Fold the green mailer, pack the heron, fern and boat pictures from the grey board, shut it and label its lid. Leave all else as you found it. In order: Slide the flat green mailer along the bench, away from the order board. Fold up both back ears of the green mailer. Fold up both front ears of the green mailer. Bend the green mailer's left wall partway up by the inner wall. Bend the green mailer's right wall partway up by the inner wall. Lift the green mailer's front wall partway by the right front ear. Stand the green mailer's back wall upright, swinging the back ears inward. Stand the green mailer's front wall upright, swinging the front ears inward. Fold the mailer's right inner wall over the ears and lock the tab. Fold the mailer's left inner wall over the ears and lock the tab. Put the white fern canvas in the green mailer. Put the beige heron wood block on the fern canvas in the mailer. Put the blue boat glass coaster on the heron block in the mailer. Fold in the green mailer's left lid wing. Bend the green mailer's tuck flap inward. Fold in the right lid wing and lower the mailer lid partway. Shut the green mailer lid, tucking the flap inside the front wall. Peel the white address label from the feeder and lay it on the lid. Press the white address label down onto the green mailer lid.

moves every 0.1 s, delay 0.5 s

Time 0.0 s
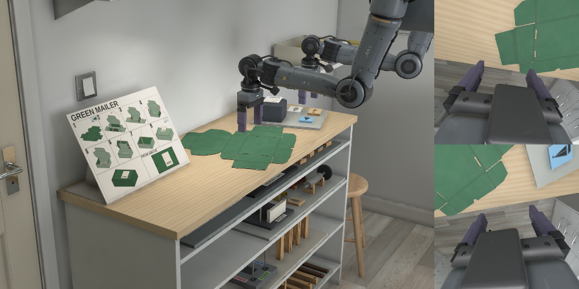C520 R589663824500600500556500583094e676622802 L529667751500600500556500583094e607621706

hold
R500500501
R498500504502500501500
R495500508506501503500
R492500512509502506500
R490500514510502508500e509500518
R489500514511501510500e510499521
R489501512511500512500e513498527
R491504508509499512500e515496531
R494507503505498512500e517494533
R501511497501497511500e518492533
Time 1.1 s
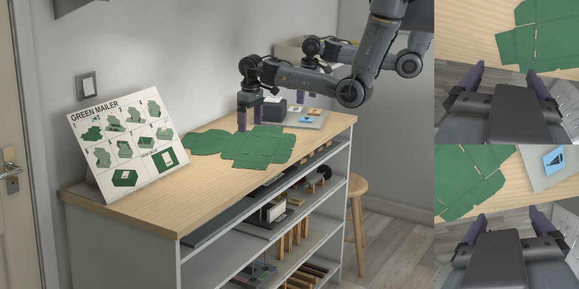C520 R587663827495600508557496582094e678622807 L529667751500600500556500583094e607621706

R510515493498497509500e519490533
R518518490495497506500e519489531
R526521488493497502500e517488528
R532522489491498499500e515488525
R534520491491499496500e514488521
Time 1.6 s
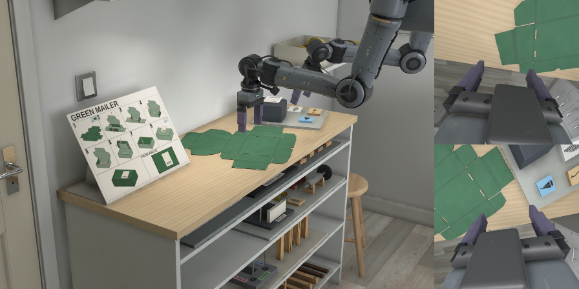C520 R582665832474593525558494581094e685620822 L529667751500600500556500583094e607621706

R533517494492500495500e511489517
R528514495494501495500e508491513
R521510497496501496500e505495508
R510504499e502497504
R503501500499500499500
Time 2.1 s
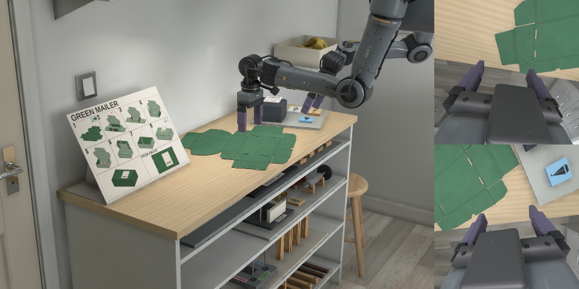C520 R593675827466593515554506584094e695613839 L529667751500600500556500583094e607621706

hold
hold
hold
hold
L498499501500500501500
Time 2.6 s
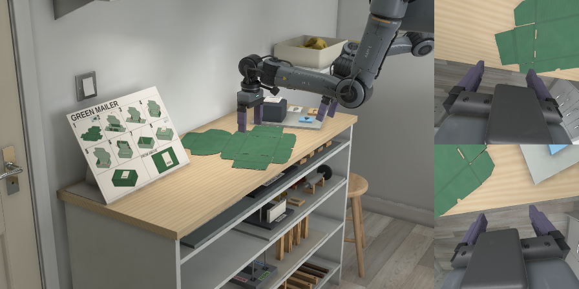C520 R606682825472596507555510583094e699609846 L529667751500600500556500583094e607621706

L495497503499499503500
L492495506499499506500
L490493510499499509500
L488492513499499511500
L488491517500499513500
L490490520502499514500
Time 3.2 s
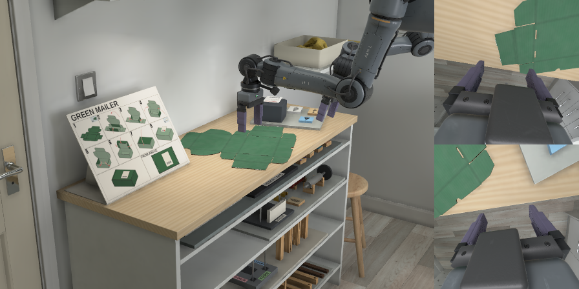C520 R606682825473596506556511582094e699609846 L529667751499600500556500583094e607621706

L494491524504500514500
L498492527506501513500e490497487
L505495529507502511500e487495484
L514499530509503510500e485494481
L523504527510503506500e486494481
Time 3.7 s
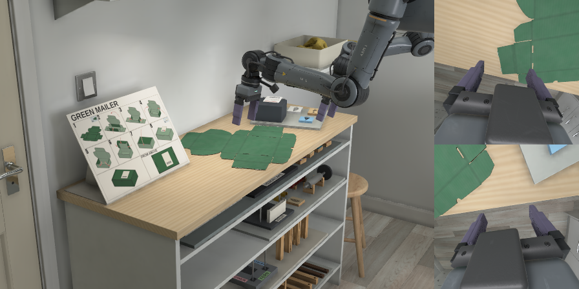C520 R606682825473596506556511582094e699609846 L523663758481598498553512584094e602620701

L529510523510504502500e488494482
L535515516509504499500e489493482
L541519509507504495500e489493482
L543522501505503492500e490493484
L543523495504502491500e491493484
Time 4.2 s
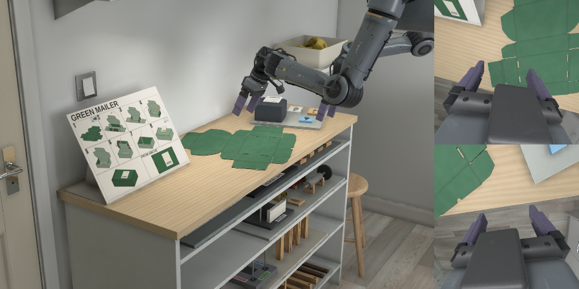C520 R606682825473596506556511582094e699609846 L524659772459591509551515585094e595618693

L542524488502502490500e492493485
L540523483500501489500e493493487
L535520482498500490500e494493490
L528516482498500491500e495495492
L522512484498500493500e496496494
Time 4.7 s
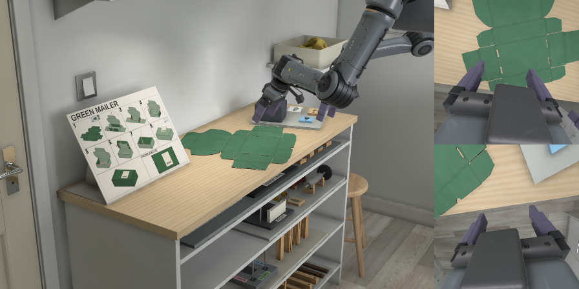C520 R606682825473596506556511582094e699609846 L544668780463590524556501583094e588614683

L515508488498499495500e498497496
L508504495e499499499
L502502498499500499500
hold
hold
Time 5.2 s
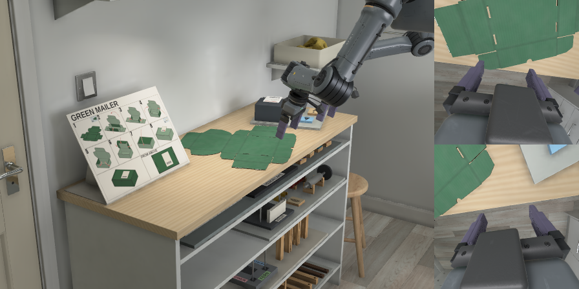C520 R606682825473596506556510582094e699609846 L564679772480595525557490582094e584610676

hold
B501501500
B508506500
B519513500
B531521500
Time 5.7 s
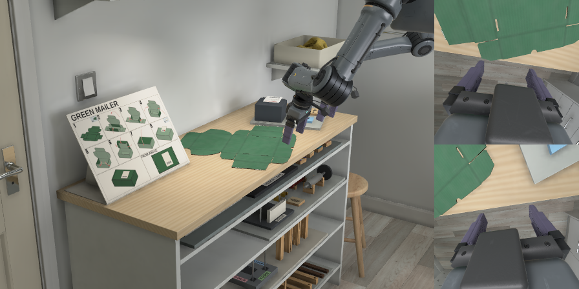C520 R606682825473596506556510582094e699609846 L568682768484596523555490583094e584609675

B540527501
B545531501
B548533500
B547532500
B543529501
B537525501
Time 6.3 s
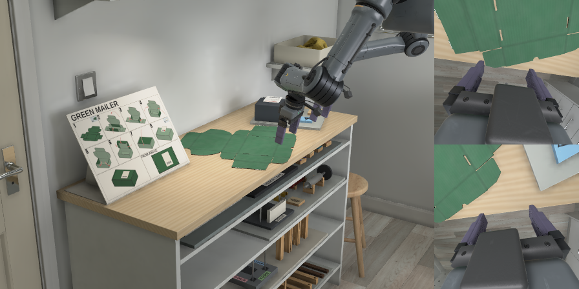C520 R597682825473596506556510582094e690609846 L559682768484596523555490583094e574609675

B528519500
B516511500
hold
hold
hold
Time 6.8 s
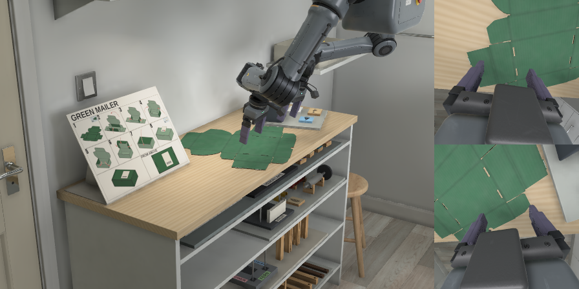C520 R566682824473596506555511583094e659609846 L528681768484596523555490583094e544609674

hold
hold
hold
R495505497498497500460 L506505507501497499460
R490510495496493500460 L511510514502494497460
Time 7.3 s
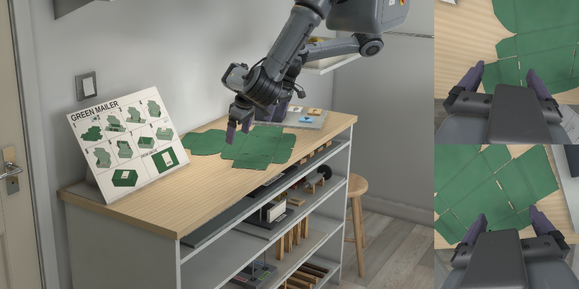C520 R556682824473596506555510583094e649609845 L519682768484596523555490583094e534609674

R489511494496492500460 L514511517503492497460
R489511494496492500500 L513511517503492497500
R489511493496492500460 L514512516503493497460
R489511494496492500460 L513511517503493497460
R489511493496492500460 L513510516503493497460
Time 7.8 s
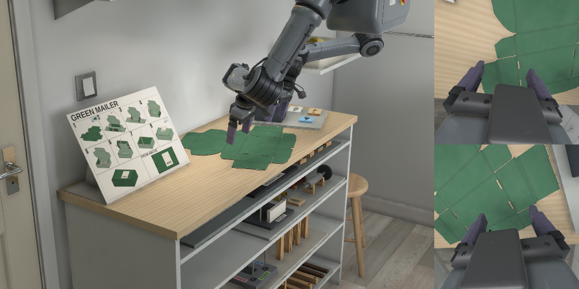C520 R555683823473596504554512584094e648609845 L519682769484596523554489584094e535610675

R489511494496492500460 L513510516503493497465
R490511494496492500469 L513511516503492497500
R490510494496492500500 L513511517503492497500
R490511494496492500500 L513511517503493497500e505503512
R490511495496492500500 L512511515503494497500e504503511
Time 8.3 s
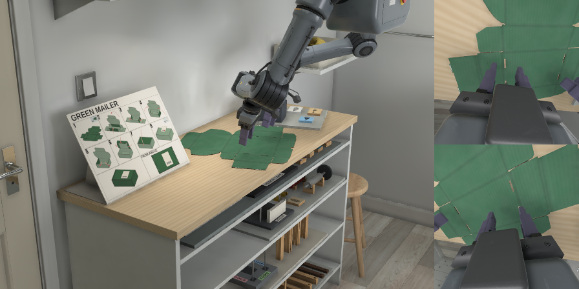C520 R549689820473596492540518590046e641610844 L527689778487596526540481590036e540614681

R493511496497495500500 L507511509502496498500e503502507
R498511499 L502512502
R501512499 L500511500
R501510500 L500509500
R500505500 L500505500
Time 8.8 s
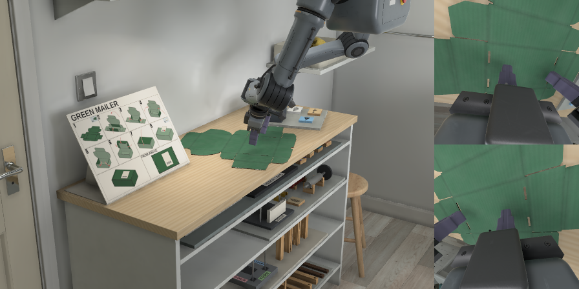C520 R543695816476595481526525593000e633610842 L534695787489595529525475593000e544617687

hold
hold
R500503500500502500500 L499503499500501500500
R501503498500503500500 L498503499500503500500
R501503496500506500500 L496503497500506500500
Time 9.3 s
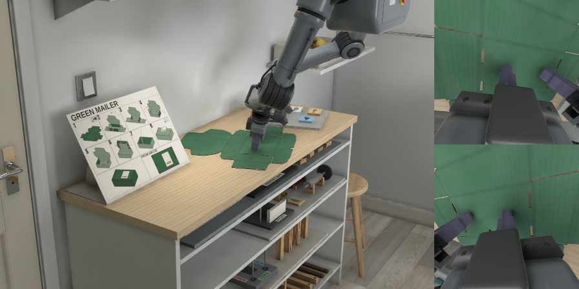C520 R542701815477594477521528594000e629610840 L536701790489595530522473594000e545618690

R502503493500508500500 L493503495500508501500
R503503489500510500500 L490503493500509501500
R505504487500511500500 L489503492500511501500
R506504486499512499500 L489504492499512501500
R506504485499512499500 L489504492499512501500
R506504485499511499500 L490504492500510501500
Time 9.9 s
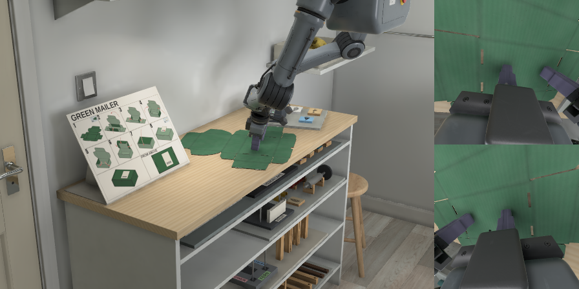C520 R542701815476595478526528592000e630611840 L536701790492595531526472592000e544617690

R505504487499509499500 L491504493500509501500
R505504490499506500500 L493504495499507501500
R504504492499504500500 L494503496499504502500
R504504494499502499500
L497503497500500501500
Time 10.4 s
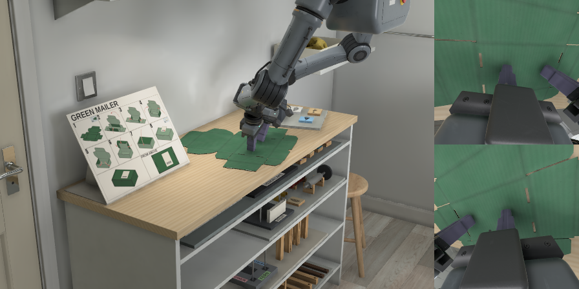C520 R542701811471595485545527585000e635614836 L532701788498595532545472585000e540615689

hold
hold
R502504495 L497503497
R502504492 L495504495
R501504488 L492504493
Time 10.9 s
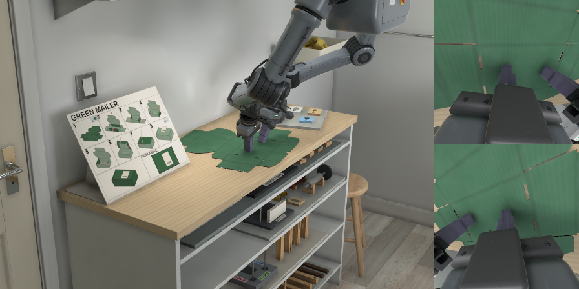C520 R543701808470595488553527580000e638616834 L529701786501595532554472580000e537614689

R500504484 L490504490
R499504482 L489504489e494496495
R499505483 L489504489
R500504485 L491504491
R501504488 L494505493
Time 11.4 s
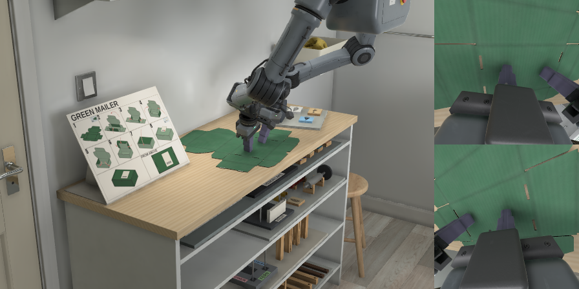C520 R543701808470595488554527580000e638616833 L529701786501595533553472580000e537614689

L496505495
hold
L498504496
R502504495
hold
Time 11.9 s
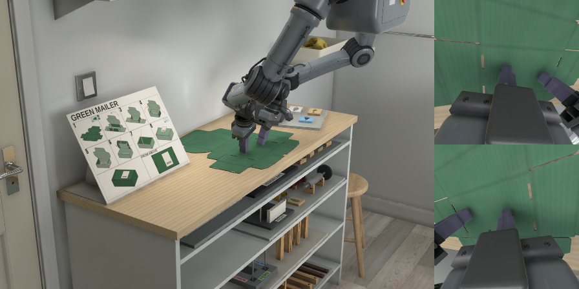C520 R542701802470595488554527580000e636617831 L525701783501594533553472580000e535612687

R502502496 L498502497
R502493501e500498505 L496494495
R501484509501500499500 L491486493499500501500
R498484528505499499500 L480485489497499504500
R497491543508498498500 L469490483494498507500
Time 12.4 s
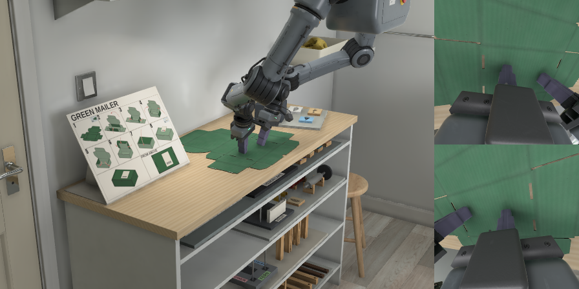C520 R542701801470595488554527580000e636617830 L524701782501595533553472580000e534612686

R497497550510498497500 L464496478492497509500
R496499550511498497500 L460498476492497510500
R497499552512499497500 L460499476492497509500
R497500549511499497500 L463501478493497509500e489491498
R498506540508499498500 L471506484495498506500e490493500
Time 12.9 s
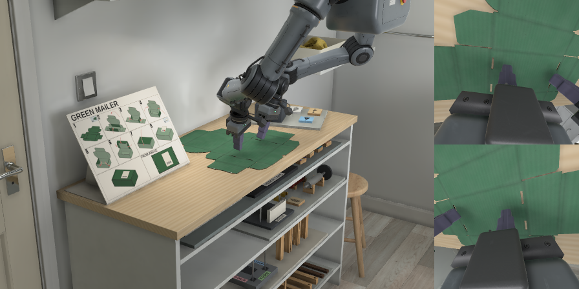C520 R542696809472596492553522582000e636615834 L518696778497596529554477581000e532610684

R498512529504499499500 L479512488497499503500
R499513514 L490512495
R499510504 L497510499
R500509499 L500509500
R500508500 L500508500
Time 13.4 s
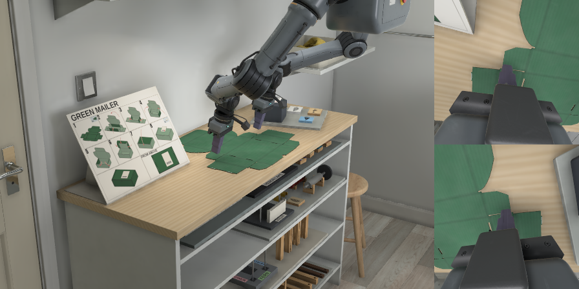C520 R540695837477597511551503586000e632610842 L497695765479597515551498586000e527606681

R500505500 L501505500
Re497498502
hold
hold
R500501497500501500500 L502501502
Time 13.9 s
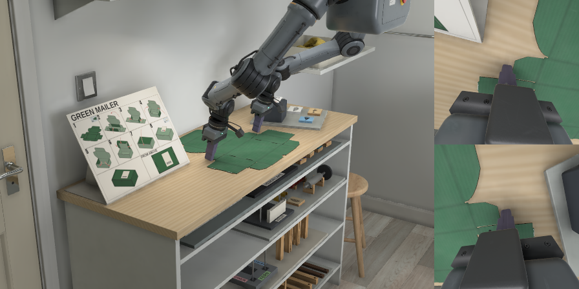C520 R539701842477597513551501586000e629609843 L493701763478597513551500586000e526606683

R499500495 L502501504500501500500
R498500493 L504500507
R497500494 L505500508
R498500496 L503497504
L502494504
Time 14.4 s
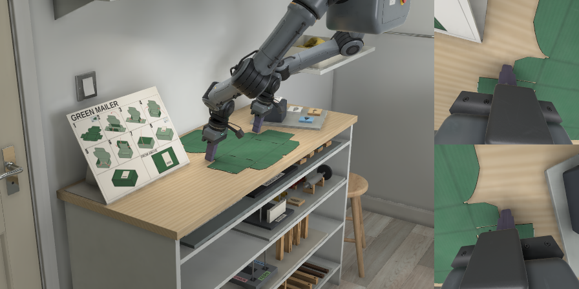C520 R539702842478597513551500586000e629608844 L493702763478597513551500586000e526606683

L503490505
L504486507
L506484510
L508483514
L512483519
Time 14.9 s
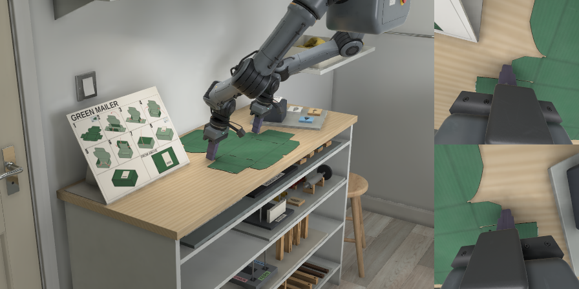C520 R539702841478597514551500586000e628609843 L494701765477597512551501586000e526606684

L515484524
L518490527
L519497528502500499500e503504519
L514502523503500498500
L512508522505500497500
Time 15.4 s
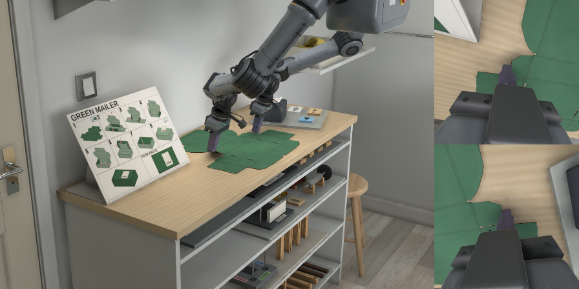C520 R539702841478597514551499586000e628609843 L495693768477597512551502586000e526606685

L512516518506500497500
L509522513506500497500
L503524505504500498500
R500500499 L499521498
R499500498 L499514497
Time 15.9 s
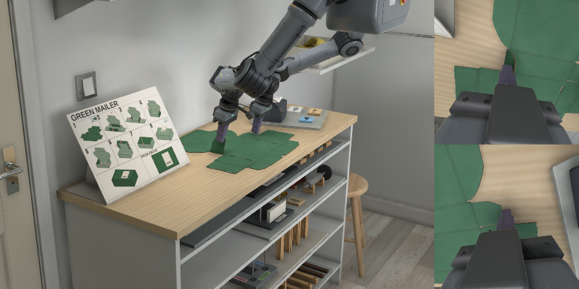C520 R538702840478597513551500586000e628609842 L503690781479597515551497586000e528608693

R498500496 L500509498
R498497496
R498494496 L500509498
R497490495
R496487494
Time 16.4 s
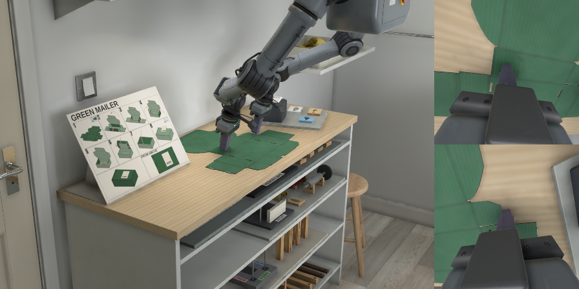C520 R538701839478597513551500586000e628609842 L506700786483596522551489585000e530610696

R494484490
R492482486
R488482480
R486485476499500501500
R484490472
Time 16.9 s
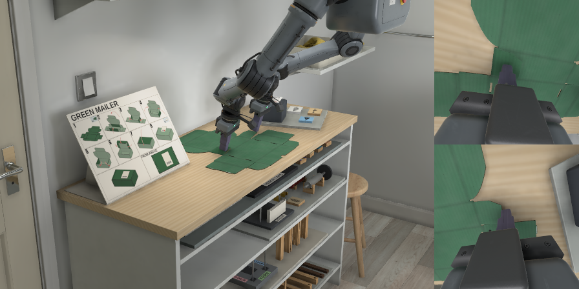C520 R538698839478597514551499586000e628609842 L506700786483596522551489585000e530610696

R483498470
R486502477497500502500
R487508479495500503500
R490516482494500504500 L500507498
R492522486494500504500e495499497 L500504498
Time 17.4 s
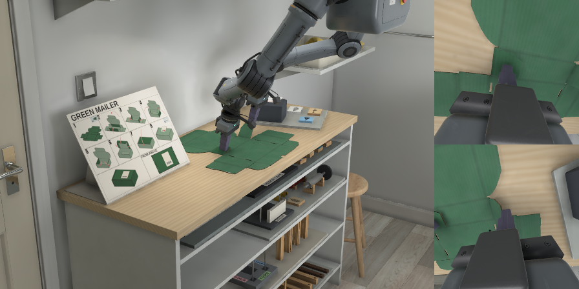C520 R533689831478597514551499586000e626610840 L506700786483596522551489585000e530610696

R498523494 L500500498
R500519500 L499495497
R501511500 L497486494500500500500
R501501501 L495479492501500499500
R504489507499500501500 L491479486e492494482
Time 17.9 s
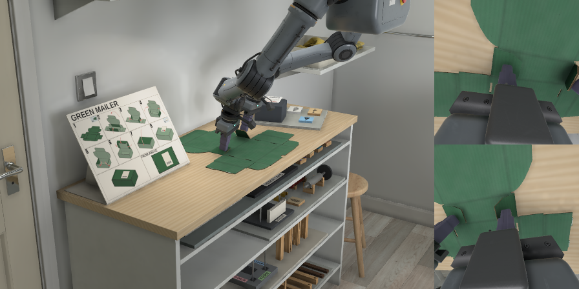C520 R526694819474596506551508585000e620612834 L506700786483596522551489585000e530610696

R508476514498500501500 L488482480
R512474520 L485487476499500501500
R513480522 L485492475497500502500
R515488524502500499500 L491497484
R515493525503500498500e511494514
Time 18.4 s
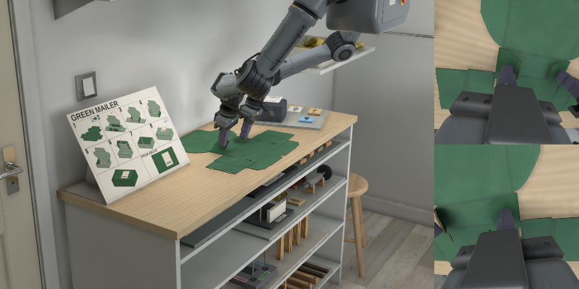C520 R526699819473596504551511585000e619611833 L504693783484596523551488585000e529609692

R510497516 L500501500
R503499506
hold
L500500500
hold
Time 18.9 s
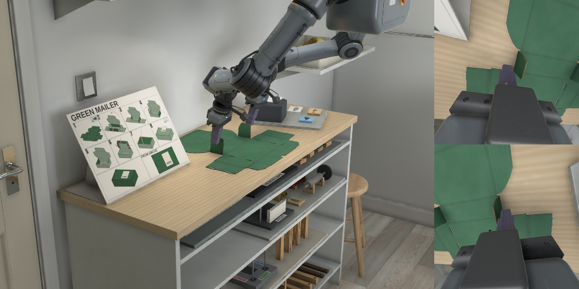C520 R533689830473596505551510585000e628610840 L498688772482596521551491585000e526606683

hold
R517501492502500499500 L514501487499500500500
R536501485503500499500 L528501474498500501500
R545504481502500498500 L535503467497500502500e508498469
R542502483502500498500 L533502469497500502500
R540501484503500499500 L531501469497500501500
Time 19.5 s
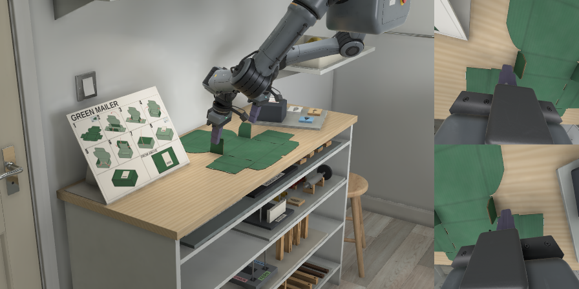C520 R535688833473596506551509585000e629609843 L498688772482596521551491585000e526606683

R542503483503501499500 L533503469498501501500
R540505485502501498500e527494506 L531505471498501501500
R535508487 L526508473498500501500
R529514492501500499500 L520514478
R525519494 L516519481
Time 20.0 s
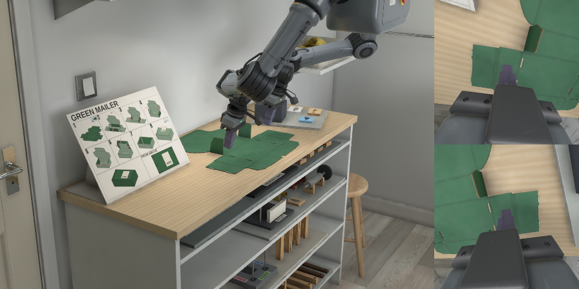C520 R552688826476597509551505586000e644611843 L511688760479596517551496586000e530605671

R518519497 L510519486e498495494
R512518499 L506517491
R505514500 L502514495
R501510499 L501511498
R500506499 L500506500
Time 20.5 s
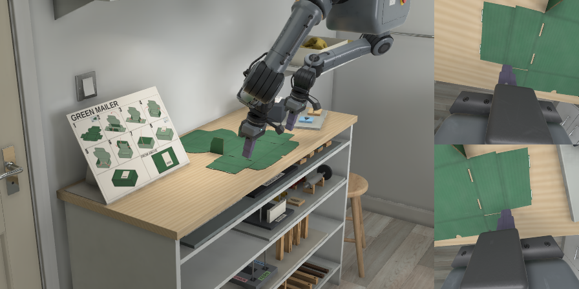C520 R572692819478597513552500585000e658608846 L527692744478597514552500585000e534602657

hold
hold
hold
hold
R499500498 L502500502
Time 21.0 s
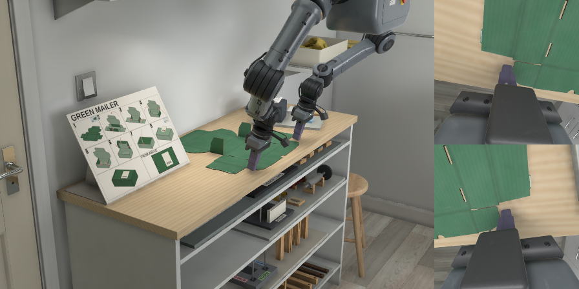C520 R578701818478597513552500585000e660606847 L530701739478597514552500585000e534601656

R498500496 L503500504
R497500494 L504500505
R496500494 L503500505
L502497504
L502494504
L503490505
L504487506
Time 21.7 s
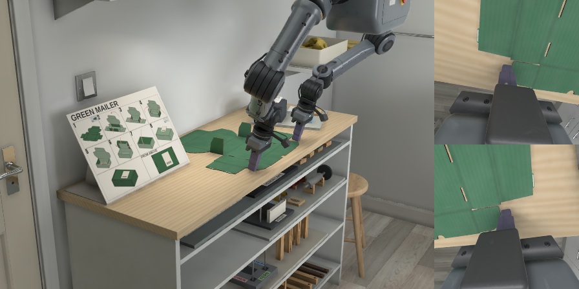C520 R578702817478597513552500585000e660607847 L531702741478597514552500585000e534602657

L506484510
L509482514
L512482519
L515484524
L517490527
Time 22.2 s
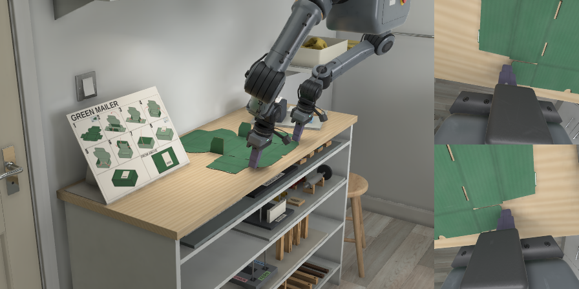C520 R577702816479597514552499585000e659608846 L531698741477597513552501585000e534602657

L517497527e505513520
L513501524503500499500
L513508523505500497500
L512516518506500496500
L508522513506500497500
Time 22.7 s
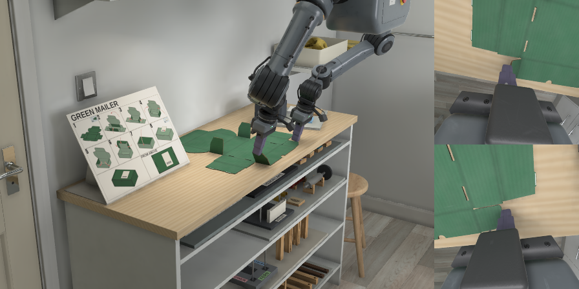C520 R577702815478597514552499585000e659608846 L536689749478597513552500585000e537605659

L503524505
L500521499501500499500
R499500498 L499514497
R498500496 L499509498
R498497497 L499509498
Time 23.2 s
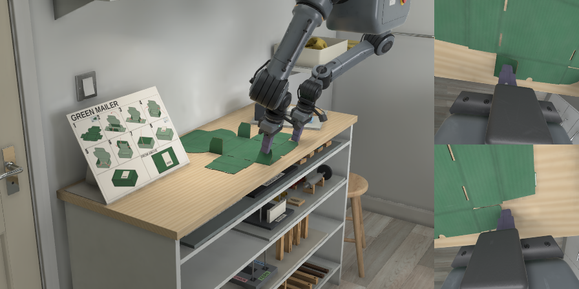C520 R577702815478597513552500585000e659608846 L543694761482596520552492585000e538610668

R498494497
R497490496
R496486494
R494483491
R492482487e497503497 L499509498
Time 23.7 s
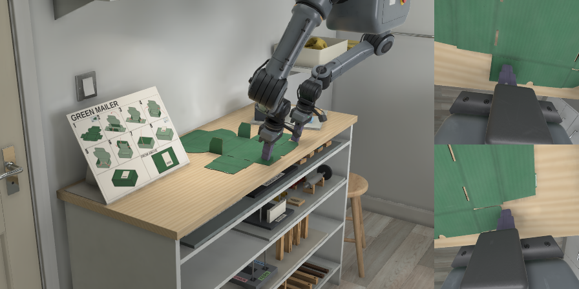C520 R576701815478597514552500585000e658608846 L544700762484596523552489585000e537610669

R488482481e494506493
R485484476
R483489472
R483497470
R485501478498500503500
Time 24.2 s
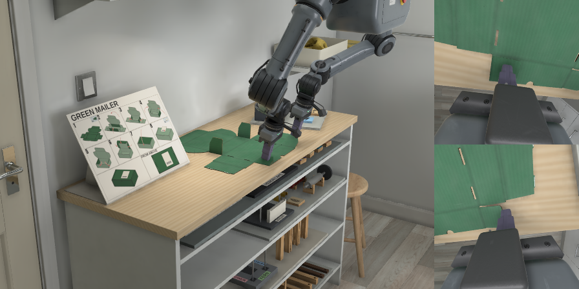C520 R575695813479597514552499585000e659608845 L544700762484596522552489585000e538610669

R487508480495500504500
R490516483494500504500 L499507498
R493522486494500503500 L499504498
R497522494 L498500498
R500519499499500501500 L498495497e495497498
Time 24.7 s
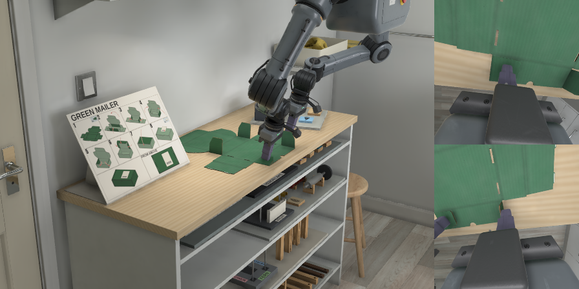C520 R568689801478597513552501585000e654614837 L544700762484596523552489585000e538610670

R500511501 L497486494501500500500
R501501502 L495479492
R504489507499500500500e507495508 L491479485501500500500
R508476514499500501500 L488482481
R511474519499500501500 L485487477498500501500
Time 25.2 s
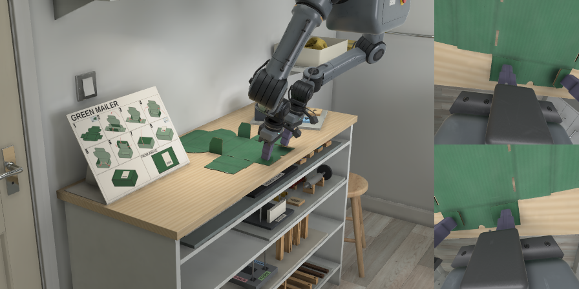C520 R564699794473596505552510585000e649614837 L544699761484596522552489585000e538610669

R514480521 L484492475497500501500
R515488525502500499500 L491497484498500501500
R515493525503500498500 L497500495
R510497516502500498500
R503499505
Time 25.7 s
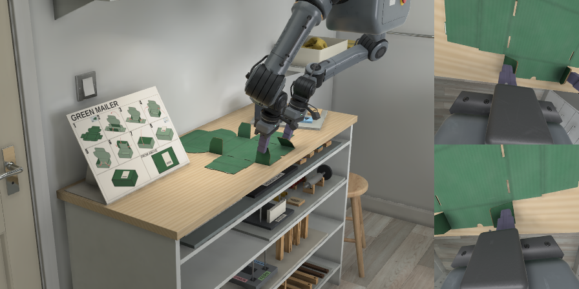C520 R566693798472596504552512585000e652612841 L539689754483596523552488585000e535605661

hold
hold
hold
hold
R485502510497500502500e492499504 L482503494499500501500
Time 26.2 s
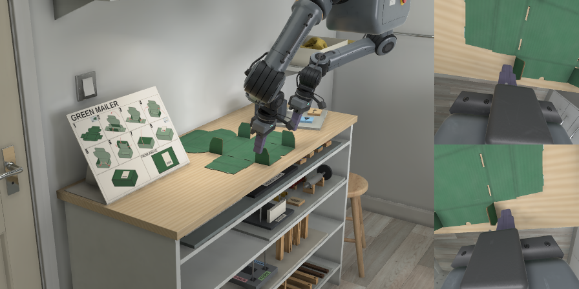C520 R573688809474596506552509585000e661608846 L536688748482596521552491585000e534601656

R469504517494500504500e484500504 L465506488498500501500
R459506508492500504500 L457506486497500502500
R461509491491500502500 L461507485497500502500
R464510479492499501500 L461507485497500502500e489491500
R464510475492499500500 L461507487497501501500
R468512475493499500500 L465509489498501501500
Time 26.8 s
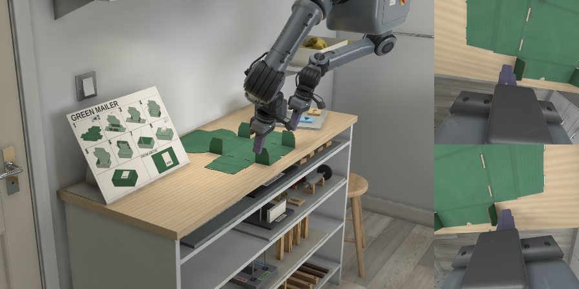C520 R571688810473596504552511585000e659608846 L533689747482596520552492585000e533601656

R473513477494499500500 L470512491499500501500
R485515486 L477515496
R494514495499500501500 L484516500
R500514500 L494514501
R501513500 L499511500
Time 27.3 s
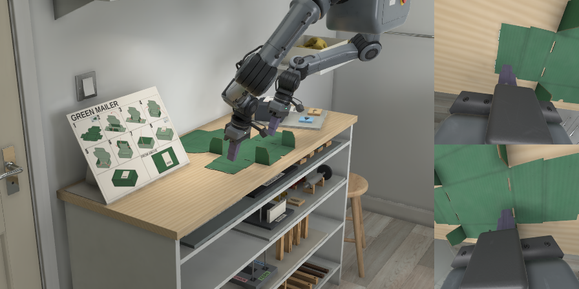C520 R549693806469595489551526582000e643613839 L510692739479597515553498585000e528596656

R500508500
L499501499
hold
hold
L500500501
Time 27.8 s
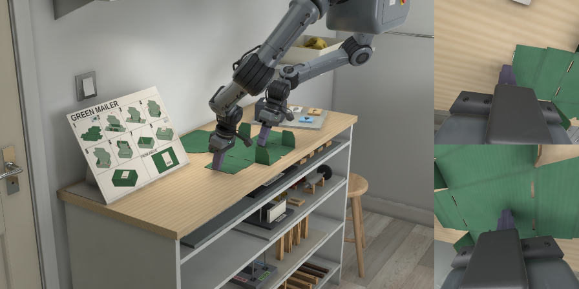C520 R542701799469594483550531581000e635616833 L499700737478597514553499585000e527597659

L501501503
L502501506
L503500508
L503498507503500499500
L503495506506500496500
L503492506511500493500
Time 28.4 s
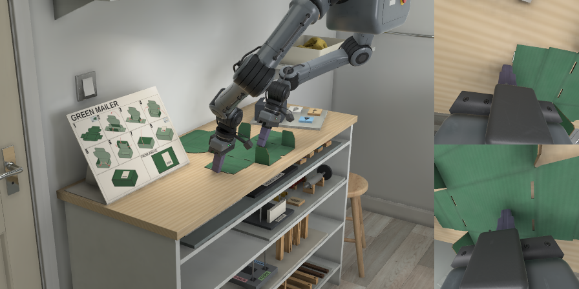C520 R542701799469594483550531581000e635616833 L499702737478597514553500585000e527598659

L504491506515500491500
L505490507517501490500
L507488508517501490500e499489486
L509486511517500490500
L510485514516500490500
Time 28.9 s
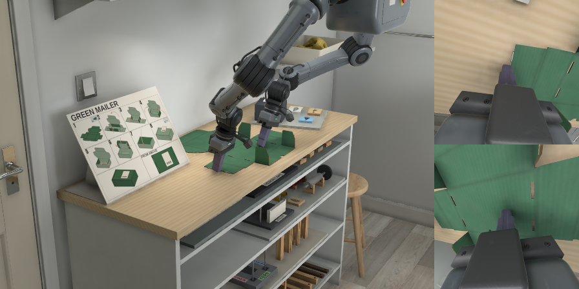C520 R542701799469594483550531581000e635616833 L499701738480597516552497585000e527598659

L512485517513501492500
L513485518508501494500
L512479518504500497500
L514473521
L518472528
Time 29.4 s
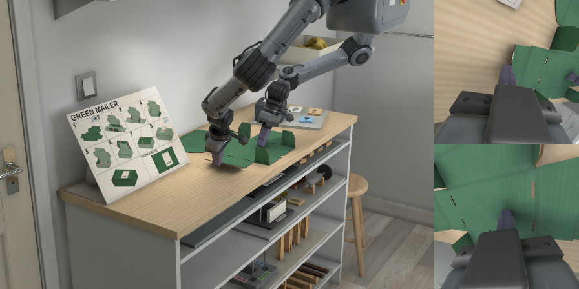C520 R542701799469594483550531581000e635616833 L500695740496590543549465580000e527592651

L523475535
L527484541
L528494544
L528506544e504524533
L528514538e506522531
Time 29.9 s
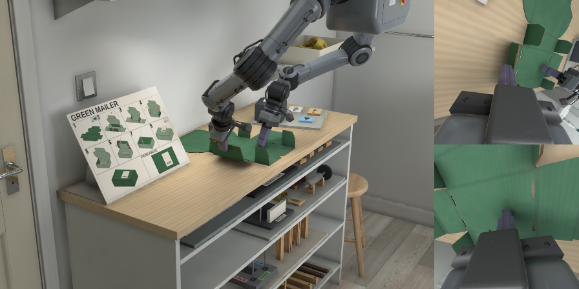C520 R542701799469594483550531581000e635616833 L507684750503584555546450574000e527590649

L532511513499500500500
L538504485498500501500
L541499468497500502500
R501504500 L540499467497500502500
R504490505e504496508 L533505480497500502500
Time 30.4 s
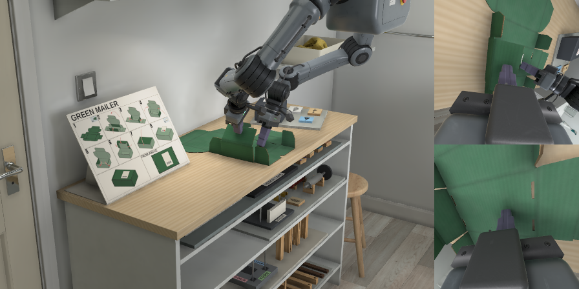C520 R542701799469594483550531581000e635616833 L521677772504584555546450573000e528599661

R508475513501501500500 L524511499498500501500
R514476530504501499500 L514516521497501499500
R522488541507501498500 L503520533496502497500
R525496547509501498500 L494521539497503496500e496519547
R525500547509500498500 L487521537497502497500e494514547
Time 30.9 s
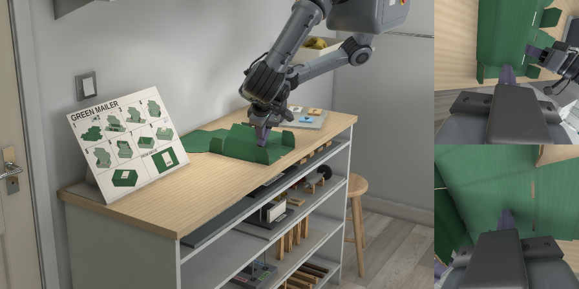C520 R542701799469594483550531581000e635616833 L541680767502586552547454575000e535601655

R524501546508500498500 L479521533498501498500e495509543
R525501546509501498500 L475520528
R524504543509501498500 L479519518
R521508537508500497500e512488513 L488518509
R515514527507500497500 L495518504
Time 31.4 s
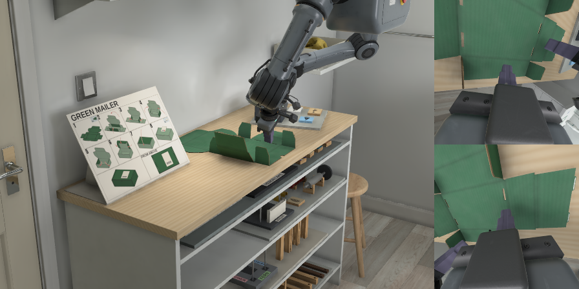C520 R551693816471595493552522583000e644611843 L547689778505588547548457577000e537610669

R508518518506500497500 L498515501
R504517509 L499512499499500501500
R502511504
R501505501
hold
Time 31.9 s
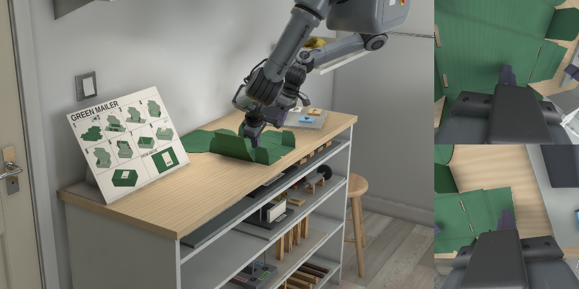C520 R564694840475597508553506585000e654604852 L537700790508589545548457577000e536613686

R500500500
hold
hold
R500500499500501500500 L499512499
R499501498
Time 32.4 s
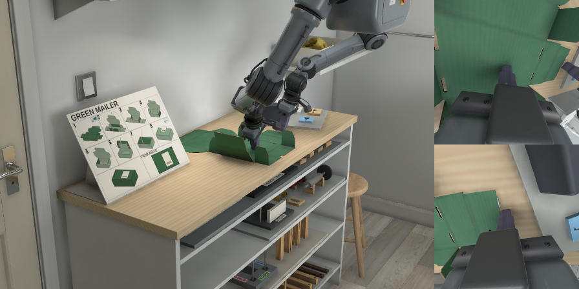C520 R566702845478597513553501585000e653604852 L536701791508589545548457577000e536613688

R498501496
R496500495
R497498495497500502500
R498494498494500504500
R498492497490500507500
R498491497486500509500
R497490495484500510500
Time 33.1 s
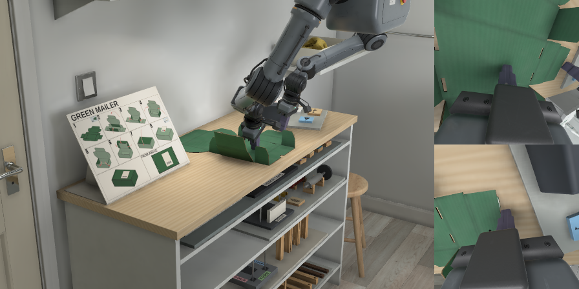C520 R566702845478597514553500584000e653605851 L536701791509589544548457577000e536613688

R495488493484500510500
R493486490484500511500
R491484487485500511500
R490484484488500508500
R489484483492500505500e501498502
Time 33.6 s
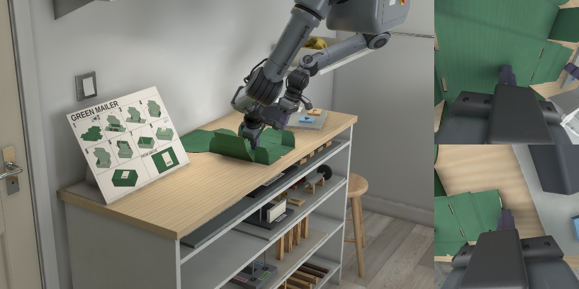C520 R565699844470595501553516583000e657603853 L536701791509589544548457577000e536613688

R488479482496500503500
R487473479
R482472472
R477476465
R474484459
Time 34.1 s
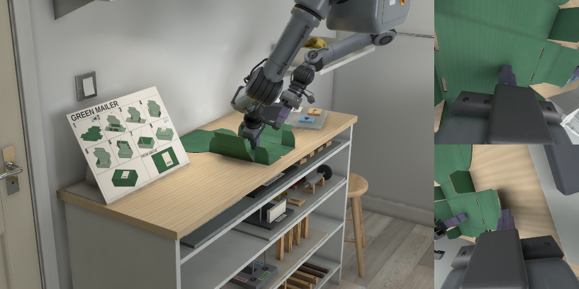C520 R562691839454586476548546575000e663600854 L536701791509589544548457577000e536613688

R472493456
R472505456
R478514459e475517479
R502511466
R529504472502500499500
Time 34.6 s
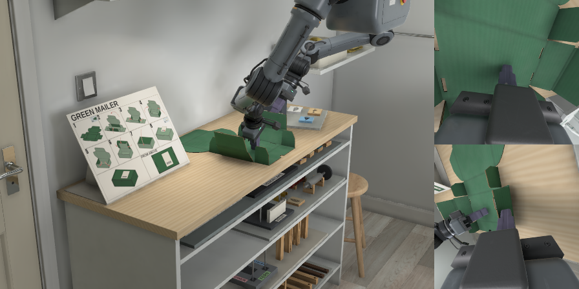C520 R554678825452584473546550573000e659601854 L536701791509589545548457577000e536613688

R547500476503500498500
R550498479504500497500
R549501483507499493500
R544505486511499489500e511499498
R539510491513499488500
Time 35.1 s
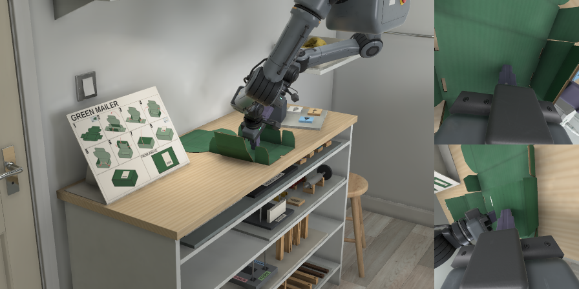C520 R543680802452584473546550573000e649610844 L536701791509589545548457577000e536613688

R534515497512498488500
R526522504512499488500
R516528510512500489500
R506526510508500492500
R499520508504500495500e486505497
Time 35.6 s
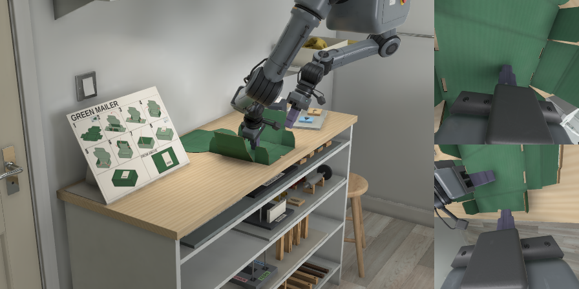C520 R568680791462591484550536579000e664609843 L536701791509589545548457577000e536613688

R498511505502500498500e490502500
hold
hold
hold
hold
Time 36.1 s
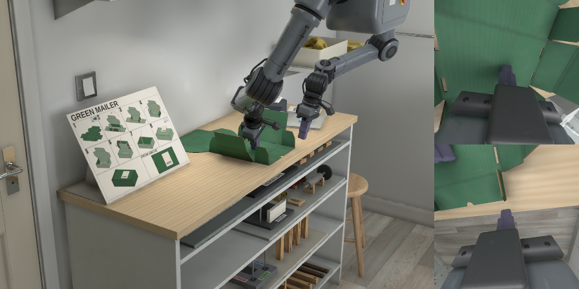C520 R580692793481598503554508584000e661612838 L536701791509589545548457577000e536613688

hold
R501500501
R502500501
hold
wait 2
R497500502
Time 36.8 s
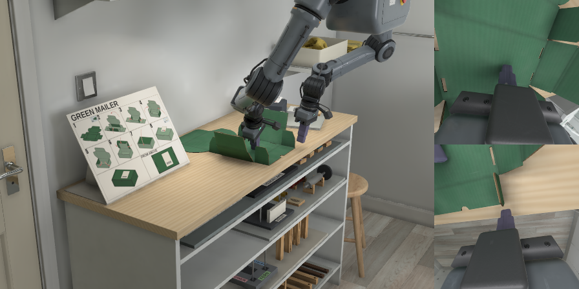C520 R579695794482598505554506584000e658613838 L536701791509589545548457577000e536613688

R493499504
R492495504499500499500
R493491503499500497500
R491488505498500497500
R489487507498500497500
R486487510498500496500
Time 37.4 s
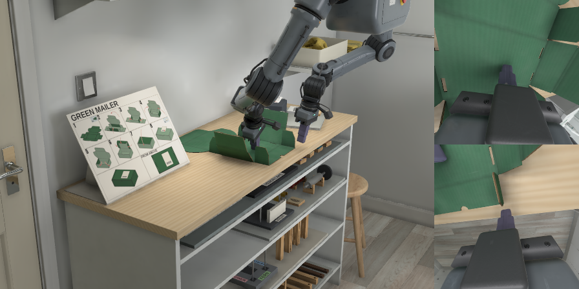C520 R579695795482598505554506584000e658613838 L536701791509589545548457577000e536613688

R482488511498500496500
R480492512498500496500e472512462
R478494513499500496500e470511452
R478499514499500496500e471507448
R480503514498500496500e472502462
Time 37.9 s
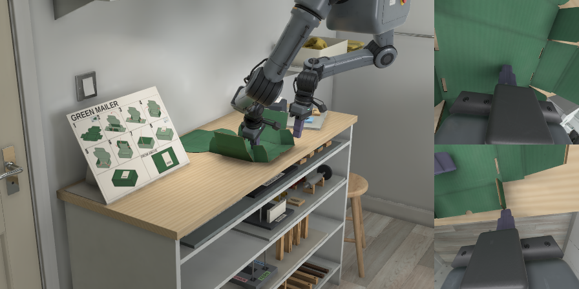C520 R575690796487599501554506584000e657618828 L536701791509589545548457577000e536613688

R483506514499500496500e478499491
R485507513e487499512
R492506509e496500513
Re501500509
hold
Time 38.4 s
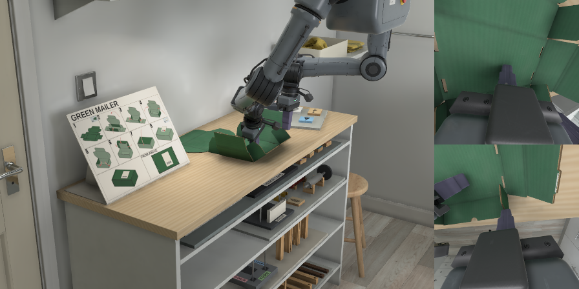C520 R565685802494600496553506584000e643624802 L536701791508589545548457577000e536613688

hold
R492493506502500503500e501500503
R481483514504500506500e499500505
R467484524505501506500e489497520
R459492528504501505500
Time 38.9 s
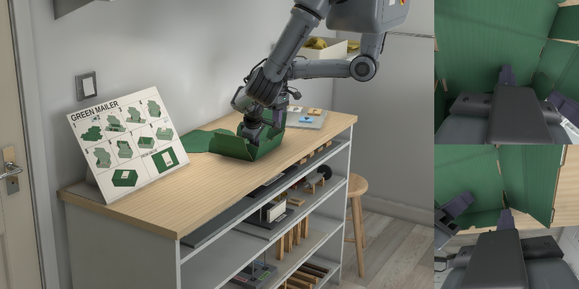C520 R557686807497600495554506584000e636624799 L536701791508589545548457577000e536613688

R456497531503500505500
R457499531503500505500
R457502530503500505500
R458507528502500505500
R466517523502500504500
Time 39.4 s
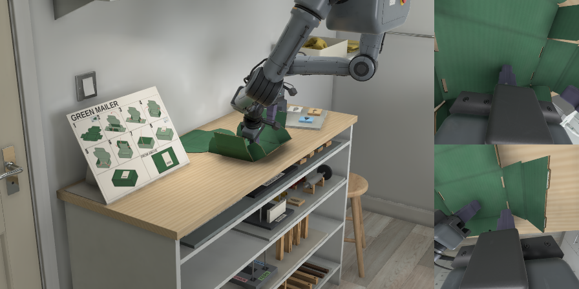C520 R549681812491600500554505584000e634623803 L536701791508589545548457577000e536613688

R476527518
R489529509
R497524503500500501500
R501515499
R501505499
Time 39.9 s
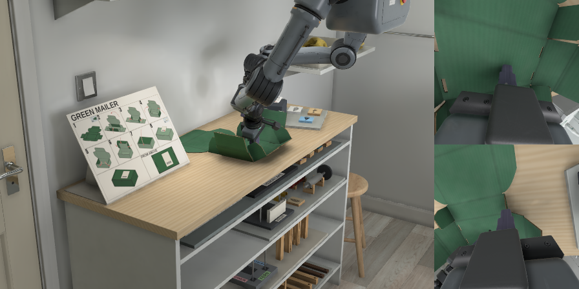C520 R525681829482598505554505584000e618615824 L536701791508589545548457577000e536613688

hold
hold
hold
hold
R501500498501499500500
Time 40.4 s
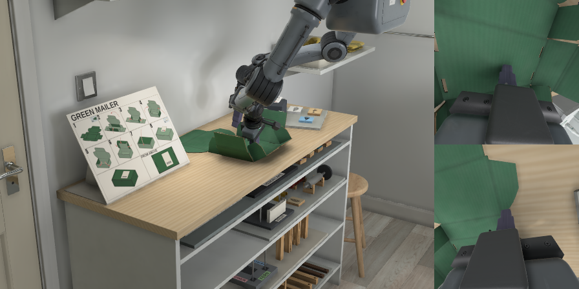C520 R518694834480598506554505584000e611611828 L536701791508589545548457577000e536613688

R501500496501498500500
R503497495500498500500
R505494495
R508491494
R511488493
R514488491
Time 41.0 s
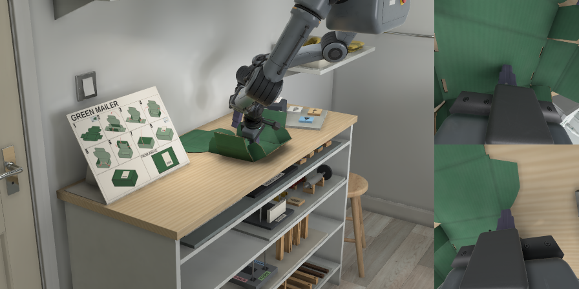C520 R518693833479598507553505585000e612611828 L536701791508589545548457577000e536613688

R516490489e514506498
R517492487
R518495487
R519498488
R519501488
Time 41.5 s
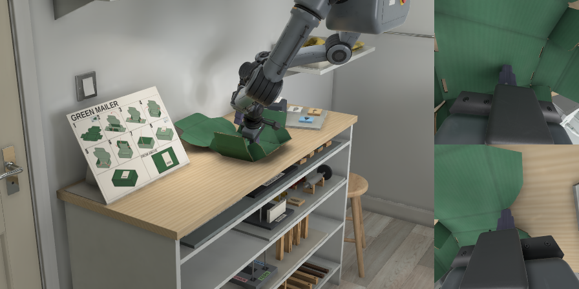C520 R521688830479597507552505585000e616613827 L536701791508589545548457577000e536613688

R520504487
R521505487
R521508488
R518509490
R515510492
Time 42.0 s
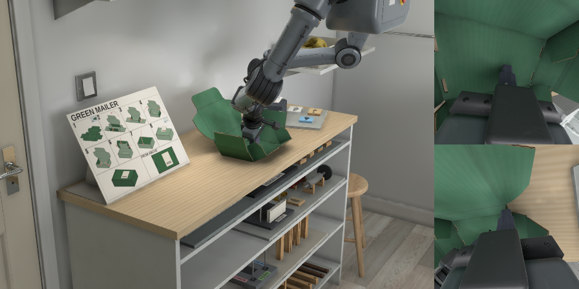C520 R529684824479597507552505585000e624616825 L536701791508589545548457577000e536613688

R511509494
R507506497
hold
hold
L501495490496499502500
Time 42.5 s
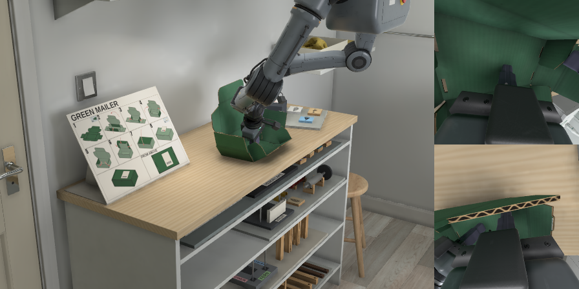C520 R538687818479598507552505585000e634619824 L536701791508589545548457577000e536613688

L500477482493500503500
L499465476491500504500
L499462475489500504500e489492492
L501469469486501504500e490493500
L500477464483501505500e494497507
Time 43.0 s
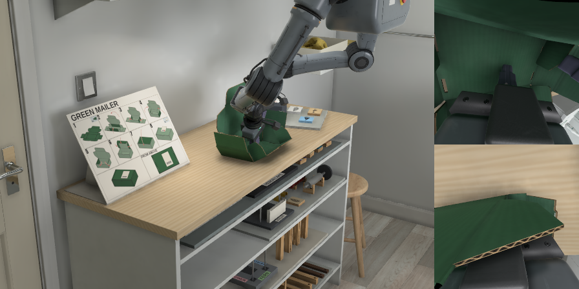C520 R540688817479597507552505586000e636619824 L536701791508589544548458577000e536613688

L500485464484501505500e494498512
L500489468485501505500e480488516
L497495470488500504500e469478514
L492503475492500502500e474479503
L494509482e486487497
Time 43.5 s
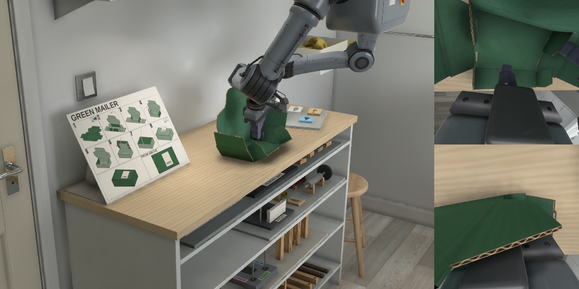C520 R540688817479598507552505585000e636619824 L536684776502597524551478584000e532610683

L498509493499500500500e493493498
L498506500e496497502
L494503504e498498504
L491503505
L491504506
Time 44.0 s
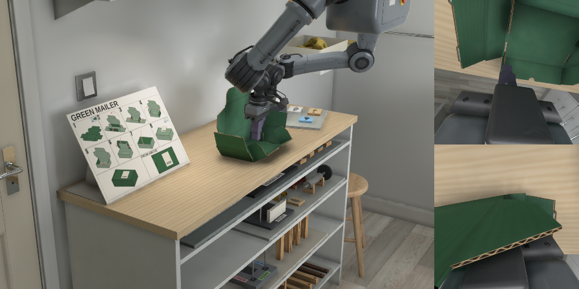C520 R540688817479598507552505585000e636620824 L534681761496600503552499585000e522603688

L491505506
L491506506
L491507505
L491507506
L490507506
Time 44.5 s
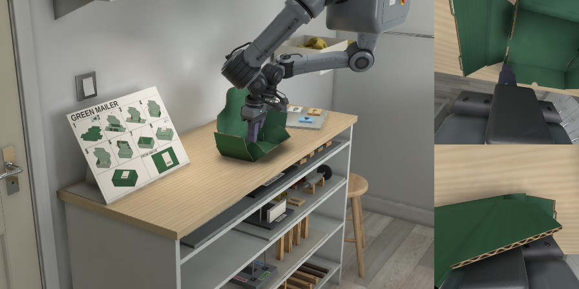C520 R540688817479598507552505585000e636619824 L531683762495600503552500585000e519600689

L490508505
L491509505
L493509505
L493511504
L493513502
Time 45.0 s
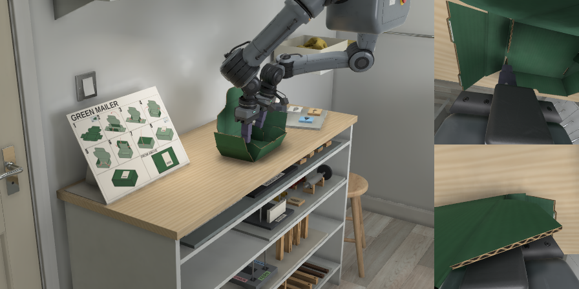C520 R540688817479598506552505585000e636619824 L525685766496600503552500585000e518600692

L495512501
hold
L499508499
hold
hold
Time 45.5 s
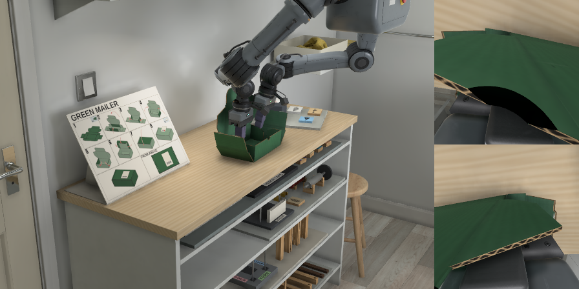C520 R540688817479598506552505586000e636619824 L520689769496600503552500585000e518600695

Re497498507
Re492493516
Re490490522
Re488488523
Re487487523
Re487486523
Re486484523
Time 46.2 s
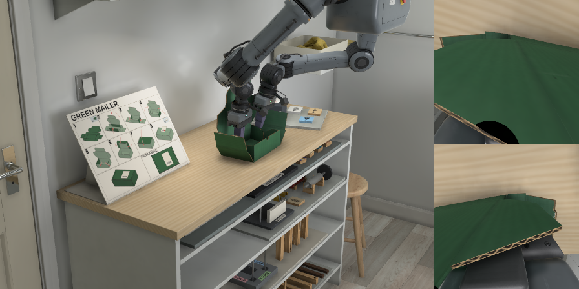C520 R540688817479598507552505585000e636619825 L520690769496600503552499585000e518600695

Re485483522
Re485482520
Re484482519
R502494498499500500540e488484517
R504475495496500500540e496488513
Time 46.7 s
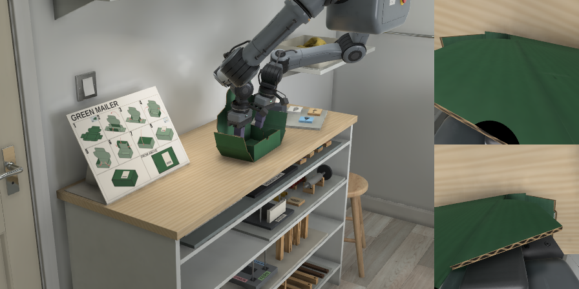C520 R540688817479598507552505585000e629613837 L520690769496600503552499585000e518600695

R509461499494500500540e505487516
R516461509493500502540e519486523
R524469519491500504540
R530478528490500505530
R532487533489500506500
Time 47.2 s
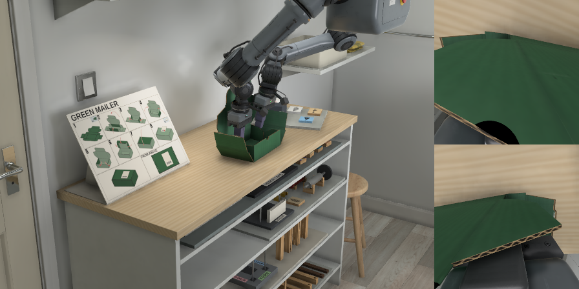C520 R541687817479598506552506585000e622603848 L520690769496600503552499585000e518600695

R531497535488500507500e560484515
R525509533487500507500
R517523526488500507500
R508533514490500507500
R501539500492500505500
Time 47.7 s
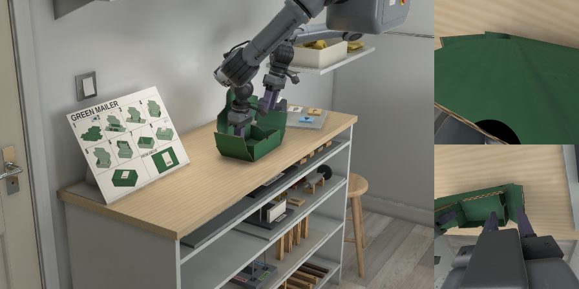C520 R551669823474596492551521583049e637596860 L520690769496600503552499585000e518600695

R496532493495500503500
R497516495
hold
R500500501
R500500500
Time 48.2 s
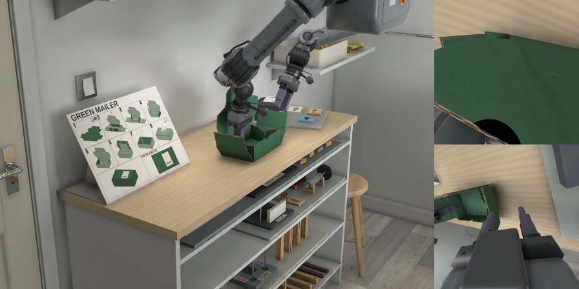C520 R563677838462588471546545576050e659591863 L520690769496600503552499585000e518600695

hold
R500499499
R495493492
R489487483
R485486477500500501500
R485488476
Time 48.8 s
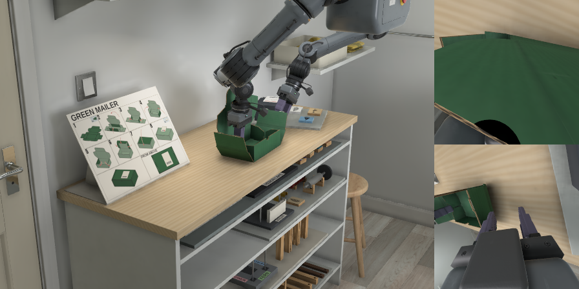C520 R562686836460585467545550574050e657595860 L520690769496600503552499585000e518600695

R483495472
R479501465
R482509467e481512488
R487512477
R489513487503504505500
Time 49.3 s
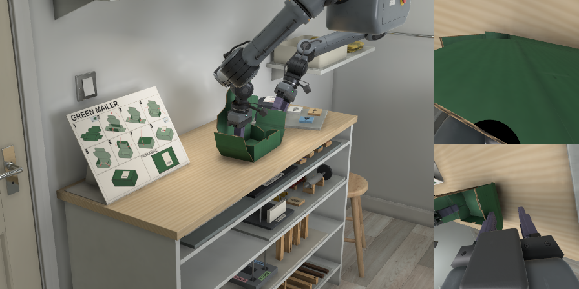C520 R558681829459585467545550574050e656597859 L520690769496600503552499585000e518600695

R488513492507507511500
R489513496508509513500
R489513500509510512500
R491513501514508507500
R492515502518506501500
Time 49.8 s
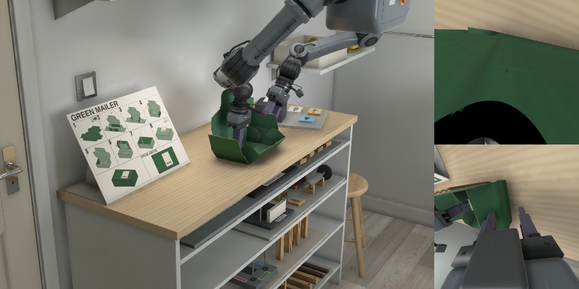C520 R548682815459585467545550574051e647602854 L519691769495600503552500586000e518600695

R492518505521504497500
R495524505522504496500
R497529505523504495500e474511486
R500501498499500500500 L500500498
R501502498495499499500
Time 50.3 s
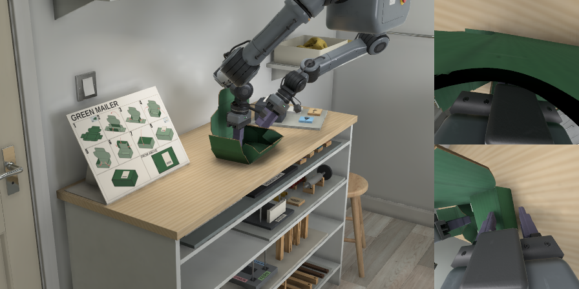C520 R542687812439578487545548575052e654608846 L519691769495600503552500586000e518600695

hold
hold
hold
R502503503
R502502502501501499503
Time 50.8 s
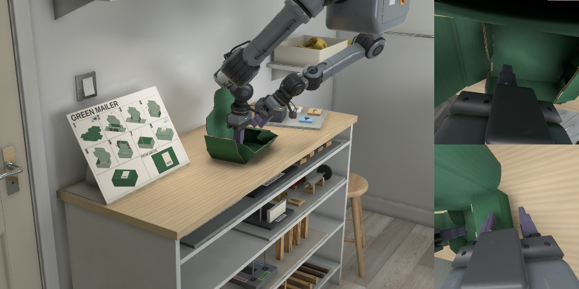C520 R538685812436576503547536581051e652610844 L519692769495600503552500585000e519601695

hold
R501502501
hold
R501502501501499499460 L501502503502500500500
R501502500501499500460 L505504511508499498500
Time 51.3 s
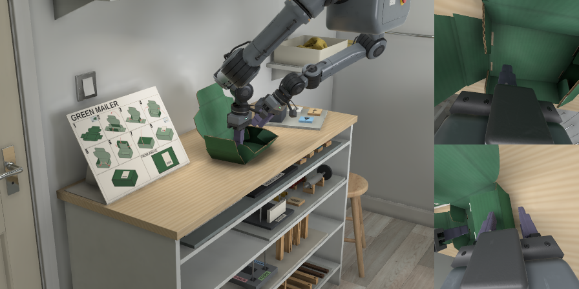C520 R537685812436577504547535581051e651611843 L519692769496600503552500585000e519601695

R502500502500499498460 L508505518513497496500
R504497508498497493460 L508505520515497496500
R507494515497495488460 L508505521516497496500
R508491518497494486471 L509505521516497496500
R505486516497494485500 L507506519515498496500
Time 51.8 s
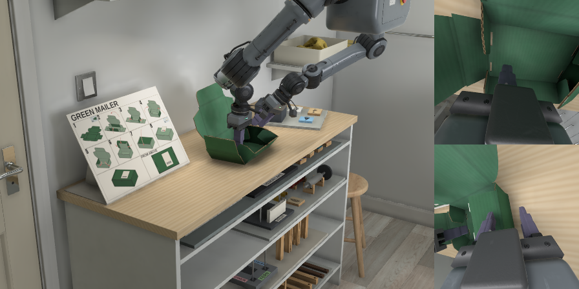C520 R538685812436577505547534581054e651611843 L520692769496600504552499585000e519601695

R500480514500495484500e469494505 L506509517513498497500
R495474512502496484500e457494502 L504511513510498498500
R493471511504497484500e447493498 L502513506506499499500
R493474510504498486500e449490500 L501514501
R496485506502499492500e469491501 L500514500
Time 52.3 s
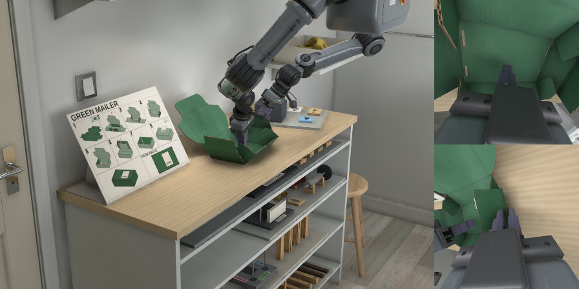C520 R540681817448585498546531583006e649608847 L524695780502595531546472584000e522603687

L500514500
hold
hold
hold
R479501499503500498500 L501513500
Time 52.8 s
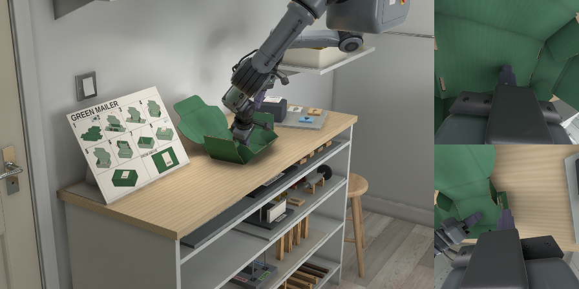C520 R537668823473596498547515587000e627605848 L526701786504589545543458580000e526606686

R458504497505500497500
R450506496504500498500
R458512498504500498500
R470522499
R483532500501500499500
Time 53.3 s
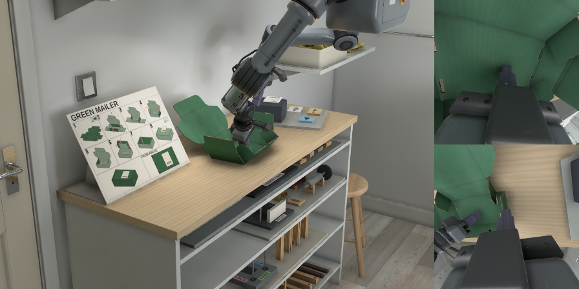C520 R537667823475597498547513587000e625604848 L526701786505589545543457579000e526606686

R494532501501500500500
R499524500
R504516500
R506509498
R509503496
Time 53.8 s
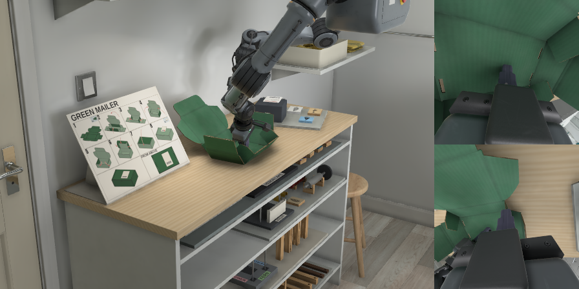C520 R515674821479598505548506588000e602599838 L526701786506589545543457579000e526606686

R511499493
R514499491
R516501491e510504504
R519502490
R521504490
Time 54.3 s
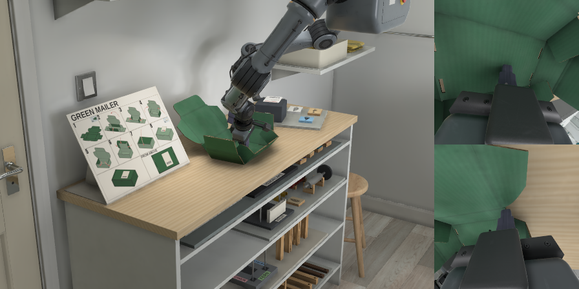C520 R514686821480598506548505588000e601600835 L526701786506589545543457579000e526606686

R521507490
R518508492
R515508494
R511507496
hold
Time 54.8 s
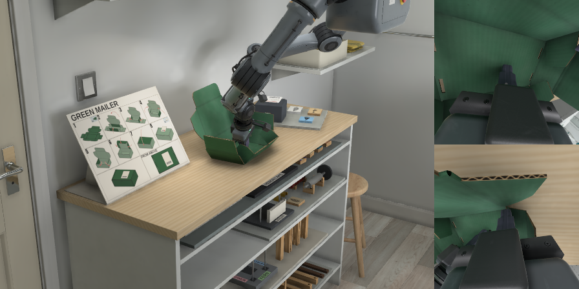C520 R521685816479598506548505588000e607603837 L526701786506589545543457579000e526606686

R505505499
hold
hold
L501496492496500502500
L501478483493500503500e489490488
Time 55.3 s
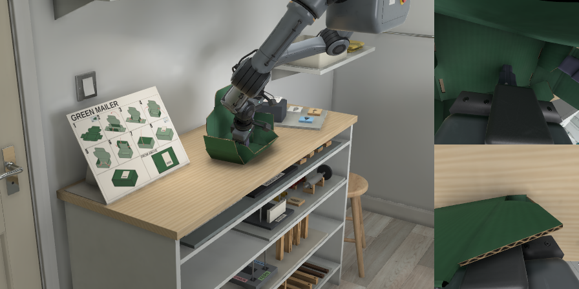C520 R528687812478597506548505588000e614606838 L526701786506589545543457579000e526606686

L501466475491501503500e485485485
L499463474489501503500e486484490
L498470470486501504500e488487498
L495478466483501504500
L493485464481501504500
L492490466482501504500
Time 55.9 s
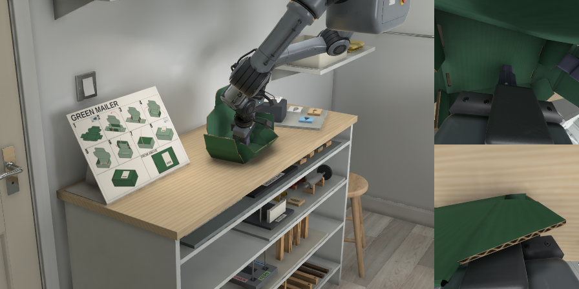C520 R529688811479597506548505588000e614607838 L526697783504591540544462581000e524604684

L491498472488501503500
L492507479494501502500
L495509487497500501500
R503504500 L499508495
L499505501
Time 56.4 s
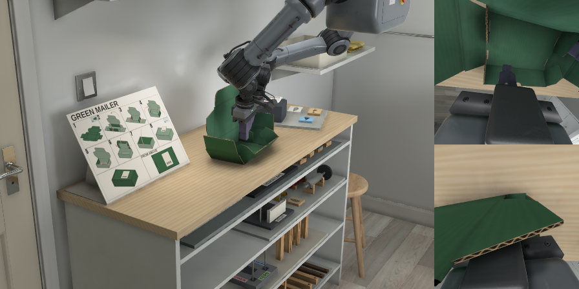C520 R529688811479598506548505588000e614607837 L524682766498599514547488587000e518598683

L498504502
L497505502
L497505502
L495506503
L492507505
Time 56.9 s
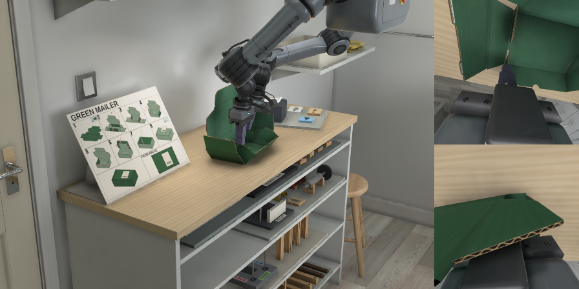C520 R529688811479598506548505588000e614607837 L520684756495600503548500588000e517597683

L491508505
L492509504
L493509504
L494510503
L494512502
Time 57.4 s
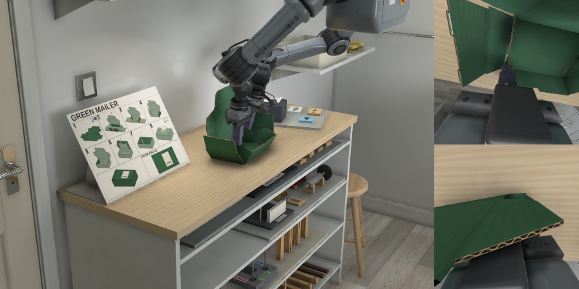C520 R529688811479598506548505588000e614607837 L518685759495600503548500588000e517597685

L495514501
L498511500
hold
hold
R505485497498500499540 L501509498
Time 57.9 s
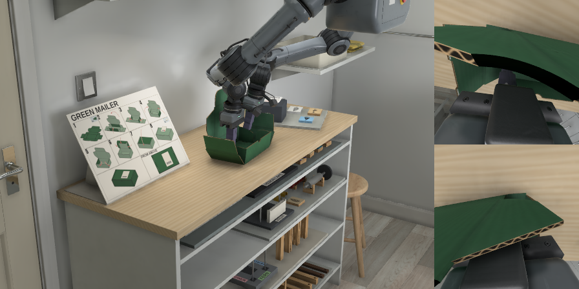C520 R529688811479598506548505588000e614607837 L512688761495600502548500588000e516597688

R508467495496500499540 L501510498
R510459501493500500540e507499508 L501511498
R515462509492500502540
R521470520490500504540e528492527
R527481527488500505530e541487535
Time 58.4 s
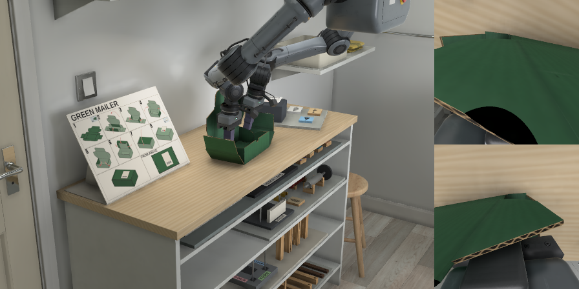C520 R529688811479598506548505588000e614607837 L510690762495600503548500588000e516598690

R529492533487500506500
R526502533487500507500
R520515528488500507500
R513527522489500506500
R505535509491500505500
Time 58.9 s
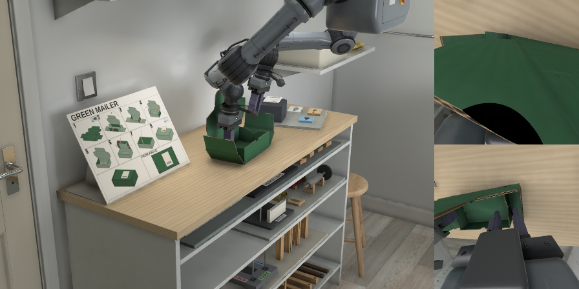C520 R536669814476597493547518586035e623606844 L510690762495600503548500588000e516598689

R500535499493500504500
R499522496
R500507499
hold
hold
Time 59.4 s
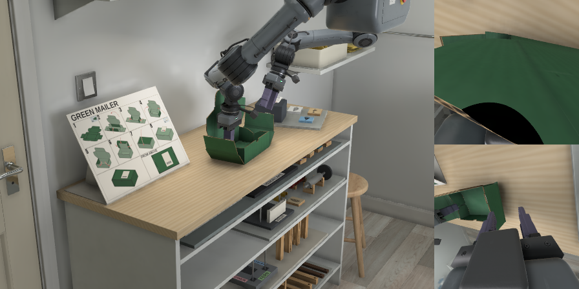C520 R548674829465589471543543579050e646602854 L510690762495600503548500588000e516598689

R496495493
R492490485
R490489480
R489492479
R486497474
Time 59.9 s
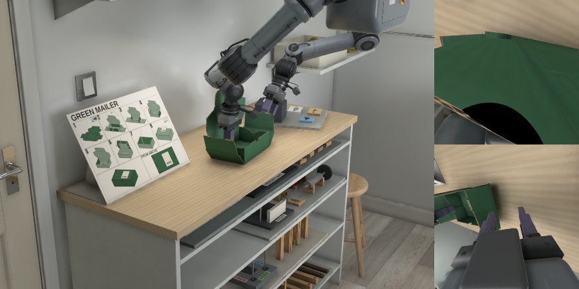C520 R548684829462586465542549576050e646605851 L510690762495600503548500588000e516598689

R484503470
R486509473
R489512480500501501500
R489512487503504506500
R489512493506507511500
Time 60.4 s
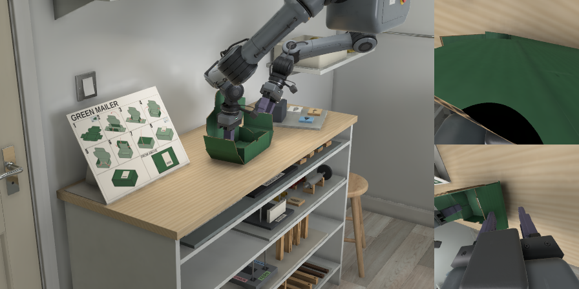C520 R543680821462586465542549576050e643606849 L510690762495600503548500588000e516598689

R495508497504505508500
R499503500
hold
hold
R494505500504504506500
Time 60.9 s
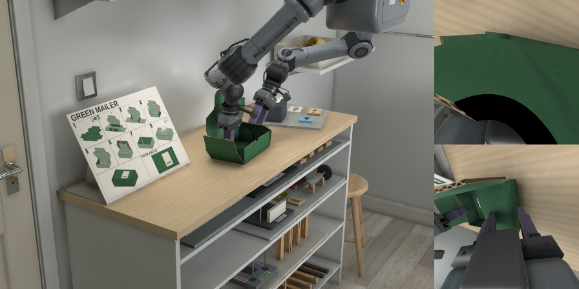C520 R535684808458585468542550576050e639611841 L510690762495600503548500588000e516598689

R490509500508508511500
R491511499513507507500 L500512496
R490510501517505502500e492504492
R490511502519504500500 L501512496
R493513503520503499497
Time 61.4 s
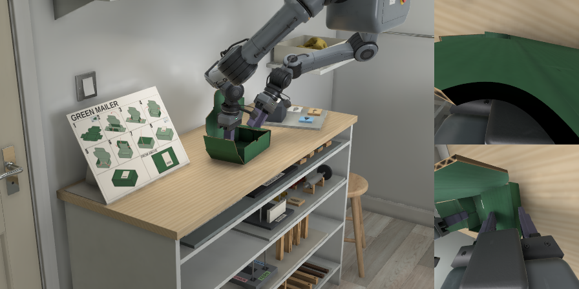C520 R534686808450582473541550576051e642613839 L510690763495600503548500588000e516598689

R495513503520503499496
R495510504520502499500
R499509509520501499500
R502508513519501499500
R503505511512501500503
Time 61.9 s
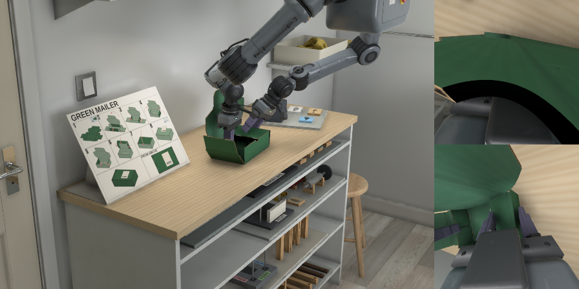C520 R528690808440580499545535583051e642615834 L510690763494600503548500588000e516598689

hold
hold
hold
hold
hold
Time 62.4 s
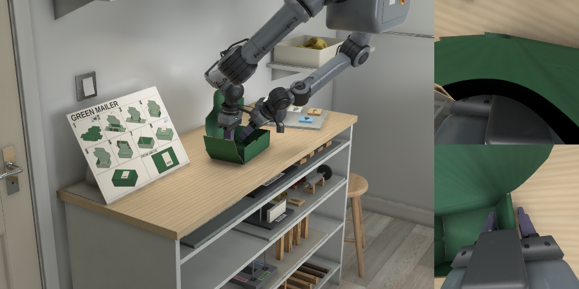C520 R526695811442576529547503588047e631616830 L510690763494600503548500587000e516598689

hold
R501501503500500500460
R502502504500500500460
R503502504500500500460
hold
R502500502
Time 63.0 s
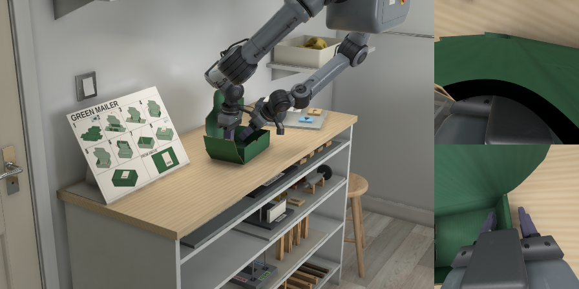C520 R527696812441574532548500588050e631616830 L510690763494600503548500588000e516598689

R502499501501500499460
R502498501
R503497504
R502497503
R502497503
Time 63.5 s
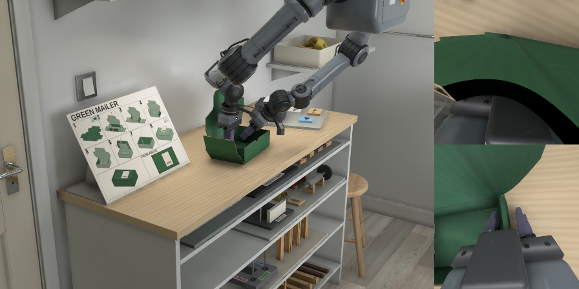C520 R527696813441574532548500588032e631616830 L510690763494600503548500588000e516598689

hold
hold
hold
R502503503499500501508
R501507504500500502500
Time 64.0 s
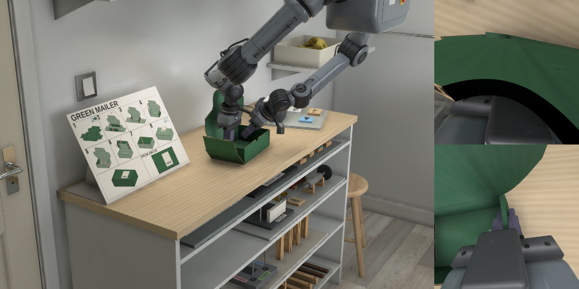C520 R527695812442574533548499588013e631616831 L510690762494600503548500588000e516598689

R501509504501500504500
R500510503503500504500e494501497
R501513503503500504500e493501495
R501513503503500504500
R501514503503500504500
R501514503503500504500
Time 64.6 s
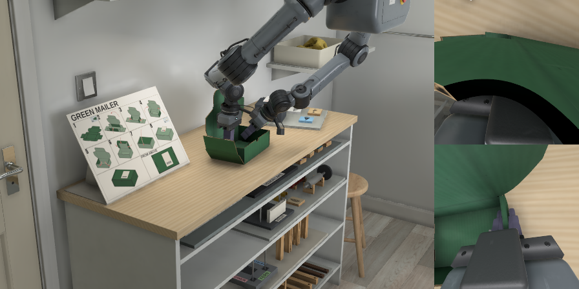C520 R527696813441574532548500588014e631616830 L510690763494600503548500588000e516598689

R501514503504500504500
hold
hold
R501515503503500504509
R501516503
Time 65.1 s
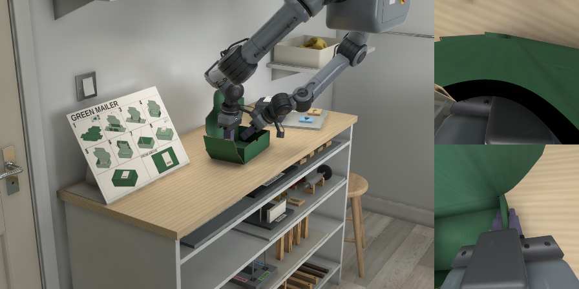C520 R526697813437570533548501588014e630615830 L510690763494600503548500588000e517597689

R500517504504500505500
R500518504
hold
R500518504505500505500
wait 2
R501519503504501505500
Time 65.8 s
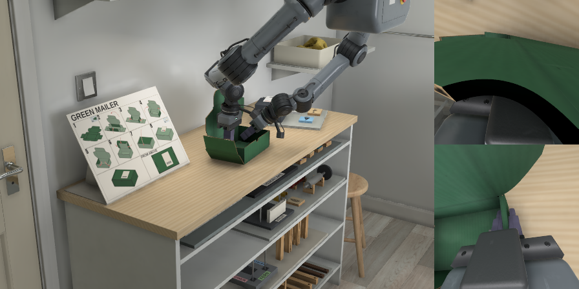C520 R526697813437570534548501588014e630616829 L510690763494600503548500588000e516597689

R501519503503501504500
hold
R501519504504501505500
R500519504
R500519504505501505500
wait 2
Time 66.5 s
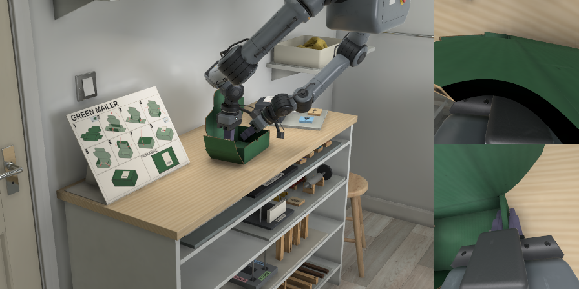C520 R526697813437570533547501588014e630616829 L510690763494600503548500588000e516597689

R500521504505501506500
R500523504
R501501499500500500500 L501500499500500500500
hold
R499502499
hold
L500501499
R500503499501500501510
R500505499501500501508
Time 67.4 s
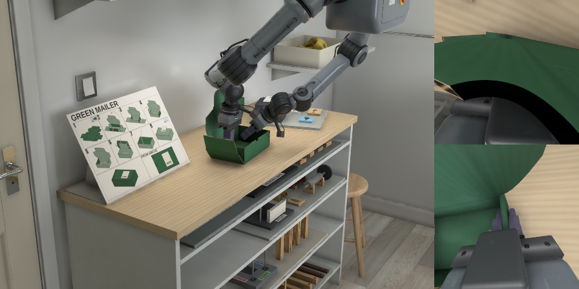C520 R526696813438571533548501588015e631616830 L510689762494600504548500588000e516598689

R501506499
R502505498501501499500
R503502498499501496500
R503501497
hold
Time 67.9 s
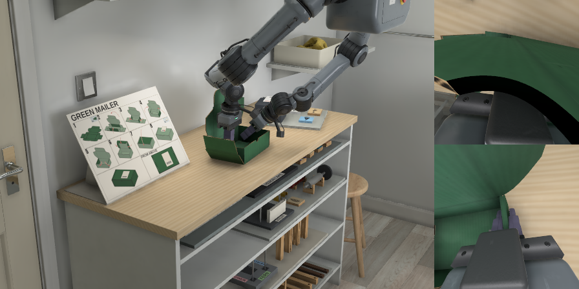C520 R526697813438571533547501588014e630616830 L510689763494600503548500588000e516598689

R500500499
hold
hold
hold
hold
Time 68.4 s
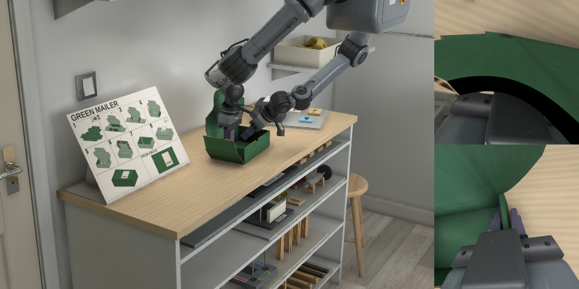C520 R527697812441574533548500588022e631616830 L510689762494600503548500588000e516598689

hold
R499501500
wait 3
R500501500500500500478
hold
hold
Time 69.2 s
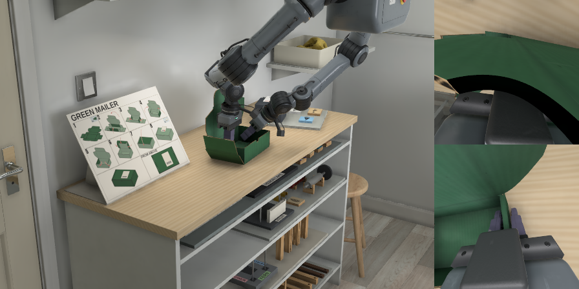C520 R527697812440573533548500588022e630616829 L510689762494600503548500588000e516597689

hold
hold
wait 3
R500500500
R500499500
R500497500
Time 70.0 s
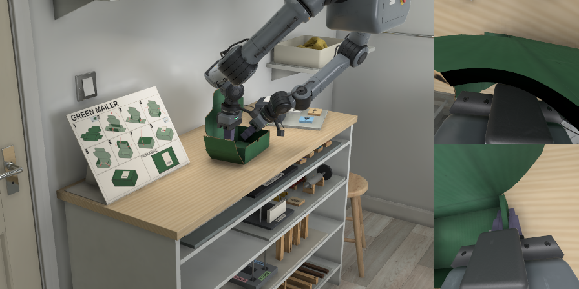C520 R527697812440573533548500588013e630616829 L510689763494600503548500588000e516597689

R500496500500500500500
hold
R500499500
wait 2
R499504500500500501508
R499508500500500502500
R499510500501501504500
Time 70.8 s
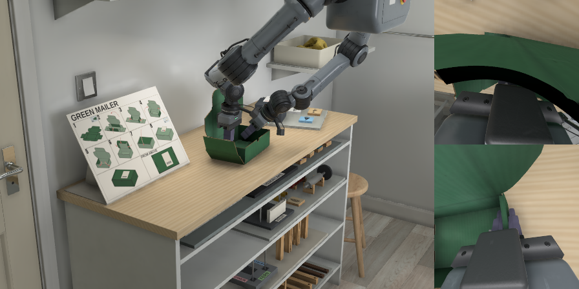C520 R527696812440573533548499588013e630616830 L510689762494600504548500588000e516597689

R499512501503501504500
R499514501503500505508
R499515501503500505500
R499516501504500506500
R499516501505500506500
hold
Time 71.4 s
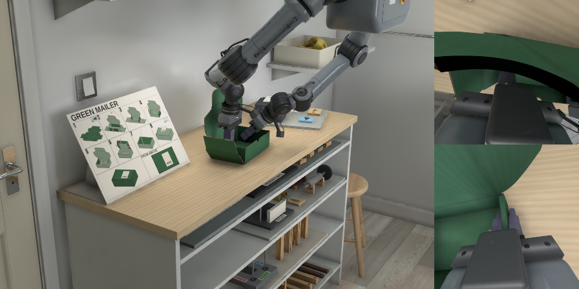C520 R526697812438571533548501588015e630616829 L510689763494600504548500588000e516597689

R499516501504500506500 L500502498
hold
hold
hold
R499512501504500506504e492501492 L501481499505500501540
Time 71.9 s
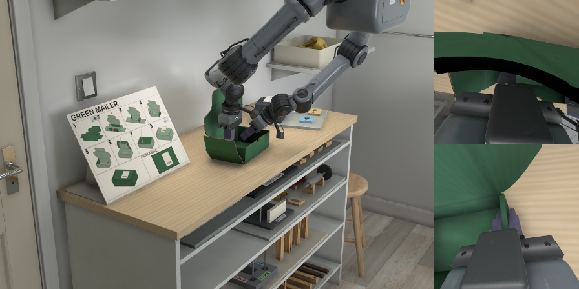C520 R526697812437570534548500588014e630616828 L510689763494600504548500588000e516597689

R499509501 L501462498510499503540
R499507501 L496458488512499501540
R499506501 L491465478513500498540
L483473467512500497540
L480483460511500495540
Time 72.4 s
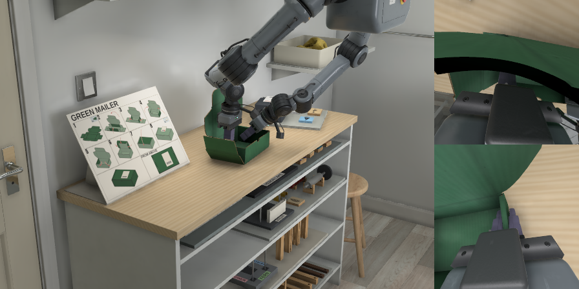C520 R526697812437570534548501588014e630616828 L510689763494600505548499588000e516597689

L479493458512500493500
L479503460513500493500
L483518469513500493500
L489531480512500494500
L498538495509500495500e506513504
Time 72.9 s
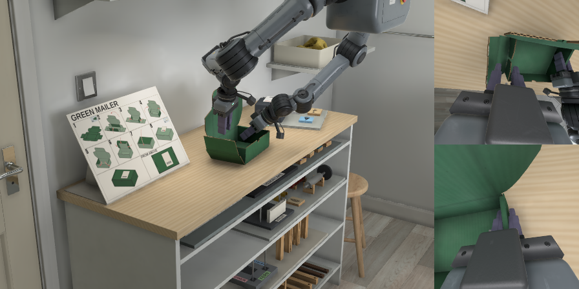C520 R526697812436569534547500588014e629616829 L505670752495596527547479586032e515587664

L505536508506500497500e503520513
L510515518503499499500
L513493521501499499500
L513485523
L514488526
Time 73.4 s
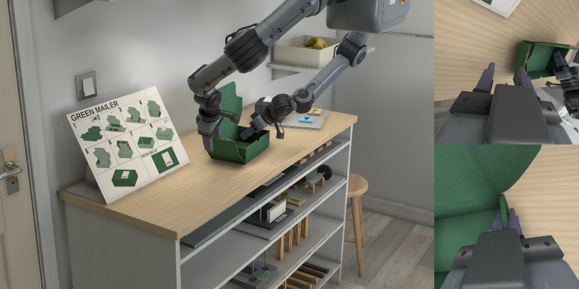C520 R526697812436569534547500588014e629616829 L497678736507588548543454578050e521578645

L516495529
L517502531
L516508526
L512512520500500501500
L506513517503497506500
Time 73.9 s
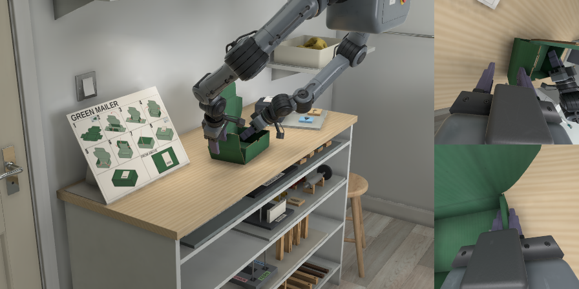C520 R526697812436569534547500588014e629616829 L503681747509585552541450576050e521584650

L501512516506493511500
L498512513508491513500
L495511510507491514500
L493510508500492516500e511512505
L493510507493495516500e506512513
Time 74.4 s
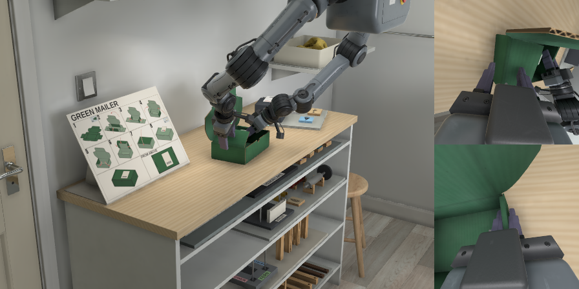C520 R526697813436569534547500588014e629616829 L510684761507585552542450576050e522592658

L493511507490496516500
L494513506489497516497
L494513505490498516496
L493510504490498516509
L492510500490499516500
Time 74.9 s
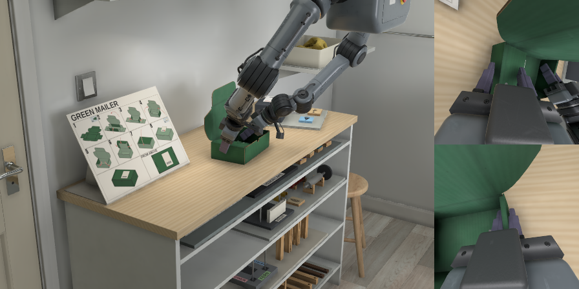C520 R526697813436569535548500588014e629616829 L508689767477580556543457579051e530599658

L490510494491500515500
L492506493495500510500
L496502496
hold
hold
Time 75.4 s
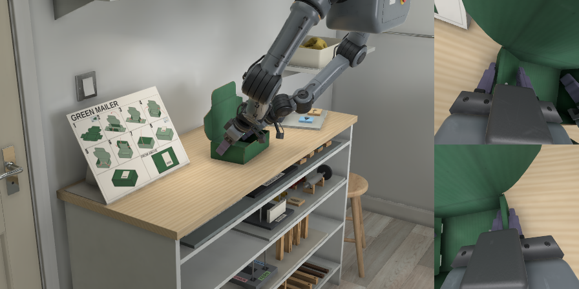C520 R526697813437569535548500587014e629616829 L505694769450578537547489587047e533606669

hold
hold
L499501497499500500460
L498502495499500500460
L498502495500500500460
hold
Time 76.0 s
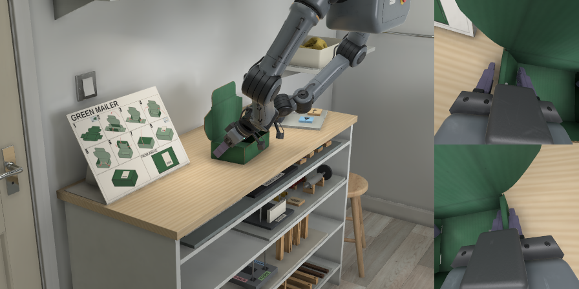C520 R526697813436569535548500588014e629616829 L503696768441574532548500588050e533608675

L499500498
L499499498500500500461
L498498497
L499498498e496498503
L500498500498499501500
L500497500
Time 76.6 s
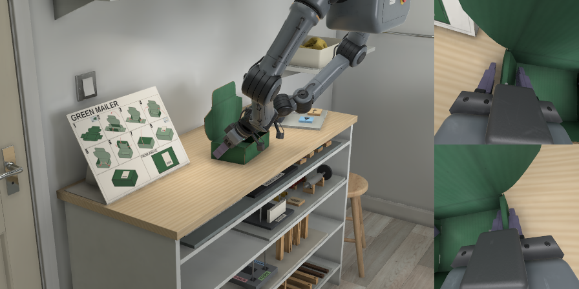C520 R525697813436569534547500588014e629616829 L502697767442574533548500588039e533608674

L501498500
hold
hold
hold
hold
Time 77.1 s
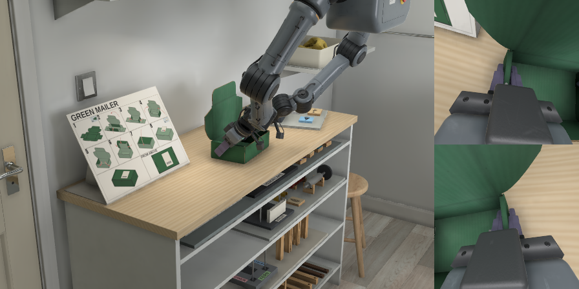C520 R525697813436569534547501588014e629616829 L502696767442575533548499588016e532607673

hold
L502503502501501500508
L502507502502501501500
L501510502503501503500
L501512502503501505500
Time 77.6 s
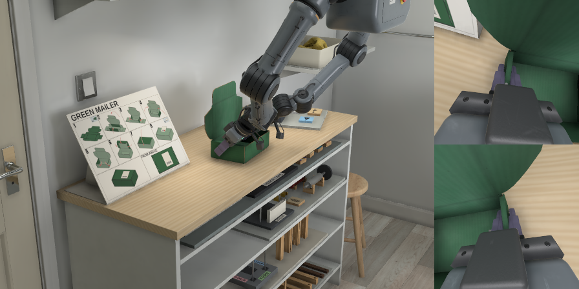C520 R525697813436569534547501588014e629616829 L501695766441574531547501588013e532607674

L501513502503501505508
L502514502503501504500
L501514502503501505500
L501513502503501506500
hold
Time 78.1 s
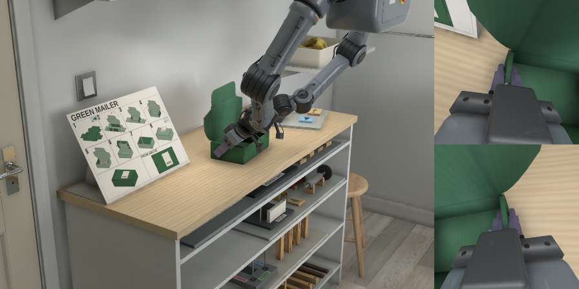C520 R525697813436569535548500588014e629616829 L501697766439572532547500588014e533608675

hold
R501506499501500502540 L502510501502501503536
R501505498500500500540 L502506500501501502500
R501504497500500499540 L502503499500501501500
R502501496499500498540 L503497498500501499500
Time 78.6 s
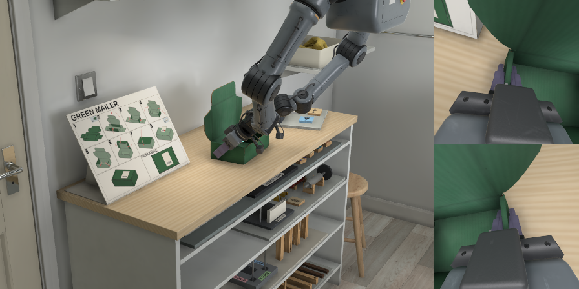C520 R525697813436569535548500588014e629616829 L500697767438571533547500588014e534609676

R507488493495500493540 L507484495498500493500
R513474492491500488540 L511471493495501487500
R515468497491498487540 L510466493495503486500
R517471499492497487528 L510468492496505487500e502491476
R522478505495493489500 L507472488497508488500e503492479
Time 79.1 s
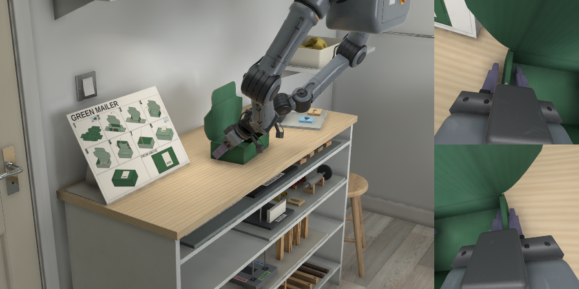C520 R526697812438571534548500588018e629616829 L501697767440573533548500588043e533608675

R526485515499487492500 L502475486499513490500
R531492523501484493500 L501480486502517492500
R531497524502483494500e529494508 L499484485503518494500
R530499523502482495500 L498485485504518495500
R529499525502482496500 L498485487504518495500
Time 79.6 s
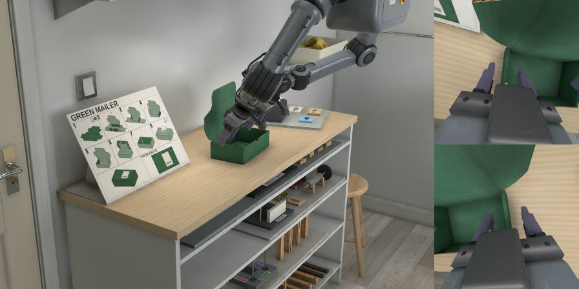C520 R533683810454587520545503589069e639616832 L507682763460587530552495585050e532603663

R529499525502482496500 L498486487504518495500
R528499526503482495500 L497486488504517495500
R527500528503482495500 L497487490503518496500
R526501530502482496500 L496487492503518498500
R525502532502483496500 L494488495503518500500
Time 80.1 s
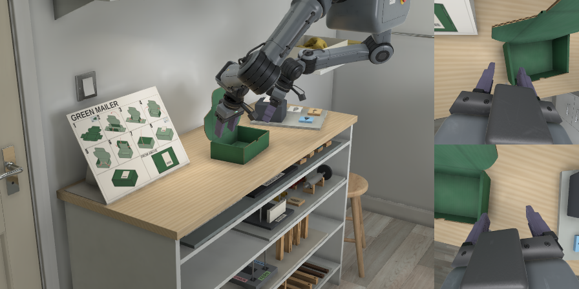C520 R550679822460591509514496599081e656614835 L506671755483589543575484564050e530594651

R524502532502483495500 L493489498503519501500
R522502533502482495500 L492491502502518503500
R522502535502482495500 L491492504502518504500
R523502535503483496500 L491493506502518505500
R522502534503483496500 L489493507501517506500
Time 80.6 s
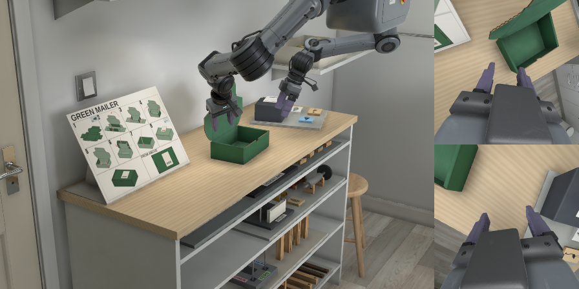C520 R565679838465594501479492597081e665606846 L505664749504586550591476534050e524583646

R523503534502482495500 L490494507501517506500
R522502535502482496500 L489494507501518506500
R523502535502483496500 L489493507502518506500
R523502535503483495500 L490493507502517506500
R520502536503482496500 L490494507501517506500
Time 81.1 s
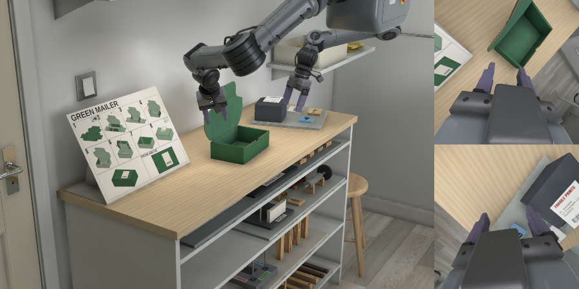C520 R578680857474597495447490584081e668595856 L500659751516585550598482499050e519581650

R519503537502482496500 L489493507501517506500
R510505541502483496500 L492495505501513505500
R500507545503483495500 L496498501
R490508546503485496500
R482509544502487497500
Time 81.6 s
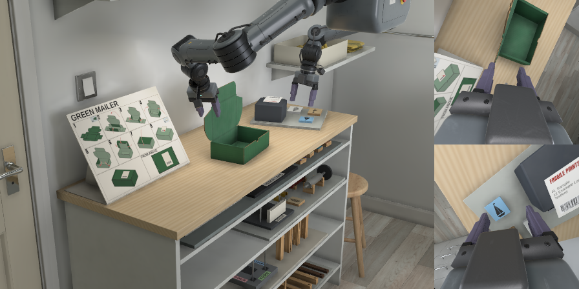C520 R590681876485599492421493561081e668587863 L494655754522586546594494466050e513581658

R483507533502491497500
R491503515
R499502503501499500500
L501501500
hold
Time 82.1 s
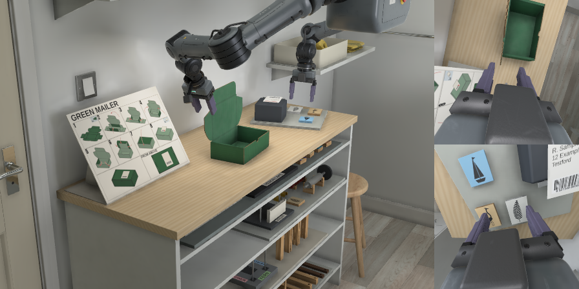C520 R591685900494600493406497533081e654585868 L491653756524587544588500452050e510580663

hold
R500500500
R499506500500500499500
R497517500
R495523499499500499500
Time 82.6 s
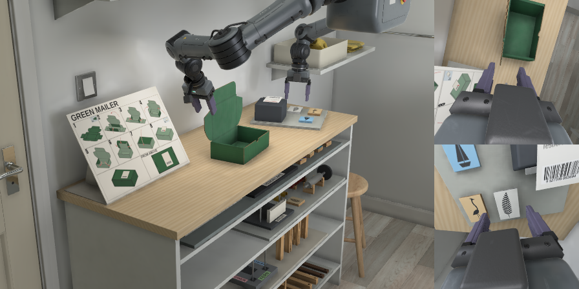C520 R588686907496600494404498527081e641585868 L491653756524587544588500452050e510580663

R497522499
R498517500500500499500
R500515500
R499510500
hold
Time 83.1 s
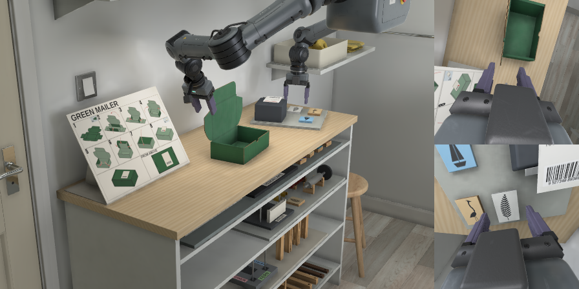C520 R587691907497600494404499527081e637586867 L491653756524587544588500452050e510580663

R501501501
hold
hold
R500500500500500500471
R500500500
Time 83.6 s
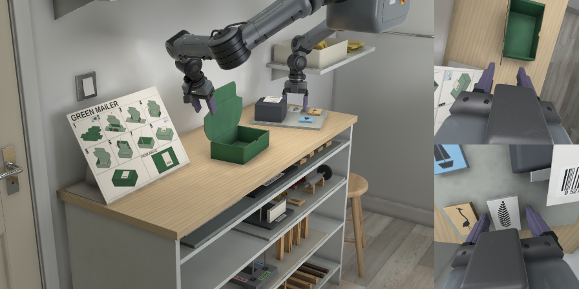C520 R587699906499600493404501527081e625588863 L491653756524587544588500452050e510580663

hold
hold
hold
hold
hold
R500500500500500500494
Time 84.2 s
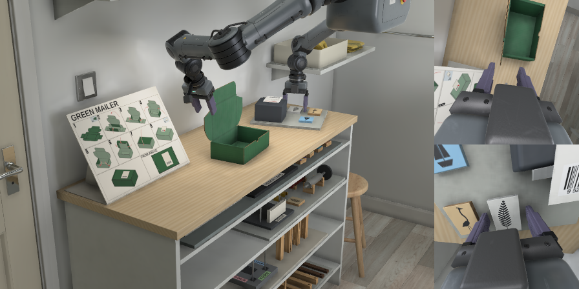C520 R587699906499600493404500527073e625588863 L491653756524587544588500452050e510580663

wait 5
R502487498500501500500
R505476494500502500500
R517475487500504500500
R523478477499506500500
R523481470499508500500
R515483464500512501500
R505487460500516500500
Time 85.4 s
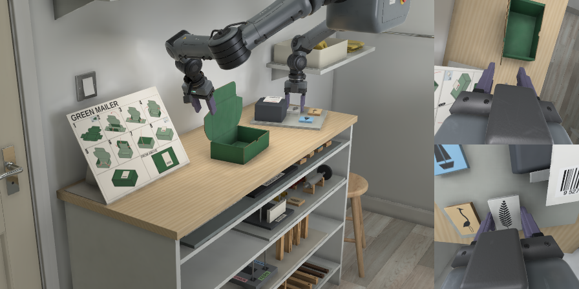C520 R586697906498600493404500528057e629588864 L491653756524587544588500452050e510580663

R494492461499518500500
R486495464499518500500
R485497465500518500500
R485497464500518500500
R485497464499519500500
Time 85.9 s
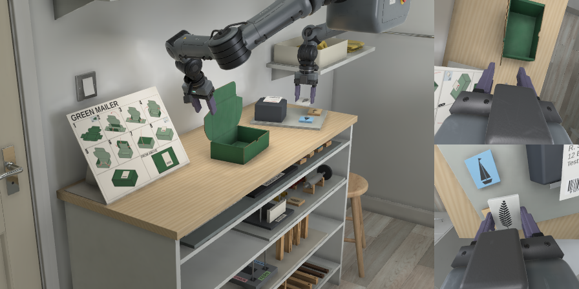C520 R596685893497600495409500542057e658586867 L491653756524587544588500452050e510580663

R484497465499519500500
R483497466500518500500
R482497467500518500500e488508496
R480497467500518500500e483503502
R478497468500518500500e478502502
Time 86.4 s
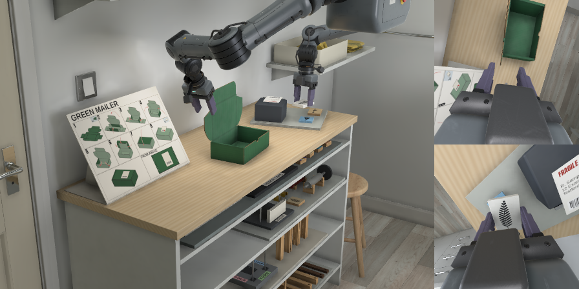C520 R591682872496600496429500570057e662590863 L491653756524587544588500452050e510580663

R477498468500518500500e475502501
R475499469499518500500e471502500
R473499470499518500500e467503498
R471499470500518500500e463501497
R470499470500519500500e459498497
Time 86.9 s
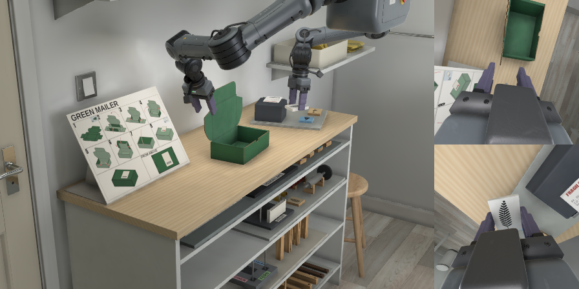C520 R581680853494600497458500591057e657595860 L491653756524587544588500452050e510580663

R469499471500519500500e457495496
R469499471500518500500e456494493
R469499470500518500500e457495489
R470499470500518500500e459498484
R469499470500518500500e460498481
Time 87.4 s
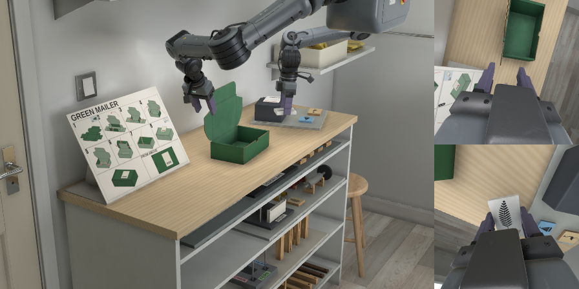C520 R567679836493600499491500600057e640596859 L491653756524587544588500452050e510580663

R468500468500517500500e459497477
R468500464500514500500e462500471
R470499461500510500500e466502466
R472500459500506500500e469501465
R474501458
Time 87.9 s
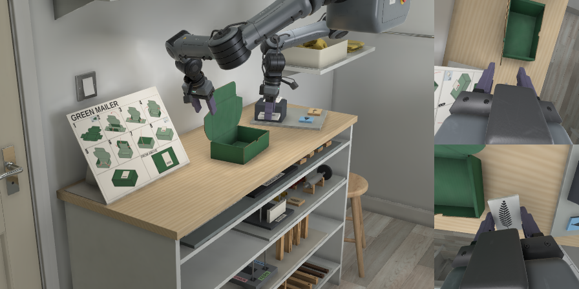C520 R549679819494600502526500597057e616594854 L491653756524587544588500452050e510580663

R477507461
R480516468
R487525478
R495532489
R499535498
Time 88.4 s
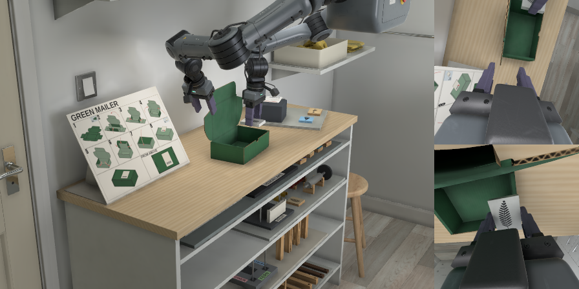C520 R533679799495600503548500588057e595594837 L491653756524587544588500452050e510580663

R500533501
R500526500500500501500
R500516500
R501508500
R500503501
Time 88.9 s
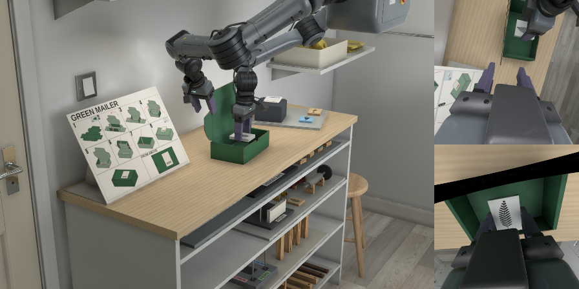C520 R524690784495600504548499588057e586595819 L491653756524587544588500452050e510580663

hold
hold
hold
R500500500500500500500
hold
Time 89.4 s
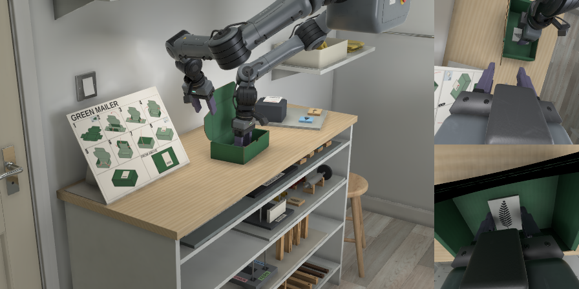C520 R524701784494600503548500588057e587597814 L491653756524587544588500452050e510580663

hold
hold
R500500500500500500524
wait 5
R500492501
R501474501
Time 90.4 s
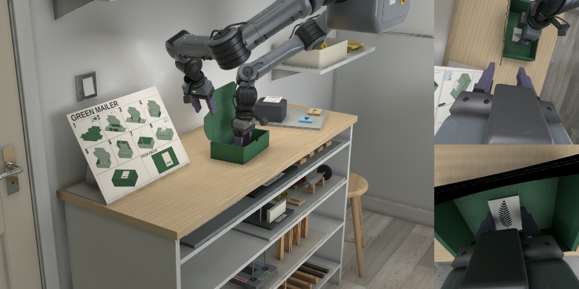C520 R524701784494600503548500588059e587597814 L491653756524587544588500452050e510580663

R502459504
R503454506
R507459513
R516474527e512495531
R524488538
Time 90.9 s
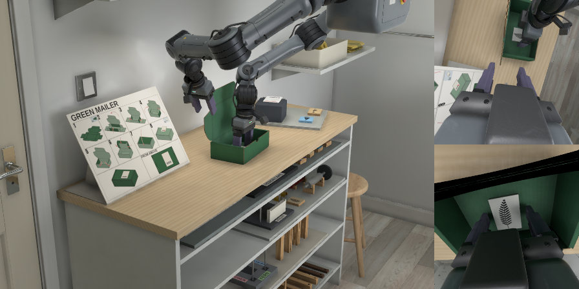C520 R524698784494600503548500588081e587597815 L491653756524587544588500452050e510580663

R527496543500499499500
R527499542500496499500
R529500541500491500500e527490539
R529500537500487500500e526486538
R527500531500484499500e526489530
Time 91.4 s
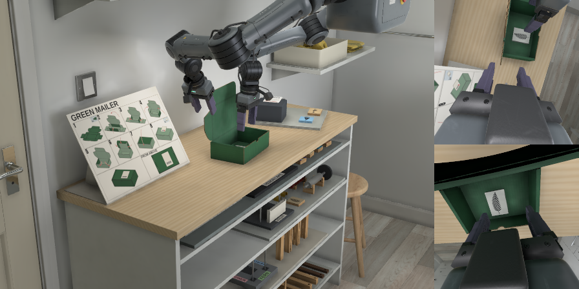C520 R529679793494600503548500588081e591595830 L491653756524587544588500452050e510580663

R525500525500483499500e526491524
R524499525500483500500e526490523
R524500526500482500500
R524500526500482500500
R524500527500483500500
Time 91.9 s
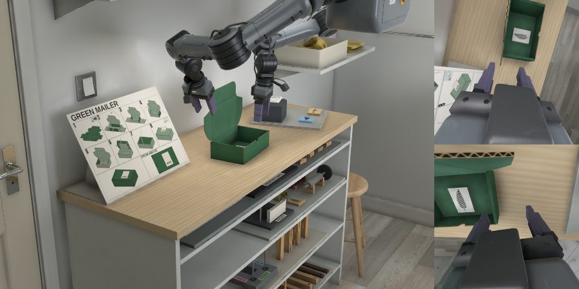C520 R544678815493600502533500594081e607591851 L491653756524587544588500452050e510580663

R525500529500483500500
R526501530500482500500
R526501531500482500500
R527502533500483500500
R527502534500483500500
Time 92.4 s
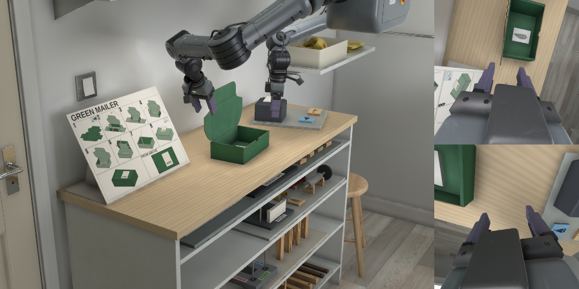C520 R558678829493600500500500600081e621586863 L491653756524587544588500452050e510580663

R527502534499482500500
R527501534500482500500
R528501534500482500500
R528502534500482500500
R527502535500483500500
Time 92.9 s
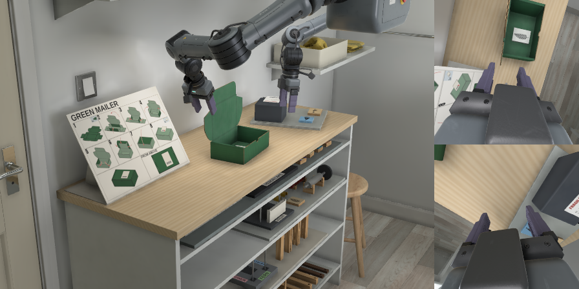C520 R573678847494600498467500594081e638579872 L491653756524587544588500452050e510580663

R527502535500483500500
R527502534500482500500
R528502534500482500500
R527503535500482500500
R525504536500482500500
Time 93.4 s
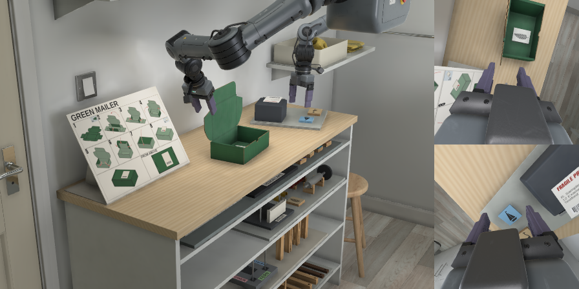C520 R588679866495600495436500577081e652571876 L491653756524587544588500452050e510580663

R522507537500482500500
R518511537501482500500
R513511532501485500500
R506506517
R501501505500498500500
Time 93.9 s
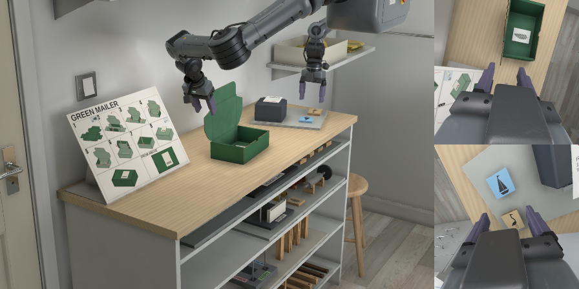C520 R603681886497600494414500551081e661565877 L491653756524587544588500452050e510580663

R500500500
hold
hold
R498513497
R496525496500499500500e484512498
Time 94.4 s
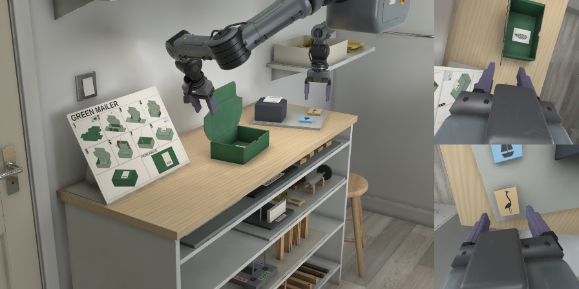C520 R610685900498600493404500529081e659566877 L491653756524587544588500452050e510580663

R496526495e483513497
R497520499
R500517500
R500514499
R499507500
R500502500
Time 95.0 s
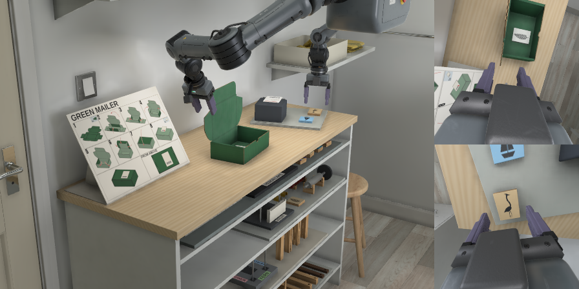C520 R609691899498600493404500528081e655569876 L491653756524587544588500452050e510580663

hold
R501500500500499500500
hold
hold
hold
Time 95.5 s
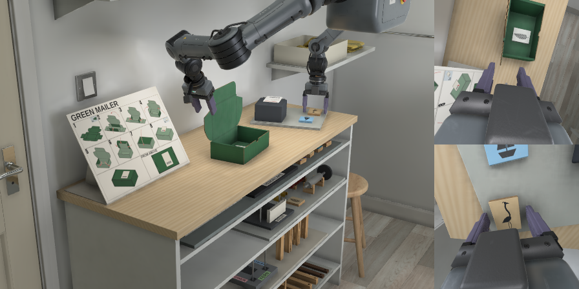C520 R608699899498600493404500528081e650574874 L491653756524587544588500452050e510580663

hold
R500500500500500500471
hold
hold
hold
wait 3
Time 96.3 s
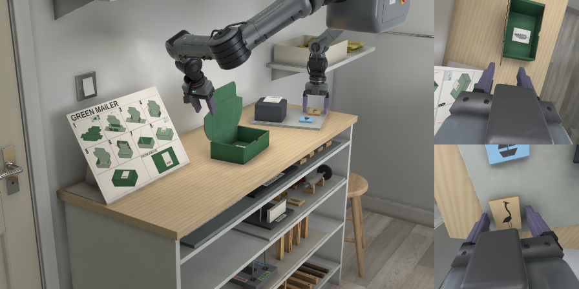C520 R608699899498600493404500527081e650574874 L491653756524587544588500452050e510580663

hold
R500486498500501500500
R499473494500504500500
R496467486500509500500
R491469475500514500500
R486478469500517500500
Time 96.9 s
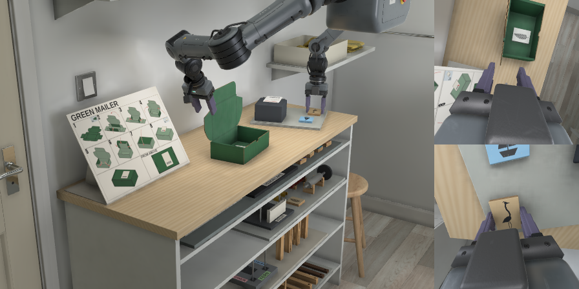C520 R608699899498600493404500527056e650574874 L491653756524587544588500452050e510580663

R482489466499518500500
R479495465499518500500
R478496465500518500500
R478497465500519500500
R479497465500518500500
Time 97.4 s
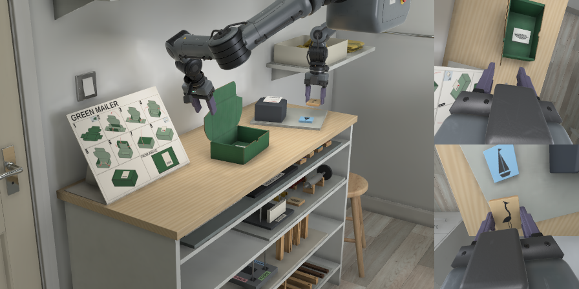C520 R606684891497600495410500543056e659566876 L491653756524587544588500452050e510580663

R479497465500518500500e486508499
R478497465499518500500
R477497467499518500500
R476497467500518500500
R475498467500518500500
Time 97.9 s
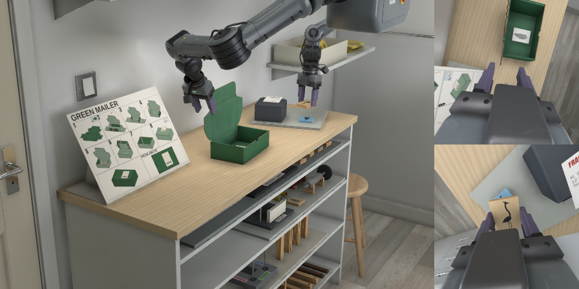C520 R594682871495600496430500572056e659568876 L491653756524587544588500452050e510580663

R473498468500519500500
R472498469500519500500
R471499470500518500500
R471499470500518500500
R470499470500518500500e465513486
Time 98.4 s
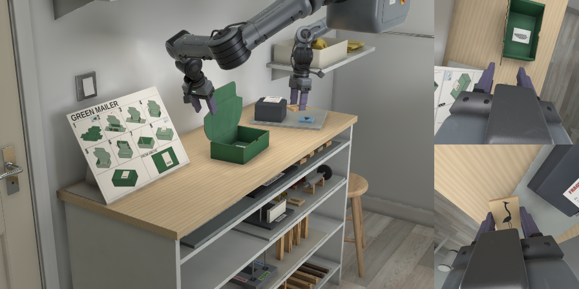C520 R582680852494600497459500591056e650575874 L491653756524587544588500452050e510580663

R469499471500518500500
R469499472500518500500
R470500471500518500500
R470499470500518500500
R469499470500518500500
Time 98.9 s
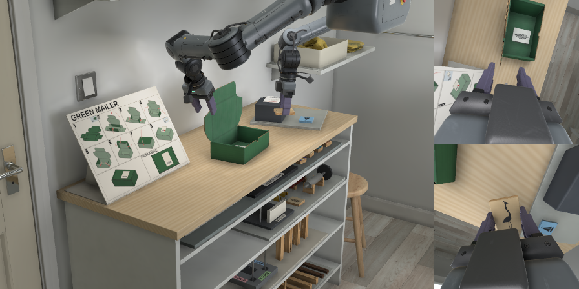C520 R566679835493600499494500600056e635584868 L491653756524587544588500452050e510580663

R468499469500518500500
R468500465500515500500
R469500461501511500500
R471500459500506500500
R473501459500502500500e469497465
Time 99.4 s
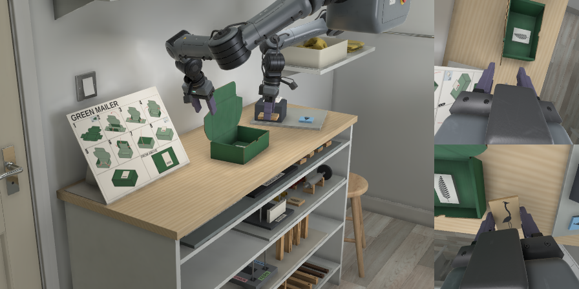C520 R549679818493600502528500596056e616591857 L491653756524587544588500452050e510580663

R476506461e472496465
R478511464
R486522476
R493531488
R498534497
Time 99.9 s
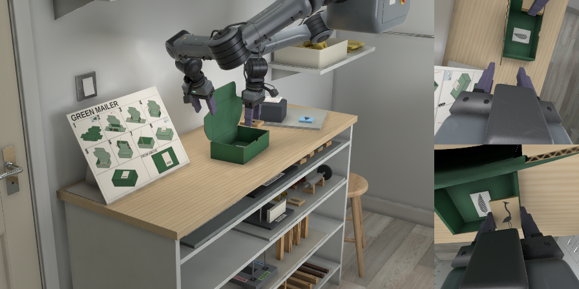C520 R532679798495600503548500588056e597595838 L491653756524587544588500452050e510580663

R500531500
R501522501
R500512500
R500505500
hold
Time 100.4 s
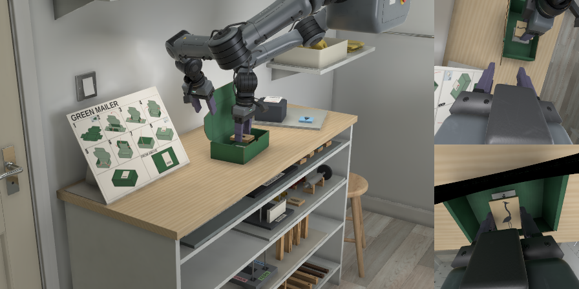C520 R524690784495600504548499588056e586595820 L491653756524587544588500452050e510580663

hold
R500500500
hold
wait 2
R500500500500500500527
hold
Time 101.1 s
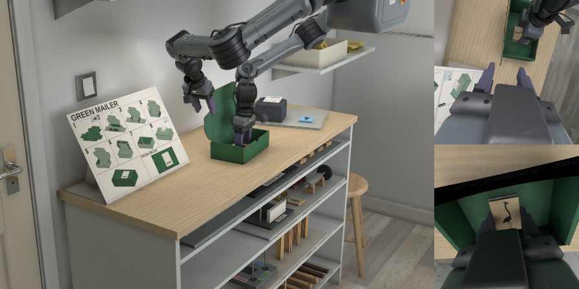C520 R524698784494600504548500588056e587597815 L491653756524587544588500452050e510580663

hold
hold
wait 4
R500493500
R501475501
R503461505
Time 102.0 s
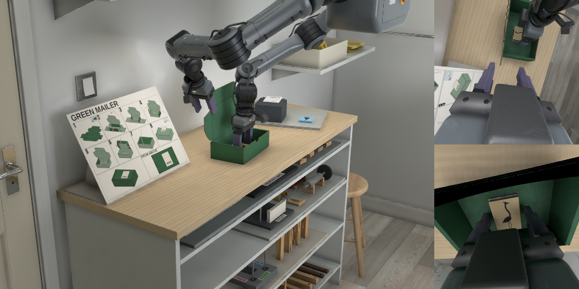C520 R523698784494600504548500588082e587597815 L491653756524587544588500452050e510580663

R505457510
R510464518
R518480530e516497533
R525493540
R527499543
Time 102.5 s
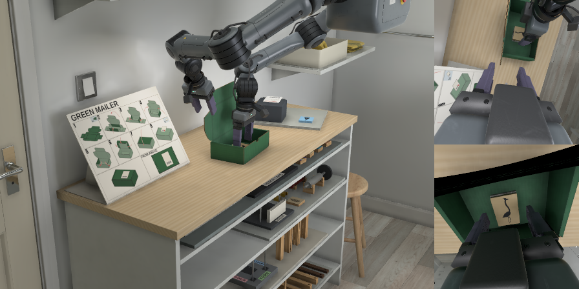C520 R524691784494600503548500588083e587596818 L491653756524587544588500452050e510580663

R528500541e529496537
R530500539500499500500e528490538
R532500538500497500500e532490535
R534501535500496499500e536493531
R535501534500496499500e538493528
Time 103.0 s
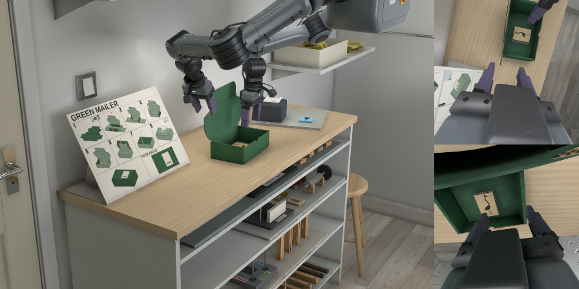C520 R533678799494600504548500588083e595595835 L491653756524587544588500452050e510580663

R535501534500496500500e539492526
R535502535500496500500e540490523
R535503535500496500500e540488520
R533504536499497500500
R533505536500497500500
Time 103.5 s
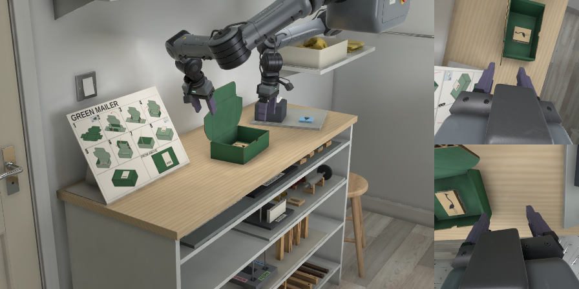C520 R550678820494600503544500590083e613591855 L491653756524587544588500452050e510580663

R533506536500496500500
R532506536500496500500
R532506537500496500500
R532506536500496500500
R533507537500497500500
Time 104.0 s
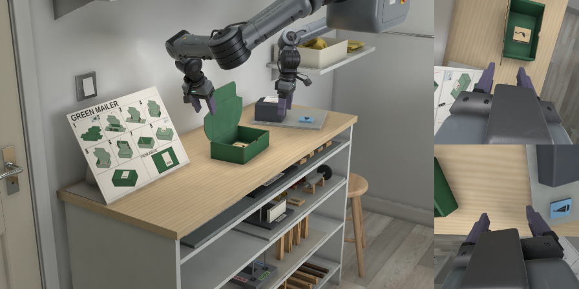C520 R570680841494600503537500593083e635585867 L491653756524587544588500452050e510580663

R533507537500497500500
R527505531500497500500
R514502515
R503501503
hold
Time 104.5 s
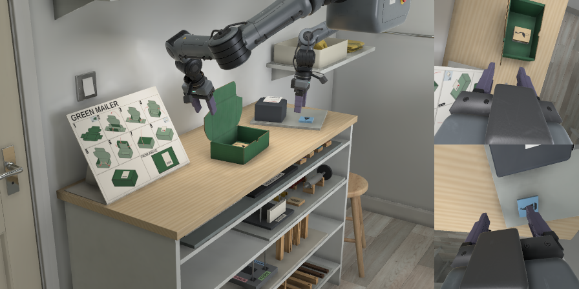C520 R588683861494600502530500595083e654577872 L491653756524587544588500452050e510580663

R500500500
hold
hold
hold
R498513501
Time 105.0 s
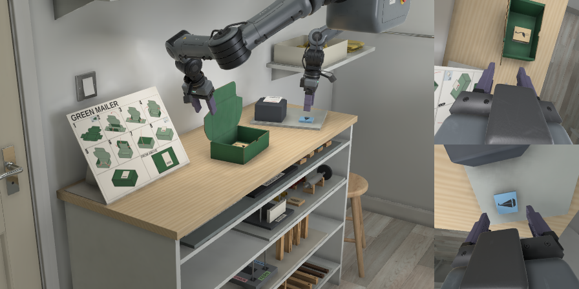C520 R597685871493600502527500596083e662572873 L491653756524587544588500452050e510580663

R497525501
R498526499500501500500
R499521501
R499516502
R500513500
R501508500
hold
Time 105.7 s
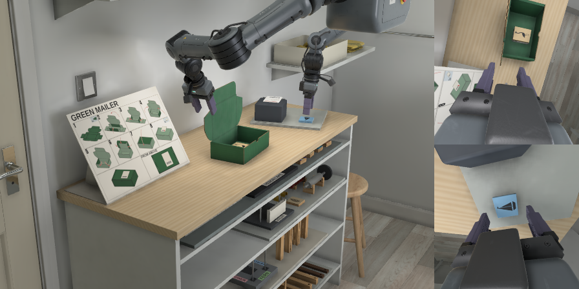C520 R596690871494600502527500596083e660576872 L491653756524587544588500452050e510580663

hold
hold
hold
R499499500
hold
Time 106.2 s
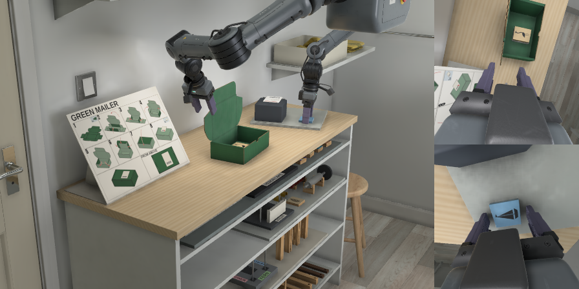C520 R596699871494600502528500596083e657580870 L491653756524587544588500452050e510580663

hold
hold
R500500500500500500471
hold
hold
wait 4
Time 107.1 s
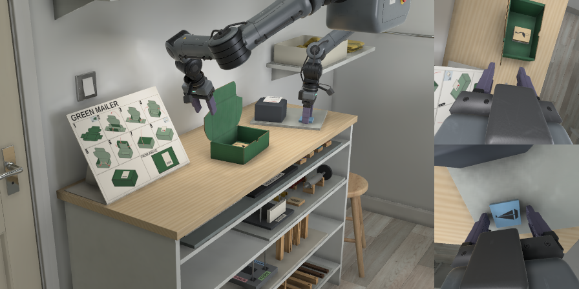C520 R596699872494600502528500596083e657580870 L491653756524587544588500452050e510580663

R500500500500500500495
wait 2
R497487500
R493473497
R487466486
R482467473500502500500
R475474466500503500500e485501502
R470484464500504499500e475508499
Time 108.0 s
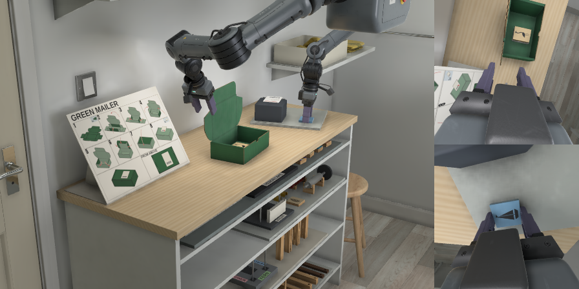C520 R596699872494600502528500596058e657580870 L491653756524587544588500452050e510580663

R466491463500504500500
R465496463500504500500
R465498463499504500500
R464498463500503500500
R464498463500503500500
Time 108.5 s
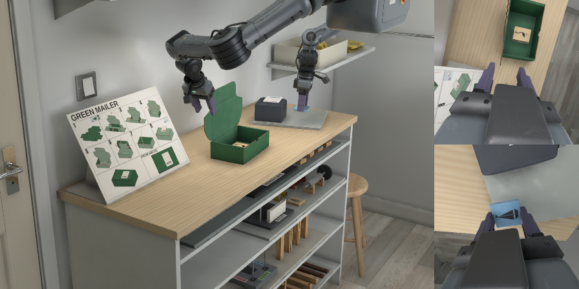C520 R587683861493600503530500595058e656577872 L491653756524587544588500452050e510580663

R464498463500504500500e458512482
R465498464500504500500e458510480
R464498464500504500500e459510477
R465498463500504500500e460508474
R465498462500503500500e460506472
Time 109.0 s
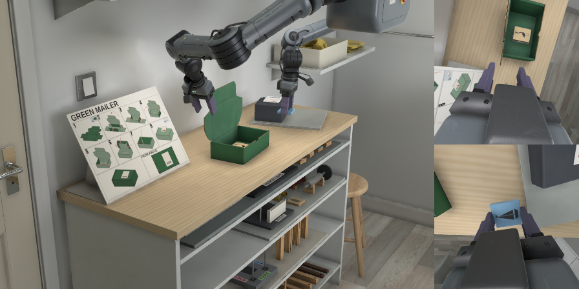C520 R568680841494600503537500593058e637586867 L491653756524587544588500452050e510580663

R466498463500502500500
R469499462500502500500
R471499460
R473500459
R475502459
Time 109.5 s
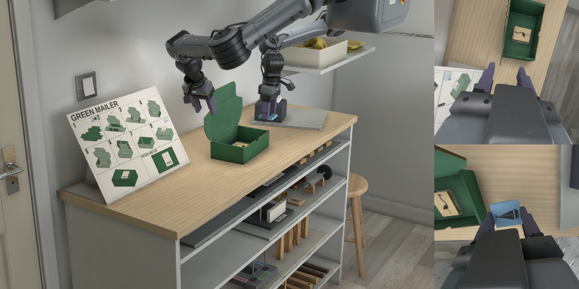C520 R548679820494600503544500590058e614592854 L491653756524587544588500452050e510580663

R477506461
R483516471
R490526482500501501500
R496531492
R499529498
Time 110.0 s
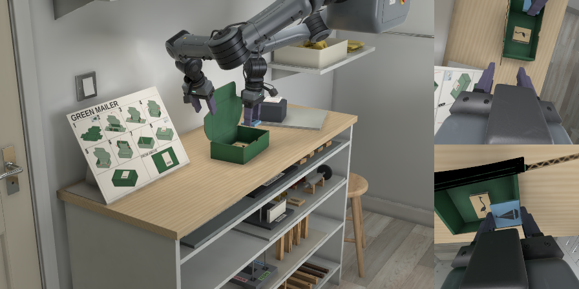C520 R531679798495600503547500588058e594594836 L491653756524587544588500452050e510580663

R500520501
R500512501
R500505500
Re498497500
hold
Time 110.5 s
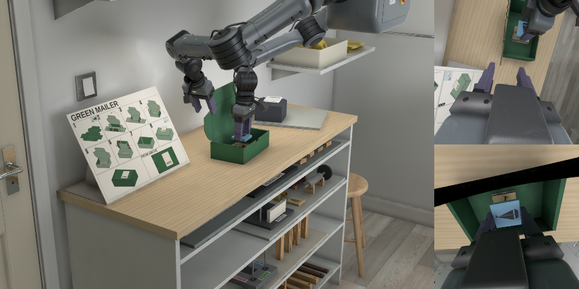C520 R523689784494600504548499588058e587595820 L491653756524587544588500452050e510580663

hold
R500500500
hold
hold
hold
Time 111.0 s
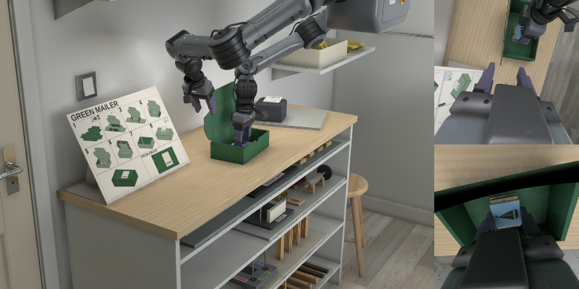C520 R523695784494600504548500588058e587596817 L491653756524587544588500452050e510580663

R500500500500500500515
hold
hold
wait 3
R501499500
R502485501499498502500
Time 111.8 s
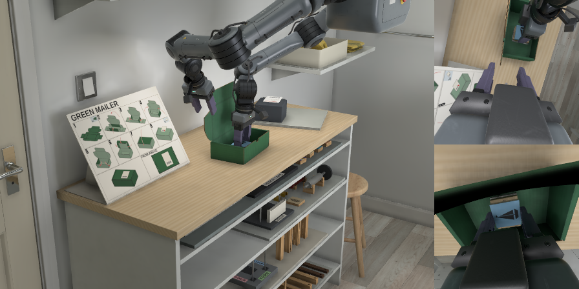C520 R523695784494600504548500588061e586595817 L491653756524587544588500452050e510580663

R503467503498495506500
R505461509497492509500
R508465513495490510500
R511473517494488511500
R512480520493487511500e536492547
R512484521492487510500e537490543
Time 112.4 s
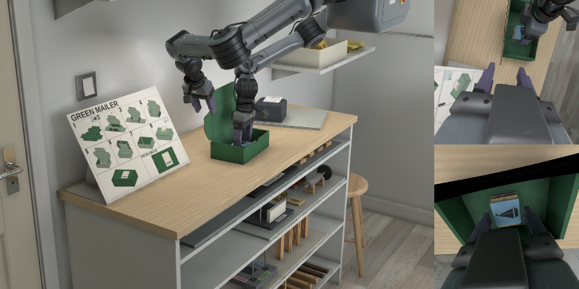C520 R524692784493600503546501589073e587595820 L491653756524587544588500452050e510580663

R512484521492488511500e539489538
R513484520492487511500e540489533
R512484519492487510500
R509484518493487510500
R506484517494486511500
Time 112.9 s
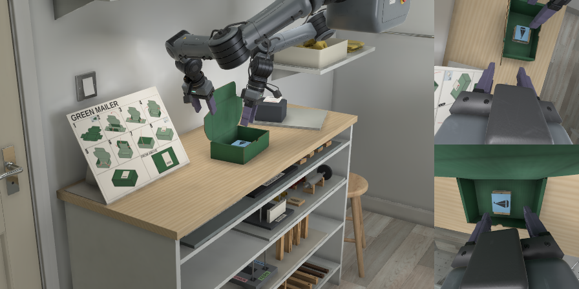C520 R528675792474596490526517595073e603593846 L491653756524587544588500452050e510580663

R502485515496486511500
R499485512497486511500
R496485509498486511500
R494486508499486511500
R492487507500486511500
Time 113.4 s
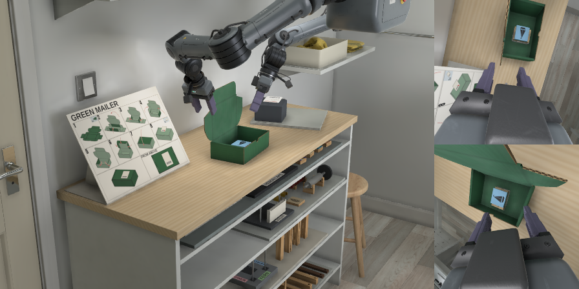C520 R535666803461587469497533594073e623587863 L491653756524587544588500452050e510580663

R491487506501486511500
R490487505501486511500
R490487505501486510500
R490487505501486510500
R490486505501486511500
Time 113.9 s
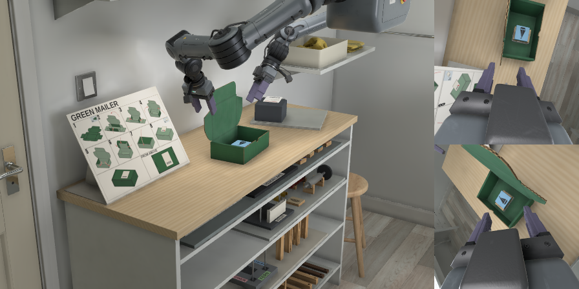C520 R534657809455575452465534587073e631582869 L491653756524587544588500452050e510580663

R491487504501486511500 L500503506
R491487504501486511500e488488503 L500506514
R489488504502486511500e485489501 L501508517501501500500
R488489502502486511500 L501509515
R486498494501489508500 L501511510
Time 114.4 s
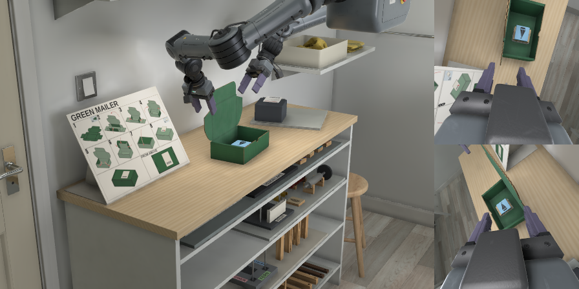C520 R528650812454567441436522574073e629578870 L491653756524587544588500452050e510580663

R484507487500494504500 L503512509
R484512482 L503512506
R485514482 L504511506
R490510488500500500500 L502508504
hold
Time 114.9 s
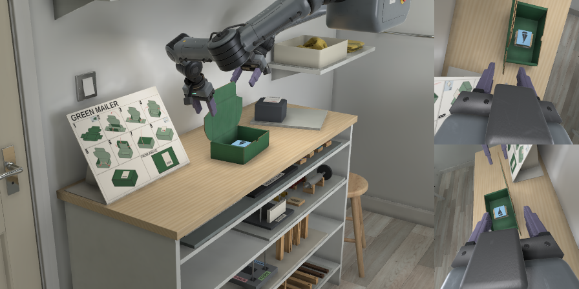C520 R523643814459559431416504554073e622573871 L491657762525586544587500451050e510582669

hold
hold
R500500500500500500460 L500500499500500501460
R500500500500500500460 L500500500500500501460
R500500500500500500460 L501500500500500500460
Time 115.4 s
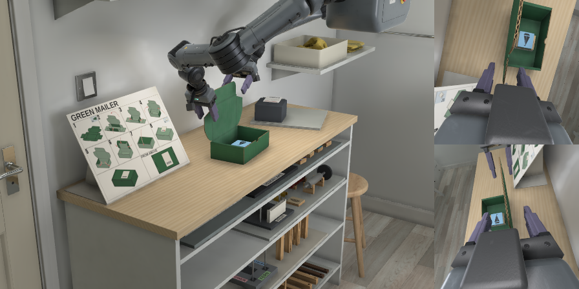C520 R515648806461557428413501549073e612577864 L493663766525586544587500451050e510585673

L500500500500500500460
R500500500500500500460 L500500500500500500467
R500500500500500500460
R500500500500500500467
hold
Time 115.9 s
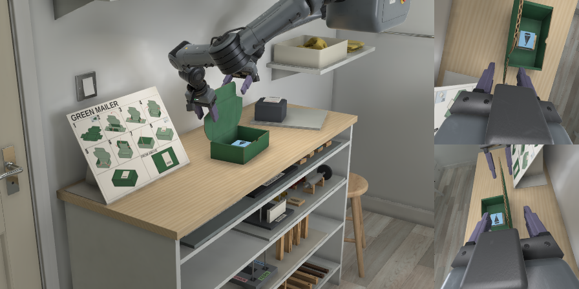C520 R515648806460557428413501549073e612577864 L493663766524587544587501451048e510585673

hold
hold
hold
hold
R502501499504500507500
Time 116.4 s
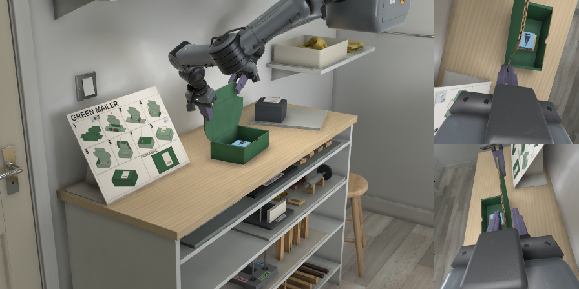C520 R515648806460557428413501549020e612577864 L493663766524586544587501451002e510585673

R503502498508500513500
R504503498508500514500
R503503499508500515500
R503504499509500515500
R504504498509500515500
R503504498509500515500
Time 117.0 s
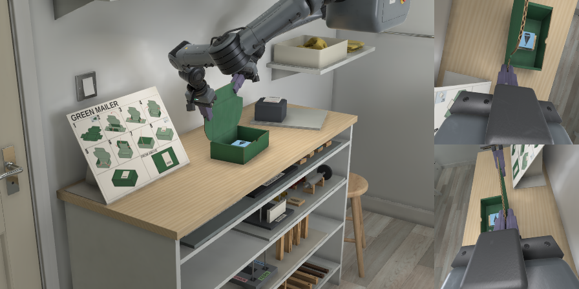C520 R515648806458557430413495548007e613577865 L493663766524587544587501451002e510585673

R503505498509500515500e513506501
R503505498509500515500
R503505498509499515500
R503506498508499515500
R502506499508500515500
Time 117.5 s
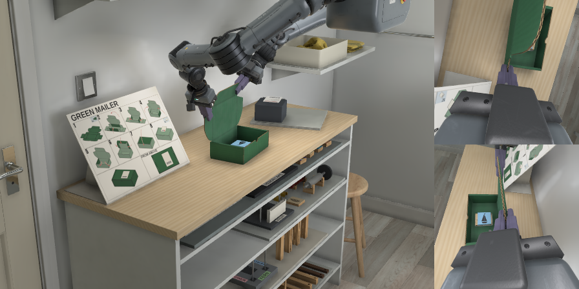C520 R516649805442554439419464545007e624580867 L493663766524587544587501451002e511585673

R502506499509500515500
R502506498509500515500
R502507498509500515500
R502507499509500515500
R502507499508500514500
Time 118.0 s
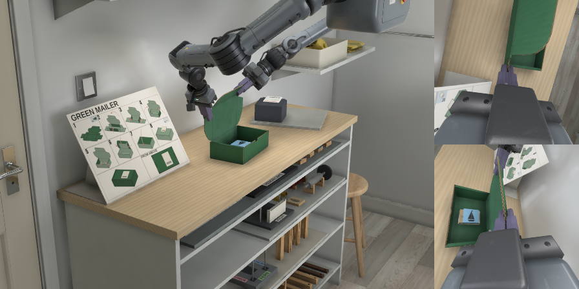C520 R518650804428544447433435537007e631584867 L493663766523587544587501451002e511586672

R502507499508500514500
R501507499509500514500
R501507499508500513500e497510490
R501506499505500508500
hold
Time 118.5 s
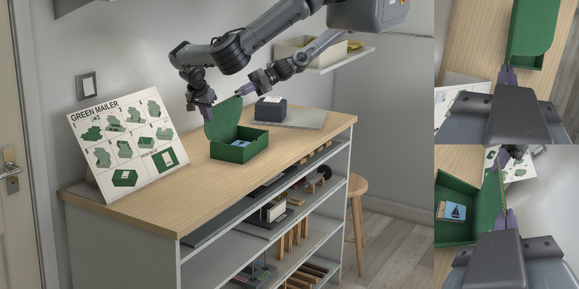C520 R519651804417529453456413524007e635590864 L493663766524587544587501451002e511586673

hold
R500500500500500500500
hold
hold
hold
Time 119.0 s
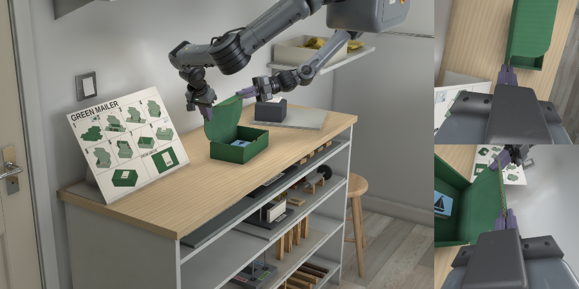C520 R519653804412514455479403512007e636595859 L493663766524587544587501451002e511585673

R500500500500500500540
R500500500500500500540
R500500500500500500540
R500501500500500501540
R501501499500500500527
hold
R500500501
R505498505497500494500
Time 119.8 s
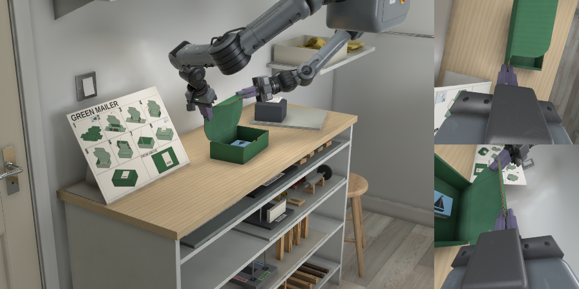C520 R519653804412514455479403512009e636595859 L493663766524587544587501451002e511585673

R513494509493500487500
R517489513492500484500
R516488512491500484500
R515488512491500484500
R513490512492501484500
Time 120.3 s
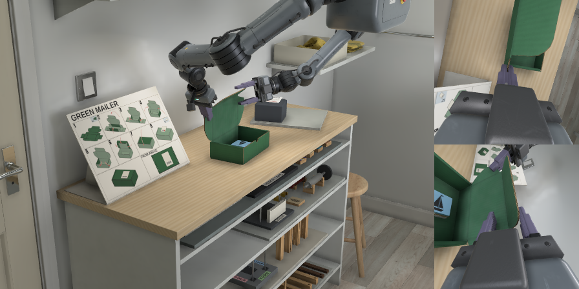C520 R519653804412514455479403512051e636595859 L493663766524586544587501451002e511585673

R510493513494501483500
R507498512495502482500
R503501512497503482500
R500504511498503482500
R498504511498503482500e484486506
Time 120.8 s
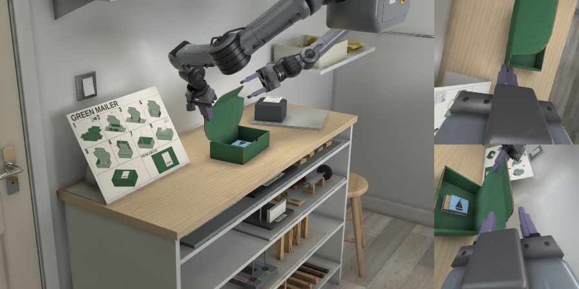C520 R528647810418531452453416526051e643584869 L493663766524586544587501451002e510585673

R499505511499503482500
R500505512499503482500
R500505512499504482500
R499505511499504482500
R500505511499503481500
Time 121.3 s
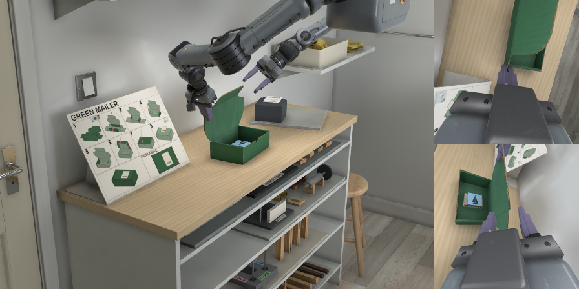C520 R531647816430553453430438535051e643575873 L493663766524587544587501451002e510585673

R500505511499503482500
R499505510499504482500
R497509506499503482500
R493513501499503484500
R490516493499502490500
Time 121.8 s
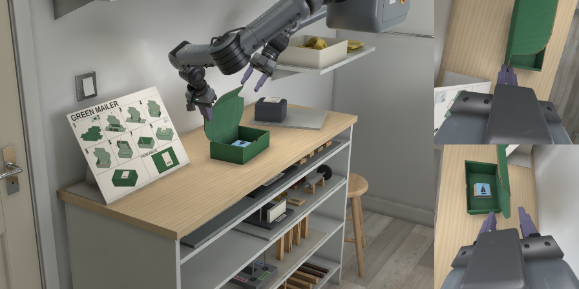C520 R530649823449573456416467542051e633570875 L493663766524587544587501451002e510585673

R488517487500500496500
R487518485
R486517485
R491512490
hold
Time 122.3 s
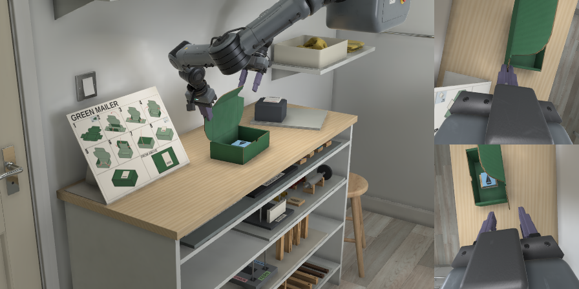C520 R529654827473586456413497548051e616567871 L493663766524587544587501451002e510585673

hold
hold
R500500499500500500460
R500500499500500500460
R500500500500500500460
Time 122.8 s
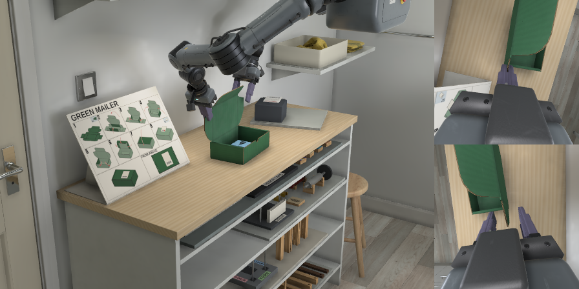C520 R522662820476587456412500548051e606572864 L493663766524587544587501451002e510585673

hold
R500500500500500500462
hold
hold
hold
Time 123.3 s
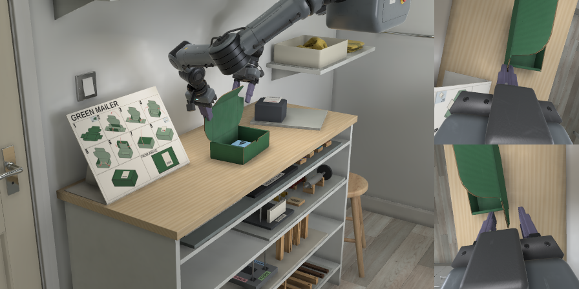C520 R522663820476587456412500548051e606572864 L493663766524587544587501451002e510585673

hold
hold
hold
hold
R505502498503500506500 L505502497503500506500
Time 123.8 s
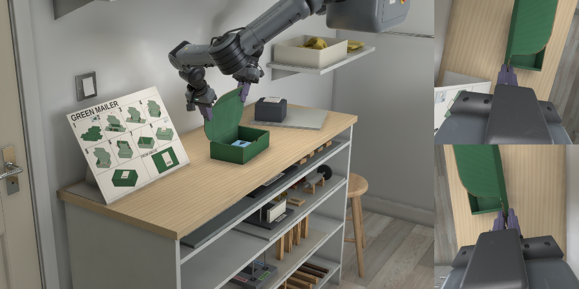C520 R522663820476587456412500548005e606572864 L493663766524587544587501451002e510585673

R510503495507501511500e526503512 L510503494507500512500
R514505492507502513500e532504513 L514505492508498513500
R513505493506504514500 L513505492508496512500
R512506493504508512500 L512506493508492510500
R510505494501512509500 L510506494508488506500
R507504495498515506500 L508505495506486501500
R505504496496516503500 L506504497505484498500
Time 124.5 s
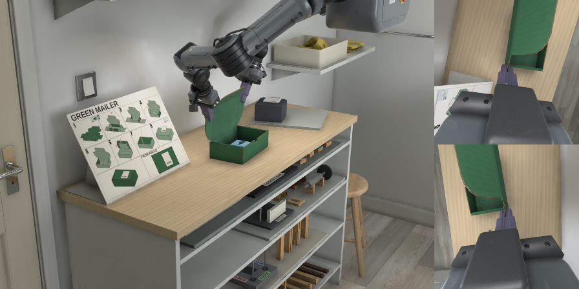C520 R524663819468586461413490548002e612573867 L495663765516586548587511452002e513586666

R503503497495517502500 L505503498505483497500
R503503497495518502500 L505503498505483496500
R502503497494518502500 L505503499505483496500
R502503497495518502500 L505503499505483496500
R501503497495517502500 L505503500505483496500
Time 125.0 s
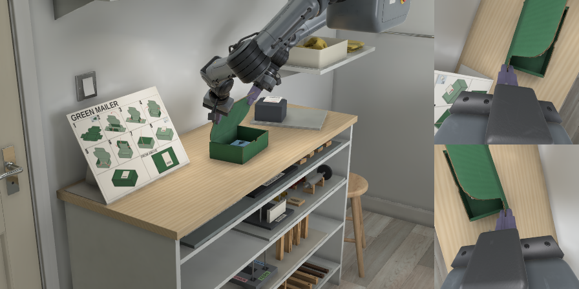C520 R529664816445579475428469562002e628579869 L500664762492579560591531471002e523586650

R501503496495517502500e503511493 L505503500505483496500
R501503496495518502500 L505503500504483496500
R501502496495518501500 L505503501504483496500
R501502496495517502500 L505503501505483496500
R501502496495517502500 L505503501505483496500
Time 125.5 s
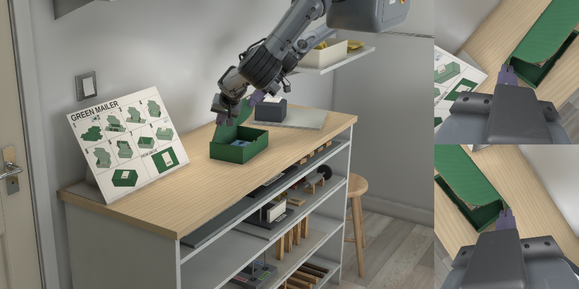C520 R531665814434574488454473584002e635586867 L502665762475574563596528505002e531589646

R500502496495517502500 L505503501505483496500
R500502496495517502500 L505503502505483496500
R500502496495517502500e491512486 L505503502505483496500
R500502496495517502500e489511486 L504503502505483496500
R499502496495517502500e488512484 L504503502504483496500e515516515
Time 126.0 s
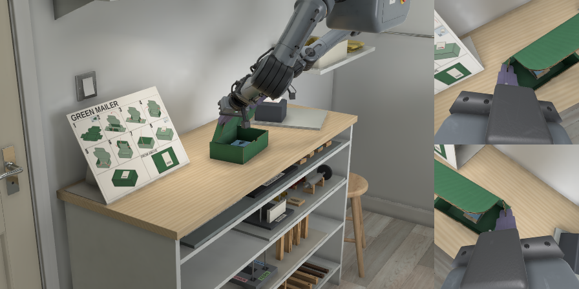C520 R531665812429570503485480597002e637593862 L504665762459570559590520539002e539596646

R499502497495517502500e486512483 L504503502504484496500
R498502497495517502500 L504503503505483496500
R499502497495517502500 L504503503505483496500
R500502497496515502500 L504503502505485497500
R501503496497513503500 L505504501505488498500
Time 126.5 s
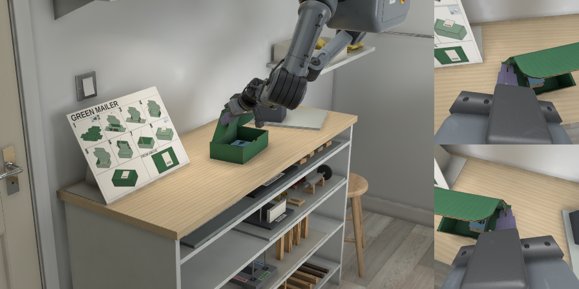C520 R532666810429567521518490598002e634600854 L506666763444567550573510568002e550606651

R504506496501508507500 L507507498506493504500
R507509495505503511500e482503485 L509510496507497509500
R509510495507500512500e493509480 L510511494507499511500
R509511495508500512500e506516474 L510512494507500511500
R508511495508500512500e514519471 L510513494507500512500
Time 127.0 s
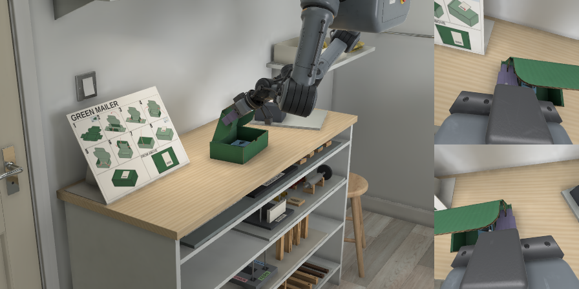C520 R531666808434566536548500588002e625606845 L507666765434565537549500587002e559615662

R507511495507500512500e523521469 L509513494507500512500
R507511496507500512500e526520466 L509513495507500512500
R507511496507500511500e521516466 L509513495507500511500
R505507498505500507500e511509478 L506509497504500506500
hold
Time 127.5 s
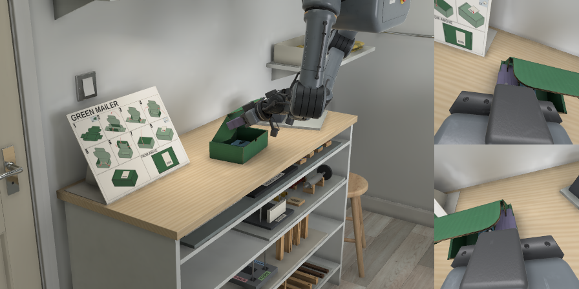C520 R534670805424546546554504584002e619610833 L511670764420546540543496590002e566617665

R499500501
hold
R500500500500501499540
R500500500500501499540
R500501500500501500540
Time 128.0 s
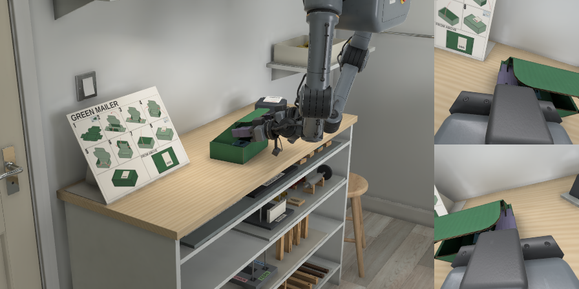C520 R538675803416522550552505585002e630619817 L515675761413521544544495590002e572619670

R500501500500501500540
R500500500500500499540
R500500500500500499540
R500500501500500500540
R500500499500500500540
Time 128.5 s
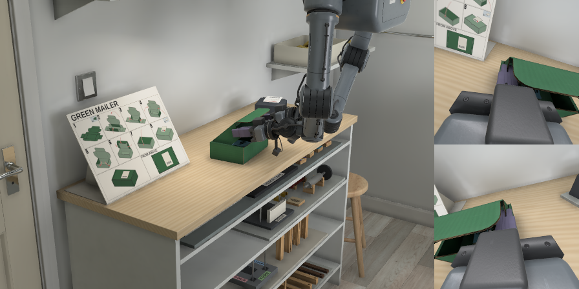C520 R538675803416523550552505585002e630619817 L515675761413522544544495590002e572619670

R501500500500500500532
hold
hold
hold
R502500499
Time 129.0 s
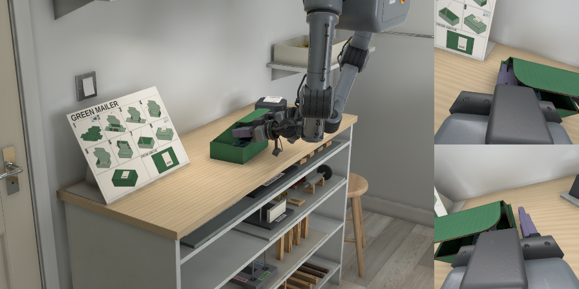C520 R538675803417523550553505585058e630619817 L515675761413521544544495590002e573620670

R514499497e518504498
R527497497500500499500e535505500
R533496506498496497500e543498519
R529494516495492495500e545489539
R522493523493489492500e541480552
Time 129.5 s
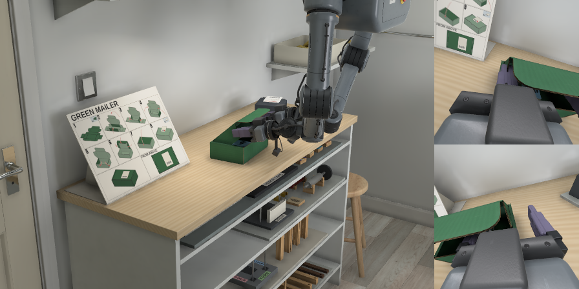C520 R538675803417523550553505585090e630619817 L515675761413521544544495590002e573619670

R515492523492487491500
R505490521492487491500
R497490515491487490500
R489489509491486490500
R484487506491486490500
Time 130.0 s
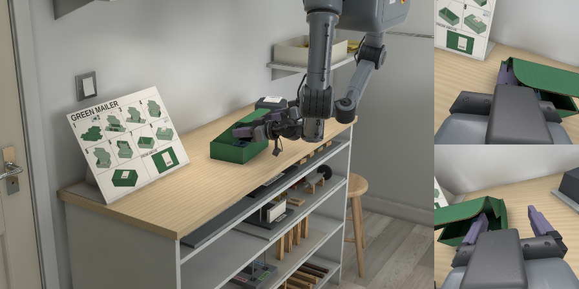C520 R552673807415531542546506589090e648618825 L515675761413521544544495590002e573619670

R481487504491487490500
R480487503492487490500
R480489501492486490500
R480492500491486490500
R478496498491487489500
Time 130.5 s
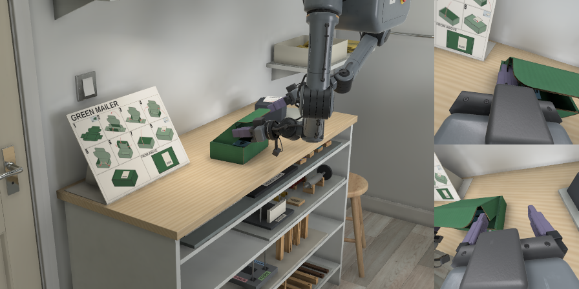C520 R551667816415551513524515596090e657601854 L515675761413521544544495590002e573620670

R475499494491487489500
R473503490491486490500e458494502
R473507487491486489500e453496497
R472509486491487489500e450499491
R472510484492487490500
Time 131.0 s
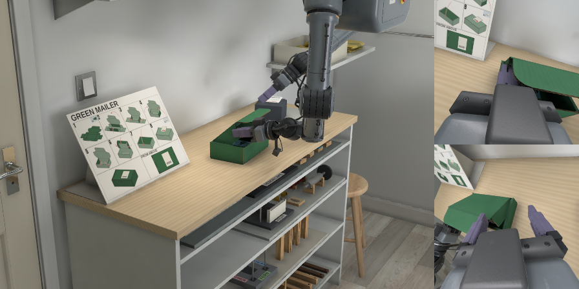C520 R540661816427566484504527596090e651586867 L515675761413521544544495590002e573620670

R472511483492487490500
R473512483492487490500
R478516483494491493500
R485520483497495496500
R491523484
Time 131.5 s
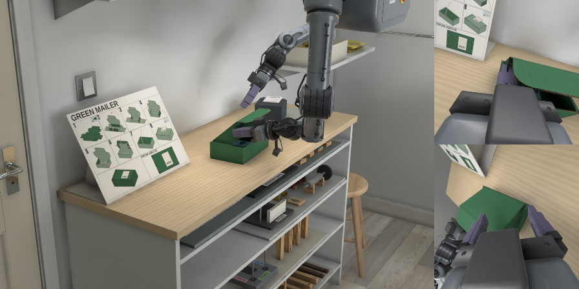C520 R525664810448573456487544589090e628583867 L515675761413521544544495590002e573619670

R493522485
R498519489500500500500
R501513492
R501507496
hold
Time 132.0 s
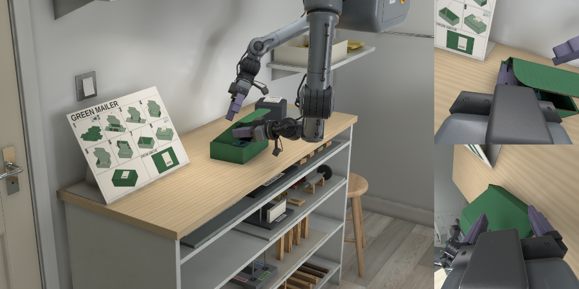C520 R513673800467573440479556580090e603585853 L515675761413521544544495590002e573619670

hold
L500500500500500500500
hold
hold
R501501500
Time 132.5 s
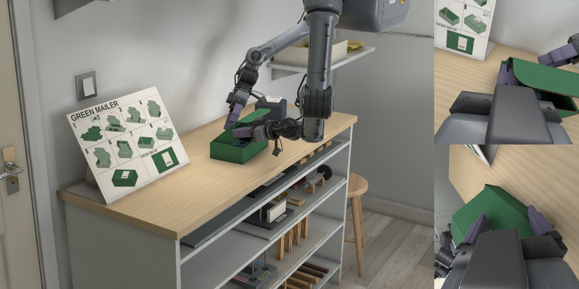C520 R512680795467573440479556580090e598589846 L515675761413521544544495590002e573619670

L500500500500500500528
hold
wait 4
L501500500
L508500496500500499500
L518499491
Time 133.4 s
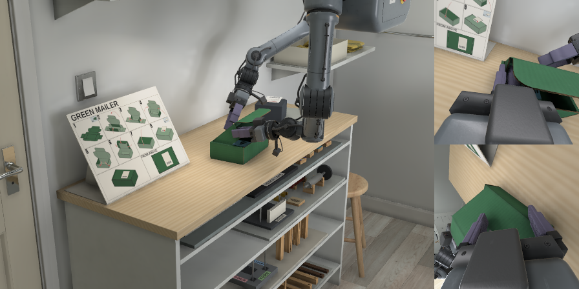C520 R512680795467573440479556580090e599589846 L515675761413521544544496590016e573619670

L527498488500501498500
L532497488499501496500
L537494491498501494500
L541490497497502491500
L535484509496502488500e519494488
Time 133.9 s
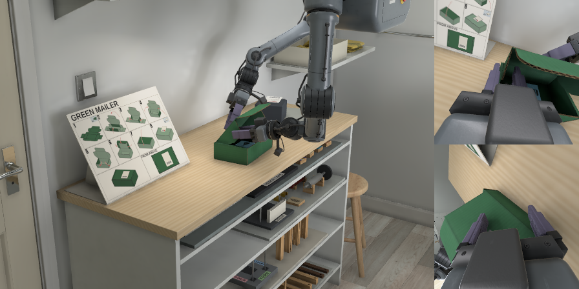C520 R512680795467573440479556580090e599589846 L517675760413522544544495590030e573619669

L524477521496502486500
L518474530496503485500
L515476531496503485500
L512482532496503485500
L508488534495503485500
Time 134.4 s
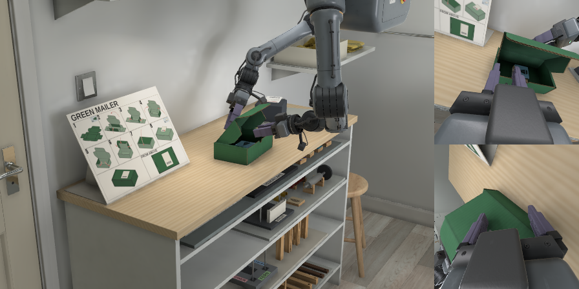C520 R512680795467573440479556580090e599589846 L537671756418534545546493589030e581616661

L505492535495503485500
L504495534496503485500e503509539
L502497523497502489500
hold
hold
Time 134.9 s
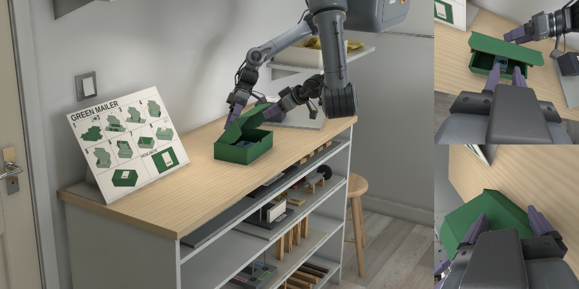C520 R512680795467573440479556580090e599589846 L546659773434560545547487587030e588618666

hold
hold
L498498500
L496495501
L495495502
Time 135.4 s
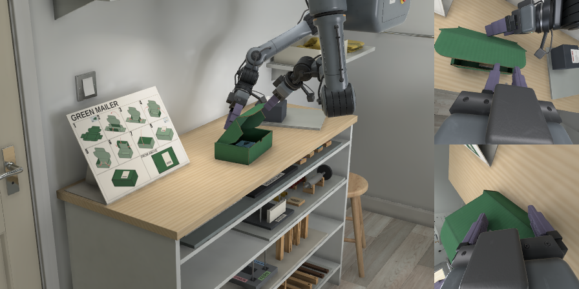C520 R512680795467573440479556580090e599589846 L547657785448573544548483586030e590621682

L495497502
L497503501
L500510500
L501514499
L501513500
L500508500
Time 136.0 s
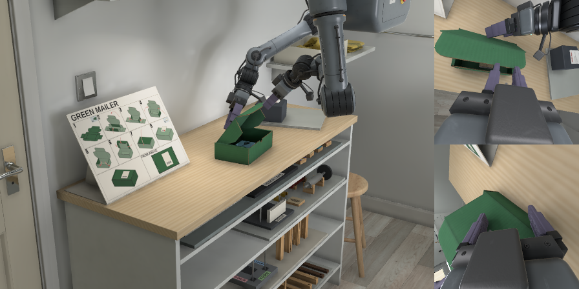C520 R512680796467573440479556580090e599589846 L546655785448573544548483586030e590621682

hold
hold
hold
R505503498 L503507499
R506504497 L507514498500499500500
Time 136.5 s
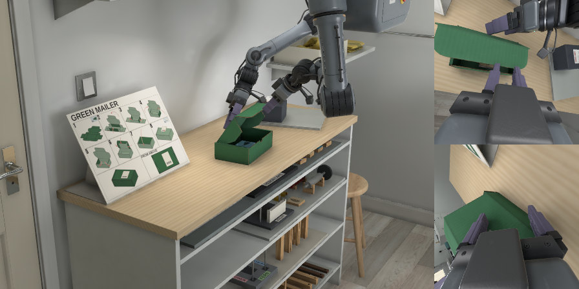C520 R512680796467573440479556580090e599589846 L546660785448573543547483586030e590621681

R508505496501498499500 L508518498
R507505497 L506518500
R506505498501498500500 L502516500
R506506498 L501515501501500500500
R506506499 L498514503501499500500e494501501
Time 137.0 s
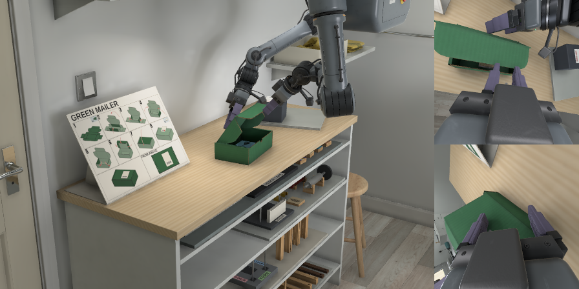C520 R512680796467573440479556580090e599589846 L547661785447573543547483586030e590621680

R506505498 L496512504
R506505499501498500500 L495509506
R505505499 L495508506
R504505499 L494507506
R504505499501499499500 L493507506
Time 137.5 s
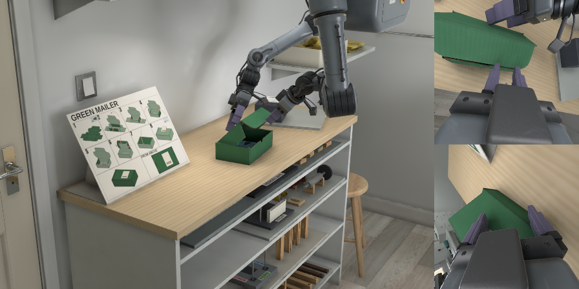C520 R514681795468573440478556580090e600590846 L550670784447573543546483587030e591621679

L492506505
R504504499 L493505505
R504504498 L496503503
hold
hold
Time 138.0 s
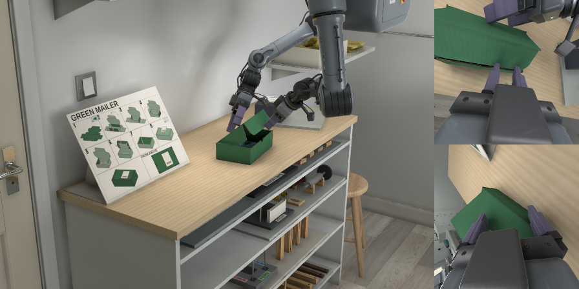C520 R515682794468572439477557579090e600590846 L548676786447573542545482588030e589622681

L498500501
R502503500
R502505500 L500504500
R503508499 L502508499
R503509499 L503510498
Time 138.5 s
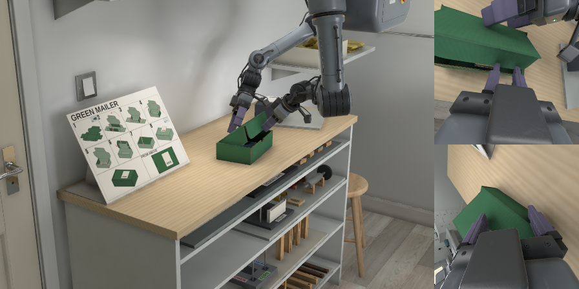C520 R516683794468573439478557579090e600590846 L546678788447573542545482587030e587622682

R502509499 L502509498
R502509500
R502509499 L500502500
R502509500 L500501500
R502510500 L501500499
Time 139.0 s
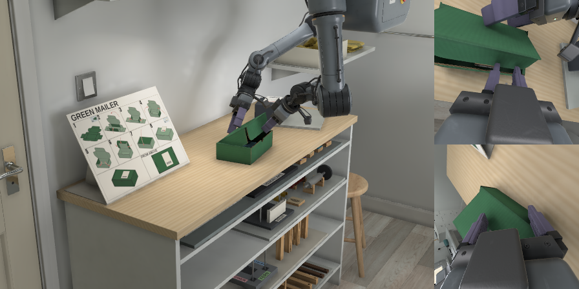C520 R516684794468573439477557579090e600591845 L546680787447573543545482587030e588622682

R502510500 L505498497
R502510499 L510496495
R502510499 L515494492
R502511499 L516491489
R502510499 L510489483
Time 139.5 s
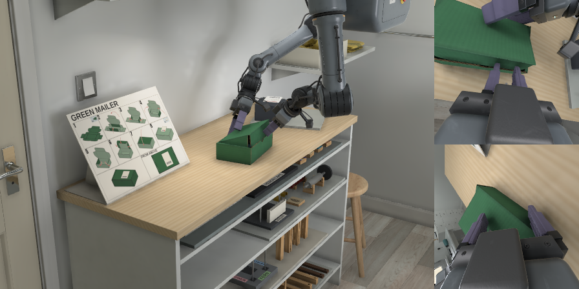C520 R516687794469572439477557579090e599592843 L547682787447573543545482587030e588622682

R502509499 L504488479
L501492486e497497488
hold
R502504500
hold
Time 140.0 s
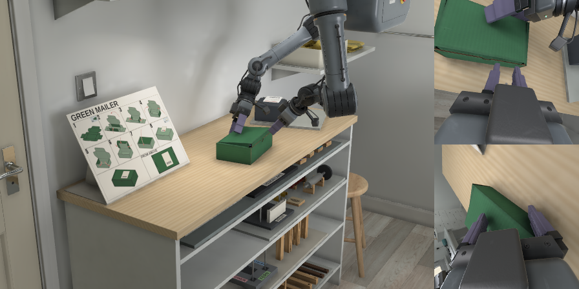C520 R516690794469573439477557579090e598593840 L553679783447573543546482587030e591621679

hold
Le485503502
Le469504503
Le465504505
Le466503507
Le466501509
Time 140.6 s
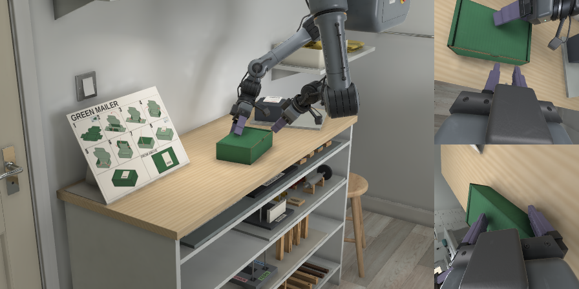C520 R516692794469573439477557579090e597593839 L554676778447573543546482587030e591619673

Le467500511
L500501499499500500470e468499512
R500496501 L494497499500501497500e468495503
R498484503 L484491497500503493500e466490485
R496470508 L476487496500505491500
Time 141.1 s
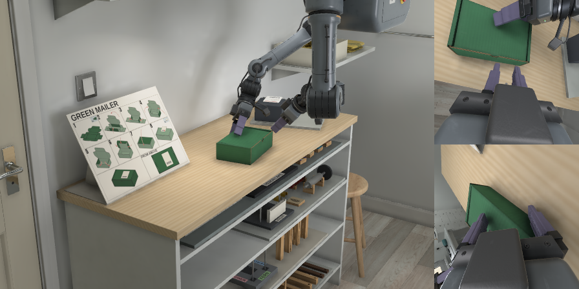C520 R516692794469572438477557579090e597593839 L554676778446573543545482587030e577621675

R501462515500501501500 L474485496501506490500
R508467522498503501500 L477486497501505490500
R514479526496505501500e527492528 L481488497500504491500
R518487529495506501500e530495524 L483489498500505492500e497488477
R518490530495506502500e531497520 L483489498501505493500e503493484
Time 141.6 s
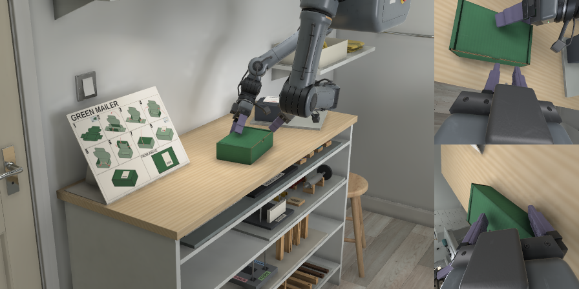C520 R516689794469573439477557579090e598592842 L551674777451576543546480586030e558619676

R517491529495506502500 L482489499501504492500e511500492
R518492529495506502500 L484490500500504491500
R519492530495507502500 L484489501500505491500e508509514
R519491532495507502500 L484489502500506491500e490505519
R520490534495507502500 L482487504500506490500e475500523
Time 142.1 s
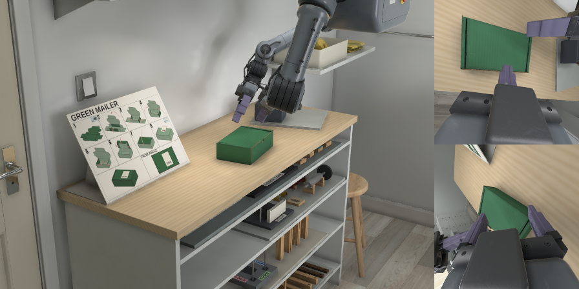C520 R521674807463570439482559578090e611587857 L538667775468582547550472582000e549610660

R521489538494508502500 L481484506500506489500e469498528
R525489541493509502500 L481482508500506488500e463493528
R525488542493509502500 L482482510499507488500e455483524
R524488542494509502500 L482482511499507488500e452476520
R524488542494509503500 L482482511500507488500e456473518
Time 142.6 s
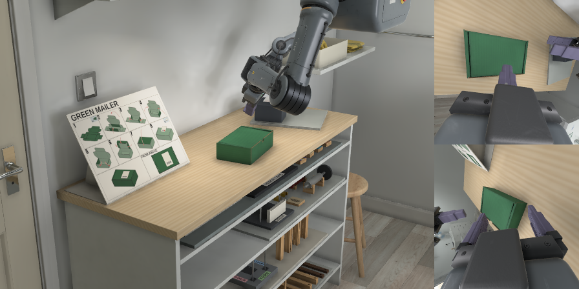C520 R531669824453563438489566574090e629585866 L528660775485585550551463578000e551612663

R526488541494509503500 L483482511500507487500e461472518
R525488542494509502500 L482481511500506488500e464471519
R524488542493509502500 L486485509500505491500e475478514
R525488542493509503500 L493493503e489490507
R526489542494509503500 Le498498501
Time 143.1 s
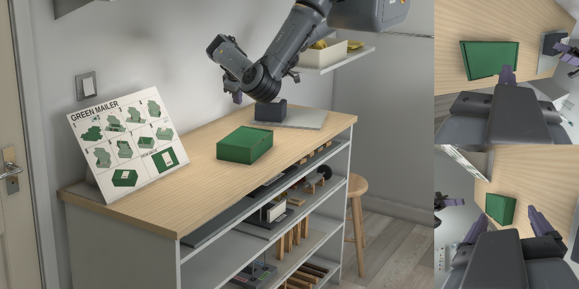C520 R544662846441553440498574567090e647580871 L518651780510586551550452572000e530606675

R525489542494509502500 L501501500
R525488542494509502500
R525488542494509503500
R525488542493509503500
R525488542493509502500
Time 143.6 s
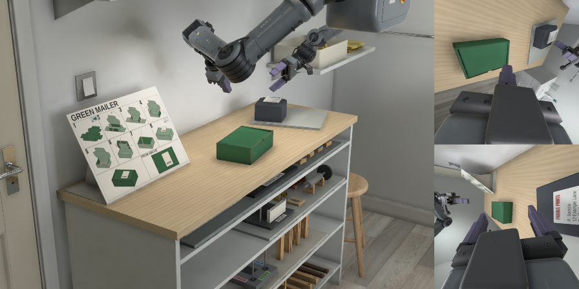C520 R558655870428543445506582557090e661575872 L510642784529582549547443567000e514594683

R519491532495506502500
R509496515498503501500
hold
hold
hold
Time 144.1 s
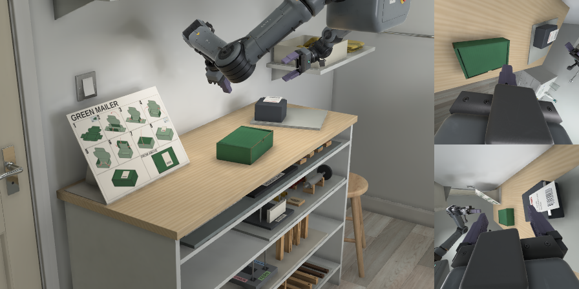C520 R572648894418533454511589545090e667573872 L510643784529582549547443567000e515594683

R500502500 L500502500
R500507500e500506500 L500507500e500507500
R499514500e501514501 L500514500e500515500
R500520499e500520500 L501520500500500499500e500520500
R500525500e497523500 L500524500e501521499
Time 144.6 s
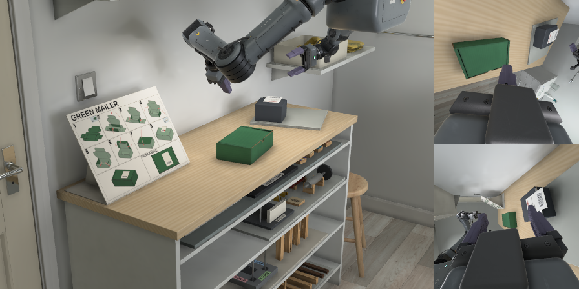C520 R577646902414530458512591541090e668573872 L510643784529582549547443567000e515594683

R500525500e497523500 L500524500e501521499
R500521499e499521500 L500521500e500521499
R500520500e500520500 L500520500e500520499
R500520500e500519500 L500520500e500520499
R500519500e500519500 L500519500e500520500
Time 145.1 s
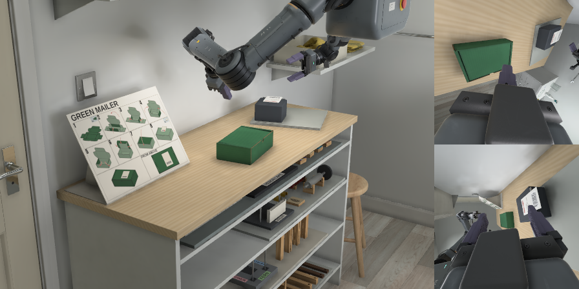C520 R577653902414530458512591541090e668578872 L510650784530582549547443567000e515599683

R500519501e500519500 L500519500e500520500
R500520500e500520500 L500520500e500520499
R500520500e500520500 L500520500e500520499
R500517500e502518500 L500516500e499519500
R500510500e505513501 L500510500e499516500
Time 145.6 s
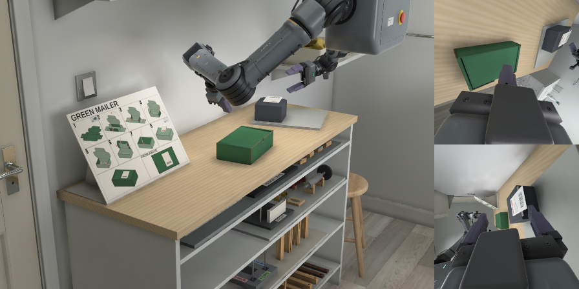C520 R577666902414530458512591541090e667590871 L510662784530582549547443567000e515611683

hold
hold
hold
R500501500
hold
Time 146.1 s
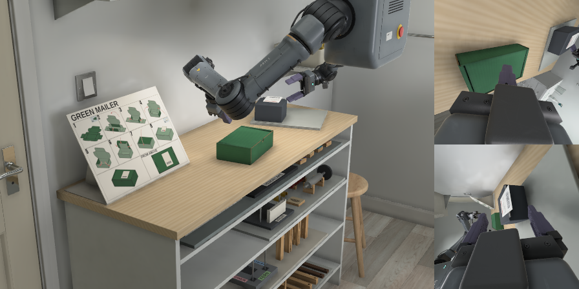C520 R577676902414530458512591541090e667601872 L510672784530582549547443567000e515622683

R497501500500500500460
R488504499500500500460
R481506499500500500460
R479506498
R482506498500501500500
R486504497500501500460
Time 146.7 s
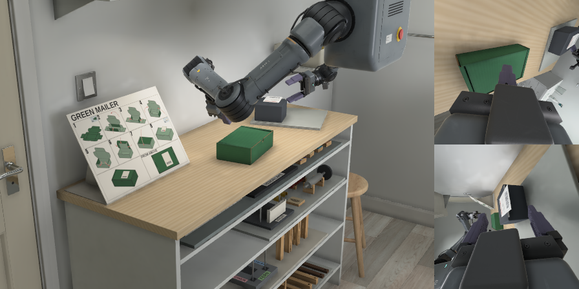C520 R577676902414530458512591541090e668602872 L510673784530582549547443567000e515624683

R488502496
R489501496
R491501496
R495501498
hold
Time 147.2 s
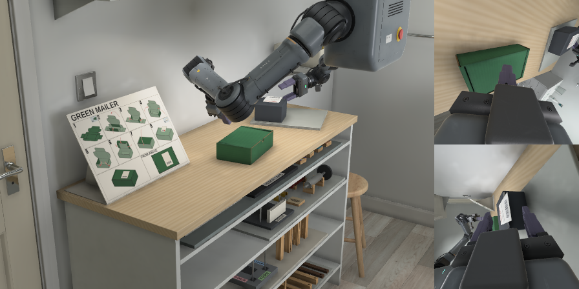C520 R568679901414530458512591540060e661606872 L510672784530582549547443567000e515624683

hold
hold
hold
hold
R500500500500500500466
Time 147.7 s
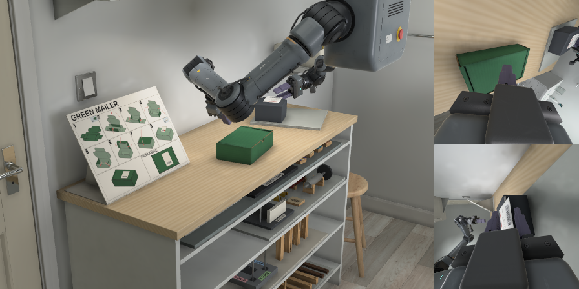C520 R563679899414530458512591540034e659607871 L510673784530582549547443567000e515624683

hold
hold
hold
hold
hold
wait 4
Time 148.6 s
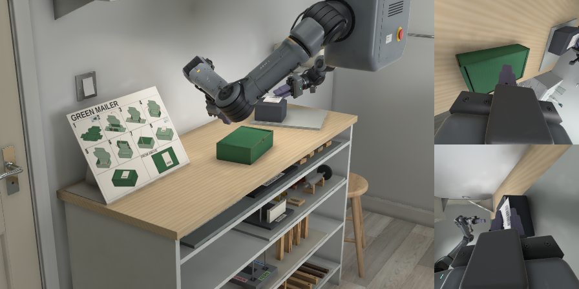C520 R563679899414530459512591540012e659607871 L510673784530582549547443567000e515624683

R502503507
R505501514
R507497520 L500500501
R509492519
R510482511
R514473508
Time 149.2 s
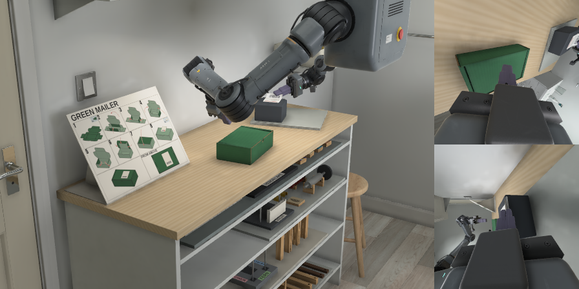C520 R563678899414529458511591539000e659607871 L510673784530582549547443567000e515624683

R518466508
R517468502501502500500
R504480483500505500500e540484494
R493489470500508500500e539485491
R488493464500511500500e533490490
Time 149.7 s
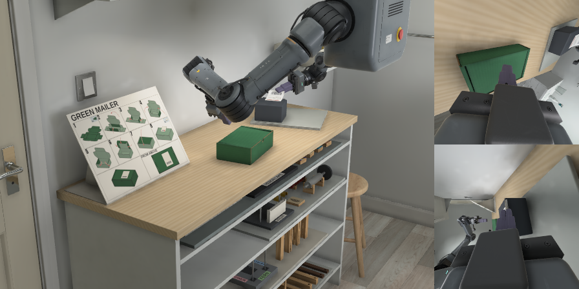C520 R566675905414529458511591540000e657604873 L510673784530582549547443567000e515624683

R485496461500513500500
R484499458500513500500
R484499458500513500500
R484499459501513500500
R484499459501513500500
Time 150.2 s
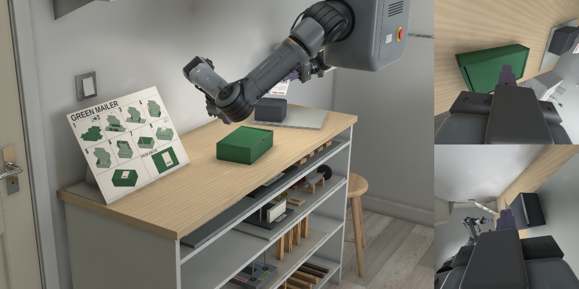C520 R570662901411531465516590540000e677595872 L510673784530582549547443567000e515624683

R485500458500513500500
R485500459500513500500
R485500459501512500500
R485500459501512499500e494536485
R485500459500513499500e491544479
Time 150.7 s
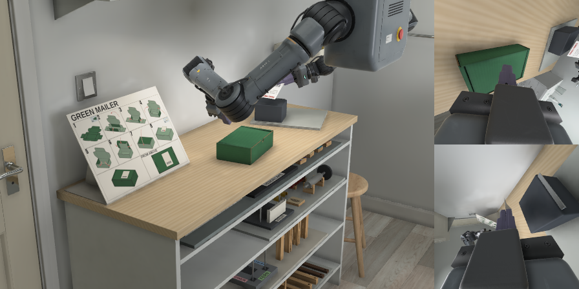C520 R562660878406532488526590536000e687592868 L510673784530582549547443567000e515624683

R485500459500513500500e489552469
R485500458501513500500e485557459
R486500458501513499500
R486500458500513499500
R486499458501513500500
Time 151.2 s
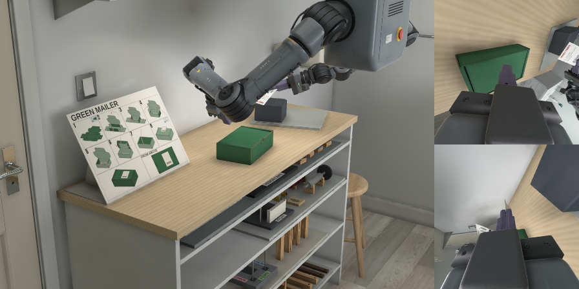C520 R554660855406532512534589529000e686606862 L510673784530582549547443567000e515624683

R485500459501513500500
R486500459501513499500
R486499458501513499500e461522428
R486499458501513500500e463512429
R490498471501509500500e477503446
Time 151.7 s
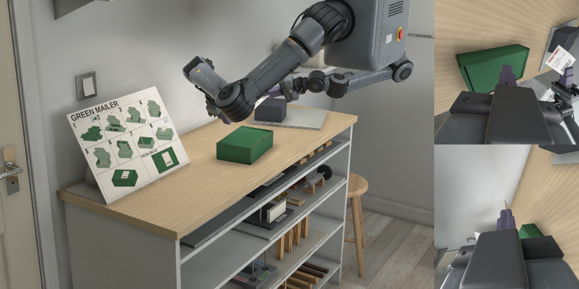C520 R546660832412533535541589519000e677637837 L510673784530582549547443567000e515624683

R497499488
R500500501500501500500
hold
hold
B500504496
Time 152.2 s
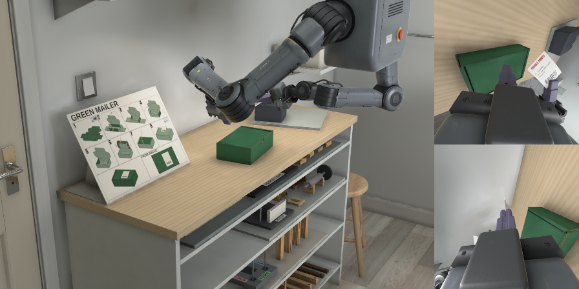C520 R538660808424533556545588510000e657653796 L510673784530582549547443567000e515624683

B499513486
B498524473
B497535461
B497544451
B497552442
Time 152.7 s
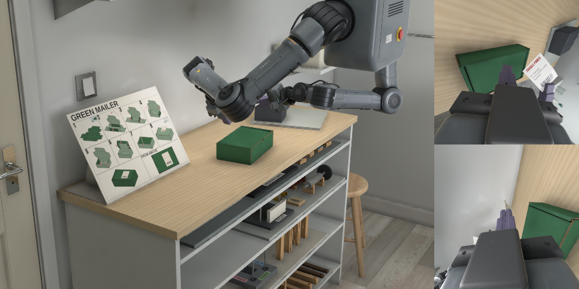C520 R537659805426533558546588509000e655652790 L510673784530582549547443567000e515624683

R499500499 B497558435
B497563430
B497564428
B497564429
B497561431
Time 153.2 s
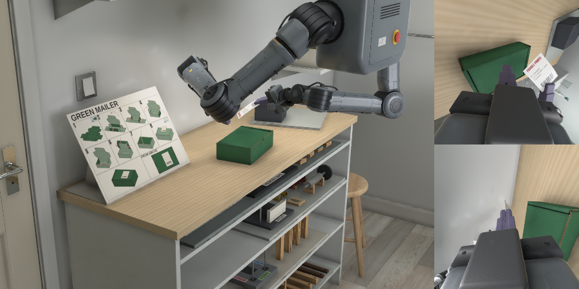C520 R538659802433533567547588503000e653652773 L509673784536582545554443561000e501624683

B497557436
B497551443
B498543451
B498534462
B498523474
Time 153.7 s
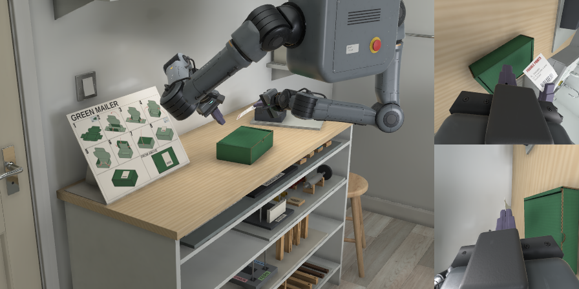C520 R537660793453533582546588491000e641652734 L504673784546582534569443544000e470624689

B499512486
hold
hold
hold
hold
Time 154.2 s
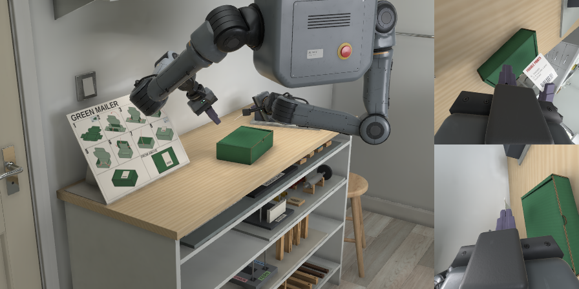C520 R535659787471533590543588481000e624652708 L501673785552582524577443529000e448624699

hold
hold
R499512499
R498524498500499500500
R498528497
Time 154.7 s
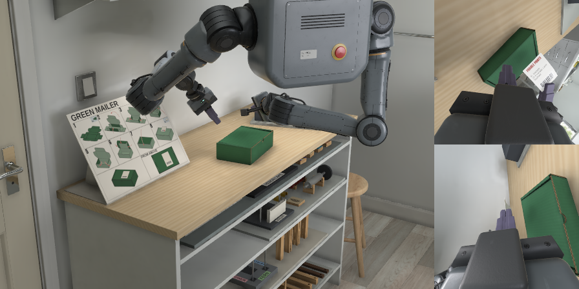C520 R535659787473533591543588480000e622652705 L501673785553582523577443527000e446624700

R499527497500499500500
R499520498
R501514499499499500500 L501500500
R502510499 L504503501
R504509498 L509507502e501500502
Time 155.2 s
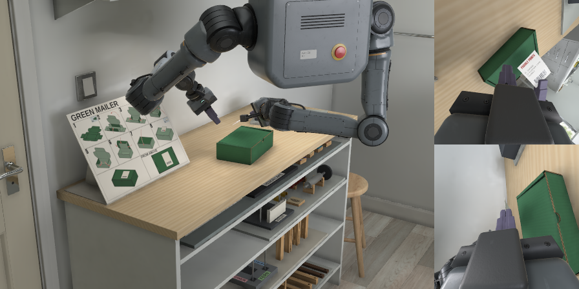C520 R534666786473533590543588481000e623652705 L501673785553582523577443527000e446624700

R504509498 L511509502e500498503
R504509498 L509508502500499500500e500499503
R504510499 L509508503e501499503
R504510498 L512508503e501499505
R502507499 L520507506e505499510
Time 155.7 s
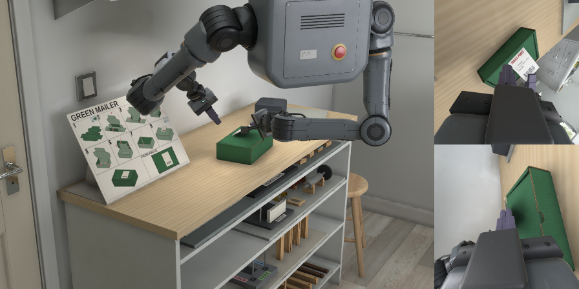C520 R534675785472533590543588481000e625652705 L502674785553582523577443527000e446624700

R501505499 L527506509e511503515
L531505512
R501501500 L529507511
L521509507
L511511503
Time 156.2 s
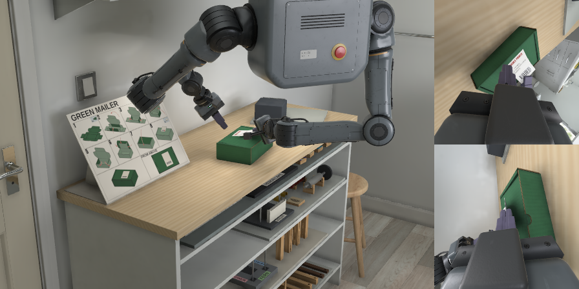C520 R537681784472533590543588481000e628652705 L508679787553582523577443528000e446623702

L504512501
L501511501
L499507500
hold
hold
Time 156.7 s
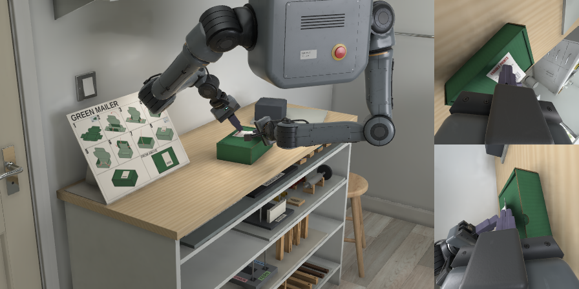C520 R537682784471533590543588481000e628652705 L522683792553582523577443528000e454626710

R500498500500500500512
R500496500
hold
R501499499
R506499497
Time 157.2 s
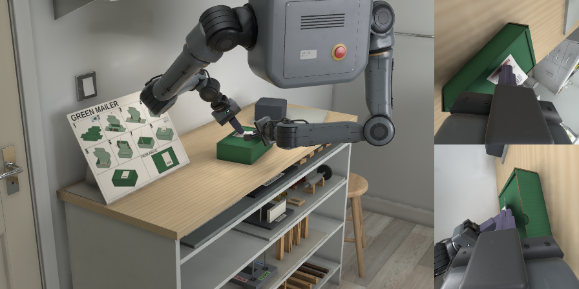C520 R537682784472533590543588481000e628652705 L523685792553581523577442528000e455627710

R510499495e511498501
R512500495
R511499496
R509495496
R506492497
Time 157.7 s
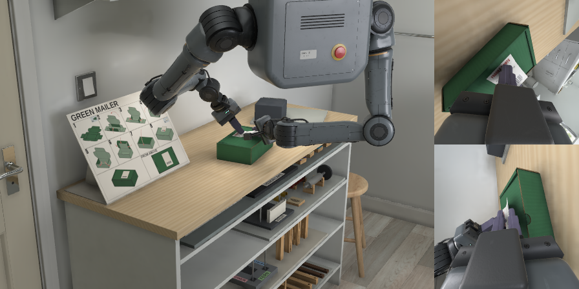C520 R537681784472533590543588481012e628652705 L523685792554581523576442528000e455627710

R503495498
R501498500
hold
hold
R499500502498494503488
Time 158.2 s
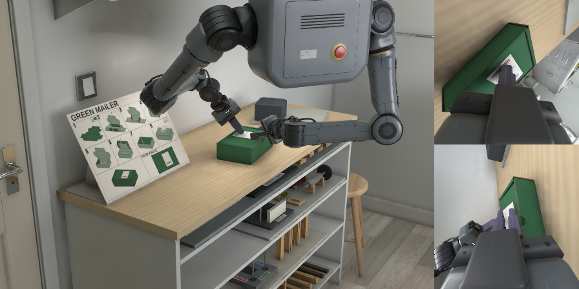C520 R543679782472533590543588481012e634651704 L523685792553581523577442528000e455627710

R497499504495487506500
R497498505494485506500
R494499504494484506500
R490501505494484505500
R487503507493484504500
R484503508493484504500e519489539
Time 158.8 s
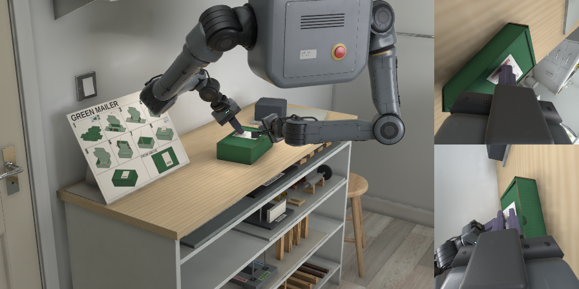C520 R542678781468534588542589481012e637650705 L523685792553581523576442528000e455627710

R484503508494484503500
R485504507494483503500
R486505507493484503500
R487506506493486503500
R489508505495488502500
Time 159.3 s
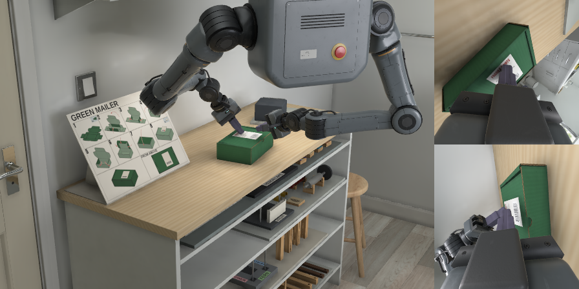C520 R538678785440539570538591482000e654646721 L523685792553581523577442528000e455627710

R494510502497492501500
R500511500
R507508496
R514504493
R519505490
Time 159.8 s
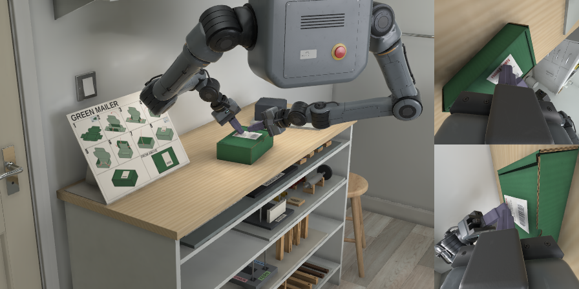C520 R530681789421542545538591482000e658640739 L523685792553581523577442528000e455627710

R520504490
R519502491
R518499492
R514492494
R508485496
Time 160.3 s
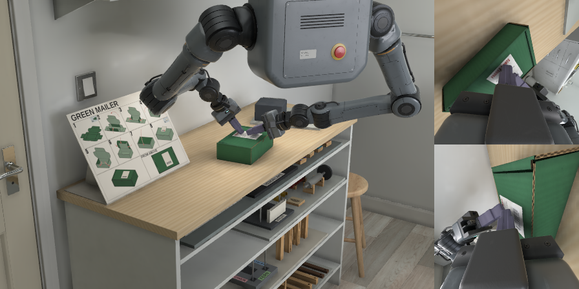C520 R530684788417541539537591483000e660638741 L523685792554581523576442528000e455627710

R504489498
hold
R500500500
hold
R501499500500500500540 L499503499500499501540
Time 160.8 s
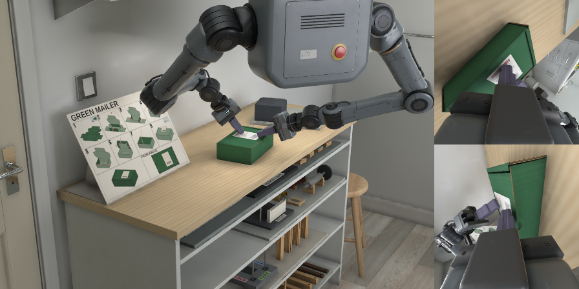C520 R539683784418542538538591482000e668634738 L523685792553581523577442528000e455627710

R506491500500500500540e508492505 L497494497500499501540
R512483500500500500540 L494482494499500501540
R514479501500500500540 L494474494500500500540
R514479501500500500540 L494473494500500500540
R514479501500500500540 L493474493500500500540e484484501
R514479501500500500530 L494473494500500500527e478475503
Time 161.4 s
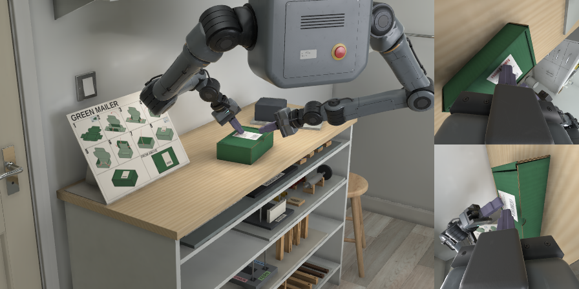C520 R541680784418542538538591482000e670633739 L523685792553581523577442528000e455627710

R514479501 L493473494e480475503
R513481501 L494476494e484479502
R508489501 L497486496e491488501
Le497496501
hold
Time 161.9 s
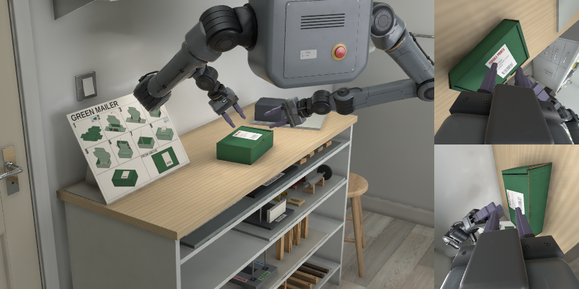C520 R548669784418543538539590482045e678624741 L520672789553582523577443528048e449622709

hold
R500500500
hold
hold
R501501500
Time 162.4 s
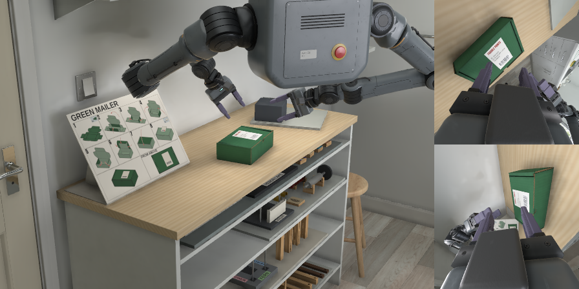C520 R553662784418543538539590482061e684616743 L517663786552582523577443528060e442613709

hold
hold
hold
hold
hold
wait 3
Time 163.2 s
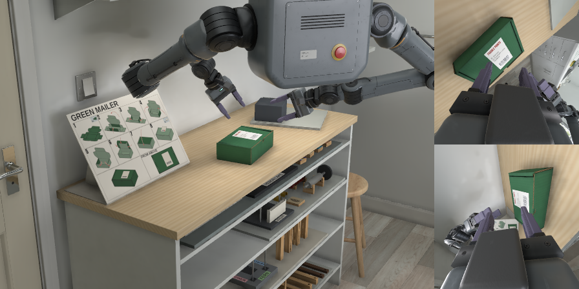C520 R553662784418543538539590482061e684616743 L517663786553582523577443528060e442613709

hold
hold
hold
hold
hold
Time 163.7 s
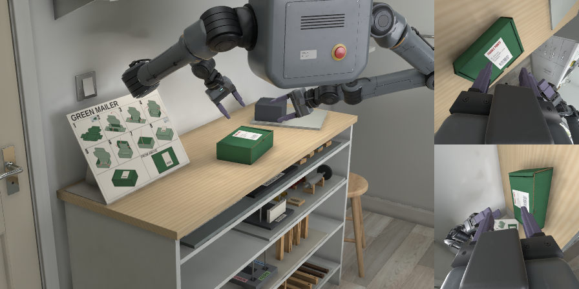C520 R553662784418543538539590482061e684616743 L517663786553582523577443528060e442613709

done
